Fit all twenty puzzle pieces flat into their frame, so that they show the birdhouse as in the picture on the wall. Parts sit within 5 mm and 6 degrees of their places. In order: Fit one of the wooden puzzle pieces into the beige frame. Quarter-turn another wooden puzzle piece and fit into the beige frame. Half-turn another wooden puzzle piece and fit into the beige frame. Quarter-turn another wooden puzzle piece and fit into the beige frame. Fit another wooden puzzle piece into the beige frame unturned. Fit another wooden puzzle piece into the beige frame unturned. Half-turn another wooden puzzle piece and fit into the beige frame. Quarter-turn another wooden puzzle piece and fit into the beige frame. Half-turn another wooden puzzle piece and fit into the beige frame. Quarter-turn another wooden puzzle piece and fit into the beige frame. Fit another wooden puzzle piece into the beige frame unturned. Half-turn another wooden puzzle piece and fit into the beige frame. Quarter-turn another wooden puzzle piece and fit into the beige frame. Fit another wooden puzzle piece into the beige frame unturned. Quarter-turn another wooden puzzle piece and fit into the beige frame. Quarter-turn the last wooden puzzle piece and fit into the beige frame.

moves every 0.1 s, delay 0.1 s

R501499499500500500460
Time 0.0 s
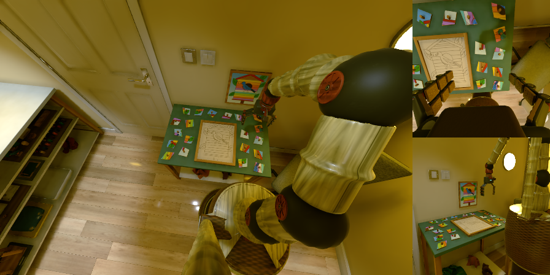C564 R571680358500600500599500484132e557539283

R498500502500500500460
R494503506500500500460
R485509515501500500500
R476517526501500500460
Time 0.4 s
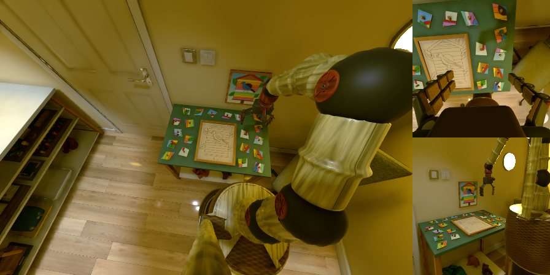C564 R569682360500600500599500484127e556540284

R468522535501500500460
R465525538501500500460
R464525539502500501460
R464524538503500501460
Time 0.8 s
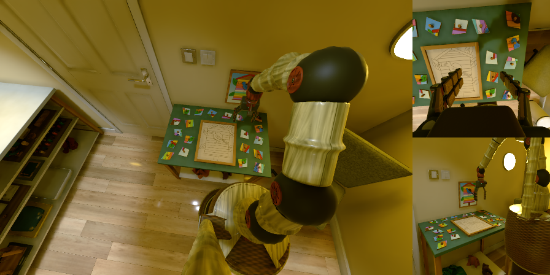C564 R554693376501600500599499483088e551550301

R465523538503500501460
R465524538502499501460
R465525539502499501462
R465525539
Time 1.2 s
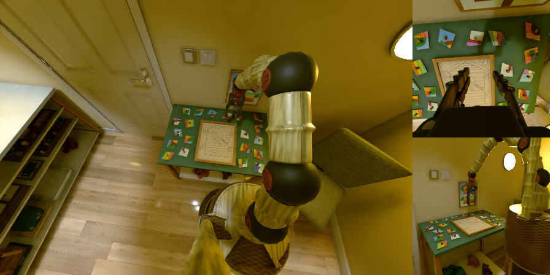C564 R540703392500600502599500484052e544562315

R465524539
R465524539503500500500
R464525539
R465525538
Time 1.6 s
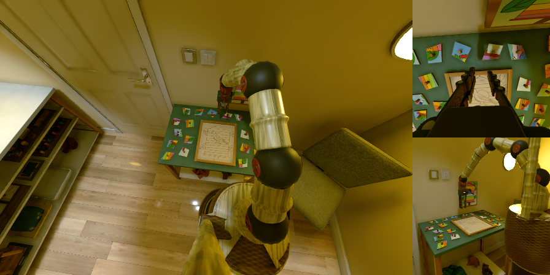C564 R527713406501600503599499484032e538573323

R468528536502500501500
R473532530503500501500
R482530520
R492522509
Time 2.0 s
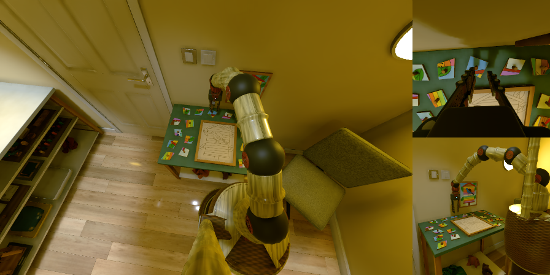C564 R515726420501600504599500484032e531591333

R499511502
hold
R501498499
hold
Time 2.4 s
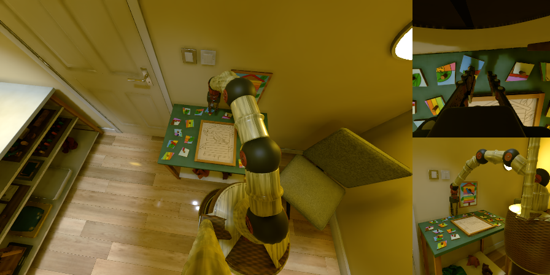C564 R513730422500600505599500484032e530597336

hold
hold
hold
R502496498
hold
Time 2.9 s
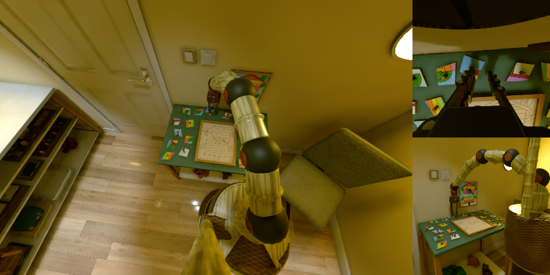C564 R513731422500600505599501484032e530597336

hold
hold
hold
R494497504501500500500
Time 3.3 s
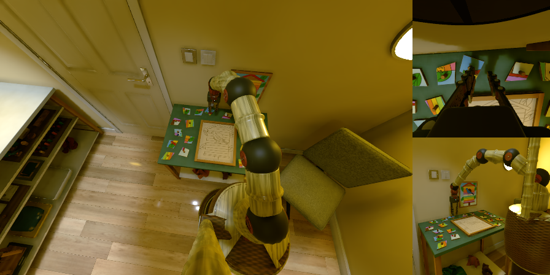C564 R514730422500600506599501484032e530596336

R488497508
R484497511502500500500
R485498511503500500500
R491498506
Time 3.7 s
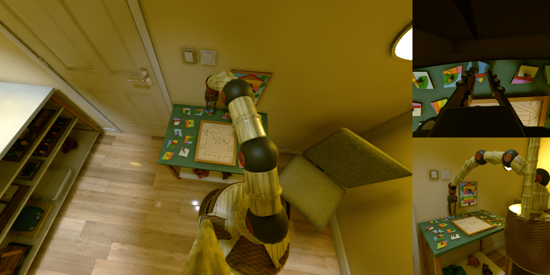C564 R508730426501600508599501484032e527599337

R497497502501500500500
hold
R501498498
hold
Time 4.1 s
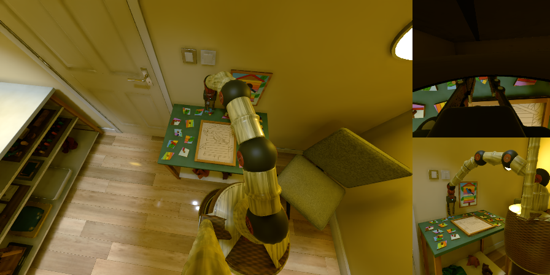C564 R507730427501600508599501484032e526600337

hold
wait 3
R501499498
R501502498
R501504499
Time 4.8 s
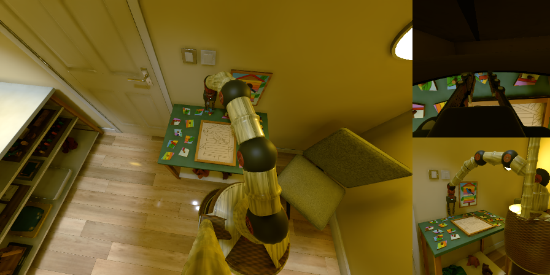C564 R507730427501600508599501484032e526600337

R501504499
R501504499
R501504499
R501504499
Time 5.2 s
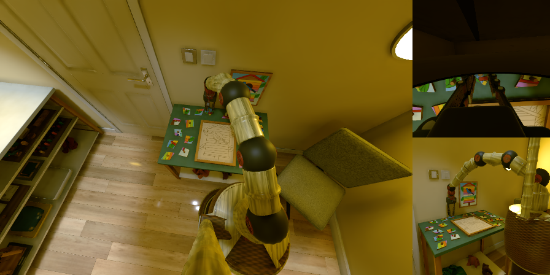C564 R507733427501600508599501484032e526601337

R501503499
R501503499
R500503499
R500502499
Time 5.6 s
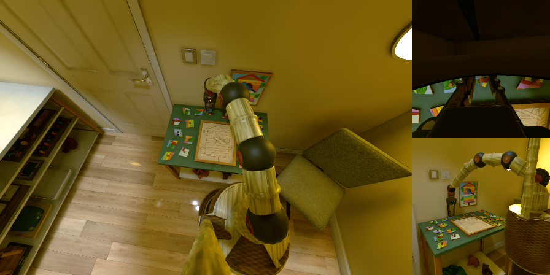C564 R507735427501600508599501484032e526603338

R500501499
R501501499
R501502498
R501502498
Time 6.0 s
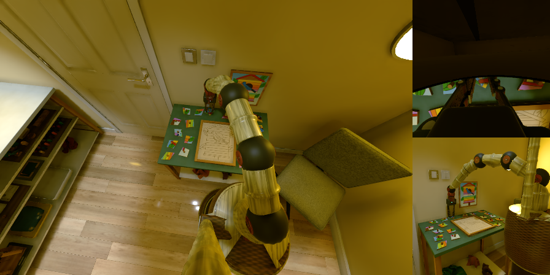C564 R507736427501600508599501484032e526604338

R501501499
R501501499
R501503499
R501498499
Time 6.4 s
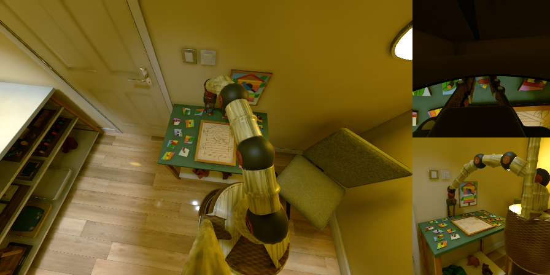C564 R507737427501600508599501484032e526605339

hold
hold
hold
hold
hold
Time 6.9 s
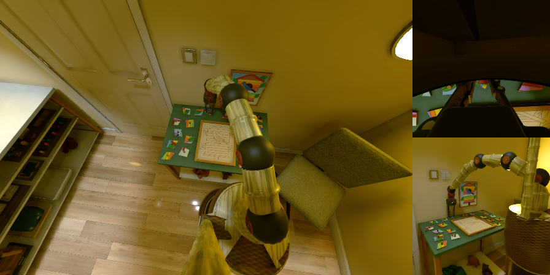C564 R507737427501600508599501484032e526605338

R500497498500500500475
hold
hold
hold
hold
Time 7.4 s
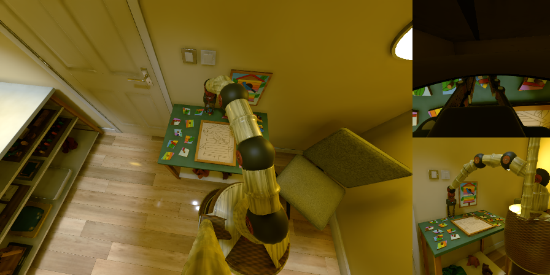C564 R507737427501600508599501484032e526605338

hold
hold
hold
hold
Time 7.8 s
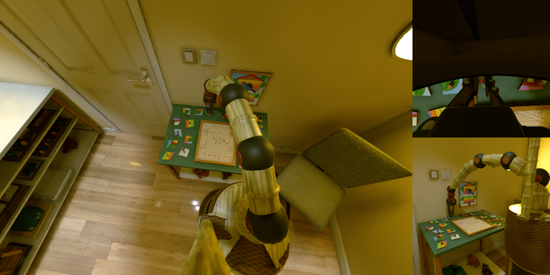C564 R507737427501600508599501484012e526605338

R501485499
R501472497
R499463490500497500500
R497467476500494500500
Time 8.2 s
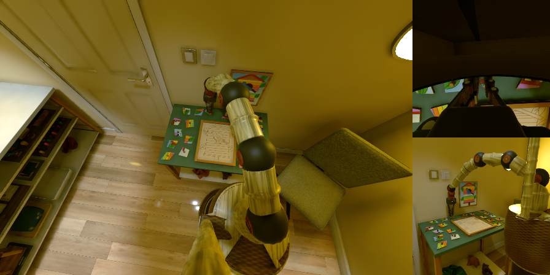C564 R507732426501600509599501484011e526601336

R494479458500488500500
R491490441499484500500
R489499432499482500500
R489501435499482500500
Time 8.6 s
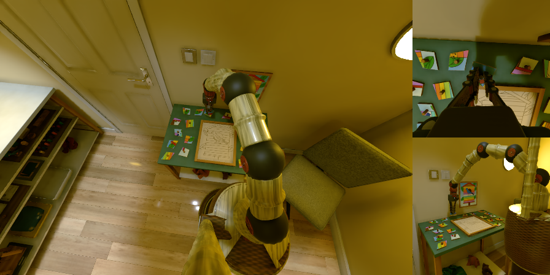C564 R505724411499600509600501499011e525585328

R493508451499486500500
R496514471499491500500
R499517488
R500515496
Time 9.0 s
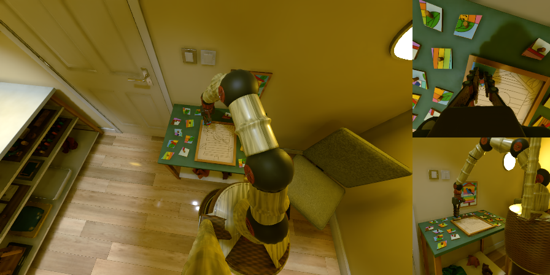C564 R501728392498600509598501520011e523578322

R501507498
hold
hold
hold
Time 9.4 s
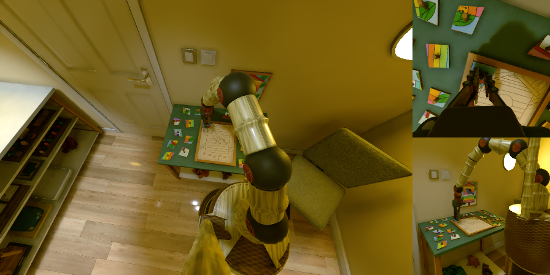C564 R501731390498600508598501520011e523579322

hold
R501501500500499500500
R501502500
R501503500
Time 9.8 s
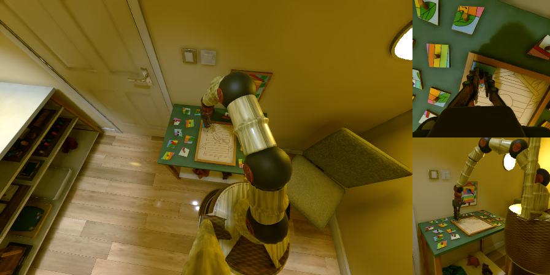C564 R501731391498600508598501520011e523580322

R500502500
R500503499
R500502500
R500502500
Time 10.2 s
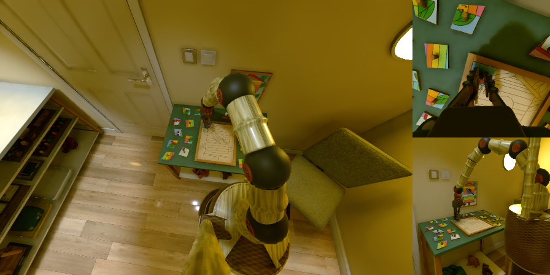C564 R501734391498600508598501520011e522582323

R500501500
hold
hold
R500499499500500500515
hold
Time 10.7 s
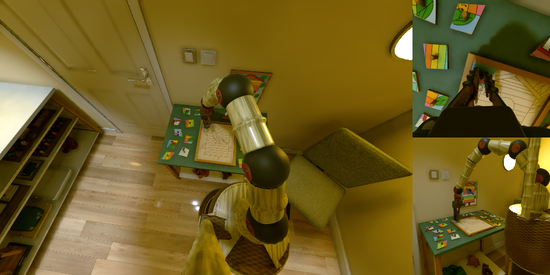C564 R501734391498600508598501521011e522582324

hold
hold
hold
hold
hold
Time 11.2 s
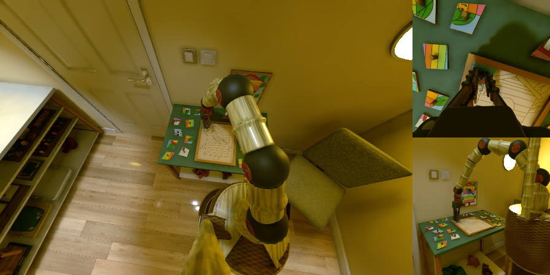C564 R501735391498600508598501521017e522583324

R501498499
hold
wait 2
R501485499
R502473498
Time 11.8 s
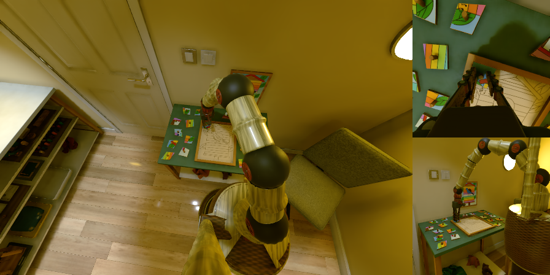C564 R501734391498600508598501521026e522582323

R508466495500501500500
R518471487499503500500
R534482479499505500500
R548492470499507500500
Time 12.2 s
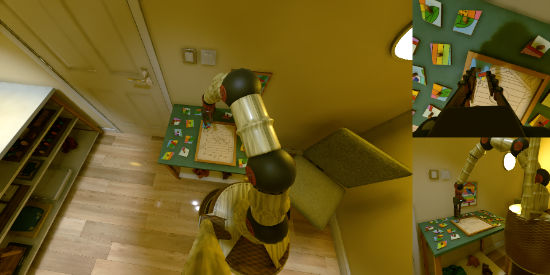C564 R504724389498600508598501519026e525574319

R556499464498508500500
R557498464498509500500
R557499464498509500500
R557498464498509500500
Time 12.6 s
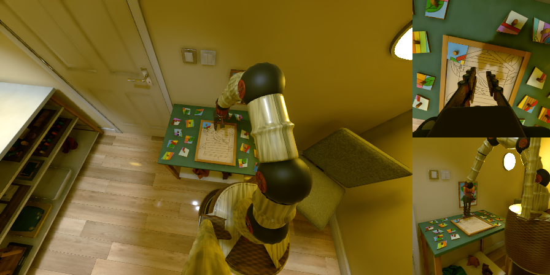C564 R524722376498600506600502508026e536566314

R557499463498509500500
R557498463498509499500
R558499462498509499500
R558499464498509499500
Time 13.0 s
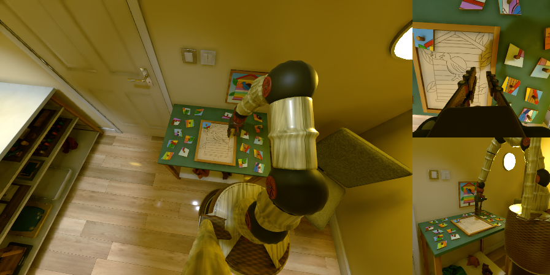C564 R550722360498600504600502493026e552560306

R558499463497509499500
R558499463497509499500
R558499464498509499500
R556502465498508498500
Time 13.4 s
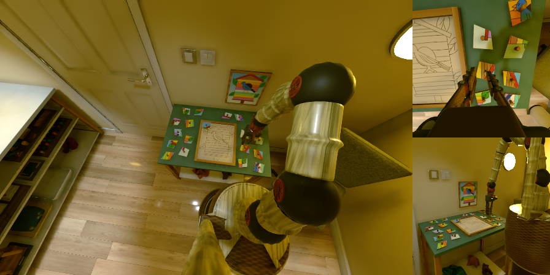C564 R573722345498600502598503481026e566558300

R550509468498507498500
R541516474498506498500
R525518484499504499500
R510516494
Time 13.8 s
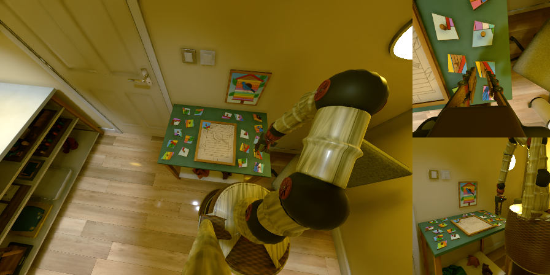C564 R590726335499600500596502472026e575560299

R502509499
hold
hold
hold
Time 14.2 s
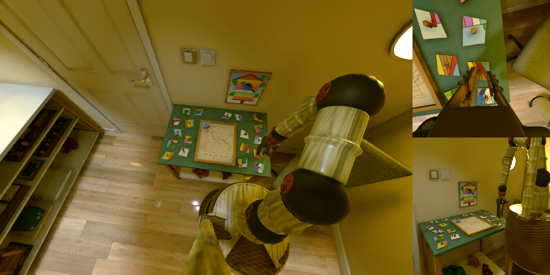C564 R592731333499600500596501471026e578563300

hold
hold
R499499500
R499499500
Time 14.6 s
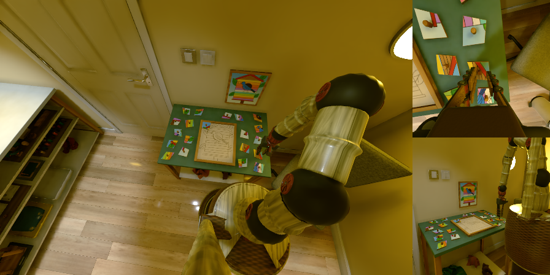C564 R592731333499600500596501471026e578563300

hold
hold
R499507500
R498515500
R498517500
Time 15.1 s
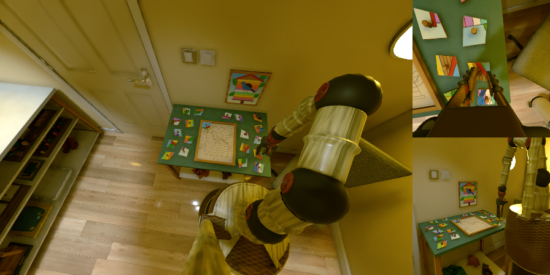C564 R592734333499600500596501471026e579566303

R500511500500500500481
R500505499
R500501498
R500500499
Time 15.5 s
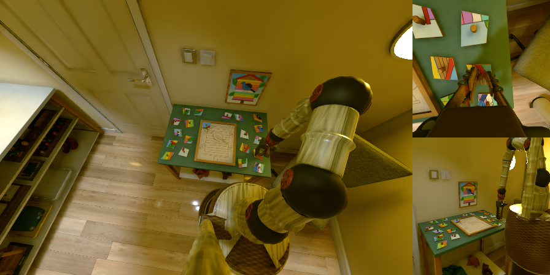C564 R592738333499600500596501471026e579569304

hold
hold
hold
hold
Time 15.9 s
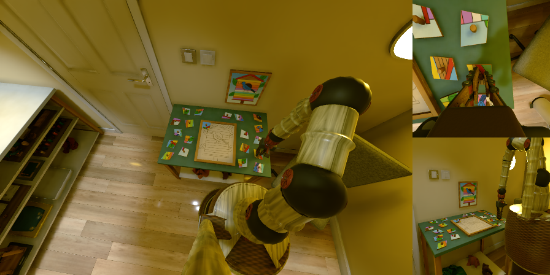C564 R592738333499600500596501471012e580569305

hold
R500486499
R498473500
R493464504501496500500
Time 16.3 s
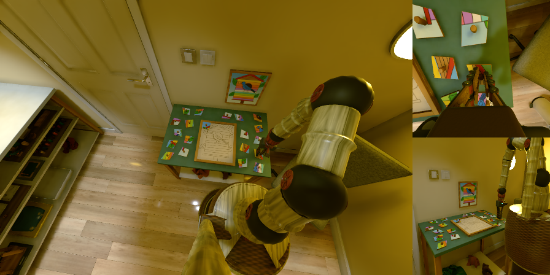C564 R592733333499600500596501471011e578565302

R484467510500491500500
R471478521500482500500
R458491530499475500500
R451499535500471500500
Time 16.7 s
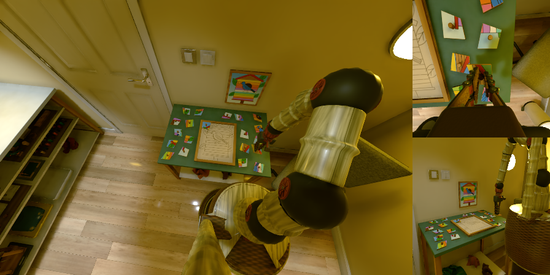C564 R581724342500600500600500493011e568559302

R449500536500470501500
R449499535501469501500
R450498535501469501500
R450498536501469501500
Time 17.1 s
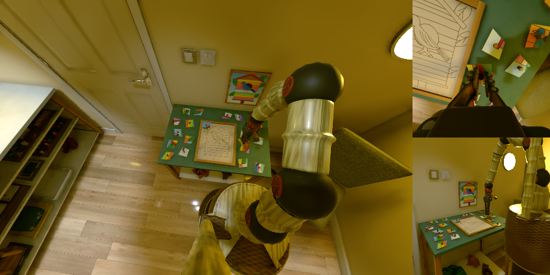C564 R563724354501600499595500530011e559561306

R450499536500469502500
R450499536501469502500
R450498536501469501500
R450498535501469501500
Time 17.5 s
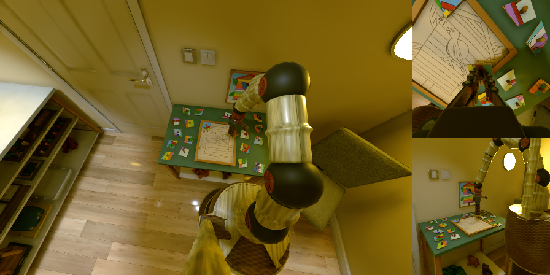C564 R543724369500600499573500568011e547566313

R451499535501469501500
R452500534501470501500
R456501532501472501500
R467507524501479501500
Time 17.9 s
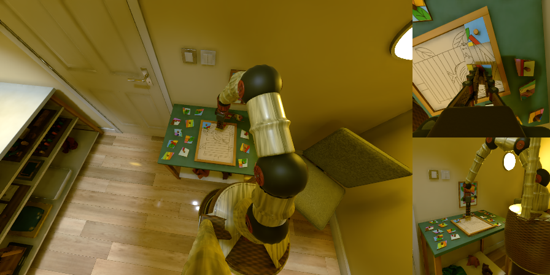C564 R521725385501600499534500594011e533574320

R481514514501487501500
R493516505
R499513500
R501507499
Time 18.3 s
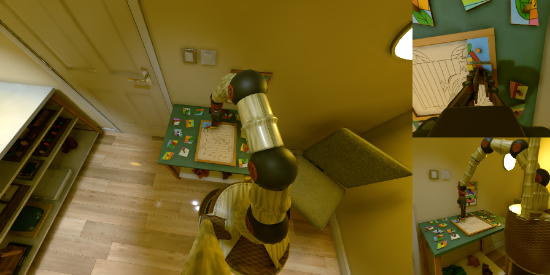C564 R516731389500600500522500597011e530580324

hold
hold
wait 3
R502497498
hold
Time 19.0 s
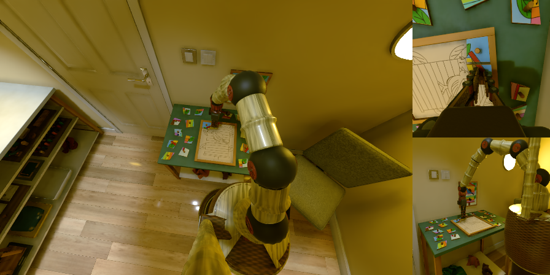C564 R516732389500600500523500597011e530581324

hold
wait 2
R500499499
R499499498
R498500498
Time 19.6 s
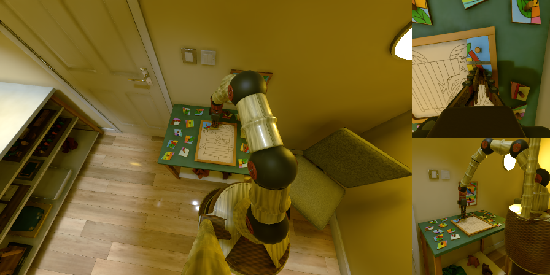C564 R516732389500600500523500597011e530580324

R499501498
R500502499
R501503499
R501503499
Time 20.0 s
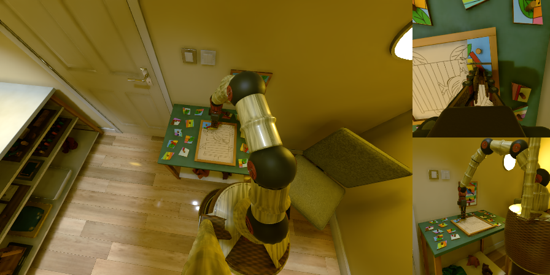C564 R516733389500600500523500597011e530581325

R500503499
R499502500
R499501500500499500500
R500500500
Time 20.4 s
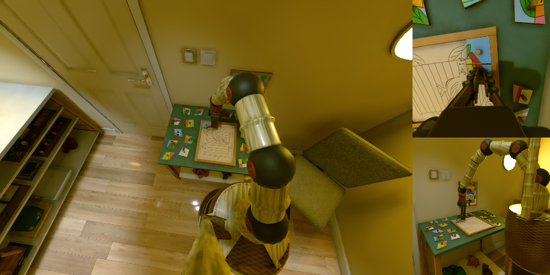C564 R515735389500600500523500597011e530583325

hold
hold
R501500499500500500514
hold
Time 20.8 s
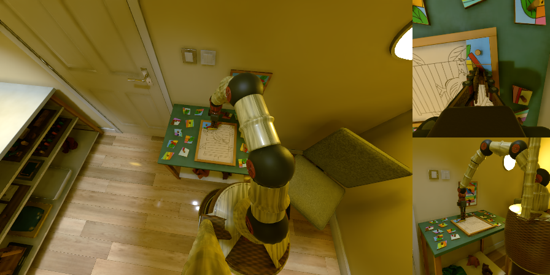C564 R515735389500600500522500598011e529583326

hold
hold
hold
hold
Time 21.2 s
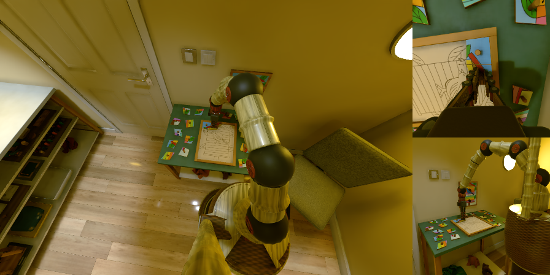C564 R515735389500600500522500598018e530583326

hold
hold
hold
hold
R501487498
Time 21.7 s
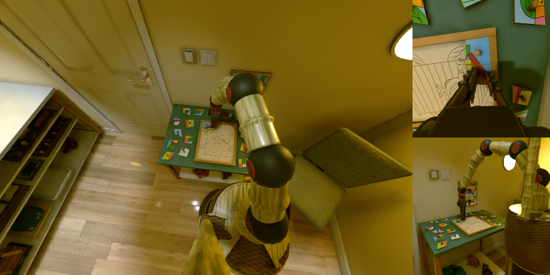C564 R515735390500600500522500598025e529583326

R499474497
R492465496501499501500
R481468490500496500500
R463479482500492500500
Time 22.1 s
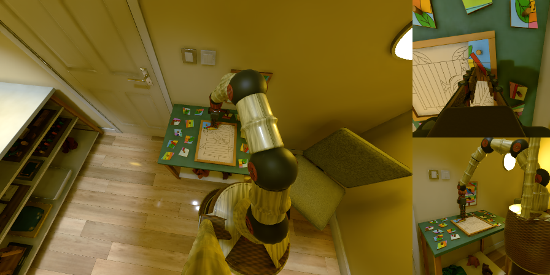C564 R513726388499600500521500598025e528575320

R447492475500489500500
R438499471500487500500
R436499471499486500500
R437498470499486500500
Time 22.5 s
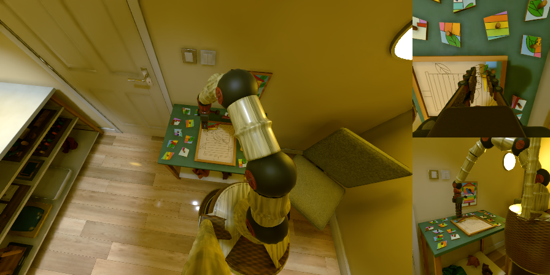C564 R491723379501600500505500600025e515573315

R437497470500486501500
R436498470500486501500
R436498470500486501500
R436499470499487501500
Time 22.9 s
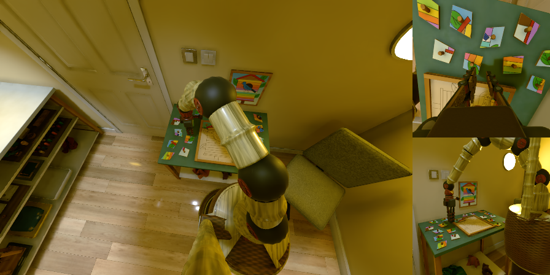C564 R469722369501600500488500599025e505574310

R438501471499487501500
R445507474500488501500
R455514479500490501500
R474516487500494501500
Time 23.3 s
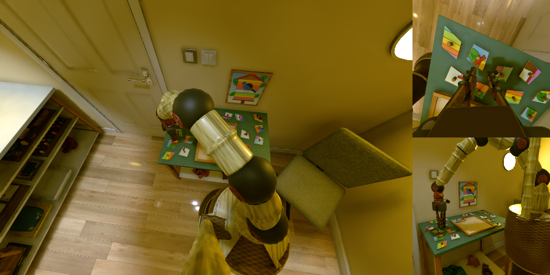C564 R444724357501600500470500595025e491578304

R490513495
R500507499
hold
hold
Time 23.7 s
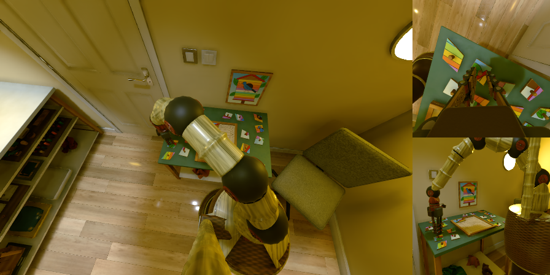C564 R437730354501600500465500594025e486583303

hold
R502502498
R503506497
R504510497
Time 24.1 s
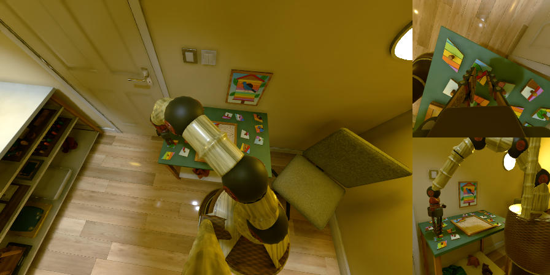C564 R437731354500600500465500594025e486584304

R502510499
R501510499
R500508499500500501481
R500504499
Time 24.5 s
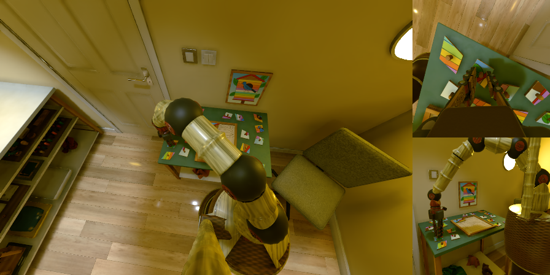C564 R437736354501600500465500594025e485587305

R501501500
hold
hold
hold
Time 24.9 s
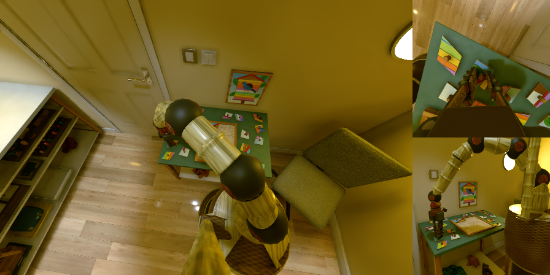C564 R437737354500600500465500594019e485587305

hold
hold
hold
R501485499
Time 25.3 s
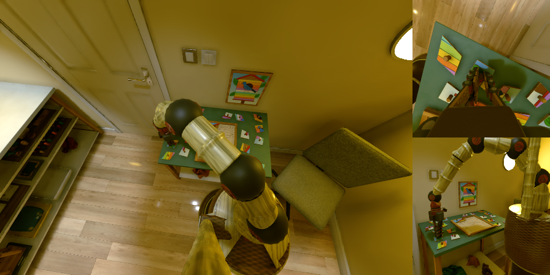C564 R437737354500600500465500594011e485587305

R502473499500501500500
R508464501500506500500
R518467503500513499500
R533477509500525500500
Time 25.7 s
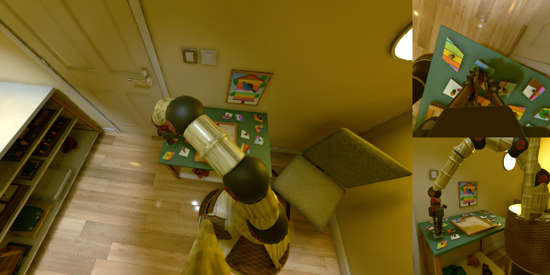C564 R440727354500600500470500595011e490578303

R547490513500536500500
R556498515499543500500
R557499516500545499500
R557499515500545499500
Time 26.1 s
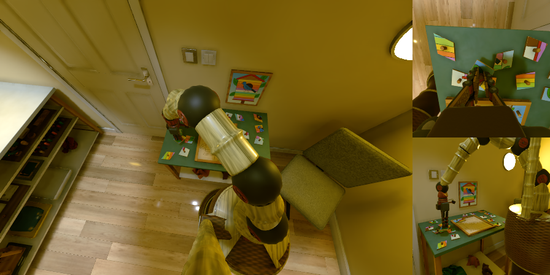C564 R455723359499600500513500599011e498574305

R557498514500544499500
R557498515500544499500
R557498515500545499500
R557498515500545499500
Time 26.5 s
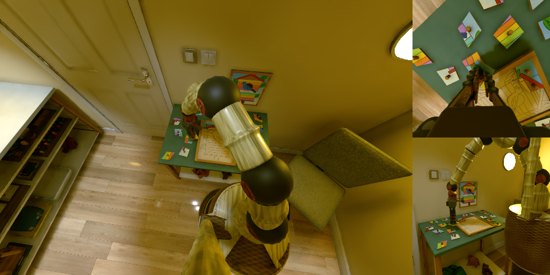C564 R481724366499600500575501566011e513571310

R557498515500545499500
R557498516501544499500
R557498516501544499500
R557499515500545499500
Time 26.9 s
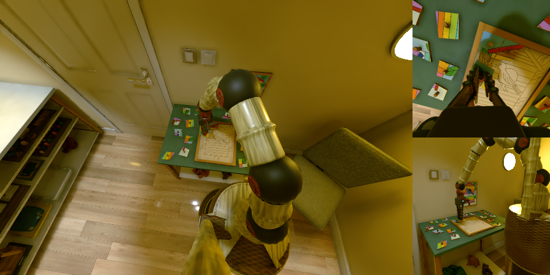C564 R504724373499600500600501508011e526570314

R557499514500545499500
R558499514500545499500
R557498515500544499500
R555499515500543499500
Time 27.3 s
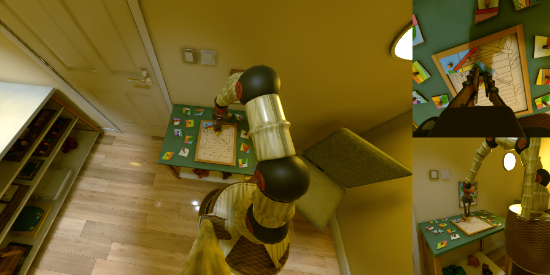C564 R524724378500600500588500453011e535570317

R551501514501540499500
R538507510501530499500
R523513506500518500500
R510516502500508499500
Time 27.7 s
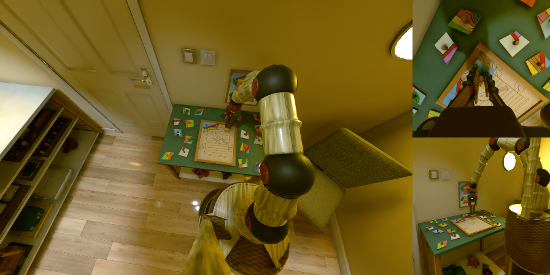C564 R544725384500600500551500414011e546573320

R503514500
R500507499
hold
hold
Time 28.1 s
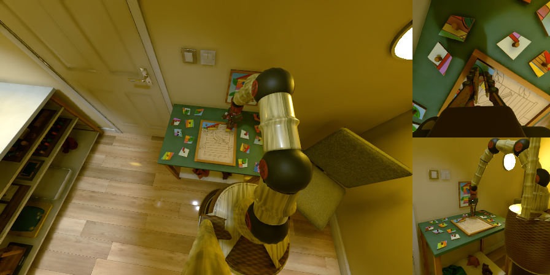C564 R546731384501600499545499410011e547577323

hold
R501500498500501501500
R501502497
R501503497
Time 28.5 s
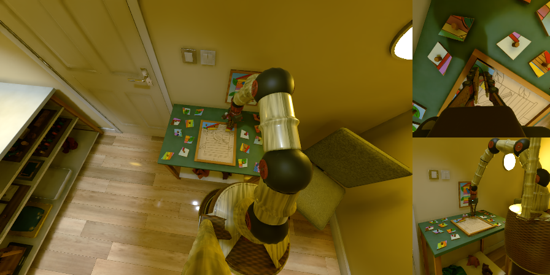C564 R546732384500600500544500410011e548577323

R501503498
R502503500
R502503500
R502502500
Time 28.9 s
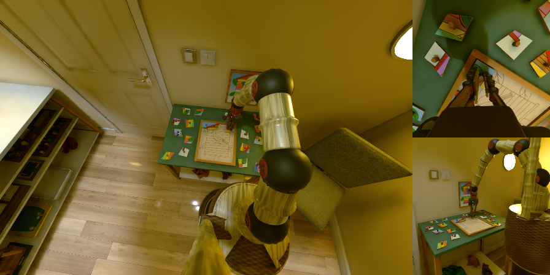C564 R547734384500600499544500410011e548579324

R502500500
hold
R501499499
hold
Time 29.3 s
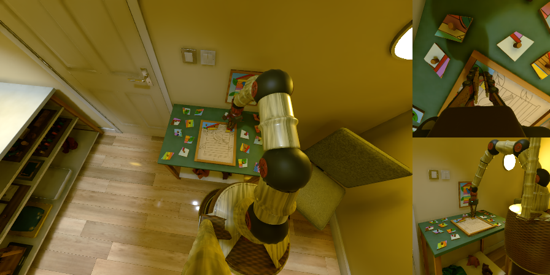C564 R547734385500600500544500410011e548579324

hold
R500499499500500500515
hold
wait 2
R501498499
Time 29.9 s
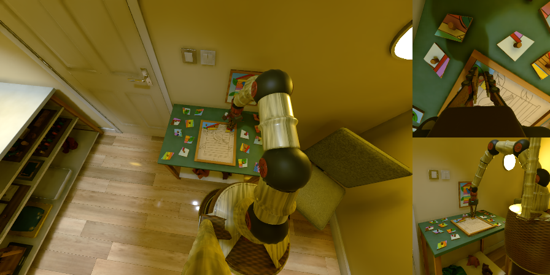C564 R547735384500600499544500410021e548579324

hold
hold
hold
R501485499
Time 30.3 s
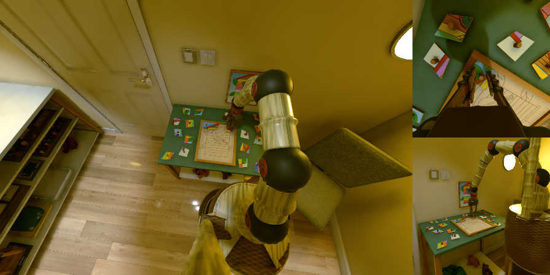C564 R547735384500600500544500410026e548579324

R501472498
R505467493
R510475483500499500500
R518486471500498500500
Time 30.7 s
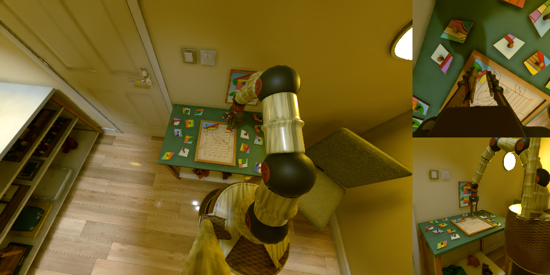C564 R548725382500600500544500410026e548573320

R524494460500496500500
R528499452499496500500
R529498451500496500500
R530499451500496500500
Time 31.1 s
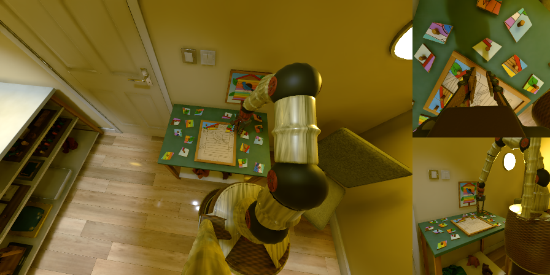C564 R557723367500600500548500412026e553566312

R529501452499496499500
R526507458499496499500
R521513466499497500500
R513514479
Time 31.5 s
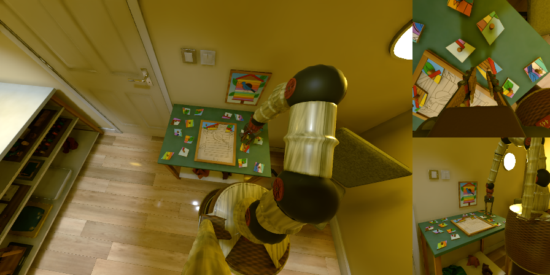C564 R569726348499600500554501416026e562562305

R505512491
R501506498
R500502499
hold
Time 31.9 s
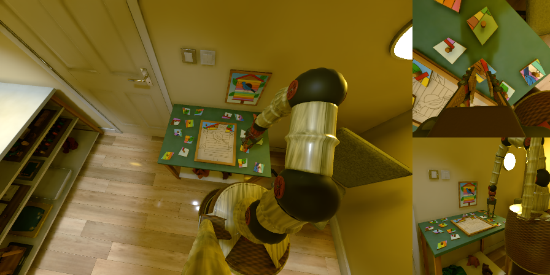C564 R570730345499600500554500416026e563564306

hold
R500507498
R500514498
R500516497
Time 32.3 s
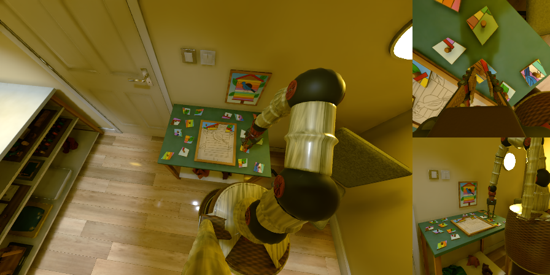C564 R570733345500600500554500416026e563567308

R501510499501500500481
R501506499
hold
Re500502509
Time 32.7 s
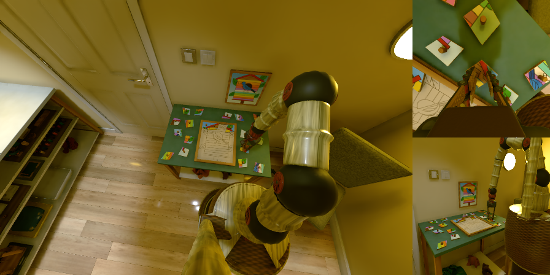C564 R570737345500600500554500416026e564569309

hold
R500499499
hold
hold
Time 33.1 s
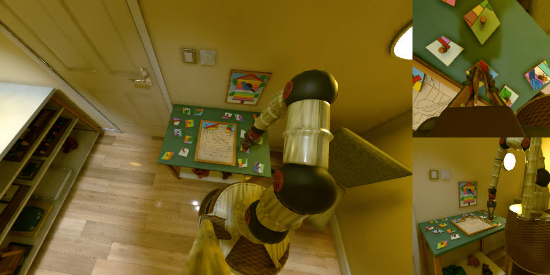C564 R570737345500600500554500416011e564569310

hold
R501499499500499500492
R501497499
R500487499
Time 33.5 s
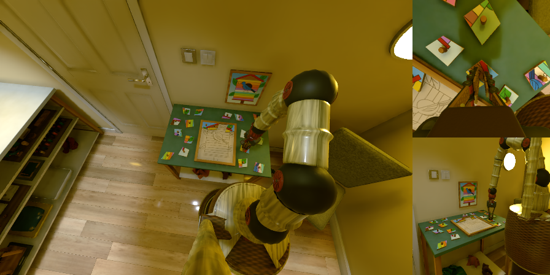C564 R570737345500600500554500416011e564569310

R499475500
R496466504500495500500
R490466510499487500500
R480477521499476500500
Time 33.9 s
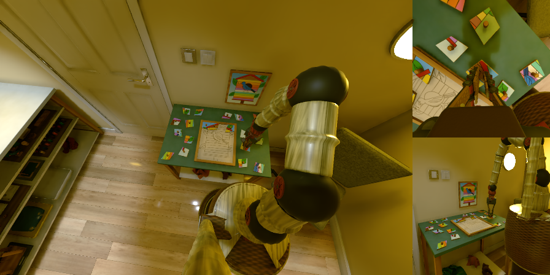C564 R569727346500600501558501419011e562563306

R471491530500466500500
R466499535500460500500
R464499537500459500500
R464498536501458501500
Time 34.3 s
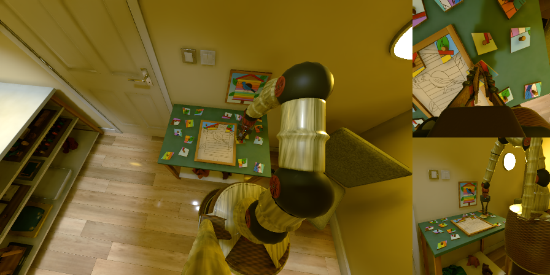C564 R556723360501600499592499462011e552563309

R465498535501458501500
R466498535501458501500
R466498536501459501500
R466499535500460501500
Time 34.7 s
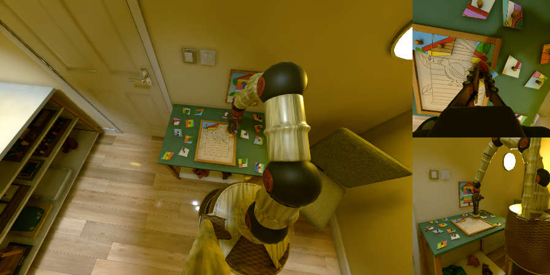C564 R543723374501600500599499514011e546566314

R469501532500463500500
R477507523501472500500
R487514513501483501500
R495516505501492501500
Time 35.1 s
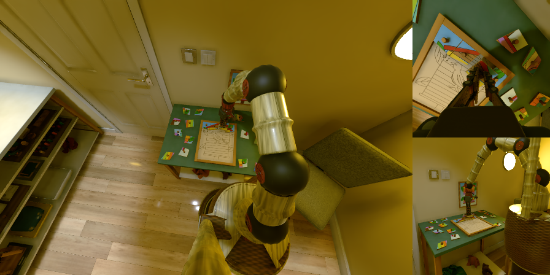C564 R532726385501600499583500556011e540573320

R500513501
R501507498
R501501498
hold
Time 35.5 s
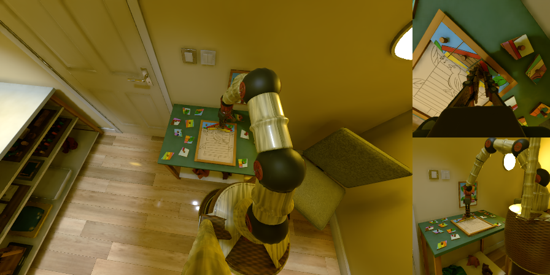C564 R531731386500600500580500560011e539578323

hold
hold
R500500500500501500500
R499502500500502500500
R500503499
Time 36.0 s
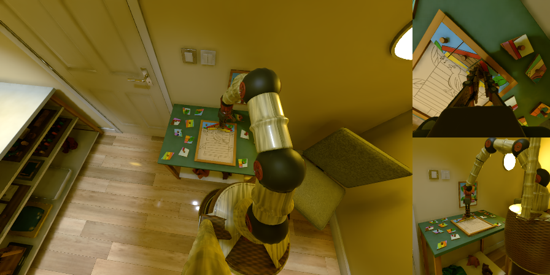C564 R531731386500600500580500559011e539578323

R500503499
R501503499
R501503500
R501502500
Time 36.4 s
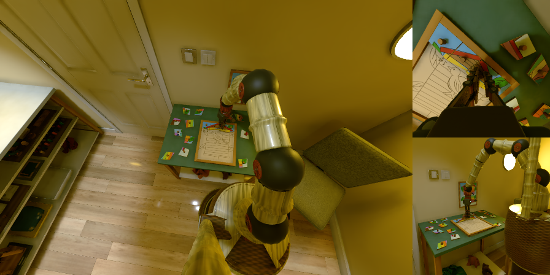C564 R531733386501600500581500558011e538580324

R501501500
hold
R501499500501501500500
hold
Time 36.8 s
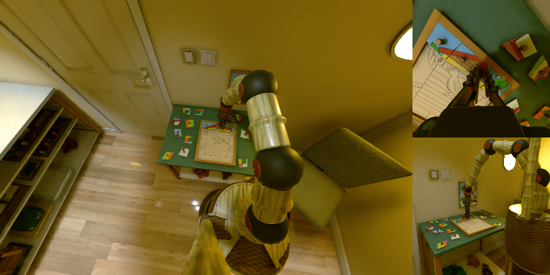C564 R531734387500600499581500558011e538580325

R501499499
R501499499500500500515
hold
hold
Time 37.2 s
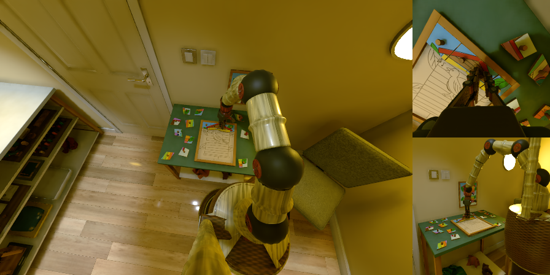C564 R531734387500600499582500558011e539580325

hold
hold
hold
hold
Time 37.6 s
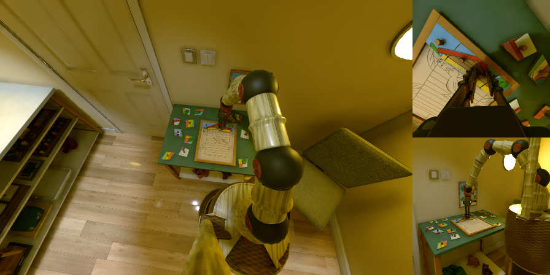C564 R531734387500600500582500558026e538580325

hold
R501485499
R499472500
R493467506501499500500
R484475512
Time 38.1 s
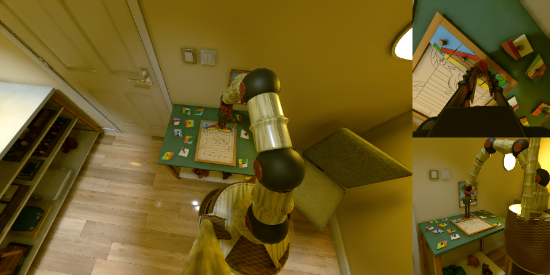C564 R530727387500600500582500558026e538575321

R468486526500499500500
R455495537500498500500
R446500543
R445499544501498500500
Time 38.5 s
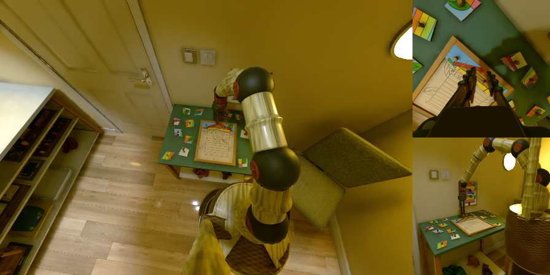C564 R519723397501600500580499559026e532578325

R445498544502498501500
R447499542502498501500
R454505538
R463512531502498501500
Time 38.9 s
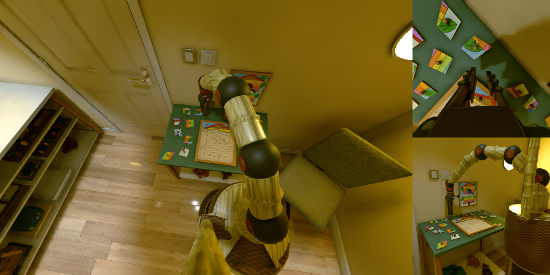C564 R494723417501600501579499562026e518598334

R478515518
R491512507
R500505500
hold
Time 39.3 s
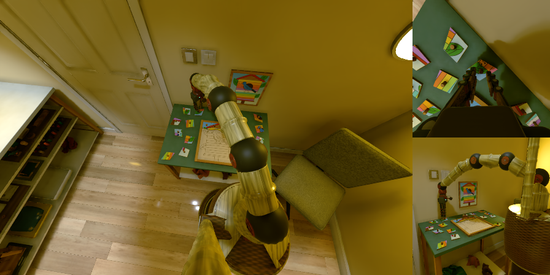C564 R486729424501600501578498563026e516607336

hold
R501499499500500500500
R501499499
hold
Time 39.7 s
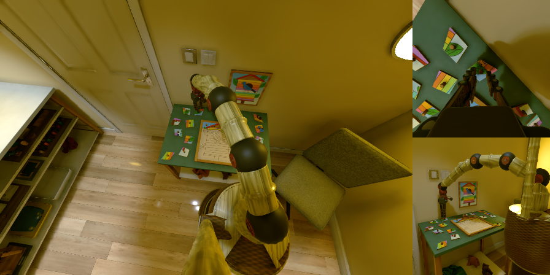C564 R486729424500600502578498563026e515607337

R501499499
R501507499
R501515499
R501516498
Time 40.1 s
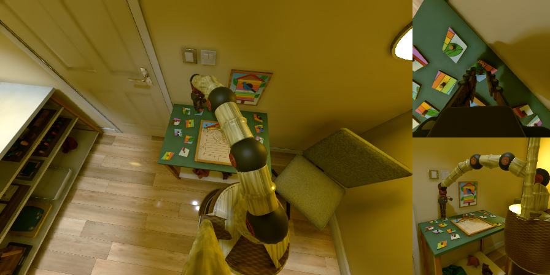C564 R486731425500600502578498563026e515608337

R501511499500500500481
R501504499
R501501498
hold
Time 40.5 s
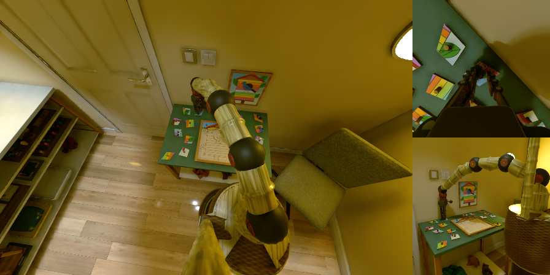C564 R486737424501600501578499563026e515612338

hold
hold
hold
hold
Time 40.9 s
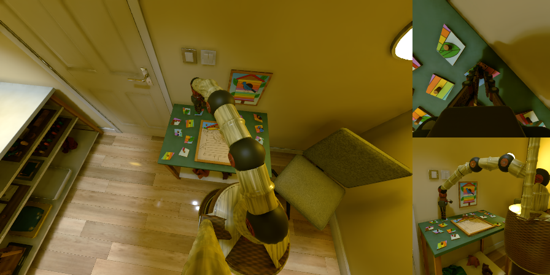C564 R486737425501600502578498563012e515613338

hold
R501486499501500500495
R501473498501501500500
R502463493500506500500
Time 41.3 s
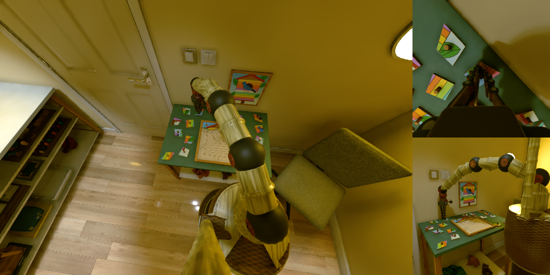C564 R486734424501600502578498563011e515608336

R505466484499512500500
R508478473499524500500
R511490463499534500500
R513499456499539500500
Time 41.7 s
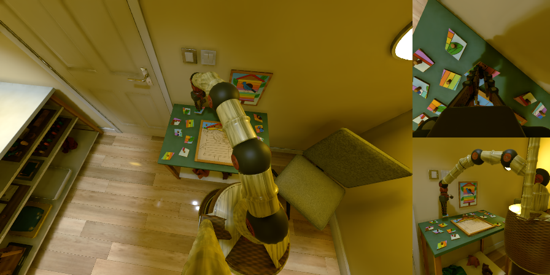C564 R488723417501600502591498542011e517594331

R512498456500540501500
R512498456499541501500
R513498455499541500500
R513498455499541500500
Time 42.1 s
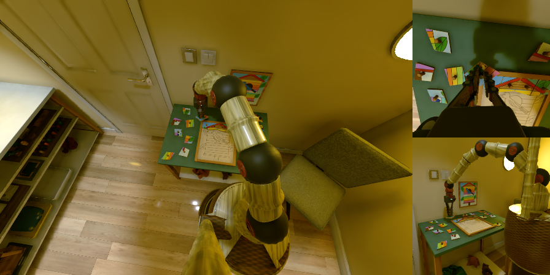C564 R492723402501600502600499493011e518585325

R513498456499541500500
R512498457499541500500
R512501460499538500500
R509507469499528499500
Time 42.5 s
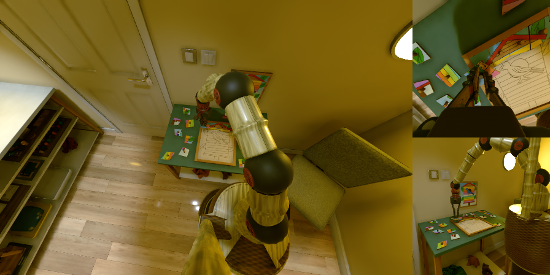C564 R497724382502600501575499434011e520574316

R506514481499517500500
R502517492500507500500
R501514498500502500500
R501506499
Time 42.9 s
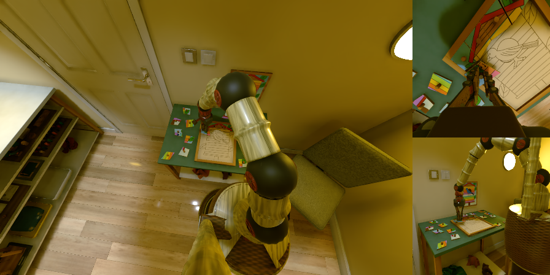C564 R499730376502600500559499419011e520577317

hold
R501498498
hold
hold
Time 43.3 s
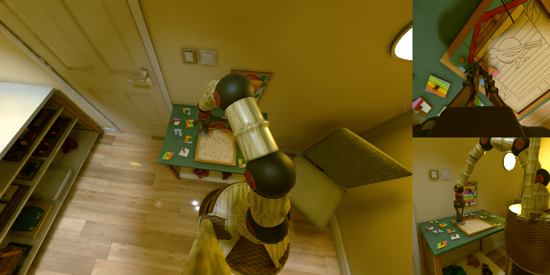C564 R499731376502600500559499419011e520577317

hold
R501499499
R502500499500501500500
R503502499
R502503499
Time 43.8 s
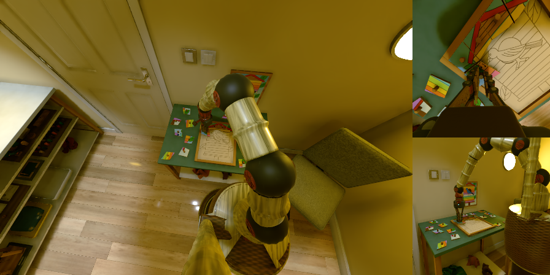C564 R499731376502600500559498419011e520577318

R501503499
R500502500
R500502500
R500501500
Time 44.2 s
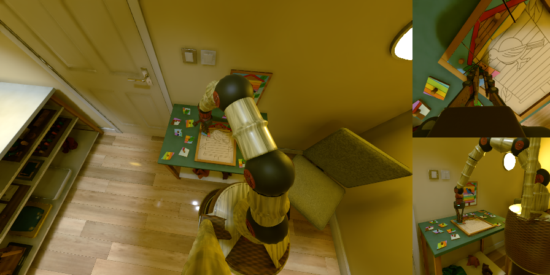C564 R500733376502600500558498419011e519579319

R500500500
hold
hold
R500499499500500500515
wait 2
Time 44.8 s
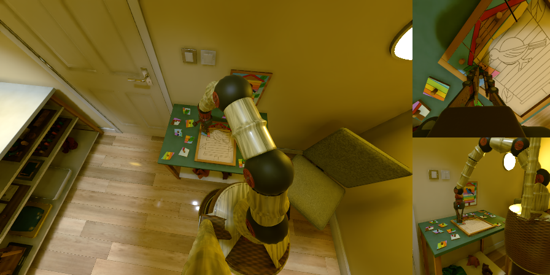C564 R499734376502600499558498419011e519579319

hold
hold
hold
hold
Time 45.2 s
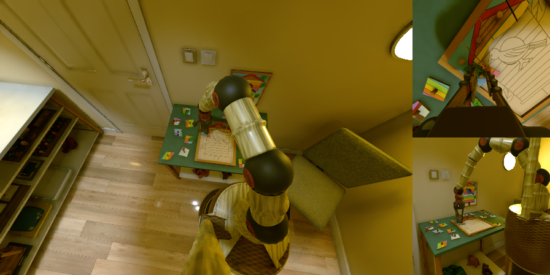C564 R499734376502600499558498419026e519580319

hold
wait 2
R501486499
R502473499
R509465500501499500500
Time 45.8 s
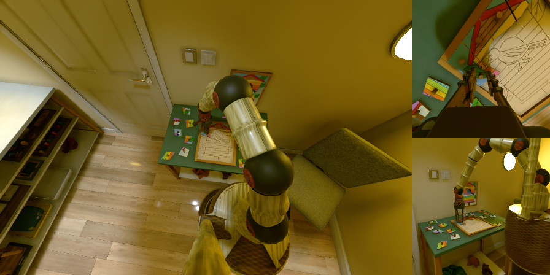C564 R499733376502600499558498419026e520578318

R521469500500497500500
R538480503500494500500
R553492505499491500500
R562499505499489500500
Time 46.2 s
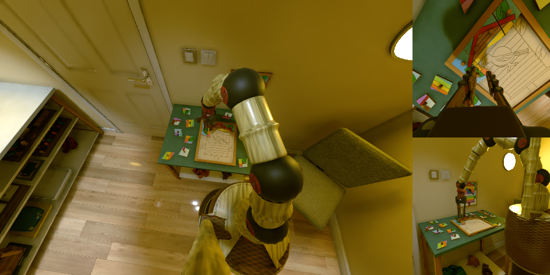C564 R510721378502600500563499422026e529569315

R564499505500488500500
R564498504500488500500
R564498504500489500500
R564498504500489500500
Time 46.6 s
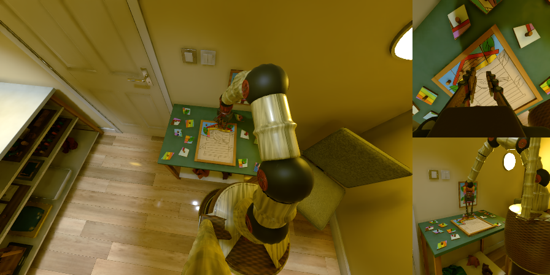C564 R535722379501600500575499434026e543569316

R564498505500489499500
R565498505500489499500
R564499505500489499500
R564499504500488499500
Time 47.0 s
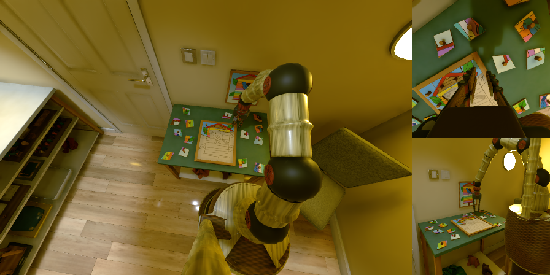C564 R558721381500600500583500445026e554569317

R564499504500488499500
R565498505501489500500
R563501505501489500500
R555508504500490499500
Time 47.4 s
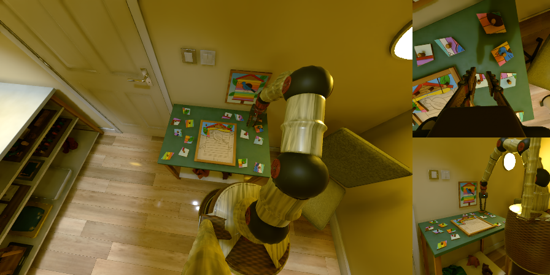C564 R584722383500600500591500459026e568572317

R544516503500492499500
R526518502
R511515500501498499500
R501507499
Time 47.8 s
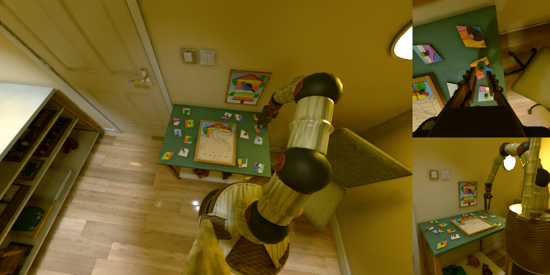C564 R602727385499600499595501470026e578579320

hold
R499498500
hold
hold
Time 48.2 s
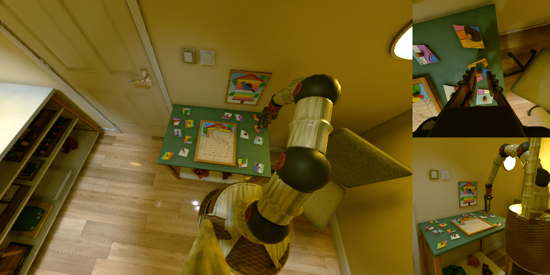C564 R602729385500600500596500470026e579580320

hold
R499499499
R498499499
hold
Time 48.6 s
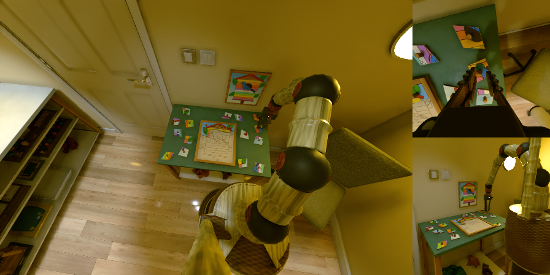C564 R602730385500600500595500470026e579581320

hold
hold
R500506500
R499514500
R499517499
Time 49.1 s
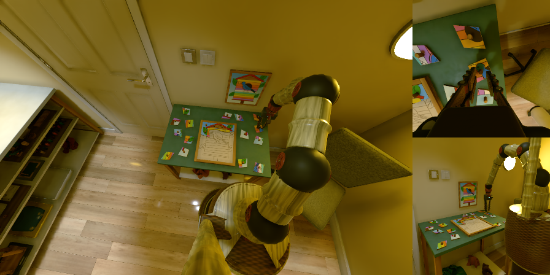C564 R602731385500600500595500470026e579581321

R499511500500500500481
R500505500
R500501499
hold
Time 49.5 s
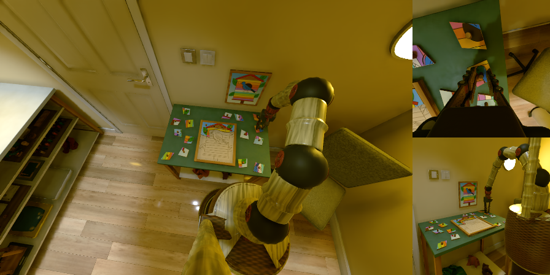C564 R602737385500600500595500470026e580586323

Re500503507
hold
hold
hold
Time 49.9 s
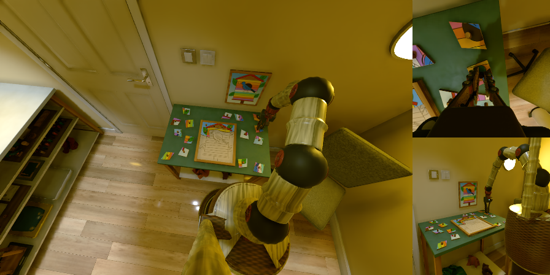C564 R602737385500600500595500470011e580585323

R499498499500500500496
hold
hold
hold
R500486499
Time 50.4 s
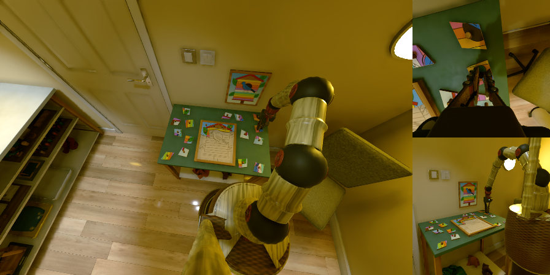C564 R602737385500600500595500470010e580585323

R499474499
R491464498
R479466496
R461477494
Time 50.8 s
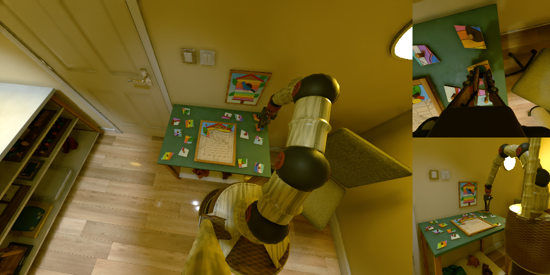C564 R600729385500600500595500470010e578579320

R445491492
R435499491
R433499491500499500500
R434498490
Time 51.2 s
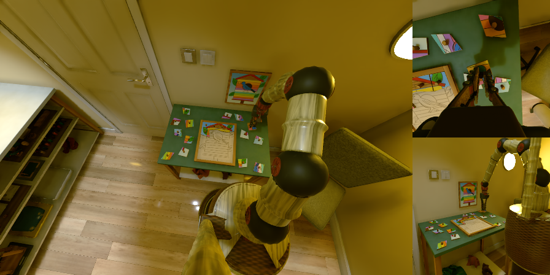C564 R581723383501600500595499470010e566572318

R434498489
R434498490
R434498491
R434499490
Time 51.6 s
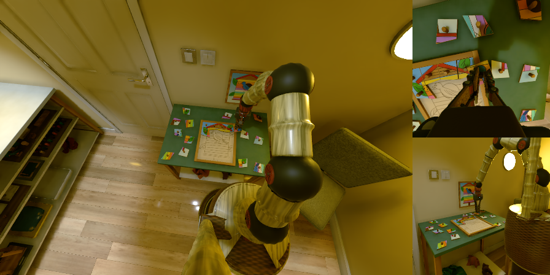C564 R554723379501600500596499471010e551569317

R434499490500499501500
R436499490
R441501491
R456507493
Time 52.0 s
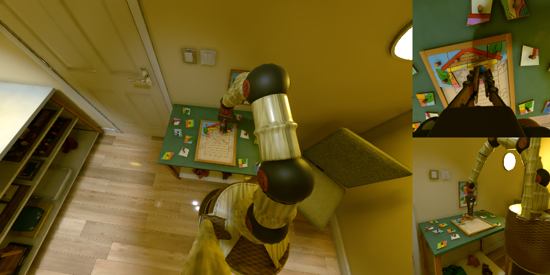C564 R527723375502600500596498472010e536568315

R474514496
R490516498
R498514499
R500507499
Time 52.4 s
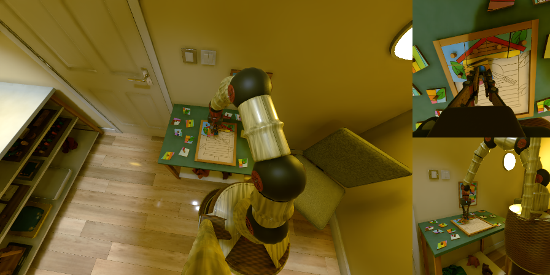C564 R515729374501600500596499472010e529573317

hold
hold
R501498499
hold
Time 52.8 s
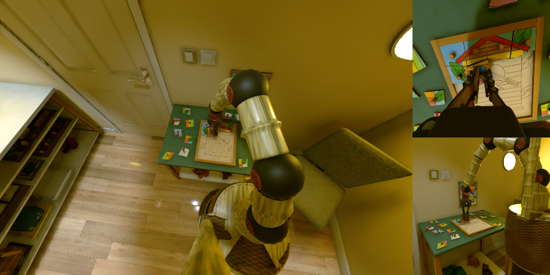C564 R514731374501600500596499472010e528574317

hold
R502498499
R502498499
R502498499
hold
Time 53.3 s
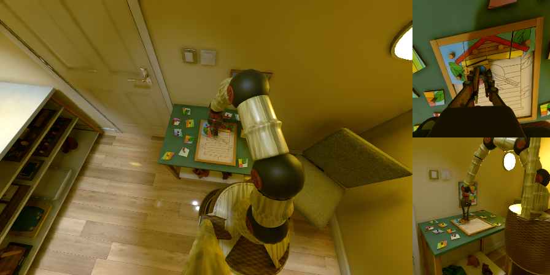C564 R515731374501600500596499472010e529574317

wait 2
R501499499
R501500498
R501502498
R500503498
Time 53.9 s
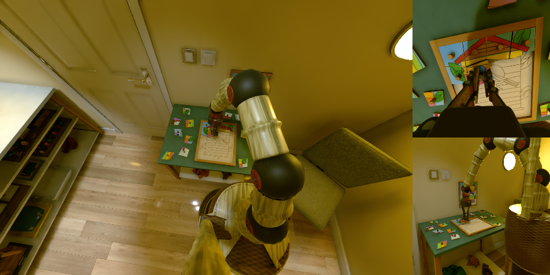C564 R515731374501600500596499472010e529574318

R500503499
R500503500
R500502500
R499501500
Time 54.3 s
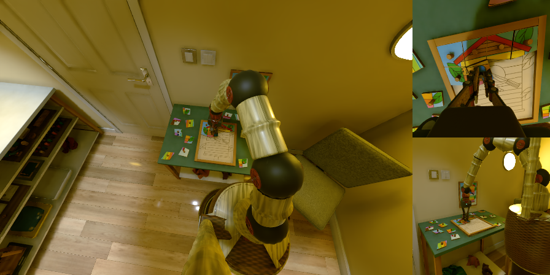C564 R515733374501600500596499472010e528575319

R499500500
hold
R501499499
hold
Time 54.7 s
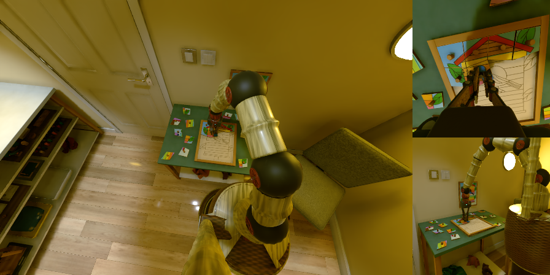C564 R514734374501600500596499472010e528576319

hold
R501499499500500500515
hold
hold
hold
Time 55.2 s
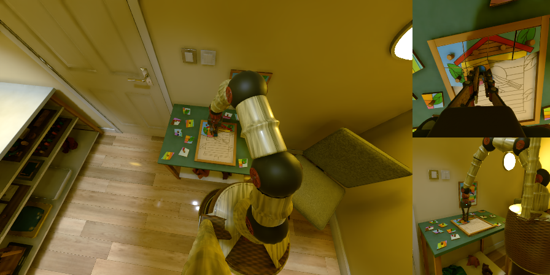C564 R514734374500600500596500472012e528576319

hold
hold
hold
hold
hold
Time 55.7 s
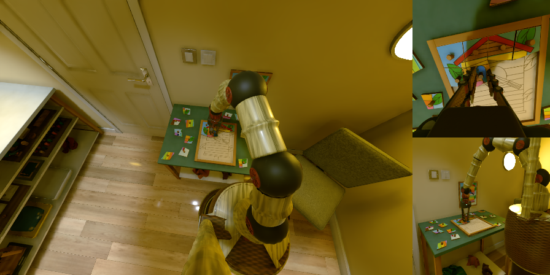C564 R514734374501600500596499472026e528576319

hold
R500498498
hold
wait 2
R501485499
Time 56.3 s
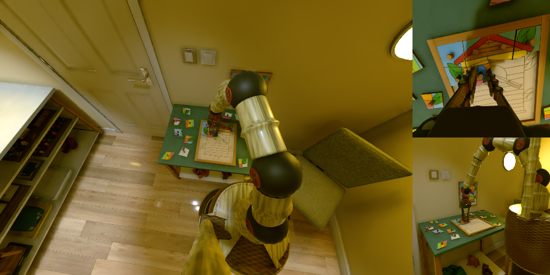C564 R514734374501600500596499472025e528576319

R500472499
R493468498
R483476494
R467486491
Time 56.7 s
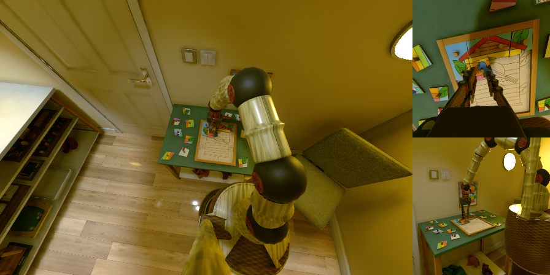C564 R512725373500600500596500472026e528571315

R454494488
R446499485500501500500
R445499484
R445499484500501501500
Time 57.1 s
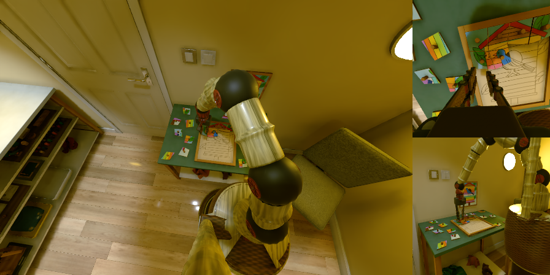C564 R493723369501600500596499471026e519569311

R446500484
R452506486
R461511489
R478514493
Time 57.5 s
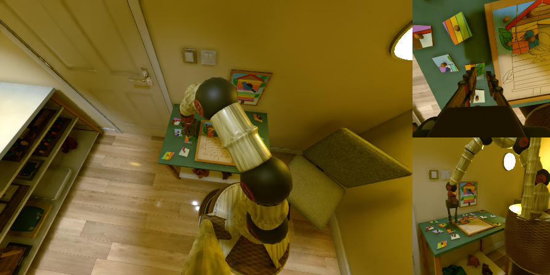C564 R472725363501600500596499471026e507572308

R491511497
R500506499
hold
R501498499500501501500
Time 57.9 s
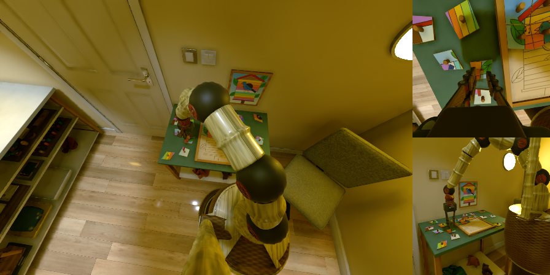C564 R468729362501600500596499471025e503576309

hold
hold
R502508500
R503516500
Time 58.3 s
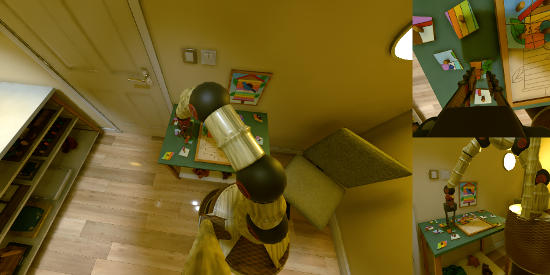C564 R468730362500600500595500470026e503576309

R503518499
R501511499500500500481
R501505498
R501501498
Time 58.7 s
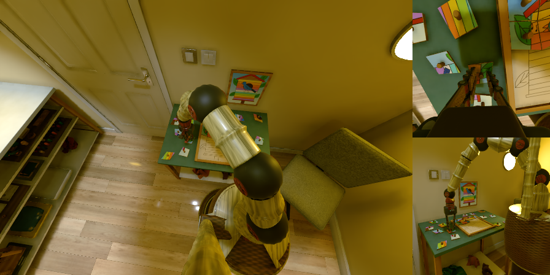C564 R469737362500600499595499470025e502581311

hold
hold
hold
hold
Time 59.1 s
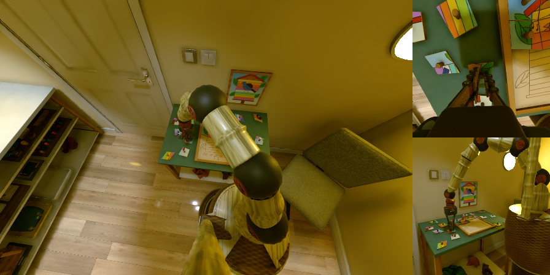C564 R469737362500600500595500470011e502581312

hold
R501498499500500500496
hold
hold
R500486499
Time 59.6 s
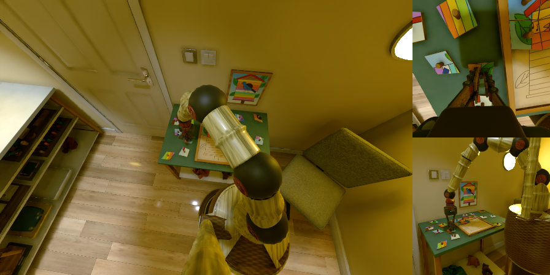C564 R469737362500600500595499470010e502581312

R502473499
R509464501501499500500
R522466500500497500500
R540477503500495500500
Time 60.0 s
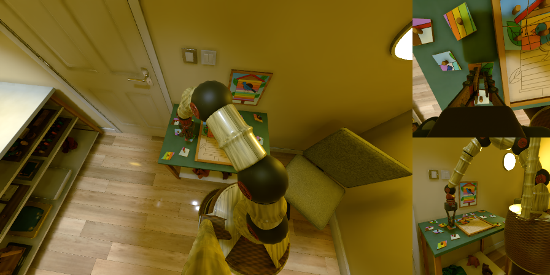C564 R473725363500600501596500472010e507572308

R557490505499494500500
R566499505499493500500
R568499505500492499500
R568498505501492499500
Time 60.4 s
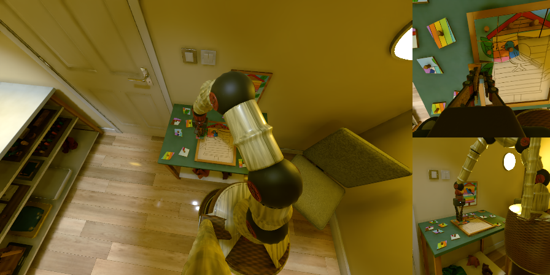C564 R497723365499600500598501481010e520568309

R568498504500492499500
R568498505500492499500
R568499505500493498500
R567499505500493498500
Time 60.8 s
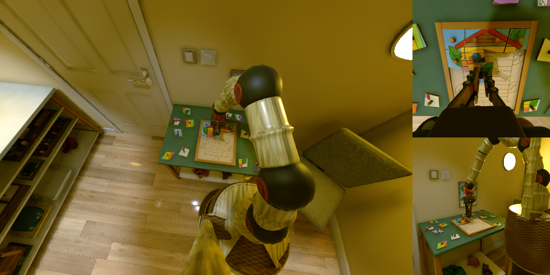C564 R521723367499600500600501491010e532566311

R562501504500493499500
R546507504500494499500
R528514502
R512517501
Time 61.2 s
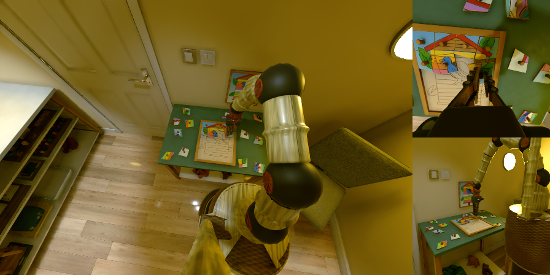C564 R543727369499600499600501500010e545568314

R503514499501499499500
R500507499
hold
hold
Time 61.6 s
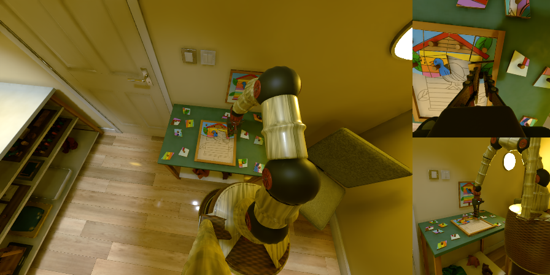C564 R544731368501600500600499500010e546571316

hold
hold
R500501500500501500500
R501503500
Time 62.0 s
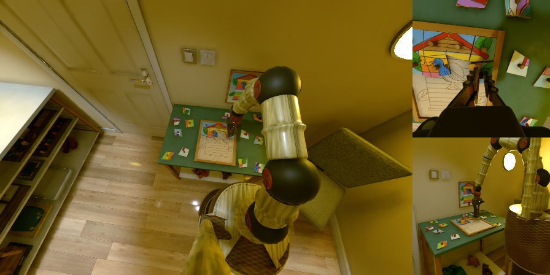C564 R544731369500600500600500500010e546571316

R501504499
R501503499
R501503499
R502502500
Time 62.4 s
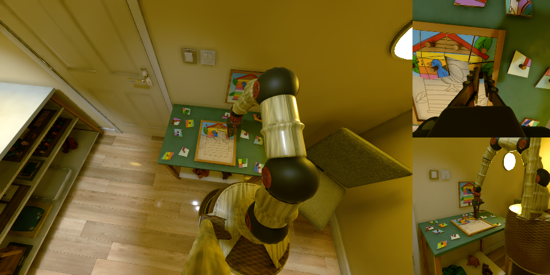C564 R544733369500600500600500500010e546572317

R502502500
R502501500
hold
hold
R501499499500500500515
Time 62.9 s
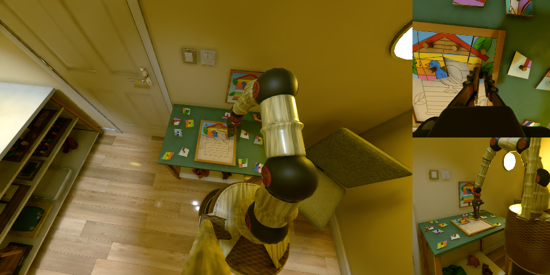C564 R545734369500600500600500500010e546574318

hold
hold
hold
hold
hold
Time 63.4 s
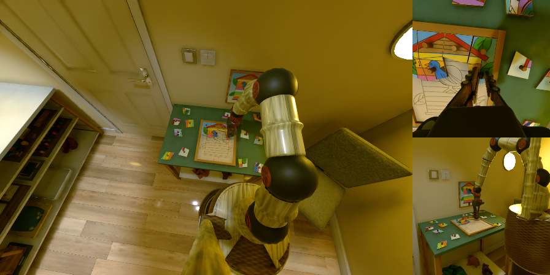C564 R545734369500600499600500500024e546574318

hold
hold
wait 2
R501486499
R502473500
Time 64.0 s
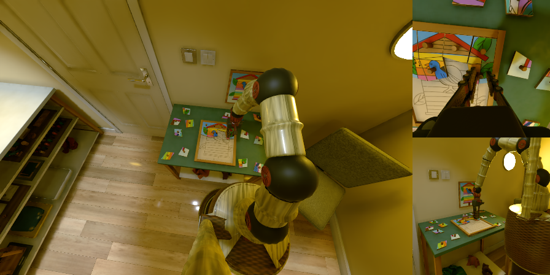C564 R545734369500600499600500500025e546573317

R508466505501503500500
R518472510500508500500
R535483523501514500500
R549494533501520500500
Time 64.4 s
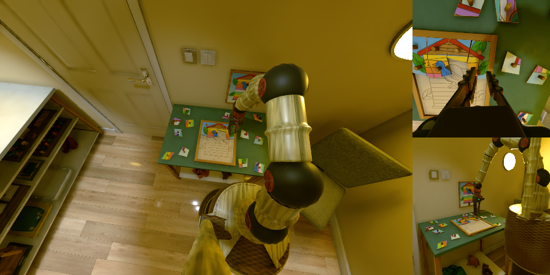C564 R550723373501600500600499492025e551567315

R557500538501523501500
R559499539501524500500
R559498538502524500500
R558498538502524499500
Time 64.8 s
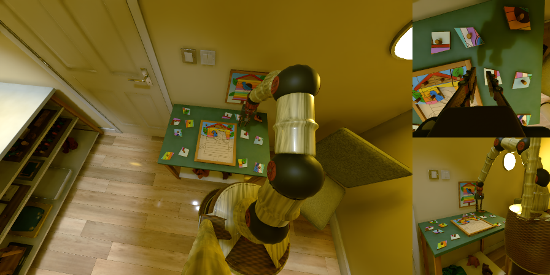C564 R572723388500600501592501461025e563574320

R558499538502524500500
R557500538502523500500
R551507534502520500500
R541514527502517499500
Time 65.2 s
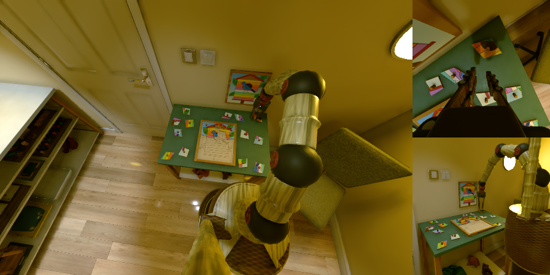C564 R595723404500600503574502433025e575586327

R524516515502510499500
R509513505502504499500
R500506500
hold
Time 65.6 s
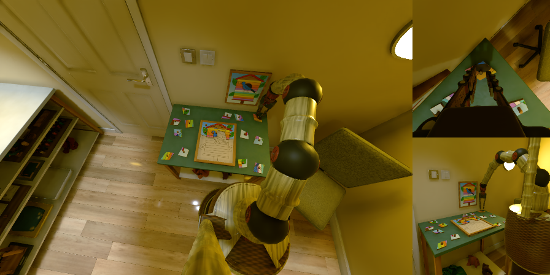C564 R604729409500600504565503424025e578593329

hold
hold
hold
hold
R499498499
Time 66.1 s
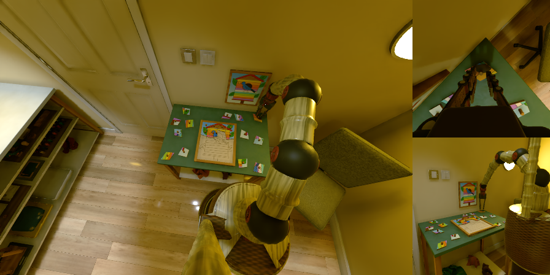C564 R604730410501600505565503424025e579593329

hold
R499498499
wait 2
R499507499
R499514499
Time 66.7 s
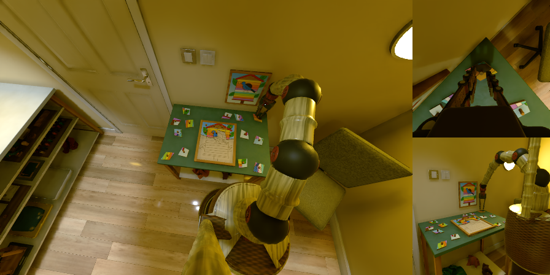C564 R603730410501600505565503424025e579593330

R499516498
R499511499500500500481
R499505499
R500501499
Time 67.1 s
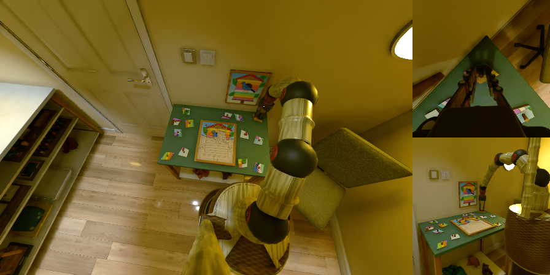C564 R603736409501600504565503424025e579597331

hold
hold
hold
hold
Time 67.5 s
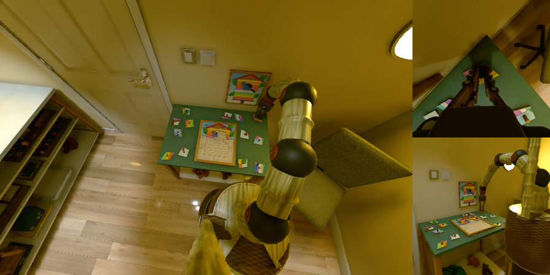C564 R603737410501600504565503424011e579597331

hold
R499499499500500500495
hold
hold
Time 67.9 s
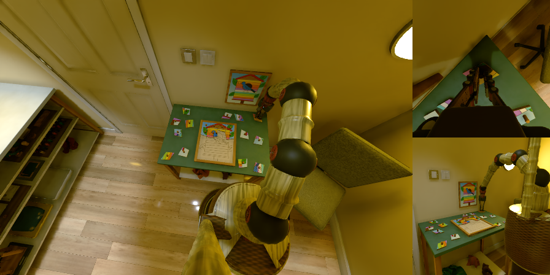C564 R603737410501600504565503424010e579598331

hold
R500486499
R499473498500499500500
R495463497500494500500
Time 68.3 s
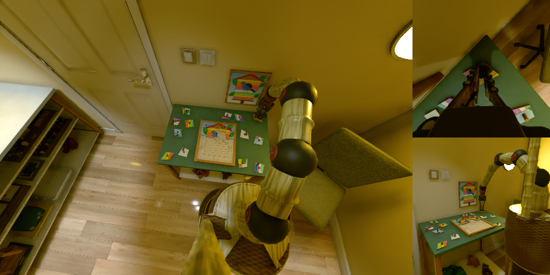C564 R603734409501600504566503424010e579597331

R488467492499487500500
R478478488499474499500
R468491483498462498500
R462499480498456498500
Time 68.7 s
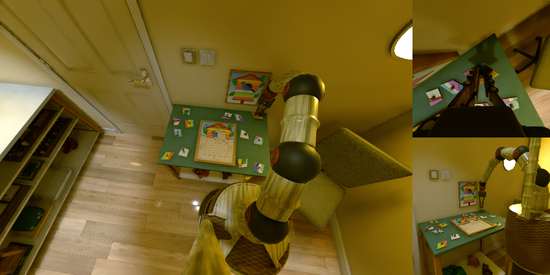C564 R597723406501600504583502444010e575586327

R461498480498454499500
R461498479498454500500
R462498479498454500500
R462499479498454500500
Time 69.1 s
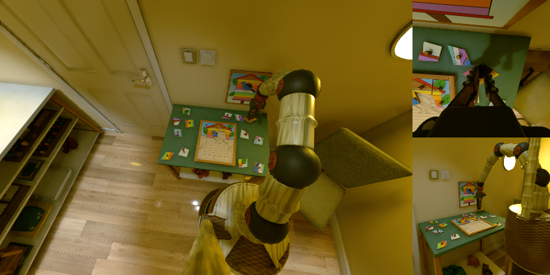C564 R579723397501600502599499515010e565579324

R462498479498454500500
R462498479498454501500
R462498479498454501500
R462498480499454501500
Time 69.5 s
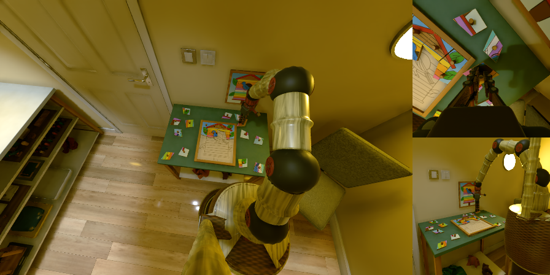C564 R565723390500600500575500566010e559575322

R462498479499454501500
R463498479498454501500
R463498479498453502500
R462499479498453502500
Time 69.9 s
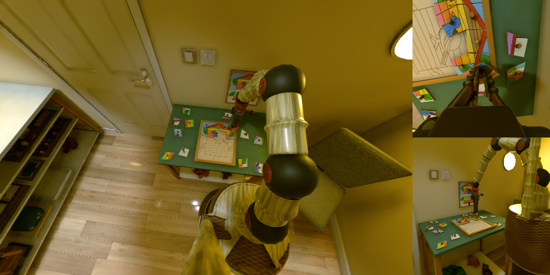C564 R548723381501600497510502599010e548571318

R462499479499454502500
R463498480499456502500
R466500481499459503500
R475507486499469502500
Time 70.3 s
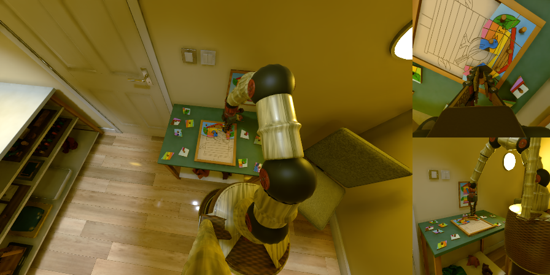C564 R533724374500600496450503586010e540569315

R486514491499481502500
R495517496499491501500
R500514499
R501507498
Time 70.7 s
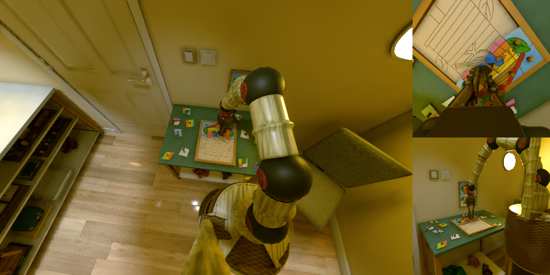C564 R529730372500600495435504576010e537573318

hold
hold
hold
hold
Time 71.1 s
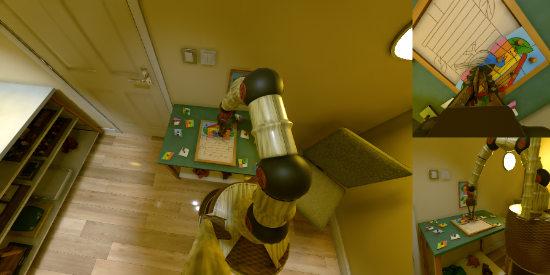C564 R529731371500600495435504576010e537573318

R501499500
R502499500
R502499500
hold
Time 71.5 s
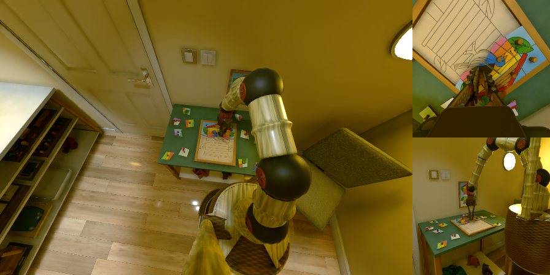C564 R529731372500600495435504576010e537574318

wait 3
R500499497
hold
R500500497
R500501498
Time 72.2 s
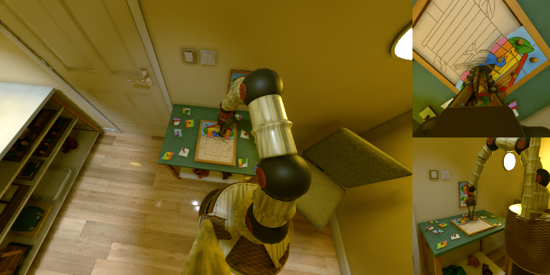C564 R529731371500600495435504576010e537574318

R501503499
R501503500
R501503500500499500500
R500502500
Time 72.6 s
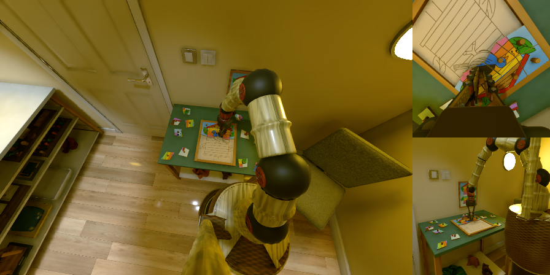C564 R529733371500600495435504576010e537575319

R500501500501499500500
R501500500
hold
R501499499e500503509
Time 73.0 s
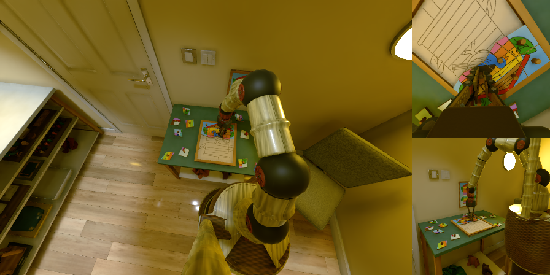C564 R529734372500600496434503575010e537576320

Re500502509
hold
hold
hold
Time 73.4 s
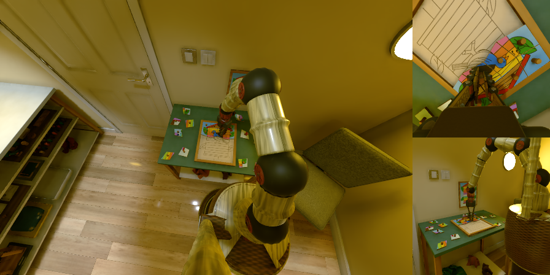C564 R529734372500600496434503575010e537575320

R500499499500500500515
hold
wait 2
R501499499
hold
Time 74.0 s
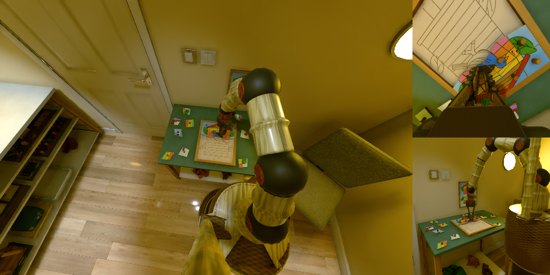C564 R529734372500600496434503575014e537575321

hold
hold
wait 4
R500498498
hold
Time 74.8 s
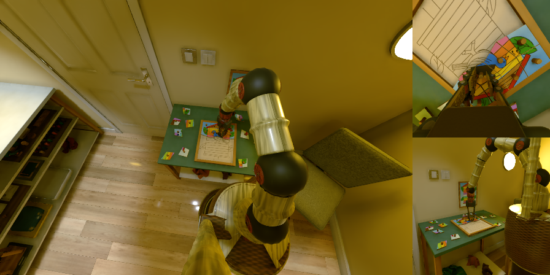C564 R529734372500600495434503575025e537575320

hold
hold
R501485499
R500472499
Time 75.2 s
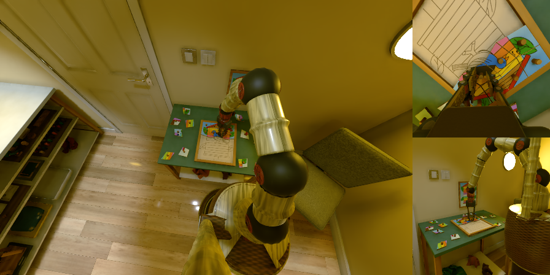C564 R529733371500600495434504575025e537574319

R493466496
R484472489500501500500
R468483483500503500500
R455493477500504500500
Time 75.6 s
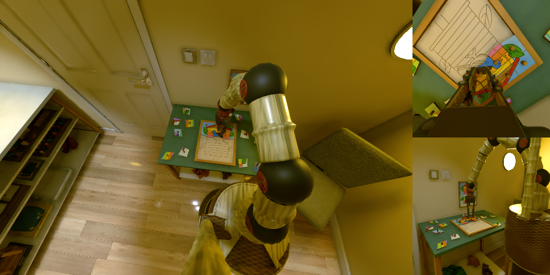C564 R522722368500600496435503576025e533566313

R447499472500505500500
R445499471501505500500
R445498471501505501500
R446498470501505501500
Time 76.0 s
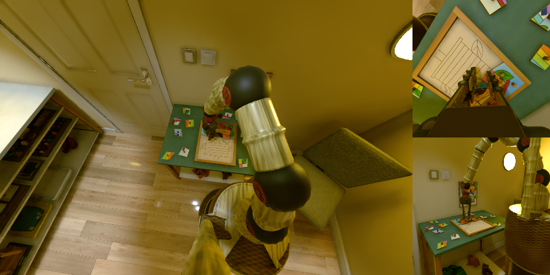C564 R503722359501600497440503580025e524564308

R445498471501506501500
R445499471501506501500
R444499472501505501500
R446501472501505501500
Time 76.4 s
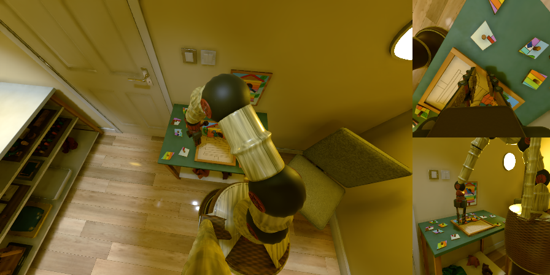C564 R477722346501600500447501585025e508564300

R452507475500505501500
R462514479500504501500
R478516488
R491514495
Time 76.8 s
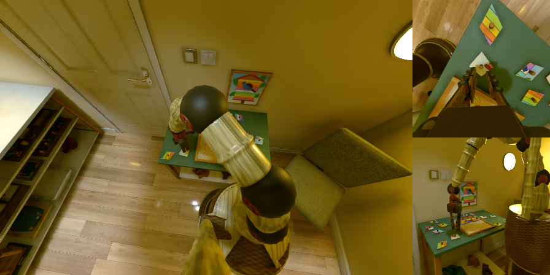C564 R462727338501600500452500588025e498568297

R499507499
R501502499
hold
hold
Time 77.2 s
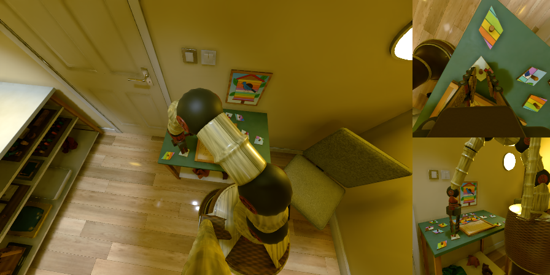C564 R461729338500600500452500588025e497570297

R500507499
R501515499
R501517498
R501511499501500500481
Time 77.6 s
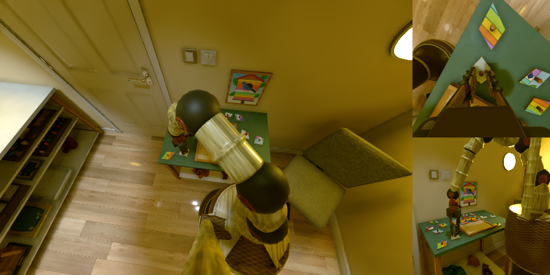C564 R461735338500600500452501588025e495574300

R501505499
R501502498
hold
hold
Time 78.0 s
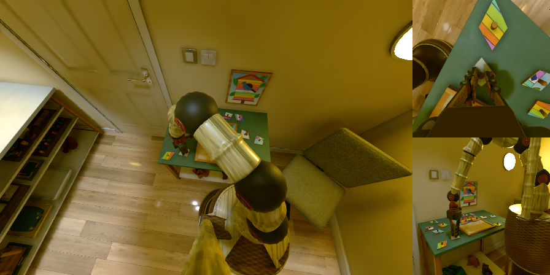C564 R461737338500600500452500588013e494575300

hold
hold
hold
hold
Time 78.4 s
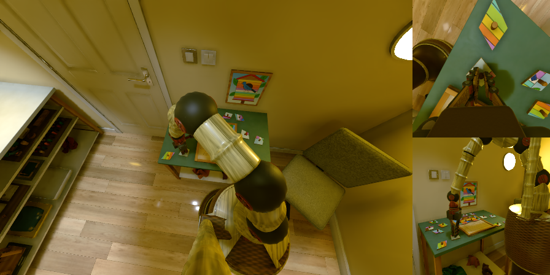C564 R461737338501600500452500588011e494575300

R501485499
R502473499500501500500
R505464499500506501500
R512467496499514500500
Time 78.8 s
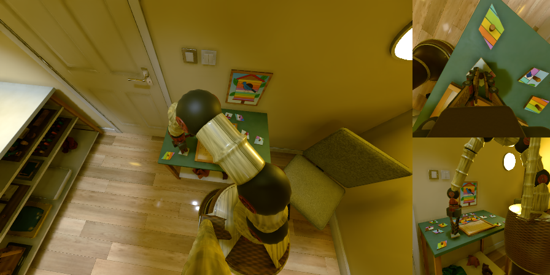C564 R462730338500600501453499588011e497571298

R521478495499526500500
R529491494499537500500
R535499493500543500500
R536499492500544499500
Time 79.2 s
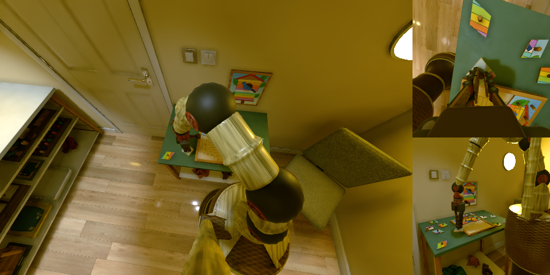C564 R470723336499600500492500600011e503564295

R536498492500545499500
R535498492500545500500
R534499492500544500500
R532501493500540500500
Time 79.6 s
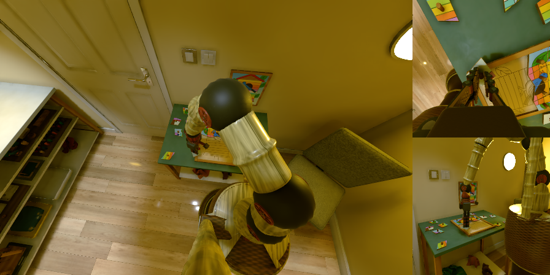C564 R486723333499600500559500580011e512560294

R525508494500530499500
R515514497500518499500
R506516498500508499500
R502513499500503500500
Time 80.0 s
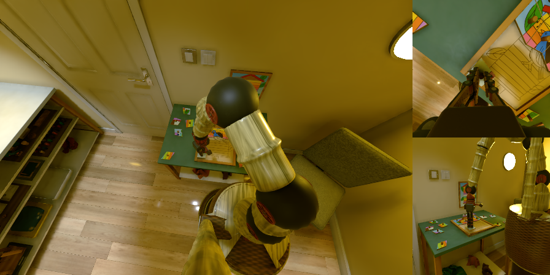C564 R493728332500600500581500559011e514561296

R501507498
hold
hold
hold
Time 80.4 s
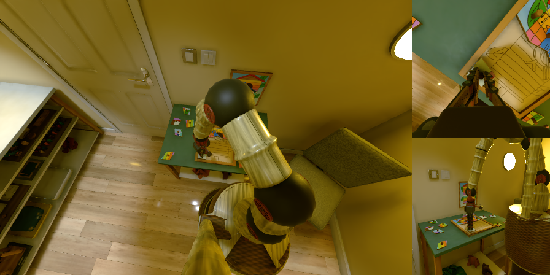C564 R493731331500600500581500558011e513564298

hold
R500501500
R501502501
R501503500
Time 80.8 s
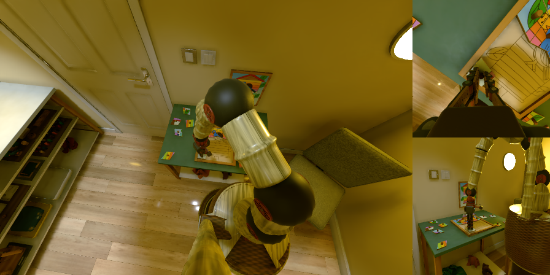C564 R493732332500600500581500558011e513565299

R501503500
R500504498
R500503498
R500502497
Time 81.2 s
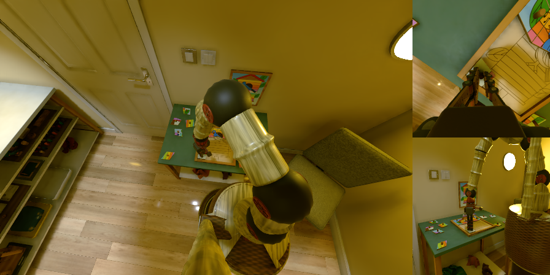C564 R493734331500600500581500558011e512566300

R500501498
hold
hold
R501498499
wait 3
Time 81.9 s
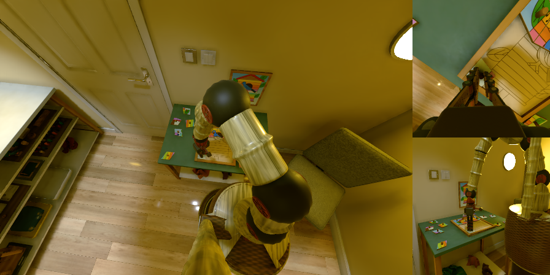C564 R493734331500600500581500558011e512567300

R501498499500500500515
hold
hold
hold
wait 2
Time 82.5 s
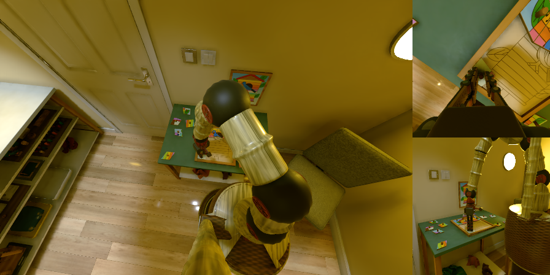C564 R493734331500600500581500558021e512567300

hold
hold
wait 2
R500487499
R501474500
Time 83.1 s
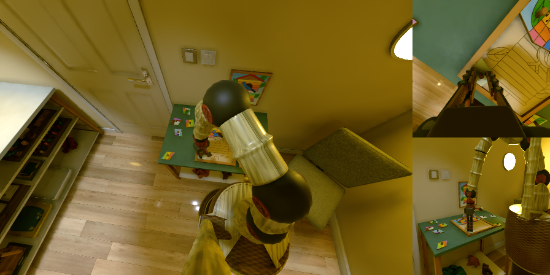C564 R493734331500600500581500558026e512567300

R505466507
R512468516
R521480534
R529492549500499500500
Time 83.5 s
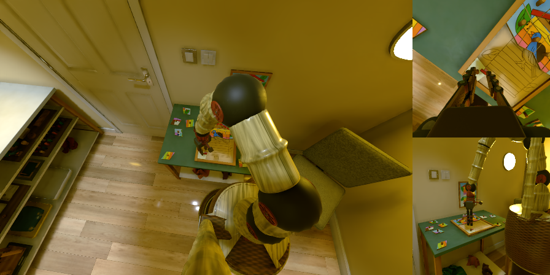C564 R496722336500600500581500558026e517559296

R535500557
R536499559
R537498558501499499500
R536498558
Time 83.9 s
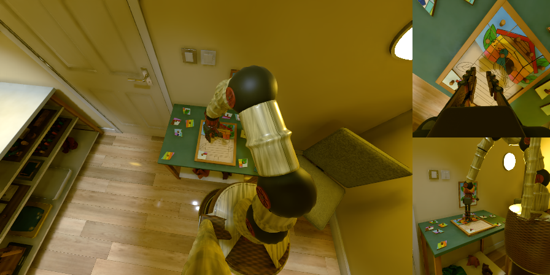C564 R511721362499600499580501559026e528563308

R536498558501499499500
R536498559501499499500
R537499559501498499500
R537499559
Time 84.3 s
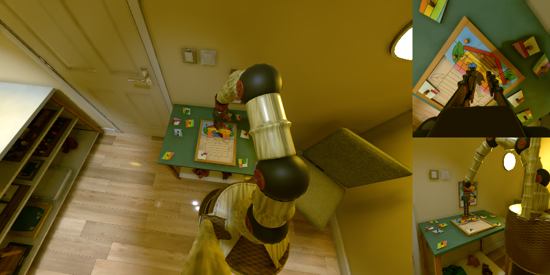C564 R525721386500600499579501561026e536572319

R536499558501499500500
R535501557
R531508550502499500500
R525515540502499499500
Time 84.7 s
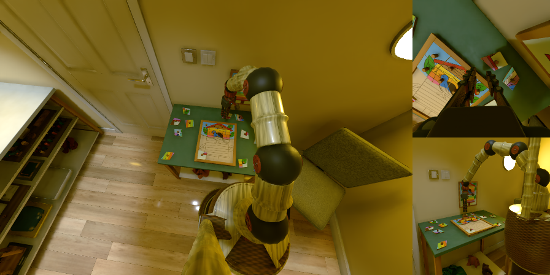C564 R538722407499600499579501562026e542580328

R515518523
R506515510
R501508501
hold
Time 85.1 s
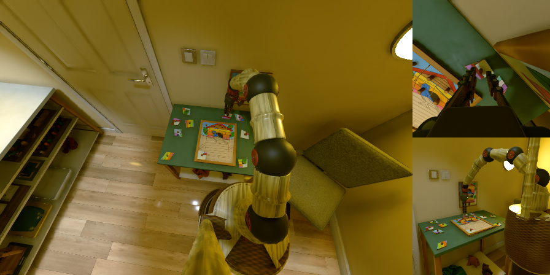C564 R543729415500600499578500562026e546591334

hold
hold
R500509499
R500517500
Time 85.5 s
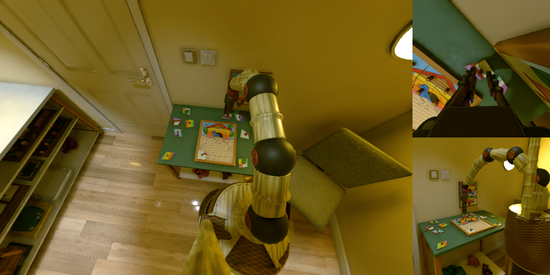C564 R543730416500600500578499562026e546593335

R500518499
R500511500500500500481
R501505498
hold
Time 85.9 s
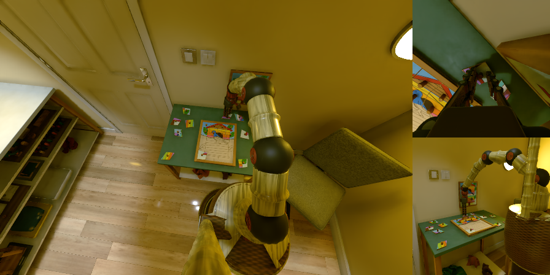C564 R543737415500600500578500562026e546597336

hold
R500498499
hold
hold
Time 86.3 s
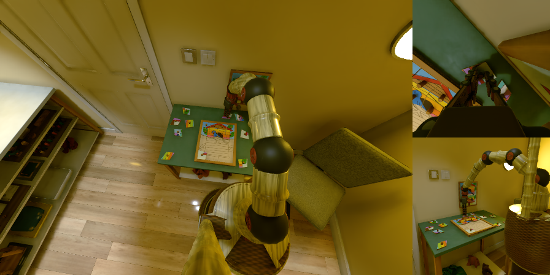C564 R543737415500600500578500562012e546597337

hold
hold
R501486499500500500495
R501473498500501500500
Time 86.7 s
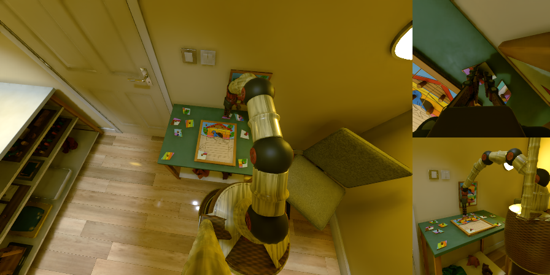C564 R543736415501600500578500562011e546596336

R498463493501506500500
R495466483500514501500
R489478469500528501500
R484490458499540500500
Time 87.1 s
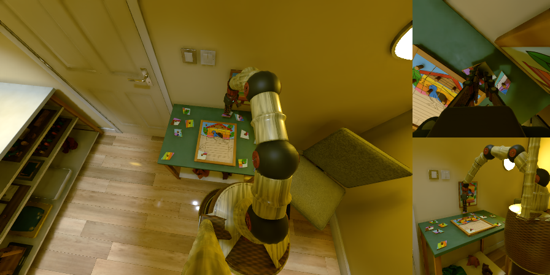C564 R540723409500600501589500545011e545584330

R481499451499547500500
R481498450499548500500
R482498449499549501500
R481498449499549501500
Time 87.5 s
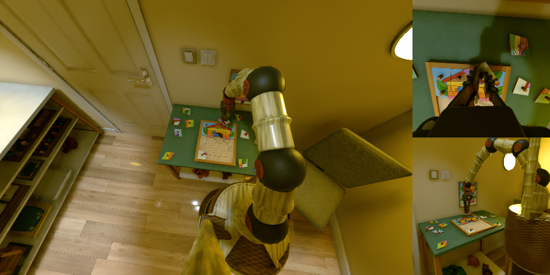C564 R534723392501600501599499488011e541576323

R481498449499549501500
R481498449499549501500
R481498450500549501500
R481499449500549500500
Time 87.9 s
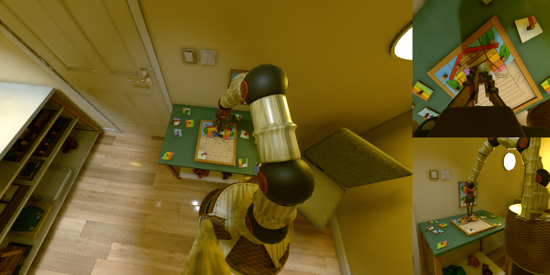C564 R525723372500600501568500427011e536568314

R481499449499549500500
R481498449499549501500
R481498449499549501500
R481498449500549501500
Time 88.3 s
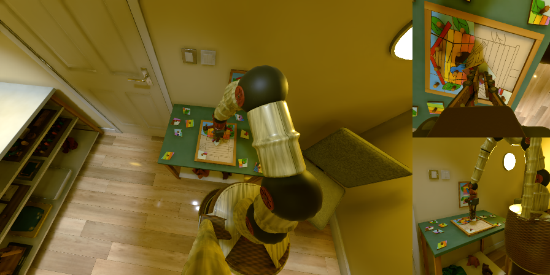C564 R517723351501600501506501400011e531562305

R481499451500548501500
R483501454499545501500
R488508466499533501500
R493514479499521501500
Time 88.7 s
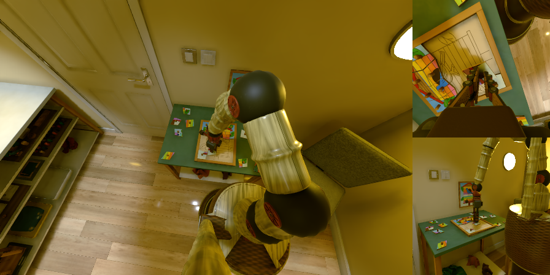C564 R510724333500600501444501417010e526558297

R497517490
R499514497500503500500
R501507499
R501501499
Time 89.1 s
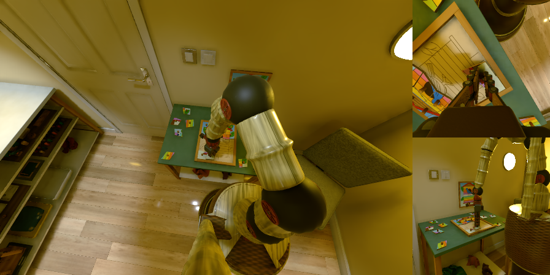C564 R508731329500600500434500425010e522562298

hold
hold
hold
R501500499500501500500
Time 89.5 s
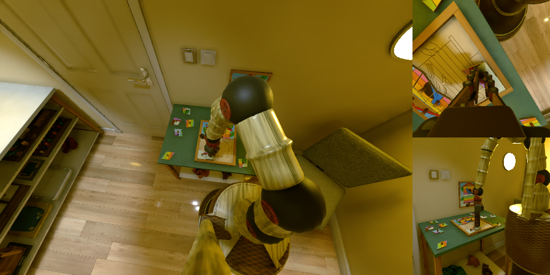C564 R508731329500600500434500425010e522562299

R501502499
R501504499
R501504499
R500503499
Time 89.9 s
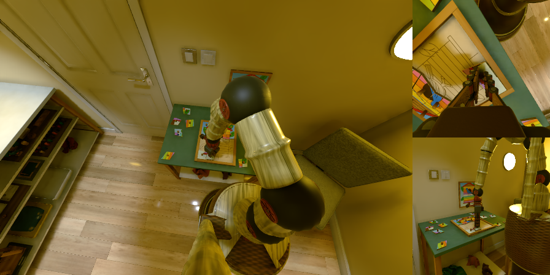C564 R509733329501600500434500425010e522564300

R499502498
R499502498
R500501498
R500500498
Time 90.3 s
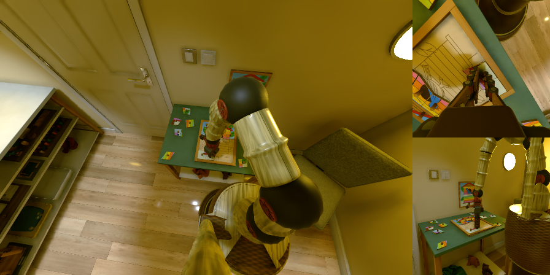C564 R508734329501600500434500425010e521565301

hold
hold
hold
R501499499500500500515
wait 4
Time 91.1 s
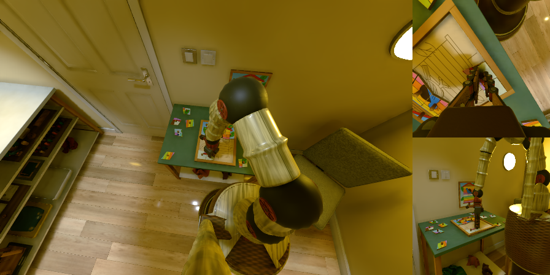C564 R508734329500600500434500425011e521565301

hold
hold
hold
hold
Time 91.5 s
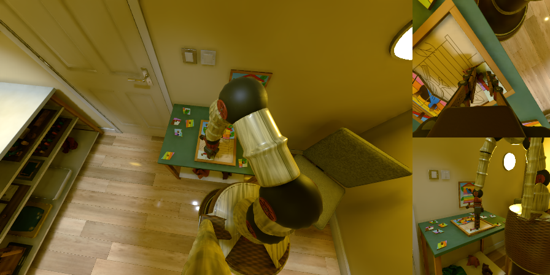C564 R508734329501600500434500425026e521565301

hold
R501485499
R502473500
R508467504500498501500
R517472509500494500500
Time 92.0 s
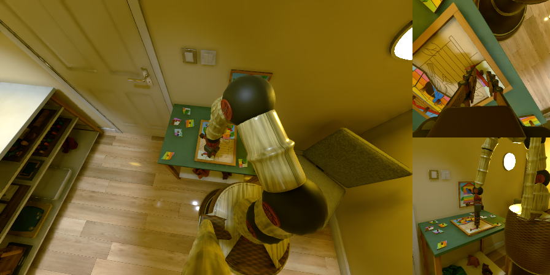C564 R509726329500600500434500425026e524559296

R531482521500488500500
R544493531500483500500
R552499534499481500500
R554499535500480499500
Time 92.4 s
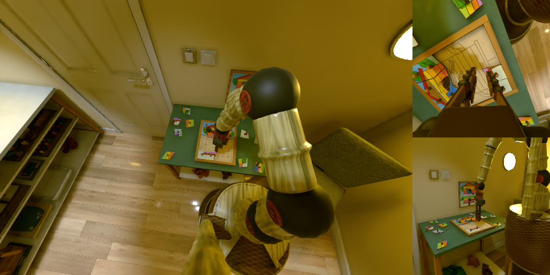C564 R522722339499600500449500414026e532557298

R554498535501479499500
R554499535501479499500
R554499534500479499500
R555499536501479499500
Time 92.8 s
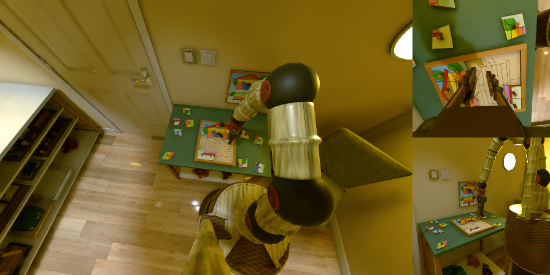C564 R546722355499600499479499402026e548560306

R555499536501479499500
R553502534501480499500
R546508530501482499500
R538515524501485499500
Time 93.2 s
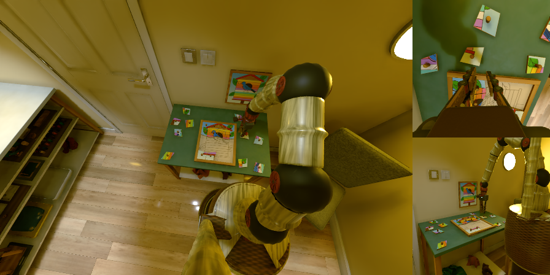C564 R567724368499600500507500400026e560566312

R523517514500491498500
R510514506
R501507500501499499500
R500501499
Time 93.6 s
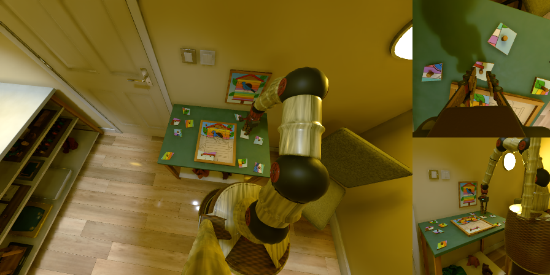C564 R573729372500600499515499401026e563572316

hold
hold
hold
R500499500
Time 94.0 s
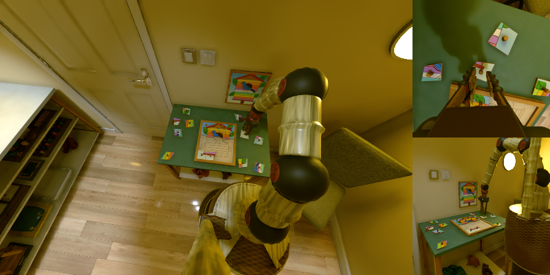C564 R573730372500600500515500401026e563572316

R500499500
R500499500
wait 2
R500499499
hold
R500503499
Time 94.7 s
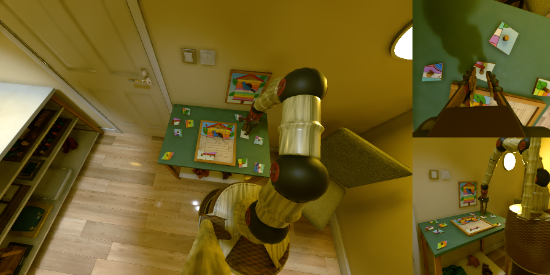C564 R573730373500600500515500401026e563572317

R500511498
R500516497
R501513498
R501507499500500500481
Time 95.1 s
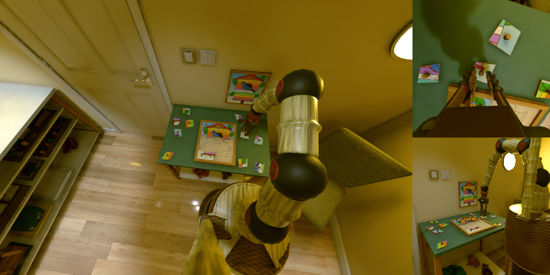C564 R572734372500600500515500401026e563575319

R501503498
R500501499
hold
hold
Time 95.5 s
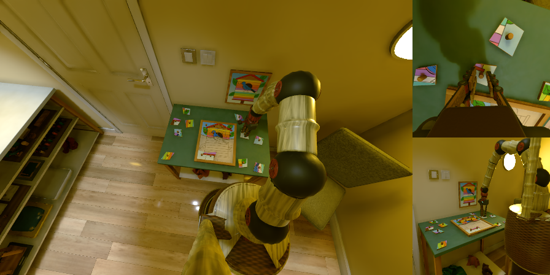C564 R572737372500600499515499401024e563577320

hold
hold
hold
R501498499501500500496
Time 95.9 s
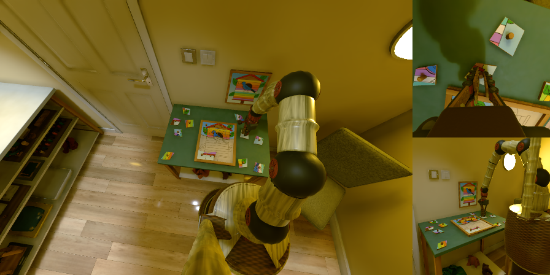C564 R572737372500600499515499401011e563577320

hold
hold
hold
hold
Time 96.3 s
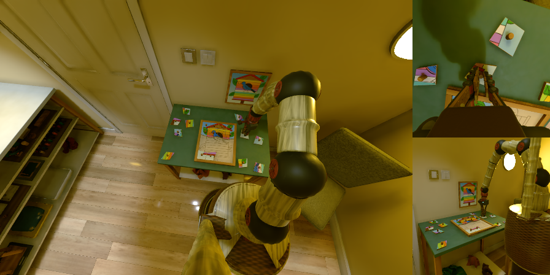C564 R572737372500600500515500401010e563577320

hold
R501498498
hold
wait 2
R500486499
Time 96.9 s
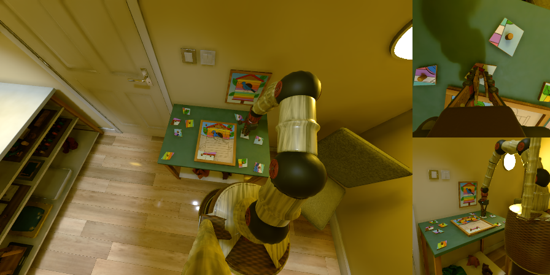C564 R573737372500600500515500401010e563577319

R500473498500499500500
R496464494500494500500
R491468485499487500500
R483479475499475500500
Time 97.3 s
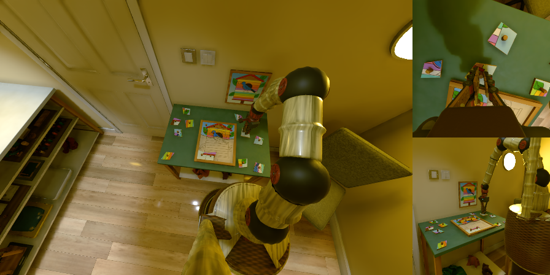C564 R571725369500600501524500403010e561568313

R475491465499464500500
R471499459500458500500
R470499457500457500500
R470498457499457501500
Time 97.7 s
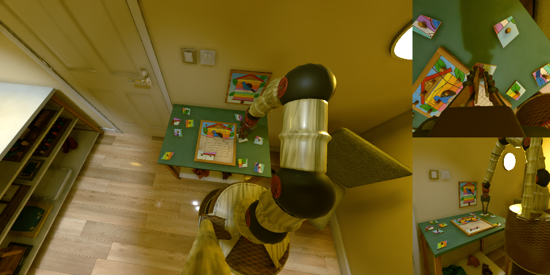C564 R561724357501600501566500425010e557563307

R470498457499456501500
R471499457499456500500
R471499457500457500500
R471499458499458500500
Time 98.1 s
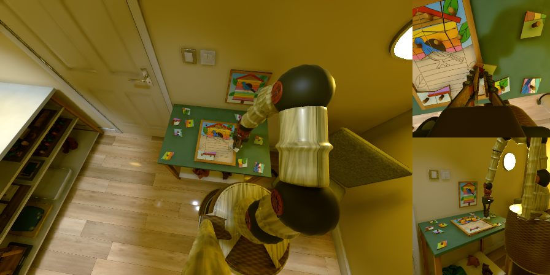C564 R549723340501600501597499478010e550558300

R473501461499461501500
R480508471499470501500
R489515482499482501500
R496516493500492501500
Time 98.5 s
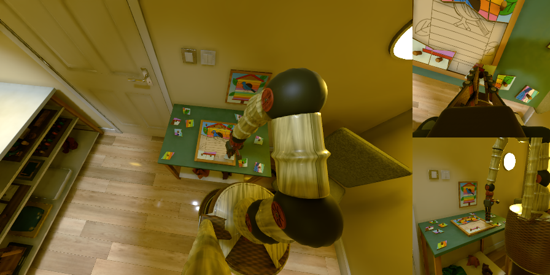C564 R539726326501600500596499526010e543556296

R499514497
R500507499
hold
R501498499
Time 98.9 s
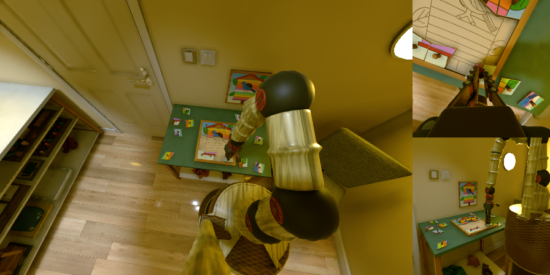C564 R538731325500600500595500530010e541560299

hold
R501499499
R501501500
R501502500500501500500
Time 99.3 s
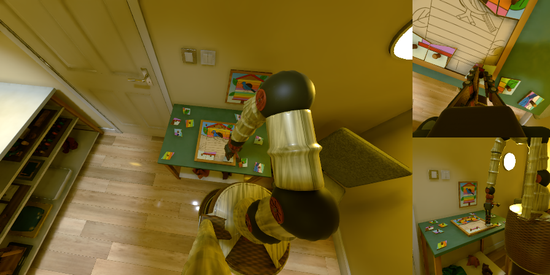C564 R538731325500600500595500530010e542561300

R501503500
R500503499
R501503498
R502503497
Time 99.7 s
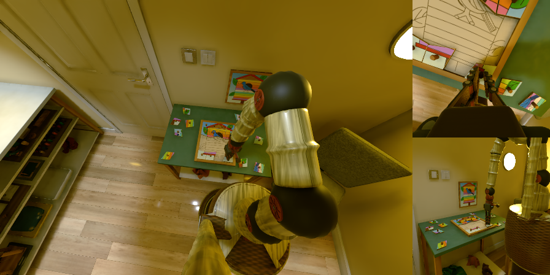C564 R538733325500600500596500529010e541562301

R502502498
R501501498
R501500499
hold
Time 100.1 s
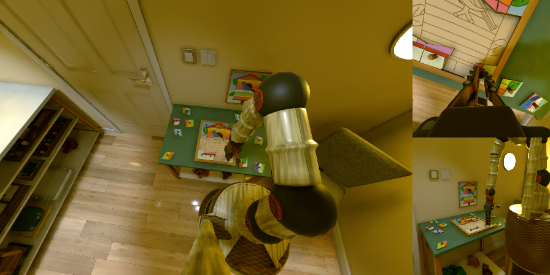C564 R539734325500600500596500529010e542563302

hold
R501498499
hold
hold
hold
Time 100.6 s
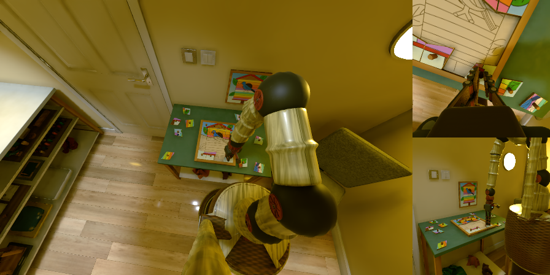C564 R539734325500600500596500530010e542563302

R501499499500500500515
hold
hold
hold
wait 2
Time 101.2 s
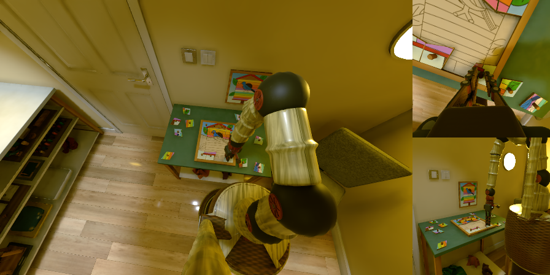C564 R539734325500600500596500530022e542563302

hold
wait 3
R500486499
R499474499
R494466505
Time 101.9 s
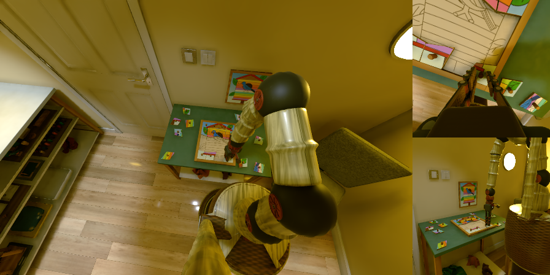C564 R539731324500600500596500529025e542559298

R485469511
R469480525
R455492535499501500500
R448499540
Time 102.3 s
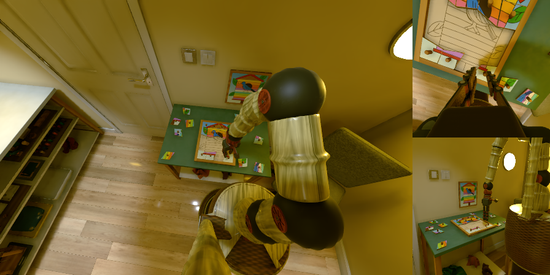C564 R530721332500600500596500529026e535556297

R446499542
R447499540
R447498540501501501500
R446498541
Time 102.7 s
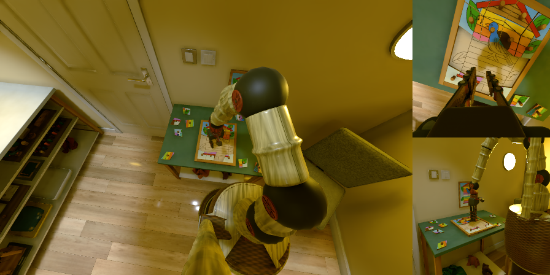C564 R509722349501600499596499528026e524561302

R446499541
R446499542
R447499541501501501500
R447498541
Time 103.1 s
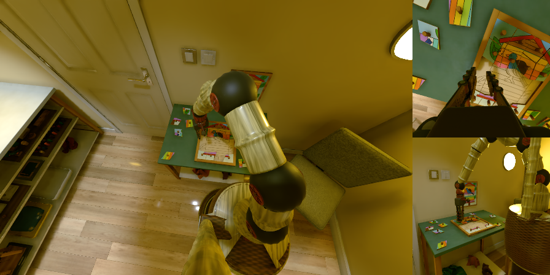C564 R489722364501600499596499528025e516568308

R447498540
R447498541
R447499541501501502500
R447500541
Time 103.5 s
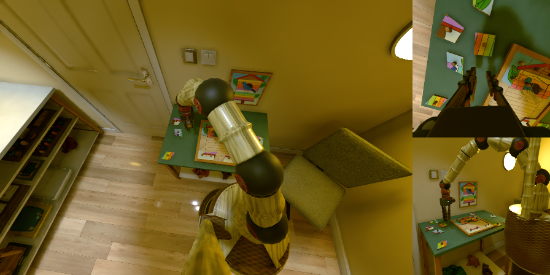C564 R467721381502600499596499527026e505580315

R449501539501501501500
R455508535
R464515528
R479518516
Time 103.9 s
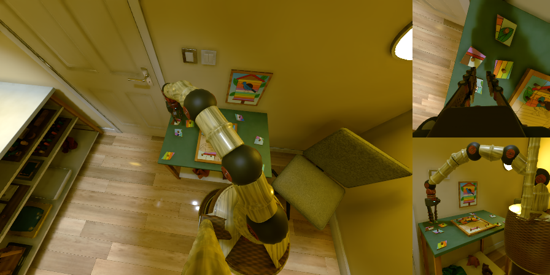C564 R447723397501600499597499525026e495598322

R492514506
R500507500
hold
hold
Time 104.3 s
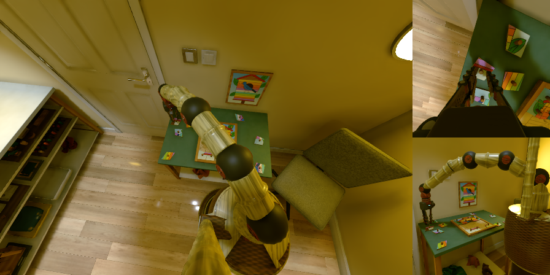C564 R441729402501600500597499525025e492608325

hold
R501508499
R501516499
R502518498
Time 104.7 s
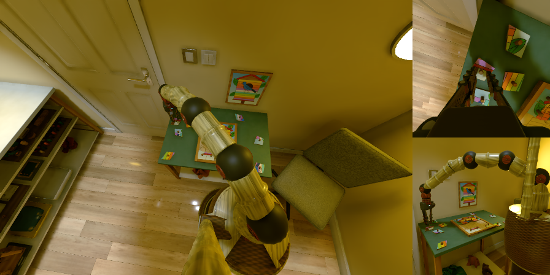C564 R441730402500600500597500525026e492609325

R501510499500500500481
R501504498
R501501498
hold
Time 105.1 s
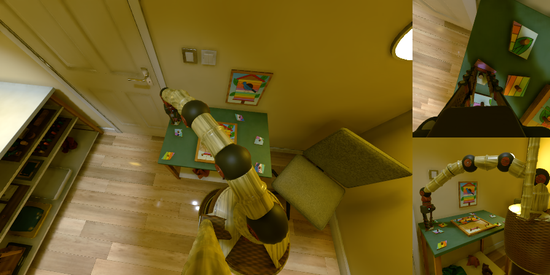C564 R441737402501600500597499525024e491613326

hold
hold
hold
hold
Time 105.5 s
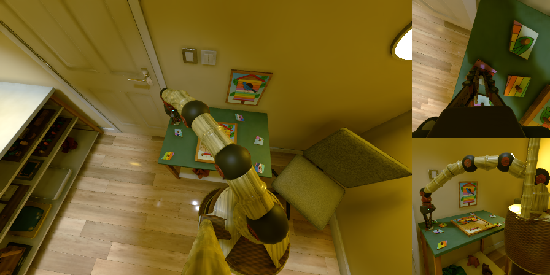C564 R441737402501600500597499525011e491614326

R501497498500500501496
hold
hold
hold
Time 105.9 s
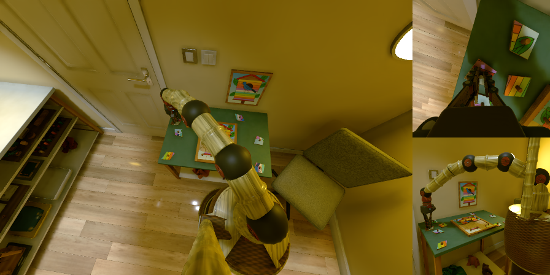C564 R441737402500600500597500525010e491613326

hold
R501498499
R501491499
R501479499
R504468496
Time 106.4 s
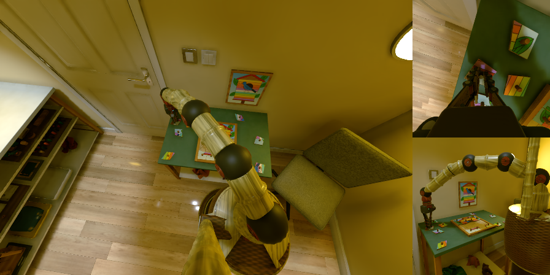C564 R441734402500600500597500525010e492611325

R511465489
R522472480
R535484469
R545495460
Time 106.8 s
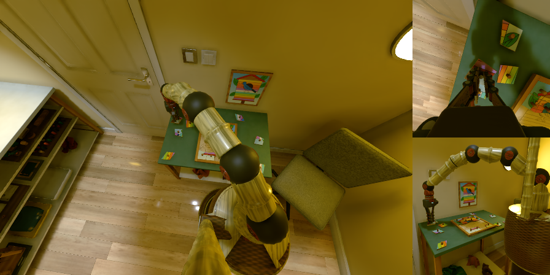C564 R449724395499600500597500525010e497594321

R548498456
R548498456499499499500
R549498456
R549498457
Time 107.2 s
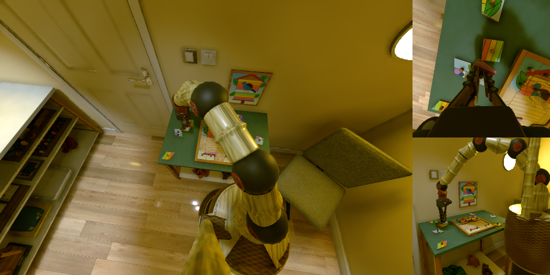C564 R466724379499600501597501526010e503582315

R548498456
R549498456
R548498456500499499500
R549498457
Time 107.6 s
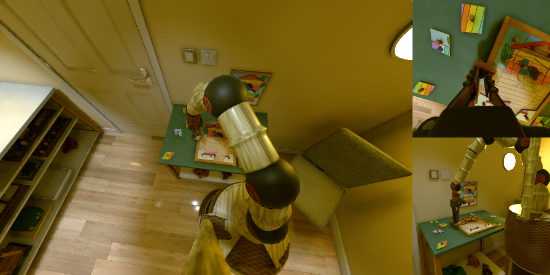C564 R485724362499600500597500526010e513570308

R548498457
R549499457
R548499456
R548499456499499499500
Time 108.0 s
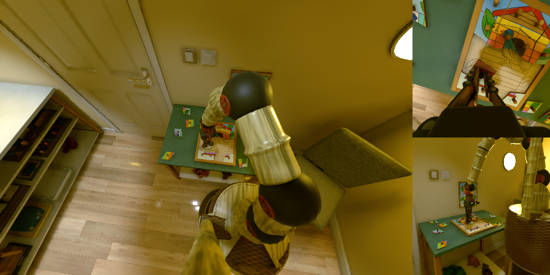C564 R507724342499600501596500527010e525560299

R547499458
R539504465
R526511476
R513516488
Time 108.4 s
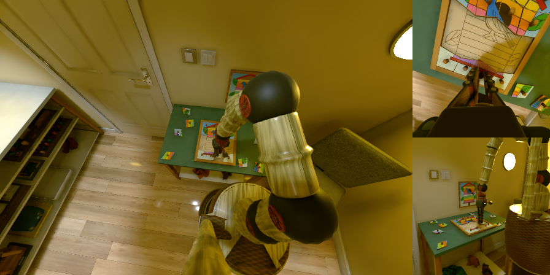C564 R521725329500600500596500528010e531557296

R505516496
R501511499
hold
hold
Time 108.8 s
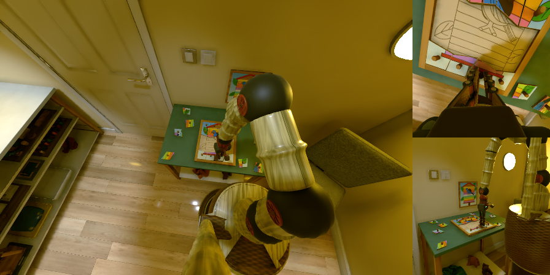C564 R523731327501600500596500528010e532562299

hold
hold
hold
R501500500
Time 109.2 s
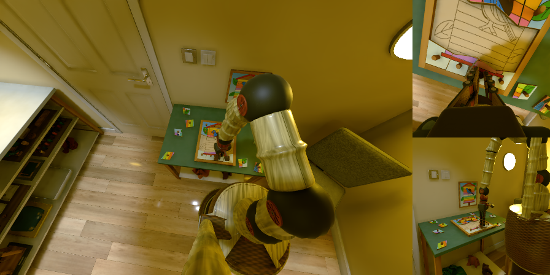C564 R523731327500600500596500528010e531562299

R502502500
R502503499500501500500
R501504499
R500503499
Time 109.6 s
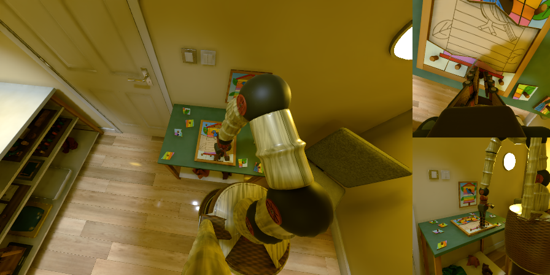C564 R524733327501600500596500527010e531563300

R500503498
R500502498
R501501498
hold
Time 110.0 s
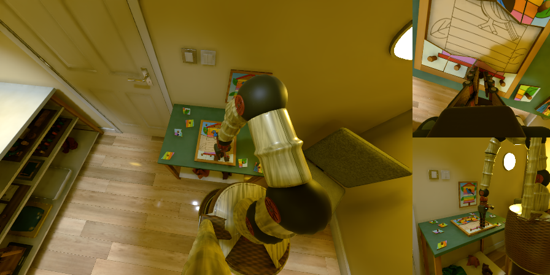C564 R523735327501600500596500527010e531564301

R501499498
hold
hold
R500499499500501501515
hold
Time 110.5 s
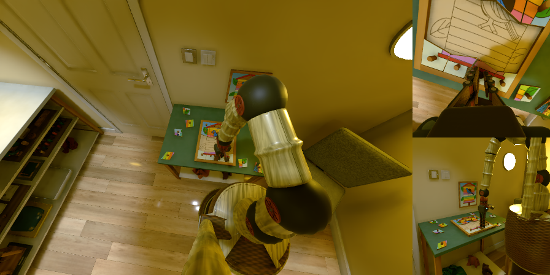C564 R523735327501600500596499527010e531564301

R501499499500500500500
hold
hold
hold
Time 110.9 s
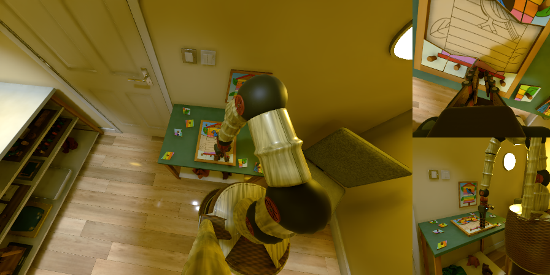C564 R524735327500600500596500527017e531564302

hold
hold
hold
hold
R500486499
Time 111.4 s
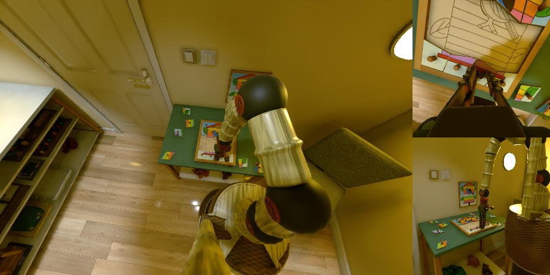C564 R524735327500600500596500527025e531564302

R500473500
R496465507501502500500
R490469514500506500500
R480480532500511500500
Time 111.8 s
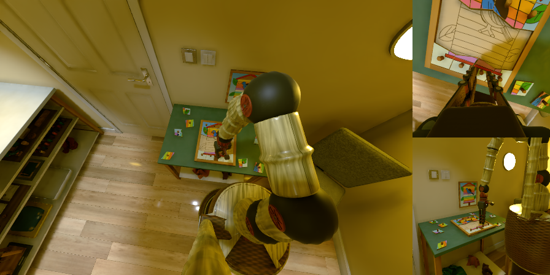C564 R522725329500600501597500525025e532558296

R471492545499514500500
R467499553499516500500
R465499555500517501500
R466498553501518501500
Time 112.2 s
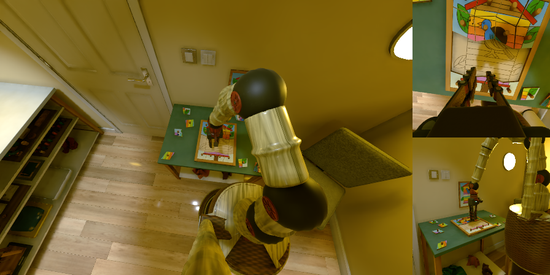C564 R511722347501600499600499505025e528559300

R466497552501518501500
R466498553501518500500
R466498554501517501500
R466499553501517501500
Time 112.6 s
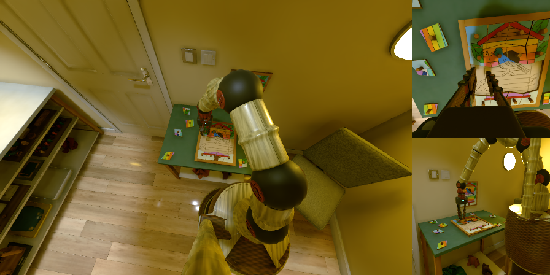C564 R496722370501600499598499479025e521568310

R466498553501517501500
R467498553501518500500
R466498554502518501500
R466498553502517501500
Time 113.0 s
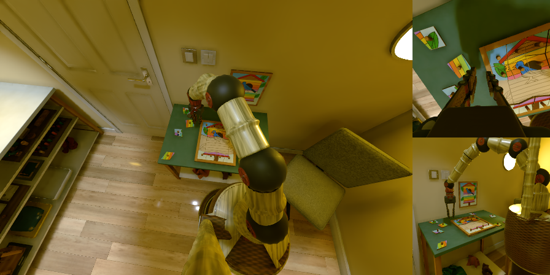C564 R483722392501600499589498455025e514580319

R466498552501517501500
R468498550501516500500
R470500548502516501500
R475504541502513501500
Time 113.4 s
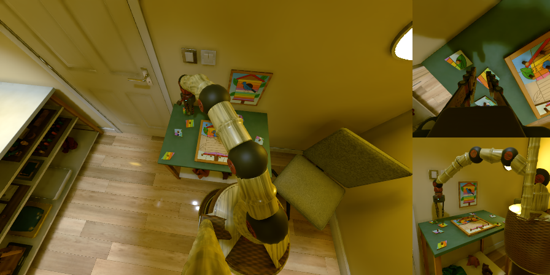C564 R469722413501600499576498436025e508598329

R479510533501511501500
R484515524501508501500
R491516513502505501500
R497513504
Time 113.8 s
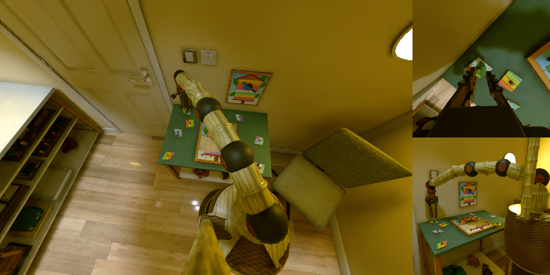C564 R461727426500600499566499425025e504621336

R501505499
R502500498501500500500
hold
hold
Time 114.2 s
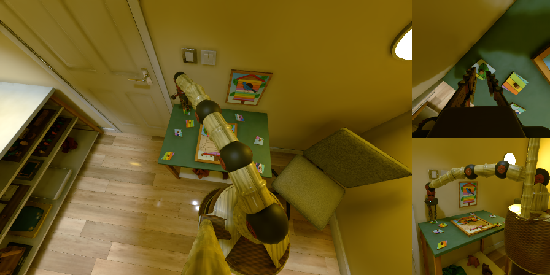C564 R460729428500600500565500424025e503626337

hold
hold
R502497496
hold
hold
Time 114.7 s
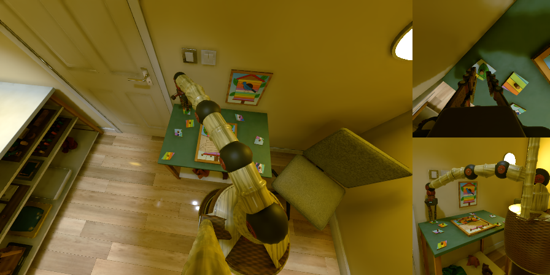C564 R460730427500600500565500424025e503625336

R501497497
hold
hold
R502504497
R502512498
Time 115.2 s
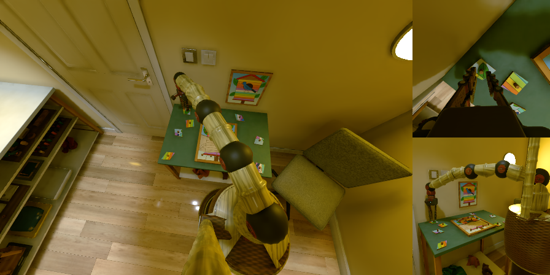C564 R460730427500600500565500424025e503625336

R502516498
R501512498500500500481
R501506498
hold
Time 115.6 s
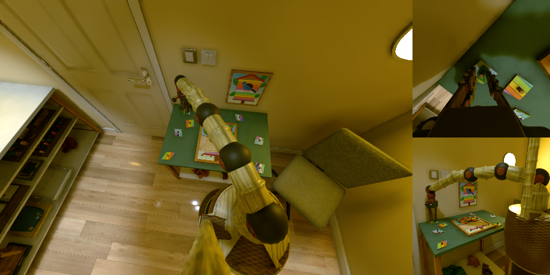C564 R460736427501600500565499424025e503631337

R501498497
hold
hold
hold
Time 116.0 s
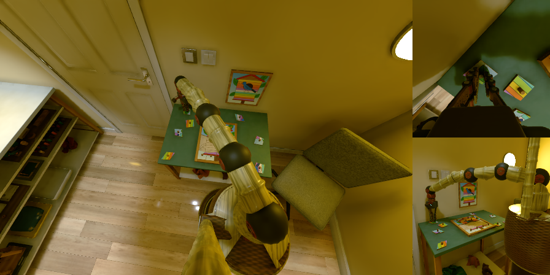C564 R460736427501600500565500424012e503631337

hold
hold
R502485497e501512499
R502473496500499501500
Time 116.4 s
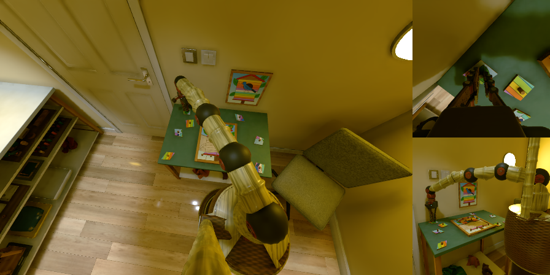C564 R460736427501600500565499424010e503632337

R504463492500494501500
R507465485500487500500
R511476476500476499500
R515489467500467499500
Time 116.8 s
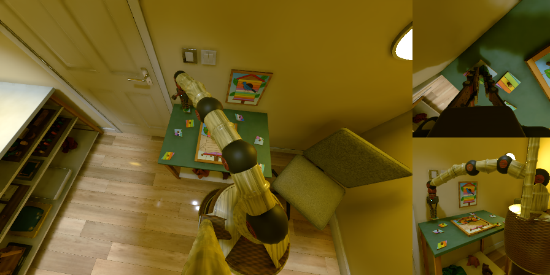C564 R462724424500600501574501433010e504619334

R518498460499460500500
R519498459499457500500
R519497458499456499500
R519498457499456499500
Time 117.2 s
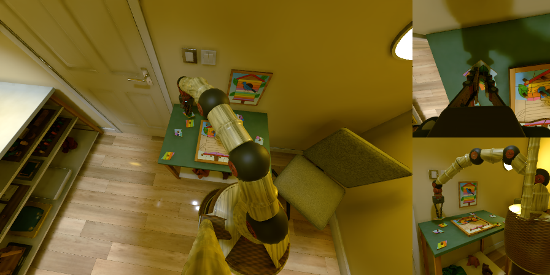C564 R469723408500600501599500484010e507600327

R518498457499456500500
R519498457499455500500
R519497458500455499500
R519497458500456499500
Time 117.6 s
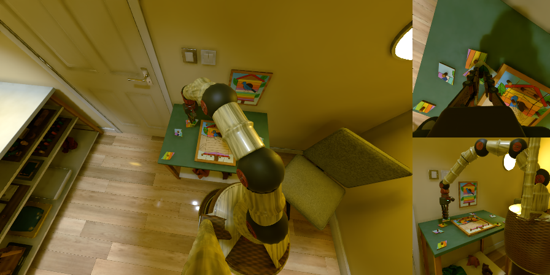C564 R476723391500600500589500546010e511587319

R519498457499456499500
R519498457499455500500
R519498457499455500500
R519498458499456499500
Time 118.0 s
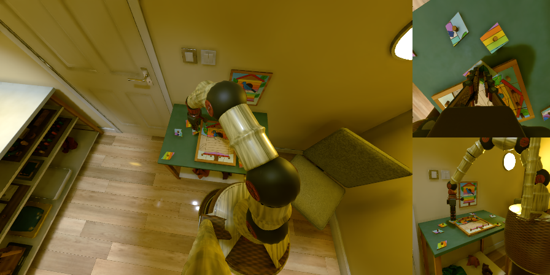C564 R483723374500600501544500590010e514577311

R519499457500456499500
R519498458500455500500
R519498458499456500500
R518499460499459499500
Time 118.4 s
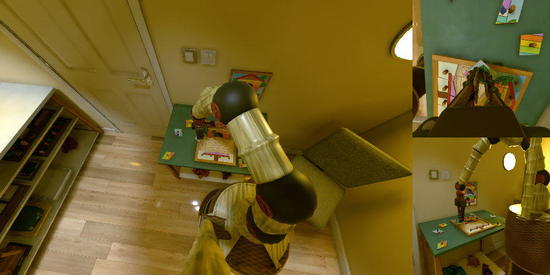C564 R491723355500600501475499597010e519568301

R514506469499468499500
R509514480500479500500
R504517491500490500500
R502515497
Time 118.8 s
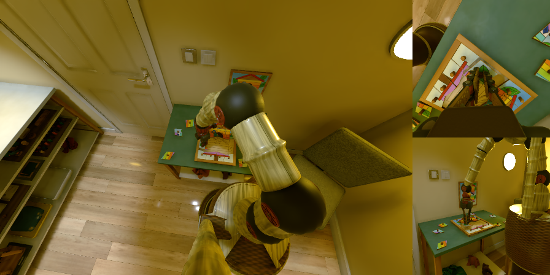C564 R495727347500600500445500584010e519567299

R501508500500500500500
hold
R501498498
hold
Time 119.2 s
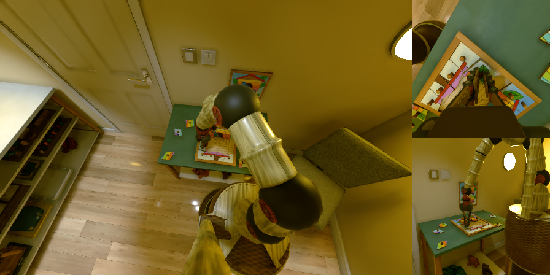C564 R495731346500600500445500583010e518570300

hold
hold
R500499500
R500499501
hold
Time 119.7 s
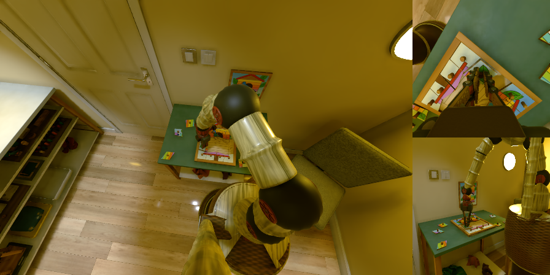C564 R495731346500600500445500583010e518570300

hold
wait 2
R500500498500499500500
R500502498
R500504498
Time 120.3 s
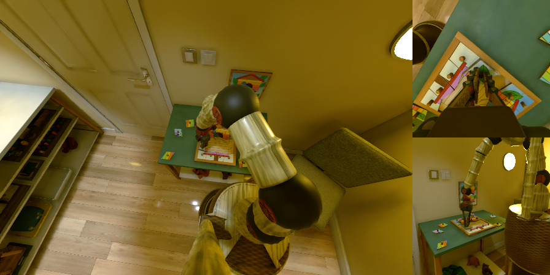C564 R495731347500600500444500583010e518571301

R500503499
R500503498
R499502498
R499502498
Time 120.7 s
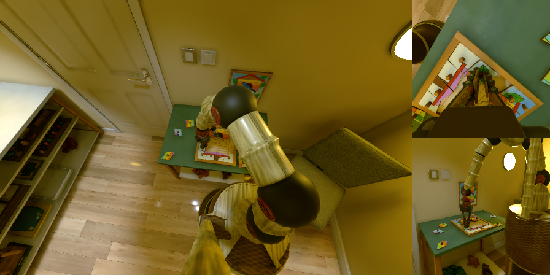C564 R495733346500600500444500583010e517572302

hold
hold
R500499499500500500515
hold
hold
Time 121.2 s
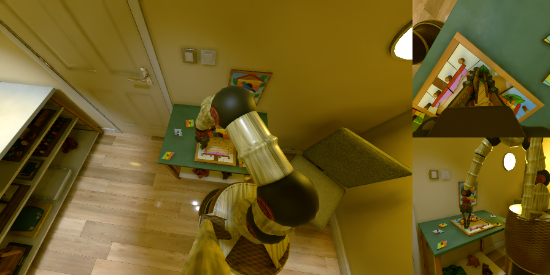C564 R494734346500600500444500583010e517572302

hold
R501499499
hold
hold
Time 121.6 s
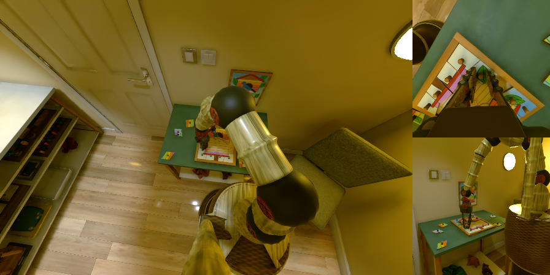C564 R494734346500600500444500583025e517572302

hold
hold
R500485499
R500472500
R497467506501505501500
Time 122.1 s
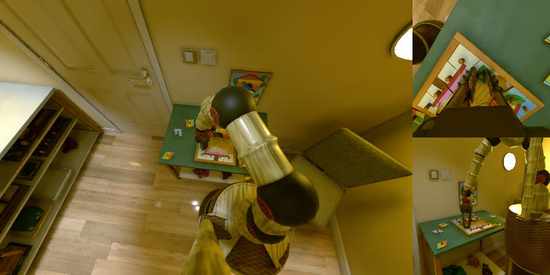C564 R494731346500600500444500583025e518569299

R494475513500513500500
R485486529500524500500
R478495542499534500500
R475499549500540500500
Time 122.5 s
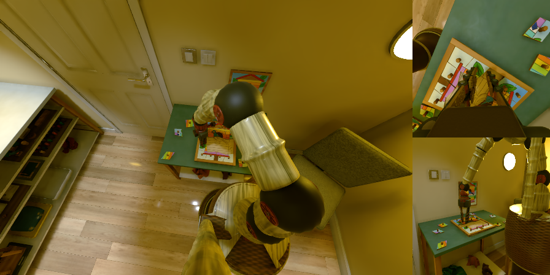C564 R491723353500600500460500591025e518567300

R475498550500541500500
R475497548501541500500
R475497549501542501500
R475499549501542501500
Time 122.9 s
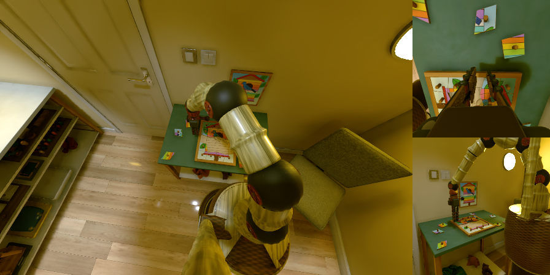C564 R481723372501600499516501599025e513576309

R476500548501541501500
R479506542501536500500
R483512534501529500500
R490515519501518501500
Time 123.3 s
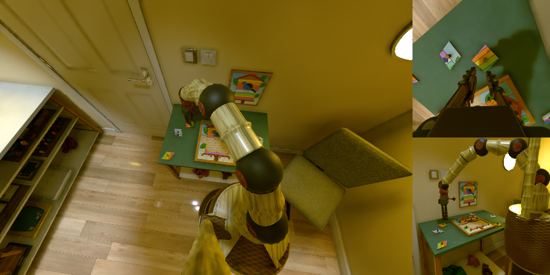C564 R471724392501600499567500575025e508588319

R496512507502508501500
R501505500
R501500498
hold
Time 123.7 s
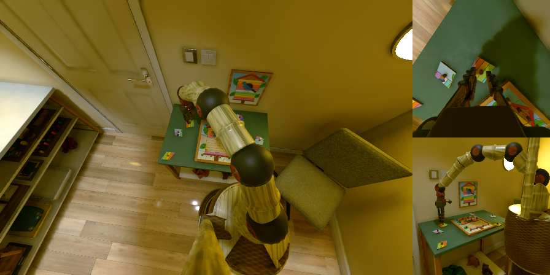C564 R468729398500600500578500562025e506595323

hold
R501508499
R501516499
R501518498
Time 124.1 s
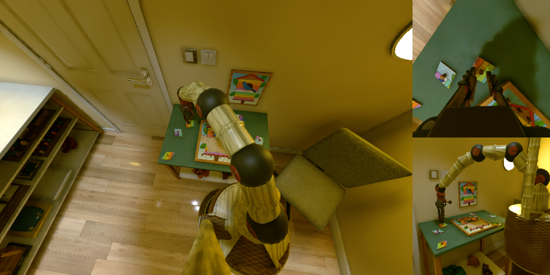C564 R468732398500600500578500563025e506598324

R500510500500500500481
R501504499
R501501499
hold
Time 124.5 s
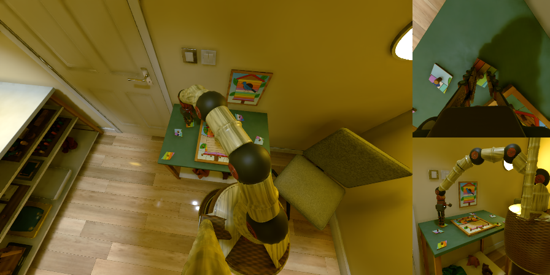C564 R468736398500600500578500563025e505601325

hold
hold
hold
hold
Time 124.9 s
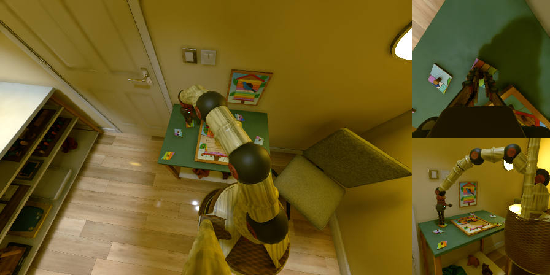C564 R468737398500600500578500563011e505601325

hold
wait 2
R501497498
hold
hold
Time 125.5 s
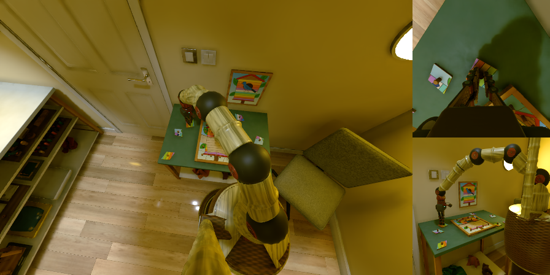C564 R468737398500600500578500563011e505601325

hold
R501485499
R502473498500499500500
R506463493501495500500
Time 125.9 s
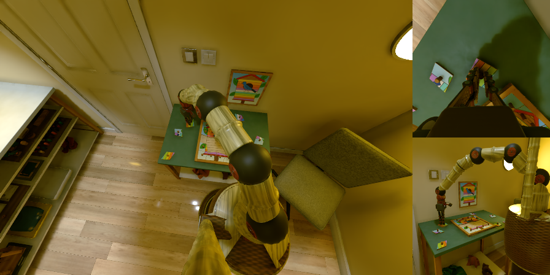C564 R468732397500600500578500563011e506597323

R513467483500488500500
R523477472500478500500
R532490461499469500500
R537498454499463500500
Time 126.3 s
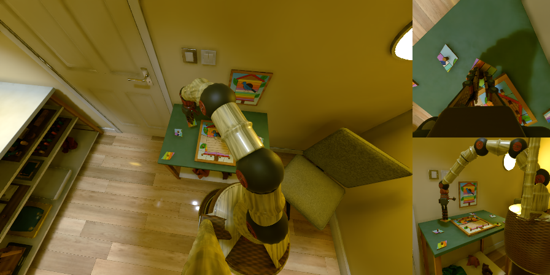C564 R477723387500600501557500582011e511583316

R538498453499461499500
R539498452499461499500
R539499452499461499500
R539498452500461499500
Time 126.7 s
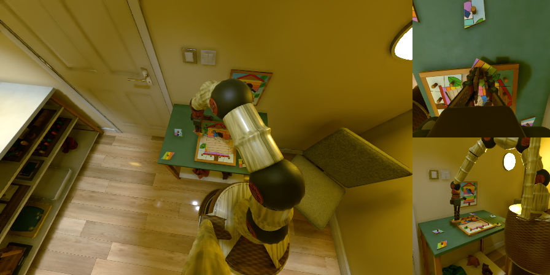C564 R490723371499600500512500599011e517574310

R538498452500462499500
R537499453499463499500
R535501457499465499500
R526507468499474499500
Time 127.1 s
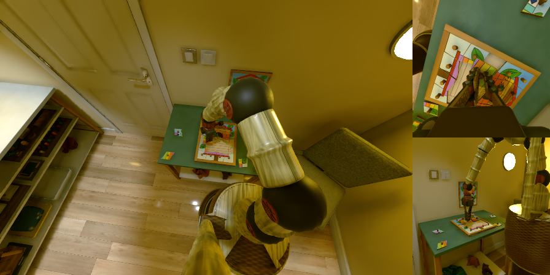C564 R505723352500600500459500591011e524566301

R516514480499484500500
R507517491499492500500
R502514497
R501507499
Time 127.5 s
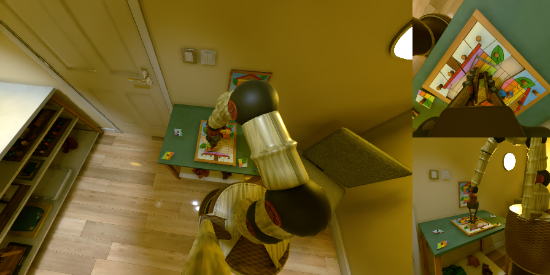C564 R510729345500600500441500581011e527566300

hold
hold
hold
R500499499
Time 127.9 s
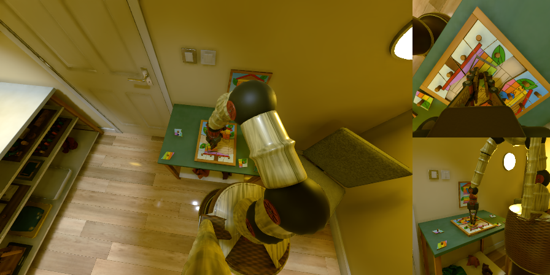C564 R510731345500600500441500581011e527568301

R500501500500501500500
R500503500500502500500
R500503500501502500500
R500503499
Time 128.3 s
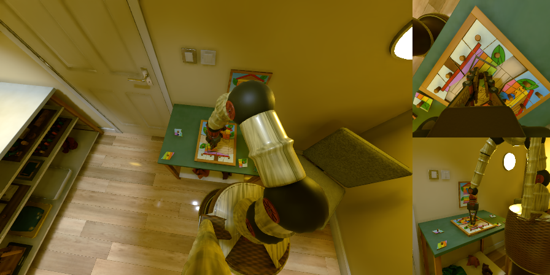C564 R510732345500600499442500582011e526568302

R500503498
R500503497
R500502498
R500501498
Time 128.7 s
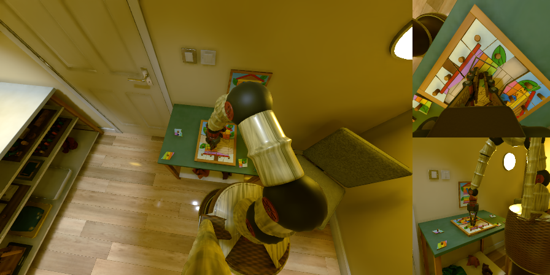C564 R510734344500600500443500582011e526570302

hold
hold
hold
hold
hold
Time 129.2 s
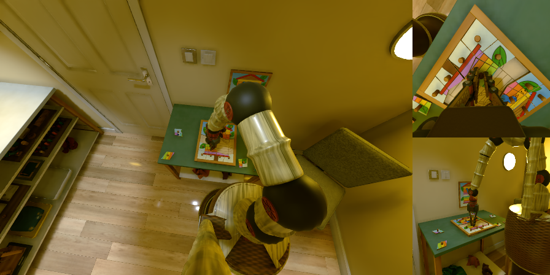C564 R510734344500600500443500582011e525570303

R501499499
hold
hold
R500500500500500500515
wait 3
R501498499
hold
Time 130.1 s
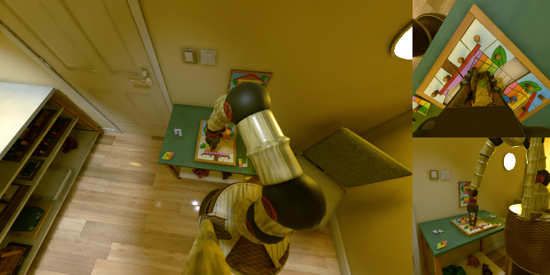C564 R510735345500600500443500582023e525571303

hold
hold
R501485499
R502472498500501500500
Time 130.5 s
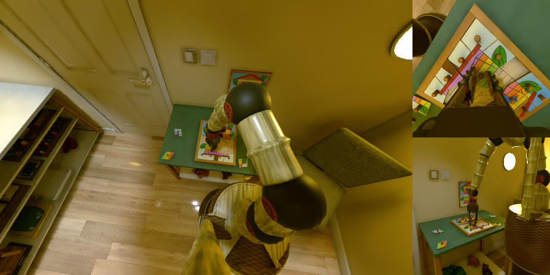C564 R510735345500600500443500582026e525570303

R507467496500505500500
R517474490500512500500
R532484484500522500500
R544493478499531500500
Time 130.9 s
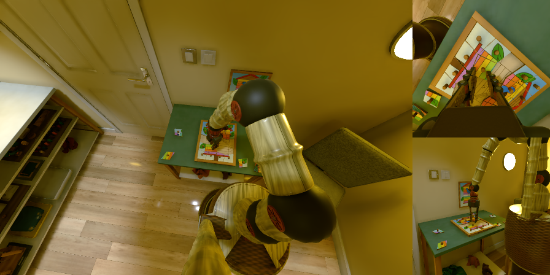C564 R514723342500600501452499588026e531561295

R552499473499536500500
R553499473500538500500
R554499472500538499500
R553499472500538499500
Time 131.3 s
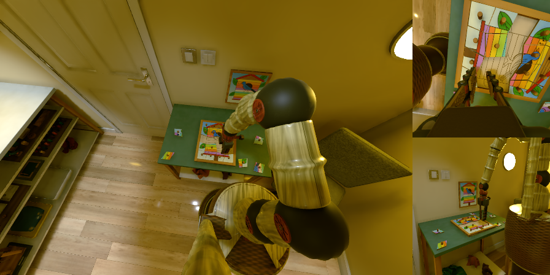C564 R534723332499600500502500600026e543557290

R554500472500539499500
R553501474499538499500
R547507476499533499500
R538513481500527499500
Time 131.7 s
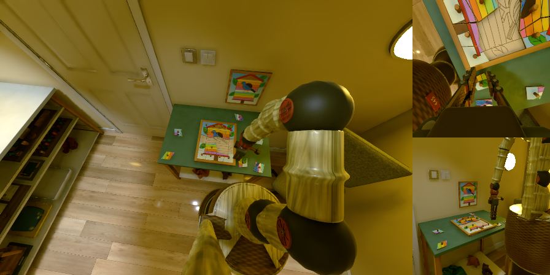C564 R555723322499600500552500585026e554556287

R523516487500517499500
R510514494
R502508498
R501502500500500499500
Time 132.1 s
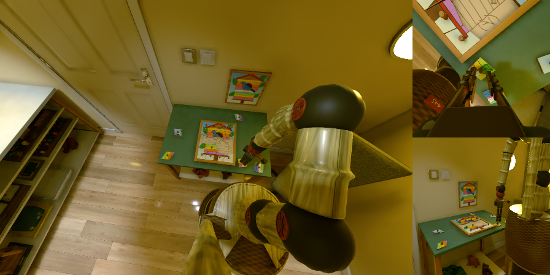C564 R563729317499600500569500573026e558560289

R501498500
hold
R500500499
R500508500
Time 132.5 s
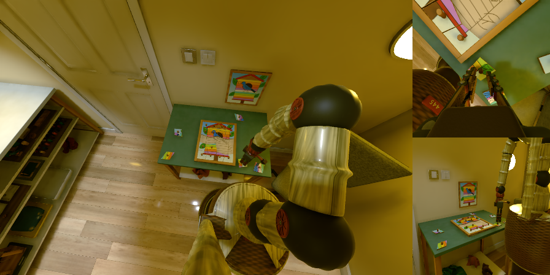C564 R563730317500600500569500573026e558560290

R499515500
R500516499
R500512499500500500481
R501505499
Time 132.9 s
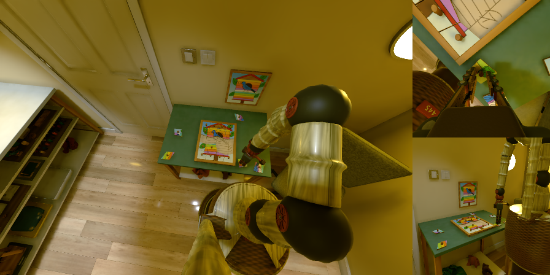C564 R563735317500600500568500573026e559564294

R500502498
hold
hold
hold
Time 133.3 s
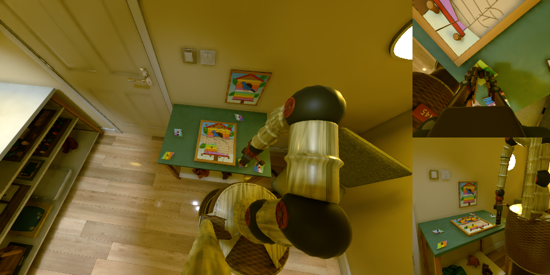C564 R563737318500600500568500573012e559566295

hold
hold
R501498499500500500496
hold
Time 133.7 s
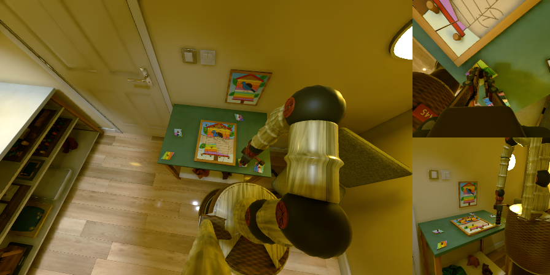C564 R563737318500600500568500573010e559566295

hold
hold
R500487499
R499474500
R494465505
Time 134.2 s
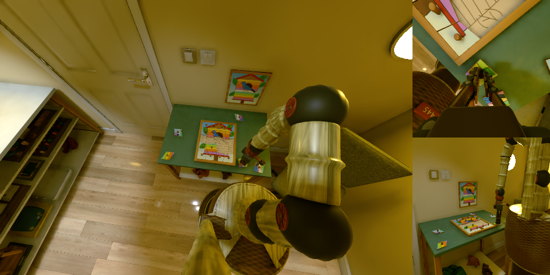C564 R563734317500600500569500573010e559565294

R487466512500499500500
R475478526
R464491536499498500500
R458499542499497501500
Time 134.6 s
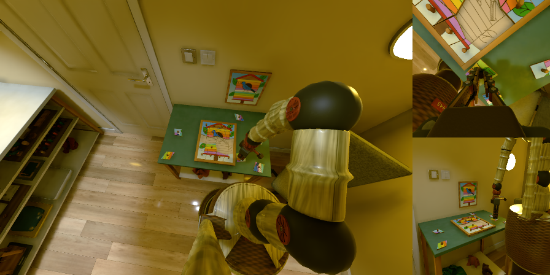C564 R555723326501600500568499573010e553556288

R459502540500497501500
R470508529
R482514516
R493516506
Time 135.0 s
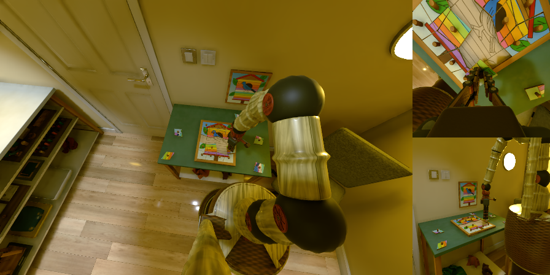C564 R542726339501600499566500576010e545560295

R499514501
R501508499
hold
R500498500501499500500
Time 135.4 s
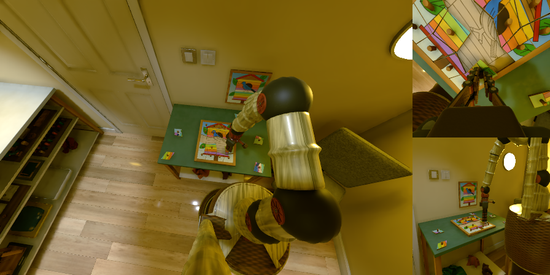C564 R540731340500600500566500575010e544565300

R500498499
hold
hold
R501501499
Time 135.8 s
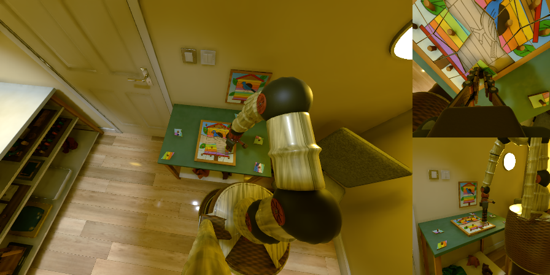C564 R540731340501600500565499576010e544565300

R501503499
R501504499
R501503499
R501503498
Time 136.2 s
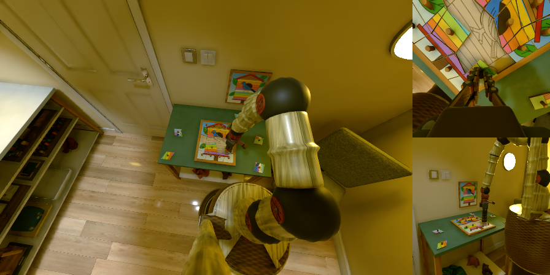C564 R540733340501600500565500576010e544566301

R501503498
R502502498
R502501498
hold
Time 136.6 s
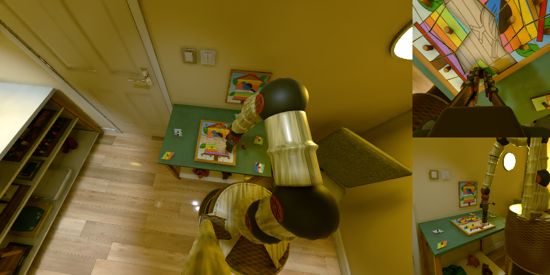C564 R541734340501600500565500576010e544567302

hold
hold
R501499499500500500516
hold
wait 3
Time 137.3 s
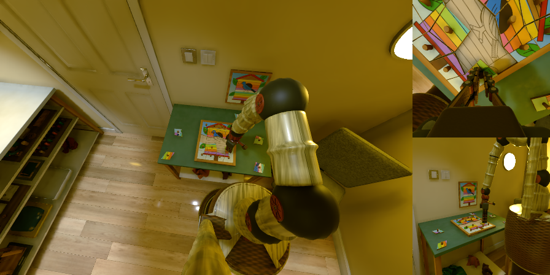C564 R541734340500600500565500576012e544567302

hold
hold
hold
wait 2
R500486499
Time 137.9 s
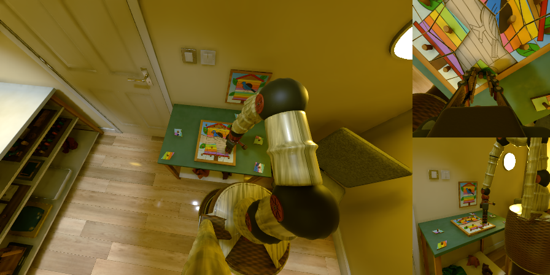C564 R541734340500600500565500576026e544567302

R499473499
R492466499500499500500
R481469497500498500500
R461480496500496500500
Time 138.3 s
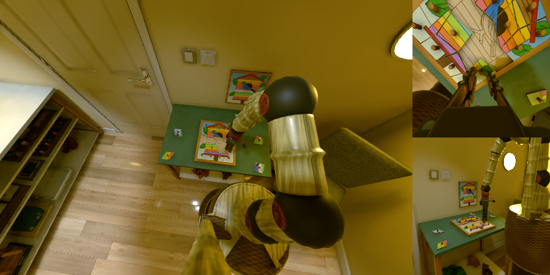C564 R538725339501600500564499577026e542559295

R445492495500495500500
R436500493499494500500
R434500493499494501500
R433498494499493502500
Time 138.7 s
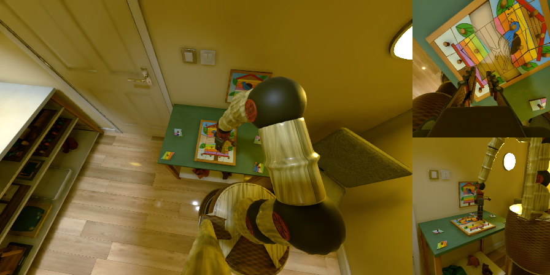C564 R517722338502600500559499581026e529559293

R434498493500493502500
R433499493500494501500
R433499493500494501500
R433499493499493502500
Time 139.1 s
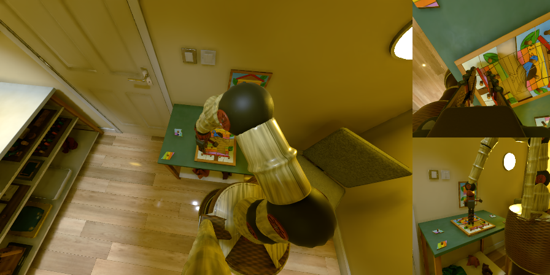C564 R490722336502600500551499586026e514562291

R433499494499493502500
R434499493500494502500
R433499493500494502500
R433500493500493501500
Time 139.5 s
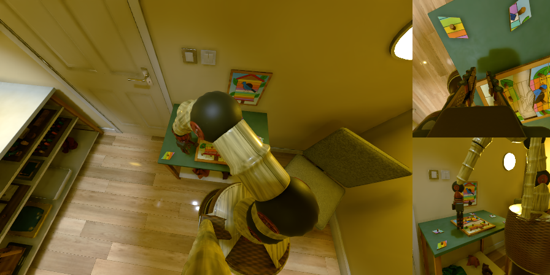C564 R466721334502600500544499590026e504565290

R434502494500493501500
R443509494500494501500
R454515495499496502500
R473518496
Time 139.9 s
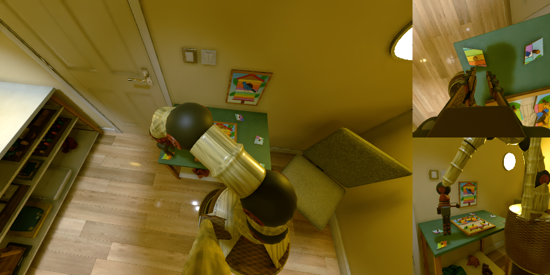C564 R440723332502600501535499594026e490572289

R489515498500499502500
R499509499
hold
hold
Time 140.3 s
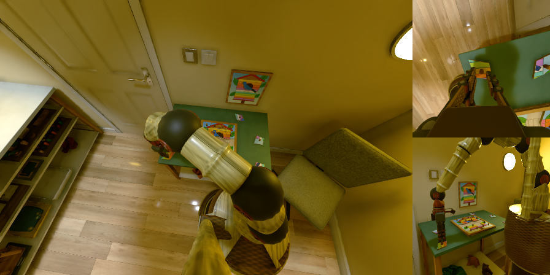C564 R433730331501600500533500594026e485579290

hold
R501508500
R502516500
R502517499
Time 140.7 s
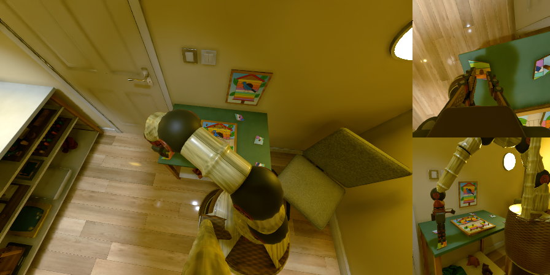C564 R433731332500600500533500594026e484580290

R501510499500500500481
R501505499
hold
hold
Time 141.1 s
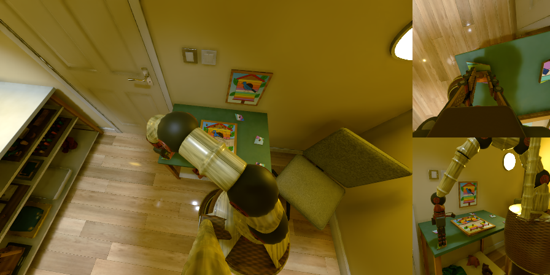C564 R433737331501600500533500594026e483584292

hold
hold
hold
hold
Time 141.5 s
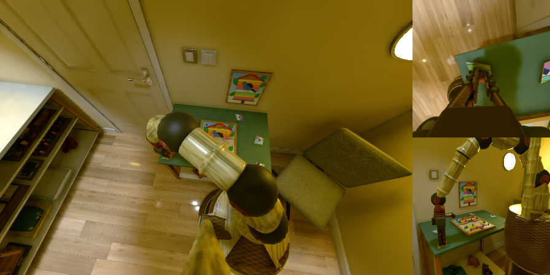C564 R433737331500600500533500594011e483584292

hold
R501486499500500500496
R502473499
R509464500501504500500
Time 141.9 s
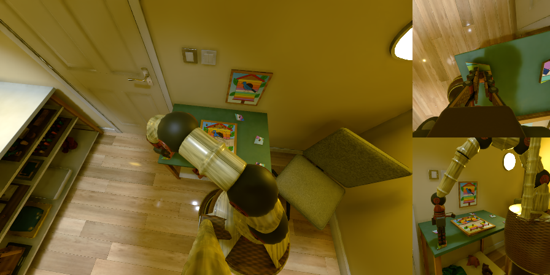C564 R433734331500600500533500594010e485580290

R520467501500508500500
R536478504500515500500
R550491506499522500500
R560499506500526499500
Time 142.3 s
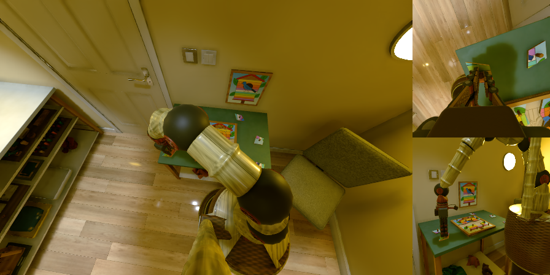C564 R441723333500600500543500590010e491572289

R562499506500526499500
R561498506500526499500
R561498506500527499500
R561498507500527499500
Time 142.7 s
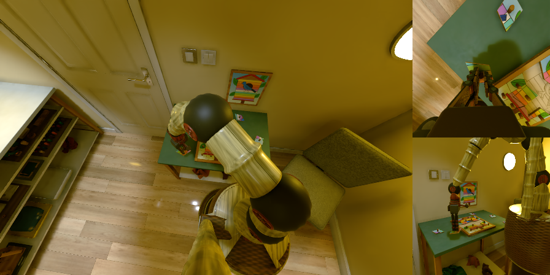C564 R465724335499600500573501568010e503567291

R562498507500526499500
R562498507501526499500
R562498507501527499500
R562499506500527499500
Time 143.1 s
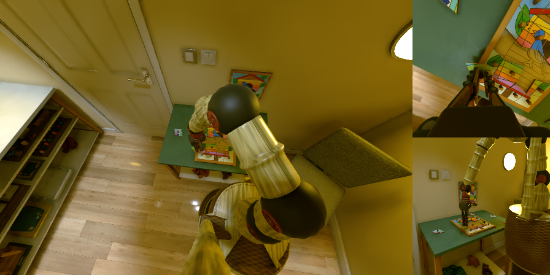C564 R489723338499600500593501536010e516563294

R561499507500526499500
R560499506500526498500
R556501506500524498500
R542507504500518499500
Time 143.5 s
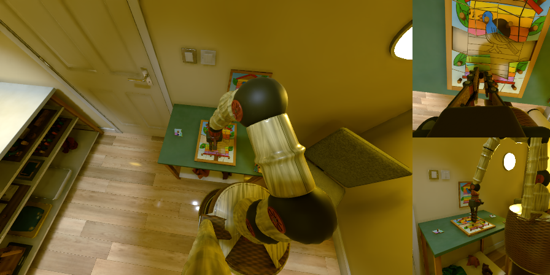C564 R514724341499600500600501499010e530561296

R526514502500511499500
R511516501
R503514500501501499500
R500508499
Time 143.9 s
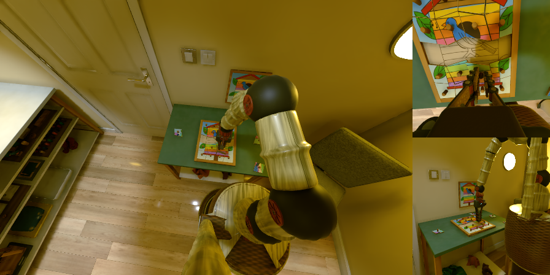C564 R526729342500600499598500480010e535564300

hold
R501498499
hold
hold
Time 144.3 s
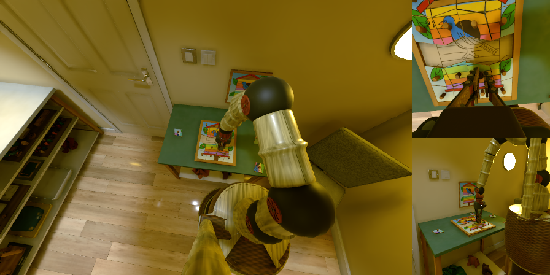C564 R526731342500600500598500481010e535566302

hold
R500500499
R500501499500501500500
R500503499
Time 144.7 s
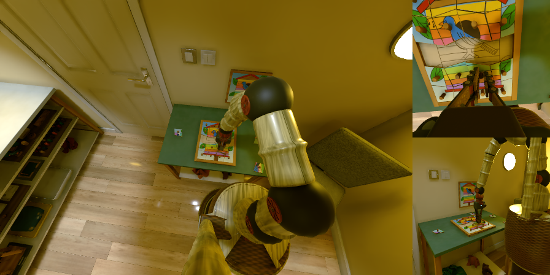C564 R526731342500600500598500481010e535566302

R501504500
R501504499
R501503498
R501502497
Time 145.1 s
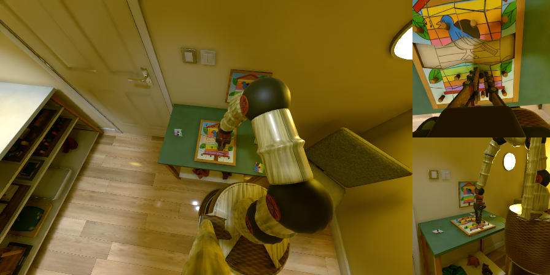C564 R526734342500600500598500480010e535567303

R501501497
hold
hold
R501500499500500500515
hold
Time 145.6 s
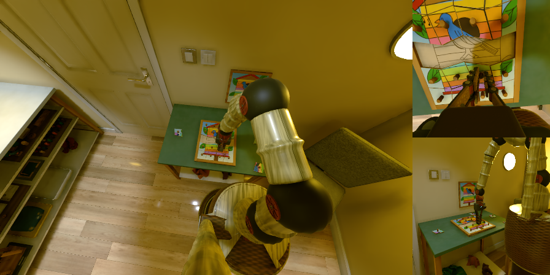C564 R526734342500600500598500480010e534568303

hold
hold
hold
hold
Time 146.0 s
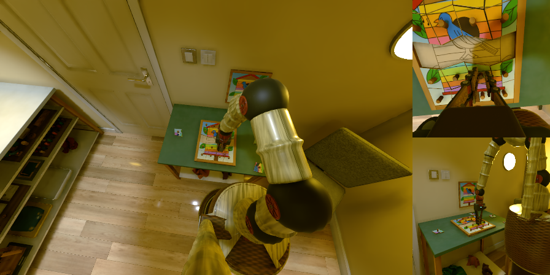C564 R526735342500600500598500480021e534568304

hold
hold
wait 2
R500485499
R502472499500499500500
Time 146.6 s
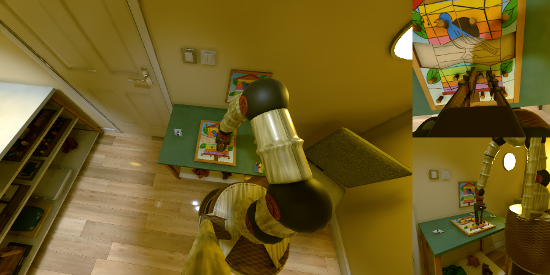C564 R526735342500600500598500480025e534568304

R508466501500498500500
R519472503500496500500
R535482509500492500500
R550493512499489500500
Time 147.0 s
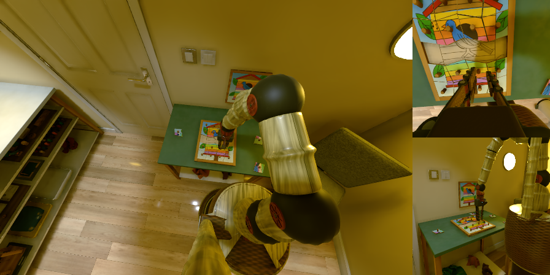C564 R529724343500600501599500483025e538560298

R558499513499487500500
R560499514500486500500
R560498514500486499500
R559498514500486499500
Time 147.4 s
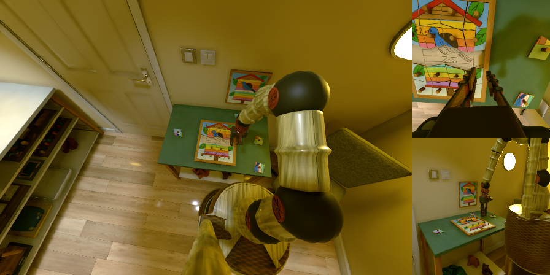C564 R550722348499600500600501500025e550560299

R559499514501486499500
R560499514501486499500
R560500514501486498500
R559501514500487498500
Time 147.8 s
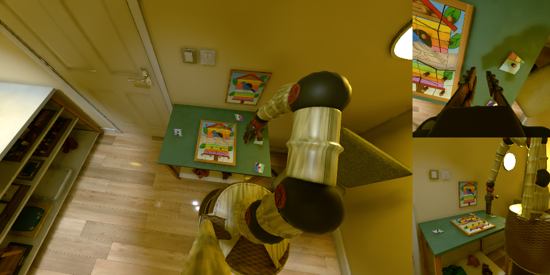C564 R574722354499600500598501520025e563563302

R552508512500488499500
R542514510500490499500
R525517505
R511514502501498498500
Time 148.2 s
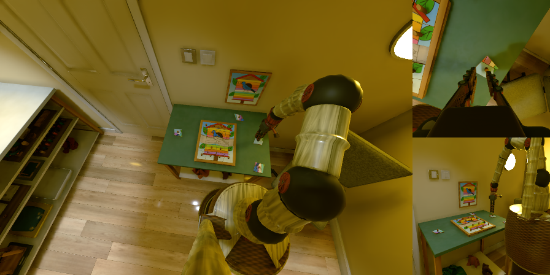C564 R596727359499600499593501537025e576571306

R501508500
hold
hold
R500498500500500500500
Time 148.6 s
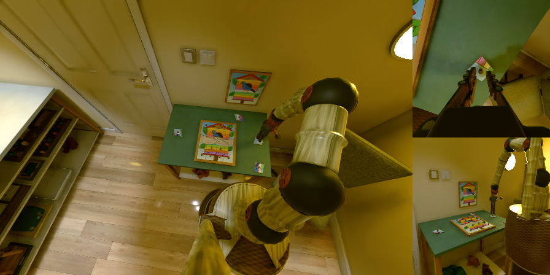C564 R597730359500600500592500538025e577572307

hold
hold
hold
hold
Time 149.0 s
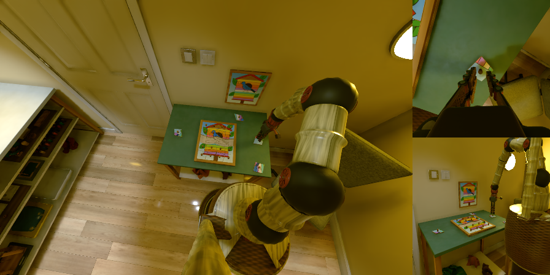C564 R597730360500600500592500538025e577572307

R499498499
hold
R499498499
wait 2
R499508499
R498516499
R498518499
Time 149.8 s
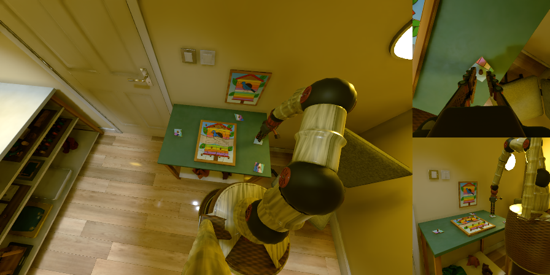C564 R597732360500600500592500538025e577573308

R500511500500500500481
R500505499
hold
R500499499
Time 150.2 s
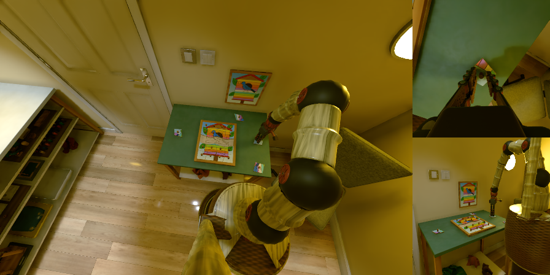C564 R597737360500600499592500538020e577577311

hold
hold
hold
hold
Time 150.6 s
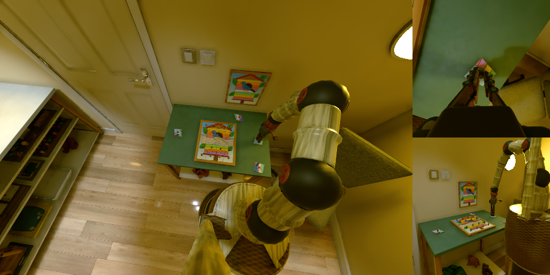C564 R597737360500600499592500538011e578577311

hold
R499487499
R498474499
R491464499501503500500
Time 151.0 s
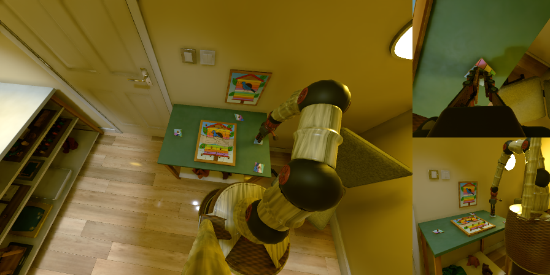C564 R596732360500600500592500538010e576574308

R480466498500508500500
R461477500500517500500
R445491501499524500500
R436499500499527500500
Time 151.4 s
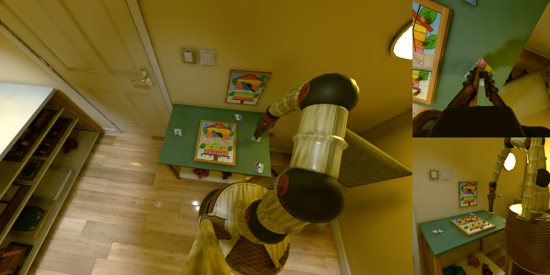C564 R582723360501600500598499518010e567566305

R434499500500528501500
R434498499501528502500
R434498499501529502500
R434499499500529501500
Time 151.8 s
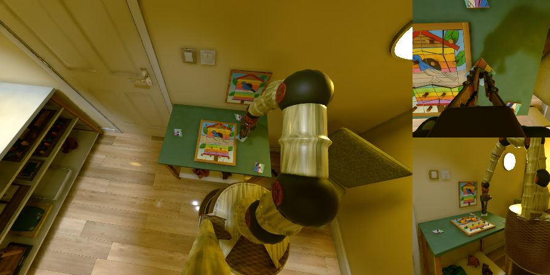C564 R560723360501600500599499483010e556565305

R434500500500529501500
R434500500500528502500
R435499499500528502500
R435498499501529502500
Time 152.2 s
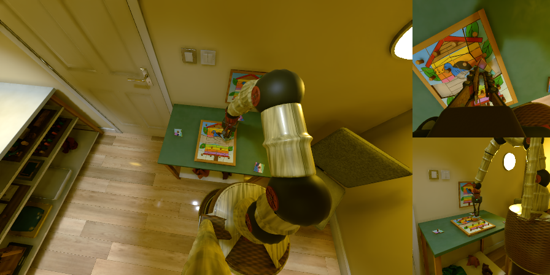C564 R530723360501600500581499442010e538565306

R435498500501529501500
R436499500500528501500
R440502500500526502500
R456508500500520502500
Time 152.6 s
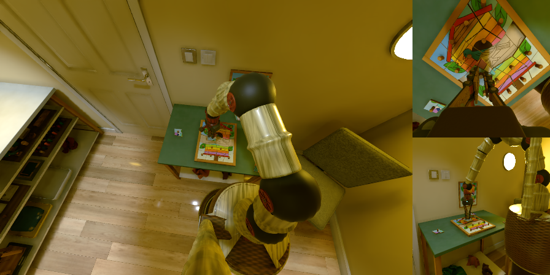C564 R507723361502600500556499417010e527567306

R474514499500512502500
R490516499
R498514500501502501500
R501508500
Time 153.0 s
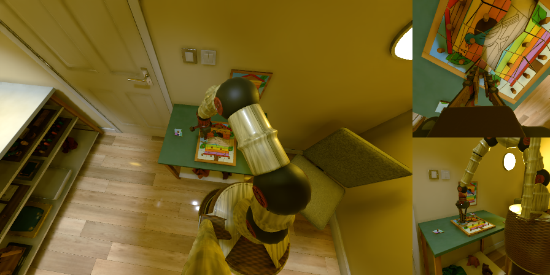C564 R497730361500600500543500410010e520572308

hold
hold
hold
hold
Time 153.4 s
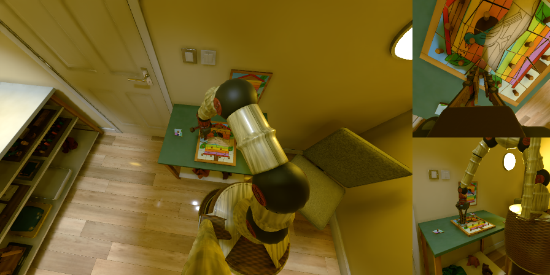C564 R497731361500600500542500409010e519573309

hold
R501498499
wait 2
R502499499
R503501498
R502502498500501500500
R501503498
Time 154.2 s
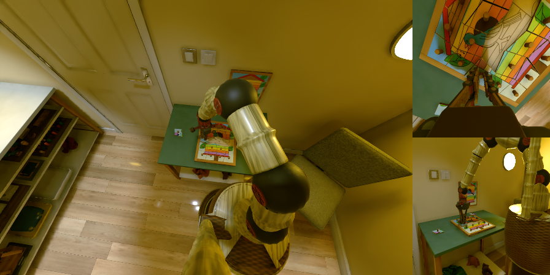C564 R498731361500600500542500409010e519574309

R500503499
R500503499
R500502499
R500501499
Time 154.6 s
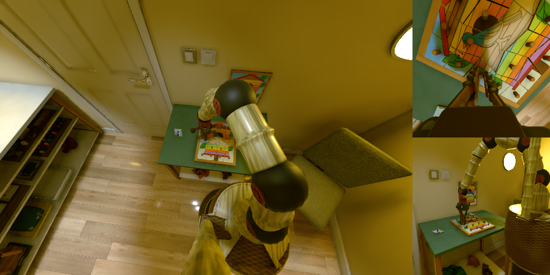C564 R497733361500600500542500409010e519575310

R500500499
hold
hold
R500499499500500500515
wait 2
R501499499
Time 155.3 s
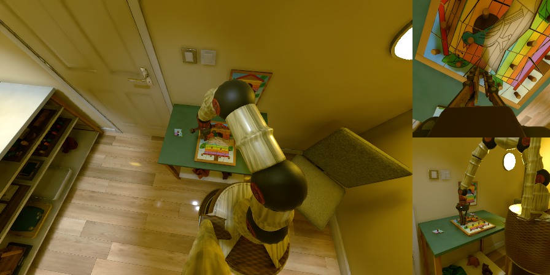C564 R497734361500600500542500409010e519575310

hold
hold
hold
hold
hold
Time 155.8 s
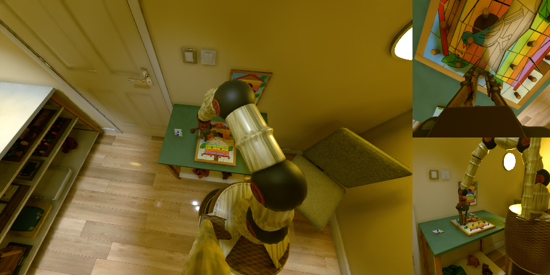C564 R497734361500600500542500409025e519575310

hold
hold
hold
R501485499
R502473500
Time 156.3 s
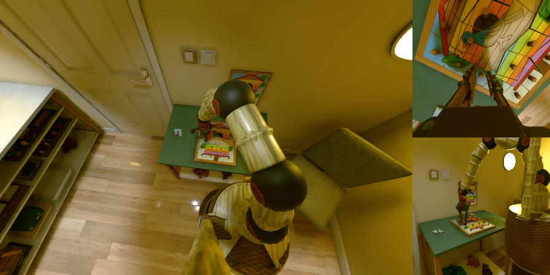C564 R497733360500600500542500409025e519574309

R508466505500498500500
R518471510500496500500
R534481524500493500500
R548493534499490500500
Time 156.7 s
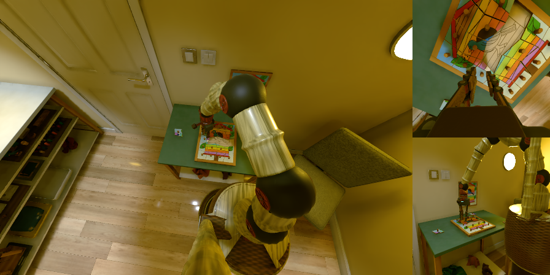C564 R502722364500600501545501411026e523568307

R556499540499488500500
R557499541500487500500
R557498540501486499500
R557498539501486499500
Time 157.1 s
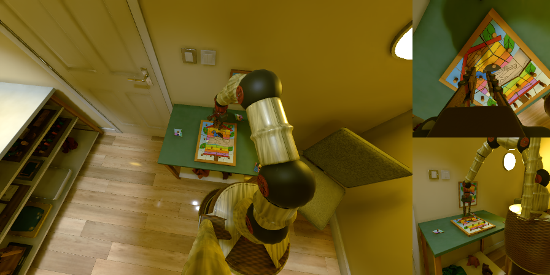C564 R524722380499600499560500420026e534571313

R558498540501487499500
R558499540501487499500
R558499541501487499500
R556501539501487499500
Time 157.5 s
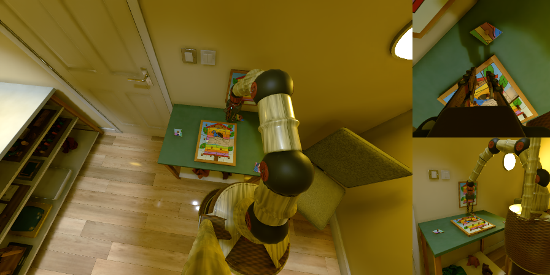C564 R547722397500600499574500433026e547577322

R550507534501489499500
R540514527501491499500
R523516516501494499500
R510514506
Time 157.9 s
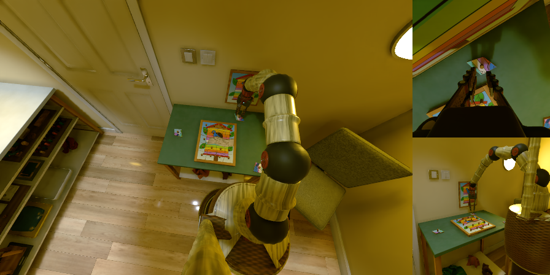C564 R565726410500600499583500444026e557588329

R501507500
Re500516499
hold
hold
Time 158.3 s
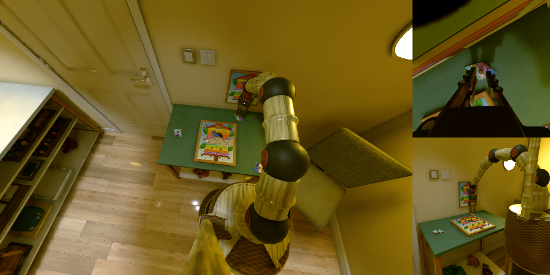C564 R566729411500600500584499445026e558592331

hold
hold
hold
hold
R500498498
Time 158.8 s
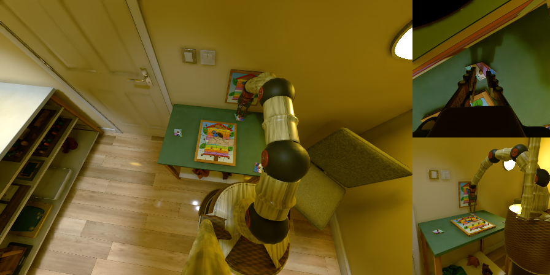C564 R566729411501600500584499445025e558592330

hold
hold
hold
R501508499
R501516499
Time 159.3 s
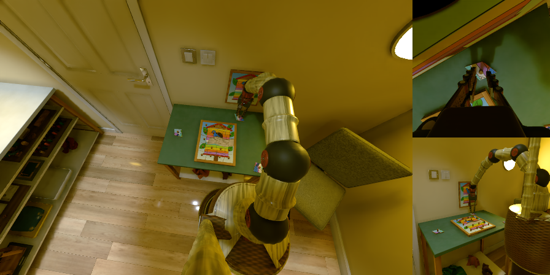C564 R566730411501600500584500445026e558593331

R501518499
R501511500500500500481
R500505499
hold
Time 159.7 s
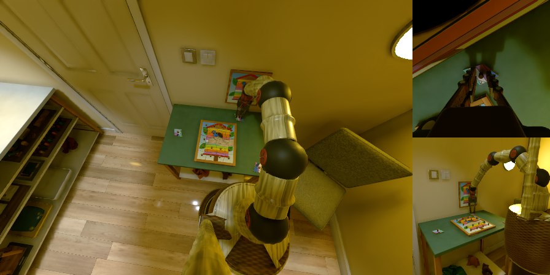C564 R566737411501600499584499445025e558597332

hold
R501499498
R501499499
hold
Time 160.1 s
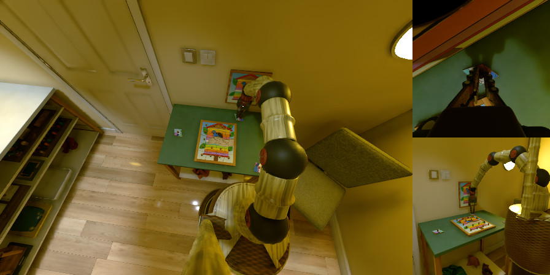C564 R566737411501600500584499445011e558598333

R501499499500500500495
hold
hold
R501486499
R499474498500499500500
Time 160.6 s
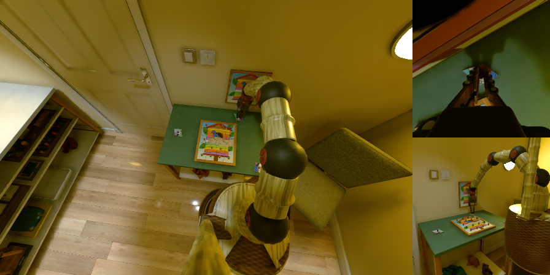C564 R566737411501600499584499445010e558598333

R494464493501495501500
R486466484500489501500
R473477472500479500500
R461490462499470500500
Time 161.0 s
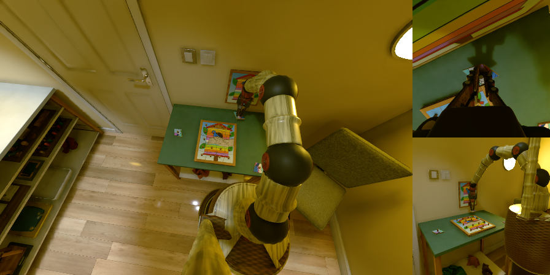C564 R562724407500600501589500454010e557588328

R454499454499466500500
R453498454499465500500
R454498453499464500500
R454498452499463501500
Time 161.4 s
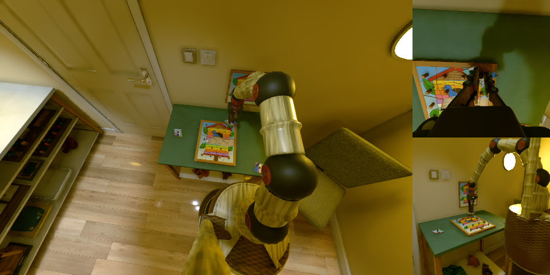C564 R541723387501600500600499508010e545575317

R454498452499463501500
R454498453499464501500
R455499454499465501500
R458501457499468501500
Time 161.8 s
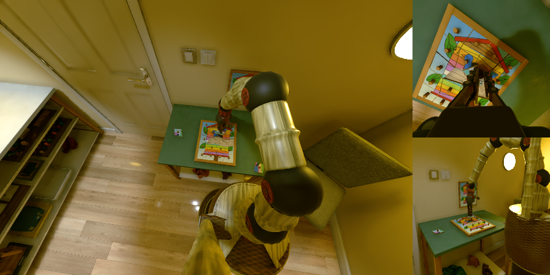C564 R523724368501600500583499556010e535569308

R469507469500476501500
R481514481499485501500
R492516492499493501500
R498514497
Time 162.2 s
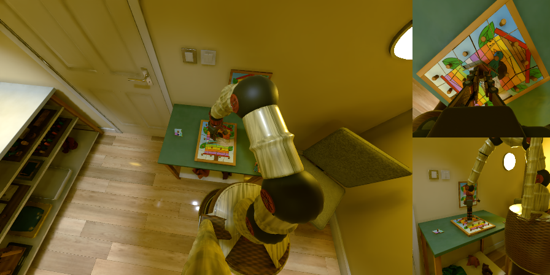C564 R513729360500600499566500575010e529570307

R501507499
hold
hold
hold
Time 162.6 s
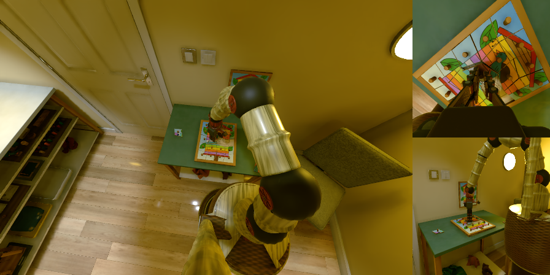C564 R513731359500600500566500575010e529571308

R500499499
R500501500500503500500
R500503500500505500500
R501504499500504500500
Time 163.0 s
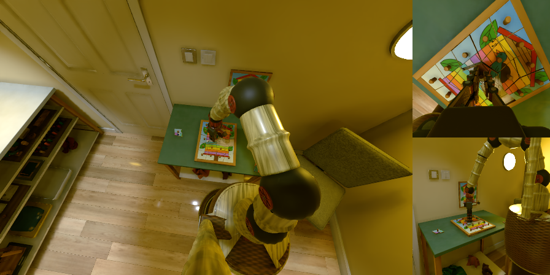C564 R513731359500600500568500573010e528572308

R501503499
R500503499
R499503499
R499503499500499500500
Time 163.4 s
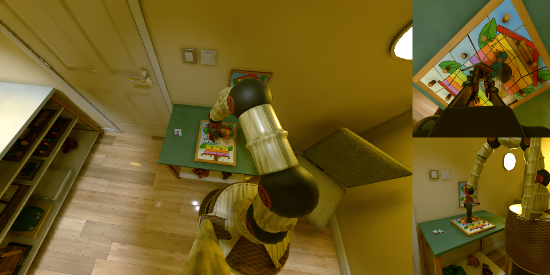C564 R513733360501600500570500571010e528573309

R499503499
R499503499
hold
hold
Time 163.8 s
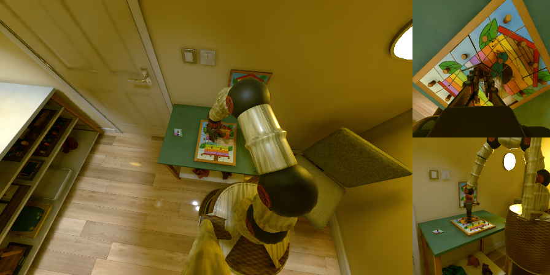C564 R512733360501600500569500572010e527574310

hold
hold
hold
hold
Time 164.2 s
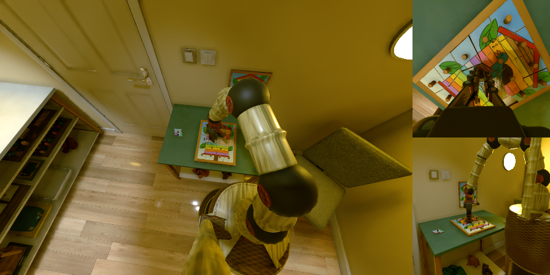C564 R512733360501600500569500572010e527574310

hold
R502502499
R504502499
R506501499
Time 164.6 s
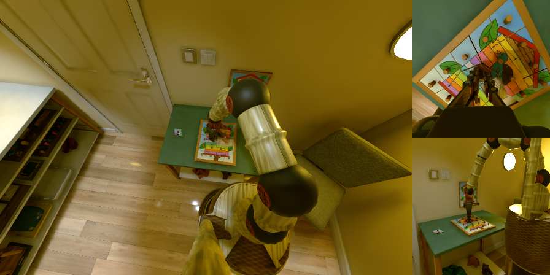C564 R512733360501600500569500572010e527574310

R505501500
R503501501
R500501501
R499501501
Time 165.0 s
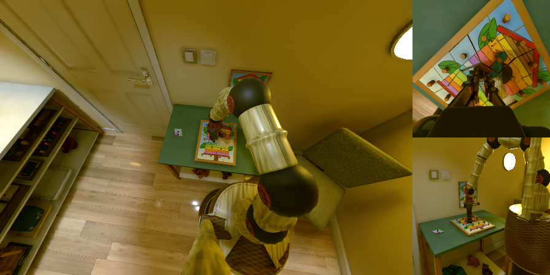C564 R513733360501600499570500572010e528574310

R498501499
R499501498
R500501496
R501501496
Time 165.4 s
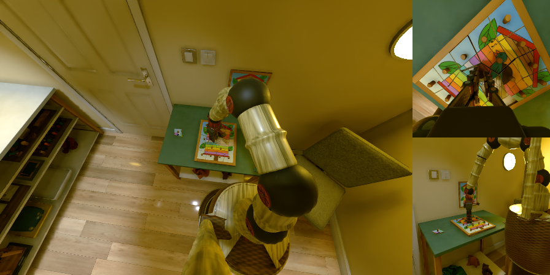C564 R512733360501600499569500572010e527574310

R503501496
R504499498
R504499499
R503498501
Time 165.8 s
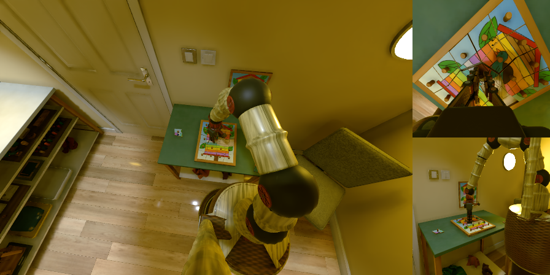C564 R513734359500600500570500572010e528574309

R500498501
R497499500
R495500499
R497501498
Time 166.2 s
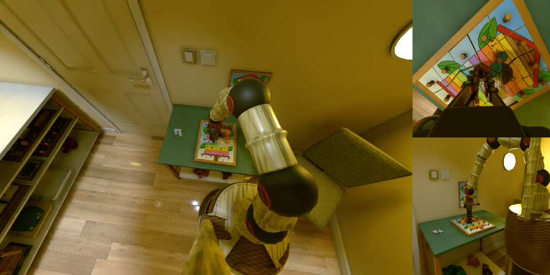C564 R513734359501600499569500572010e528574309

R500502499
R501502499
Re502507497
hold
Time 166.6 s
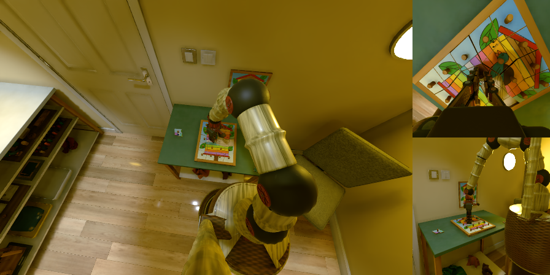C564 R512734360501600499569500572010e527575310

hold
hold
R501498499
hold
hold
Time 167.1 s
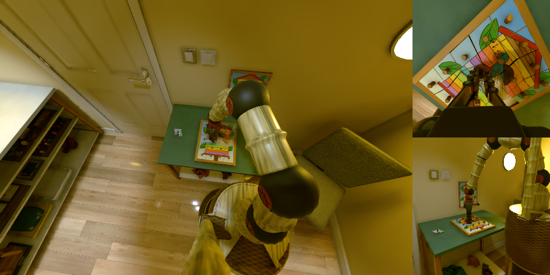C564 R512734359501600499569500572010e527575309

hold
R501499499500500500516
hold
hold
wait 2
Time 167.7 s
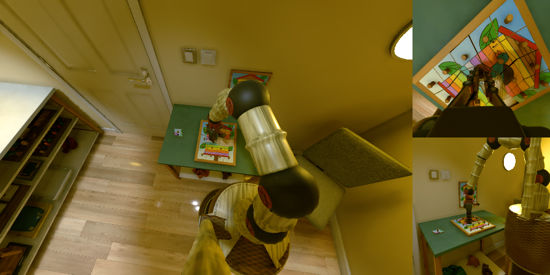C564 R512734359501600499569500572015e528575309

hold
hold
hold
R501487499
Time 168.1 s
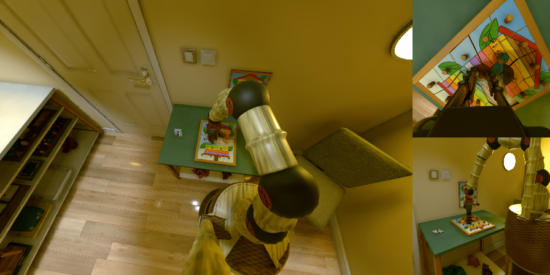C564 R512734359501600499569500572026e528575309

R499475499
R492468501501499501500
R482471503500497500500
R463481509500495500500
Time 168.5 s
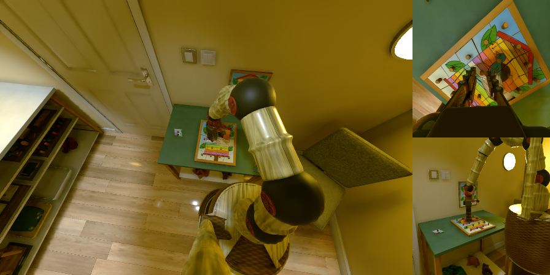C564 R509724360500600500568500573026e527568304

R447492515500493500500
R438499516500492500500
R436499517500492500500
R437498516500492501500
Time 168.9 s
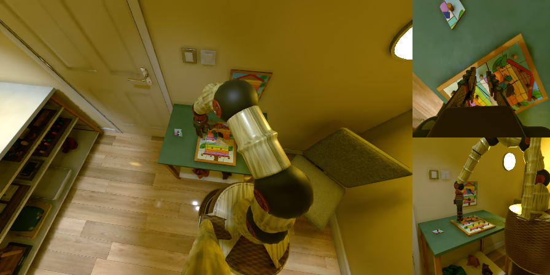C564 R489723366501600500561499579026e519571305

R437498516500492501500
R437498516500492501500
R438500516501492501500
R446507514501493501500
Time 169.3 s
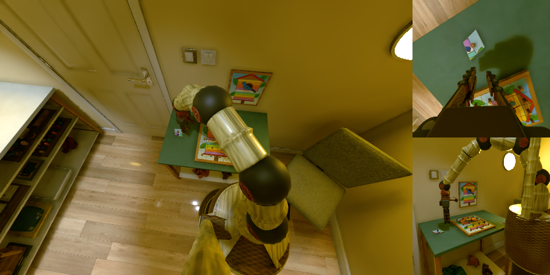C564 R463722373502600499552500586026e505579309

R456513511501494502500
R475516506
R490512502
R500506499
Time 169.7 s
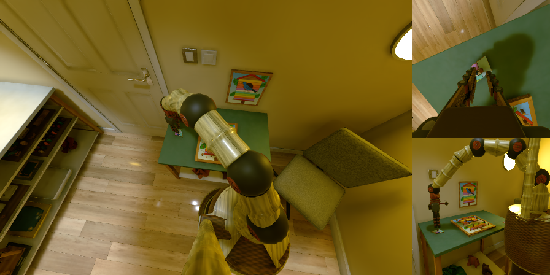C564 R448728377501600500546500589026e496590312

hold
R501498499500500500500
hold
hold
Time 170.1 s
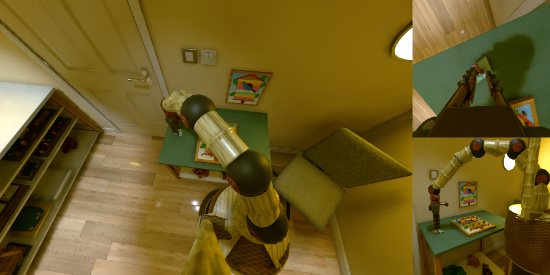C564 R447729377501600500546500589026e494591313

R501498500
hold
R502497500
R502497500
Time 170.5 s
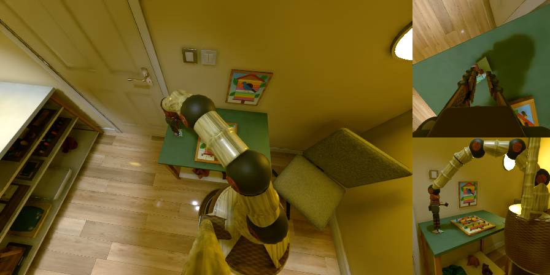C564 R447729377501600500546500589026e495592313

hold
hold
hold
R501507498
R501516498
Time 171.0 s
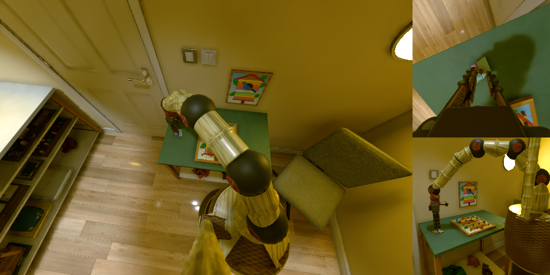C564 R447729378501600500546500589026e495592313

R501518498
R500511499500500500481
R500504499
R501501498
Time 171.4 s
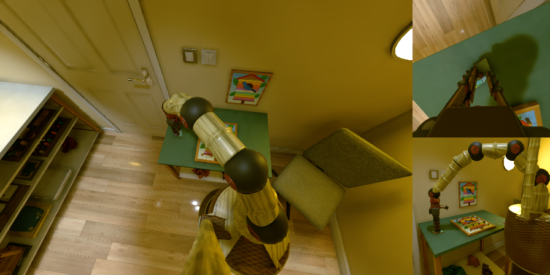C564 R447736377501600499546500589026e494596314

hold
hold
hold
hold
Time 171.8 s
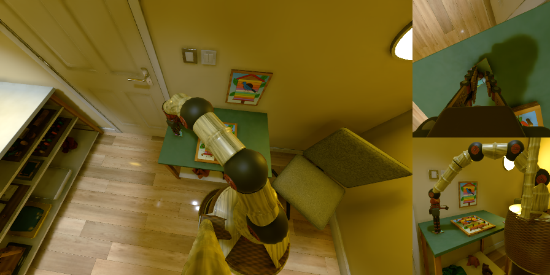C564 R447736377501600500546500589015e493596314

hold
hold
R501498499501500501496
hold
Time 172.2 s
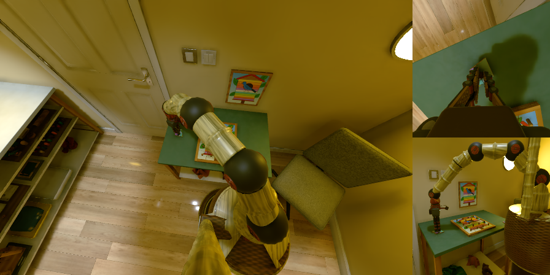C564 R447736377500600500546500589010e494596314

R501492499500500500500
R501480498
R505469498500502500500
R513463496500506500500
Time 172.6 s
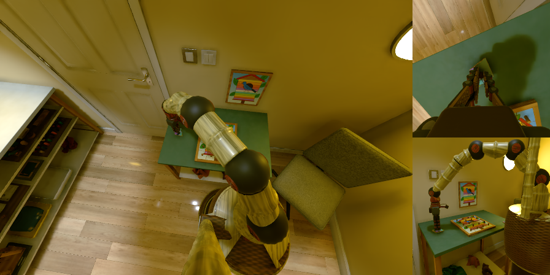C564 R448730377500600500547500588010e495591312

R529470492500513500500
R546484488500521500500
R559496486499527500500
R562499485499530500500
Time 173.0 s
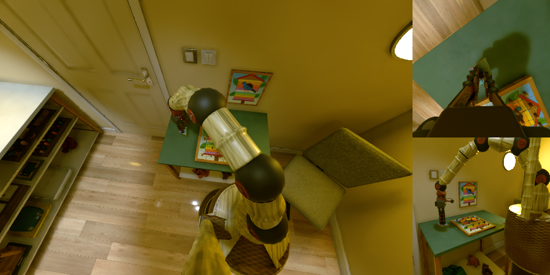C564 R464723374499600501569500573010e505580310

R562498485499530499500
R563498484500530499500
R563498484500530499500
R564498484500530499500
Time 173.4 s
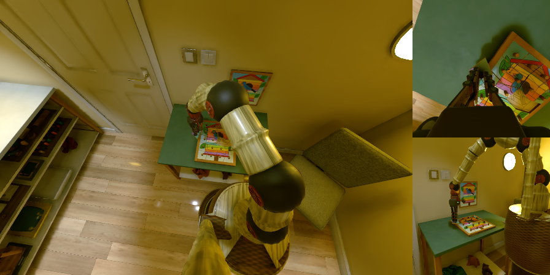C564 R486723368499600501591500542010e514574308

R563498485499530499500
R563499485499530499500
R563499484500530499500
R564498484500530499500
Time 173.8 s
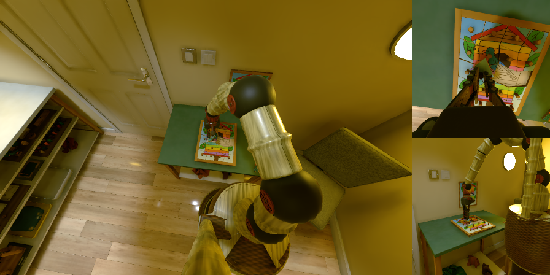C564 R511723362499600500600501501010e527568305

R562498485500530499500
R561499485499529499500
R551505487500524499500
R534511492500516499500
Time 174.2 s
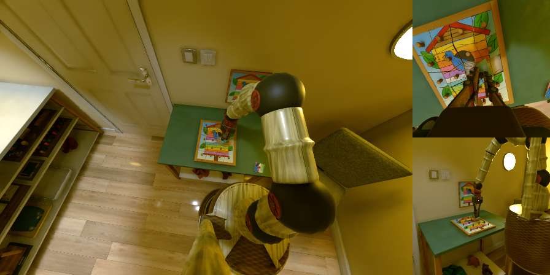C564 R538724356499600500590501457010e543564303

R517516495500509499500
R506516498
R502511499
R501504499
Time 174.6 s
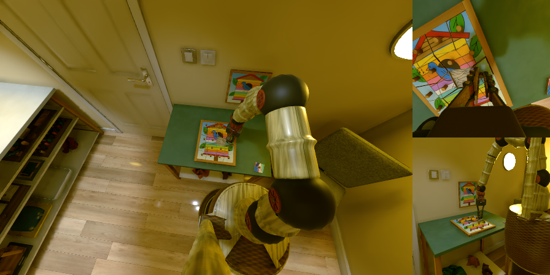C564 R542730354500600500586500449010e545568305

hold
hold
hold
hold
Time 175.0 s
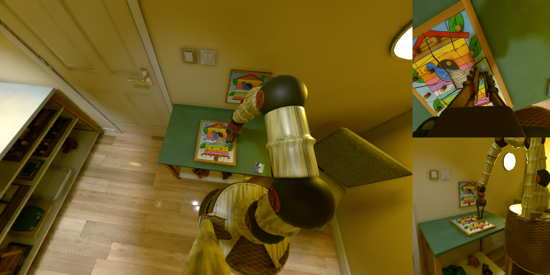C564 R542731354500600500586500450010e545569306

hold
R500499499
hold
R500499499
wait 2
R500499499
R501501499
R501503499500501500500
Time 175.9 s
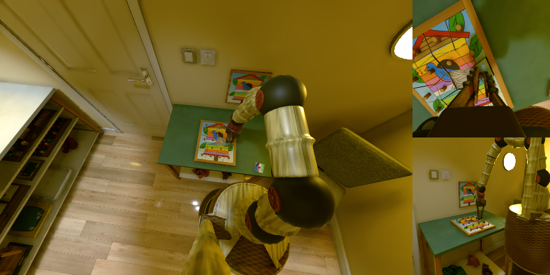C564 R542732354500600500586500450010e545569306

R501504499
R501503499
R501503499
R502502499500499500500
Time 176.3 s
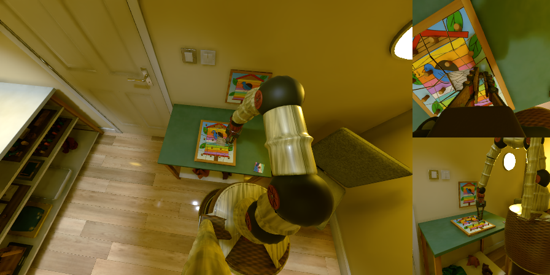C564 R542733354500600500586500449010e545570307

R502502499
hold
hold
R501498499
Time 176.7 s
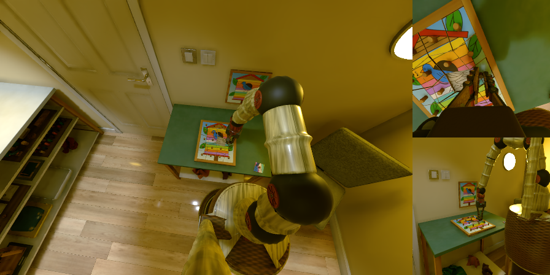C564 R543734355500600500586500450010e545571308

hold
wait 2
R500498499500500500515
hold
hold
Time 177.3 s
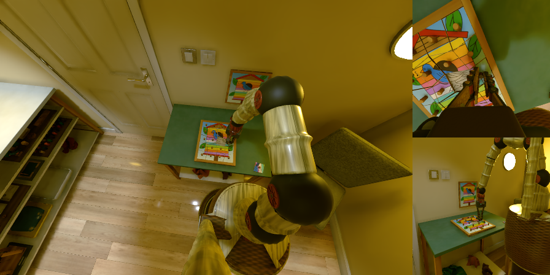C564 R543734354500600500586500450010e545571308

R501499499
hold
hold
hold
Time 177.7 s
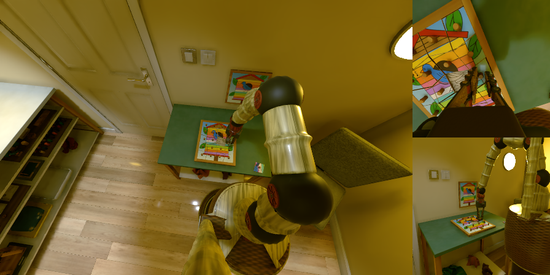C564 R543734354500600500586500450022e545571308

hold
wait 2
R501486499
R502474498
R507468493501497500500
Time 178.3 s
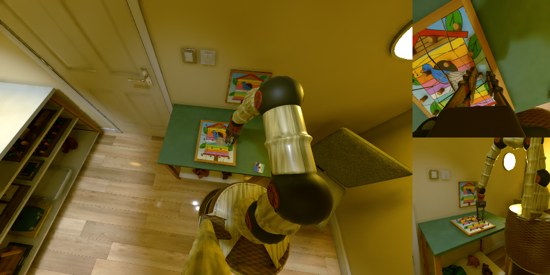C564 R543731354500600500586500450026e545567305

R515474484500492500500
R528484473500485500500
R539493464499479500500
R545499456499475500500
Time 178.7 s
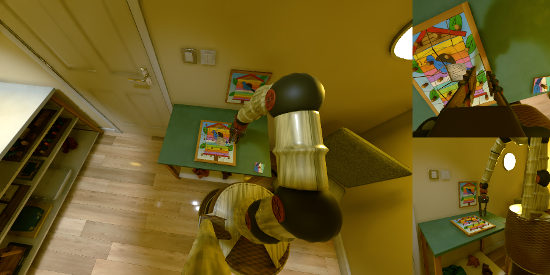C564 R551723347500600500593500463026e551560297

R547499455500474500500
R547499454500474499500
R547498454500474499500
R547500454499474499500
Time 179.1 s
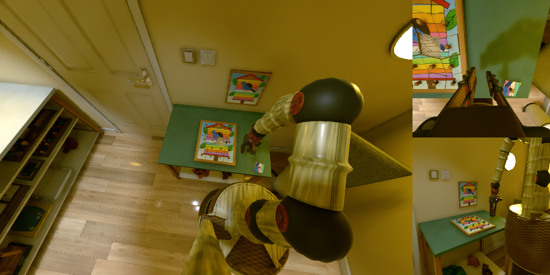C564 R566723331499600501600501494026e559557290

R546502455499475499500
R541508461499478498500
R533514467499482498500
R520516480499488498500
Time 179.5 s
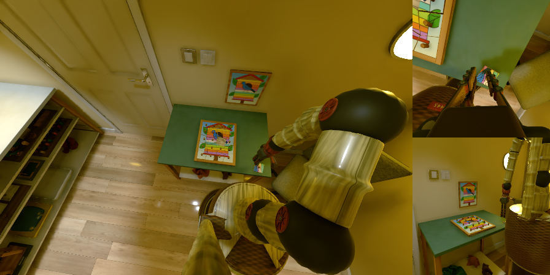C564 R586725313499600501595501532026e572557283

R508514491
R502508497
R500502499
R500499499
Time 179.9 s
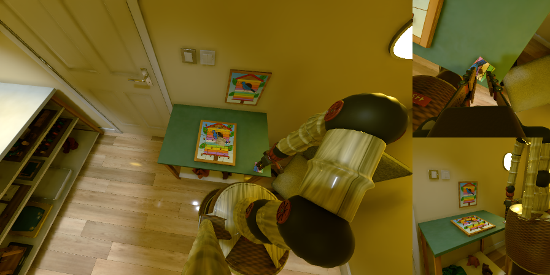C564 R589730309500600500592500539026e575560284

hold
R500500499
R499507500
R499515500
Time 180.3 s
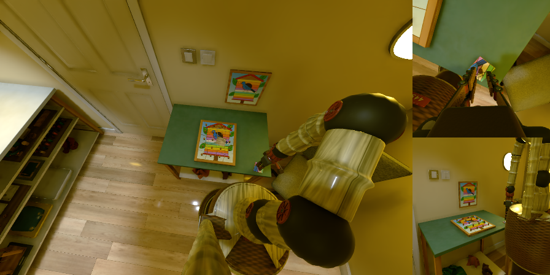C564 R589730309501600500592500539026e575560284

R499516499
R500511499500500500481
R500505498
R500502499501500500500
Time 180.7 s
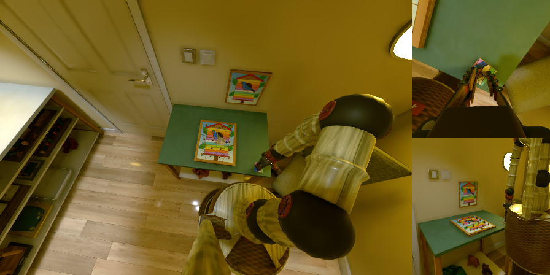C564 R589736309500600499592500539026e577565288

hold
hold
hold
hold
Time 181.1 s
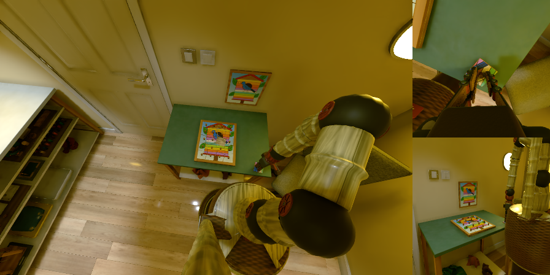C564 R589737309500600500592500538018e578566289

hold
hold
R500486499500500500495
R498473500500501500500
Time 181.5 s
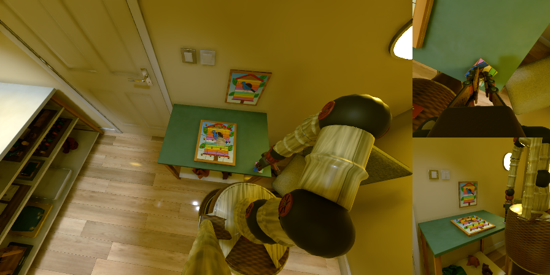C564 R589737309500600500592500539011e578566289

R492465505500505500500
R482468512500512500500
R468479525500522500500
R454492535500532501500
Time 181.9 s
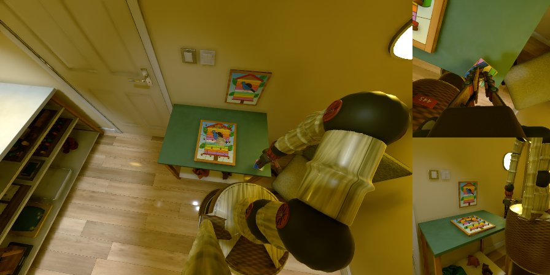C564 R586726312501600500595499531010e571557283

R445499542500538501500
R442499543501540502500
R442499542501540502500
R443499541501540502500
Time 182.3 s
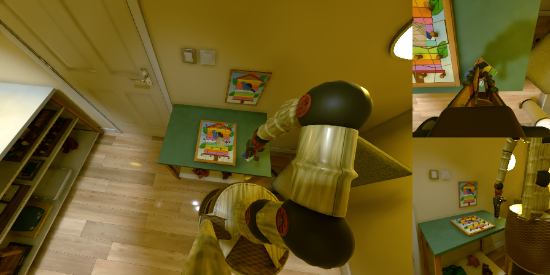C564 R563724329502600499597498475011e555558291

R443499542501540502500
R444499542501540502500
R445499541501539502500
R449501538501536502500
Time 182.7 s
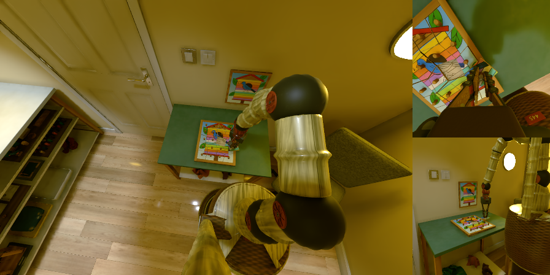C564 R544724345502600499574498432011e545561298

R462508528502527501500
R477515516501517501500
R491517506501508501500
R498513502
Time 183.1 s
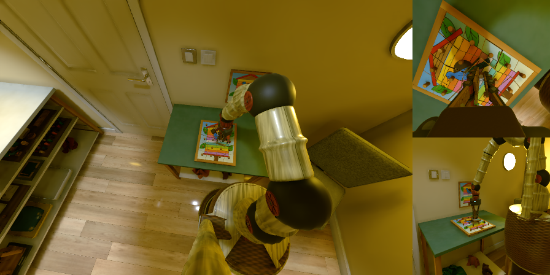C564 R528727356501600499543499409011e537567305

R500507499
R500502499
hold
hold
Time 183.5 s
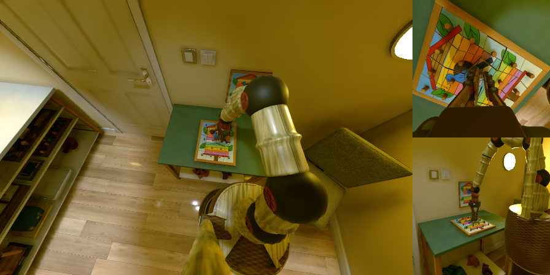C564 R527731357501600500540500408011e536570307

hold
R501500499
R501502498500499501500
R501503498
R501503499
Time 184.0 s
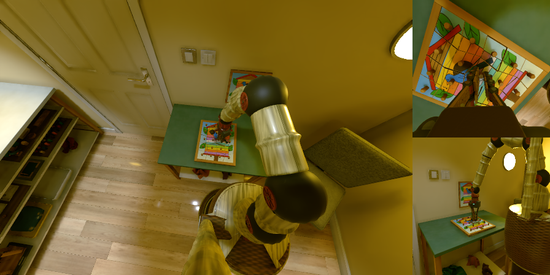C564 R527732357500600500541500409011e536571308

R501503499
R501503499
R501502499
R501501499
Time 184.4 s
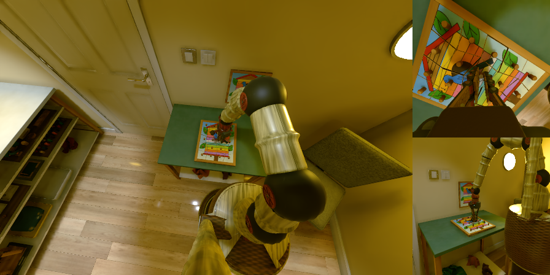C564 R527734357500600500541500409010e536572309

hold
hold
R501498499
hold
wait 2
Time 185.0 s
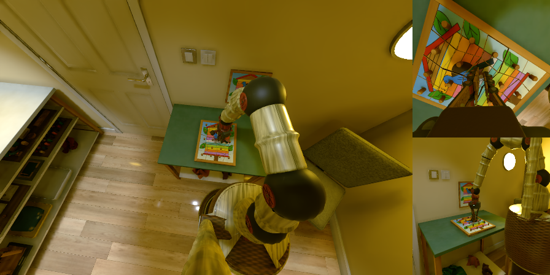C564 R527734357500600500541500409010e536572309

R500498499500500500515
hold
hold
R501499499
hold
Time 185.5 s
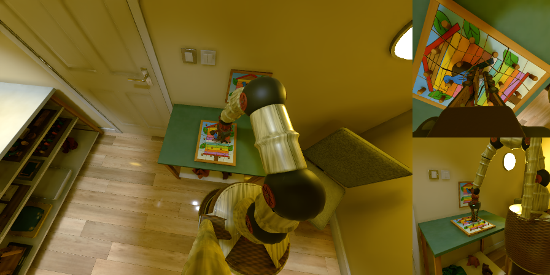C564 R527734357500600500541500409012e536572309

hold
hold
hold
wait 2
R501489498
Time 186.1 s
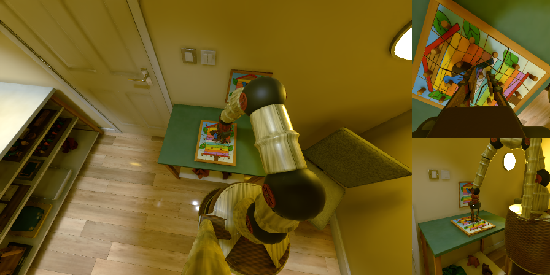C564 R527734357500600500541500409026e536572309

R501478498
R501461498
R502451493
R504444479
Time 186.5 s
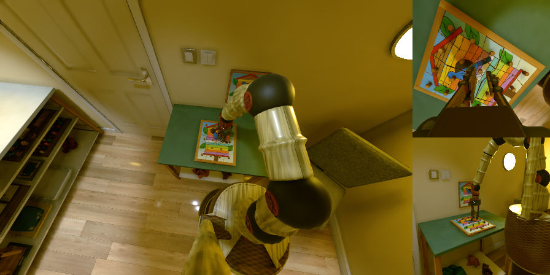C564 R527724356500600500541500409026e537567304

R507446464
R507456462
R505468472
R503484485
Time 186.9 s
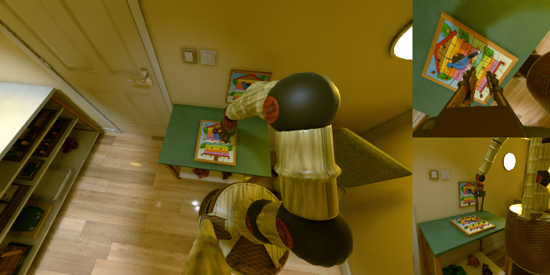C564 R529705345500600501541501409026e540551287

hold
hold
hold
hold
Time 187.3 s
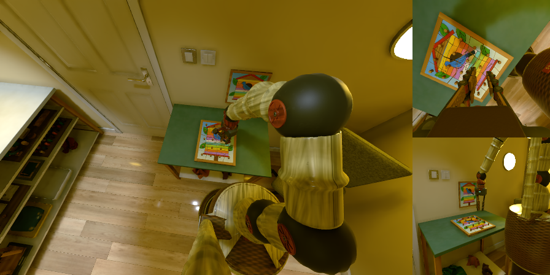C564 R530703342500600500541500409026e541548282

hold
R501497498
R501497498
hold
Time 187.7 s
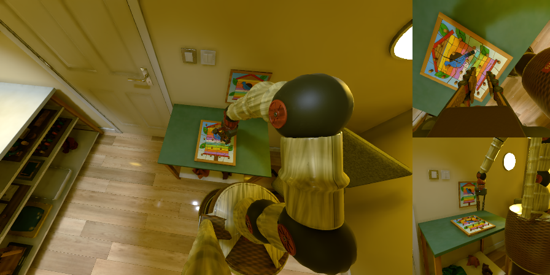C564 R530702342500600500541500409026e541548282

hold
R501499498
hold
hold
R501498499
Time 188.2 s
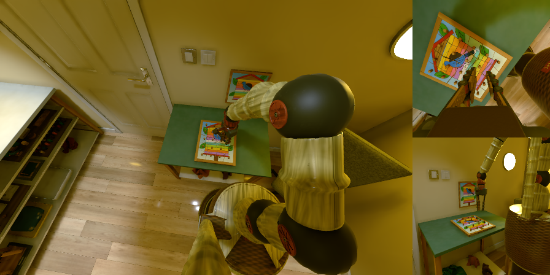C564 R530702342500600500541500409026e541548282

hold
hold
hold
hold
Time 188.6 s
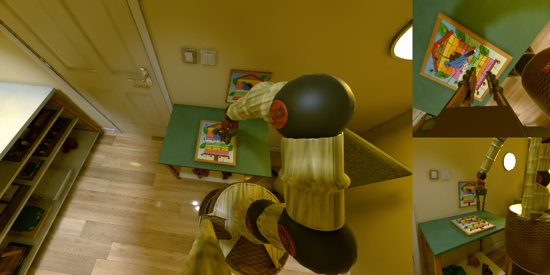C564 R530702342500600500541500409026e541548282

hold
hold
hold
hold
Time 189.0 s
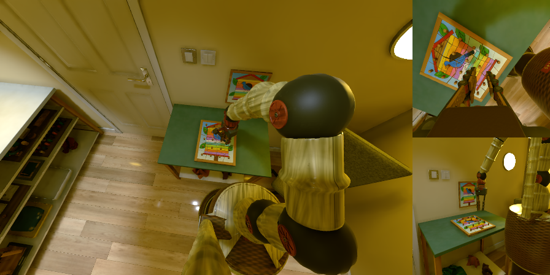C564 R530702342500600500541500409026e541548282

done
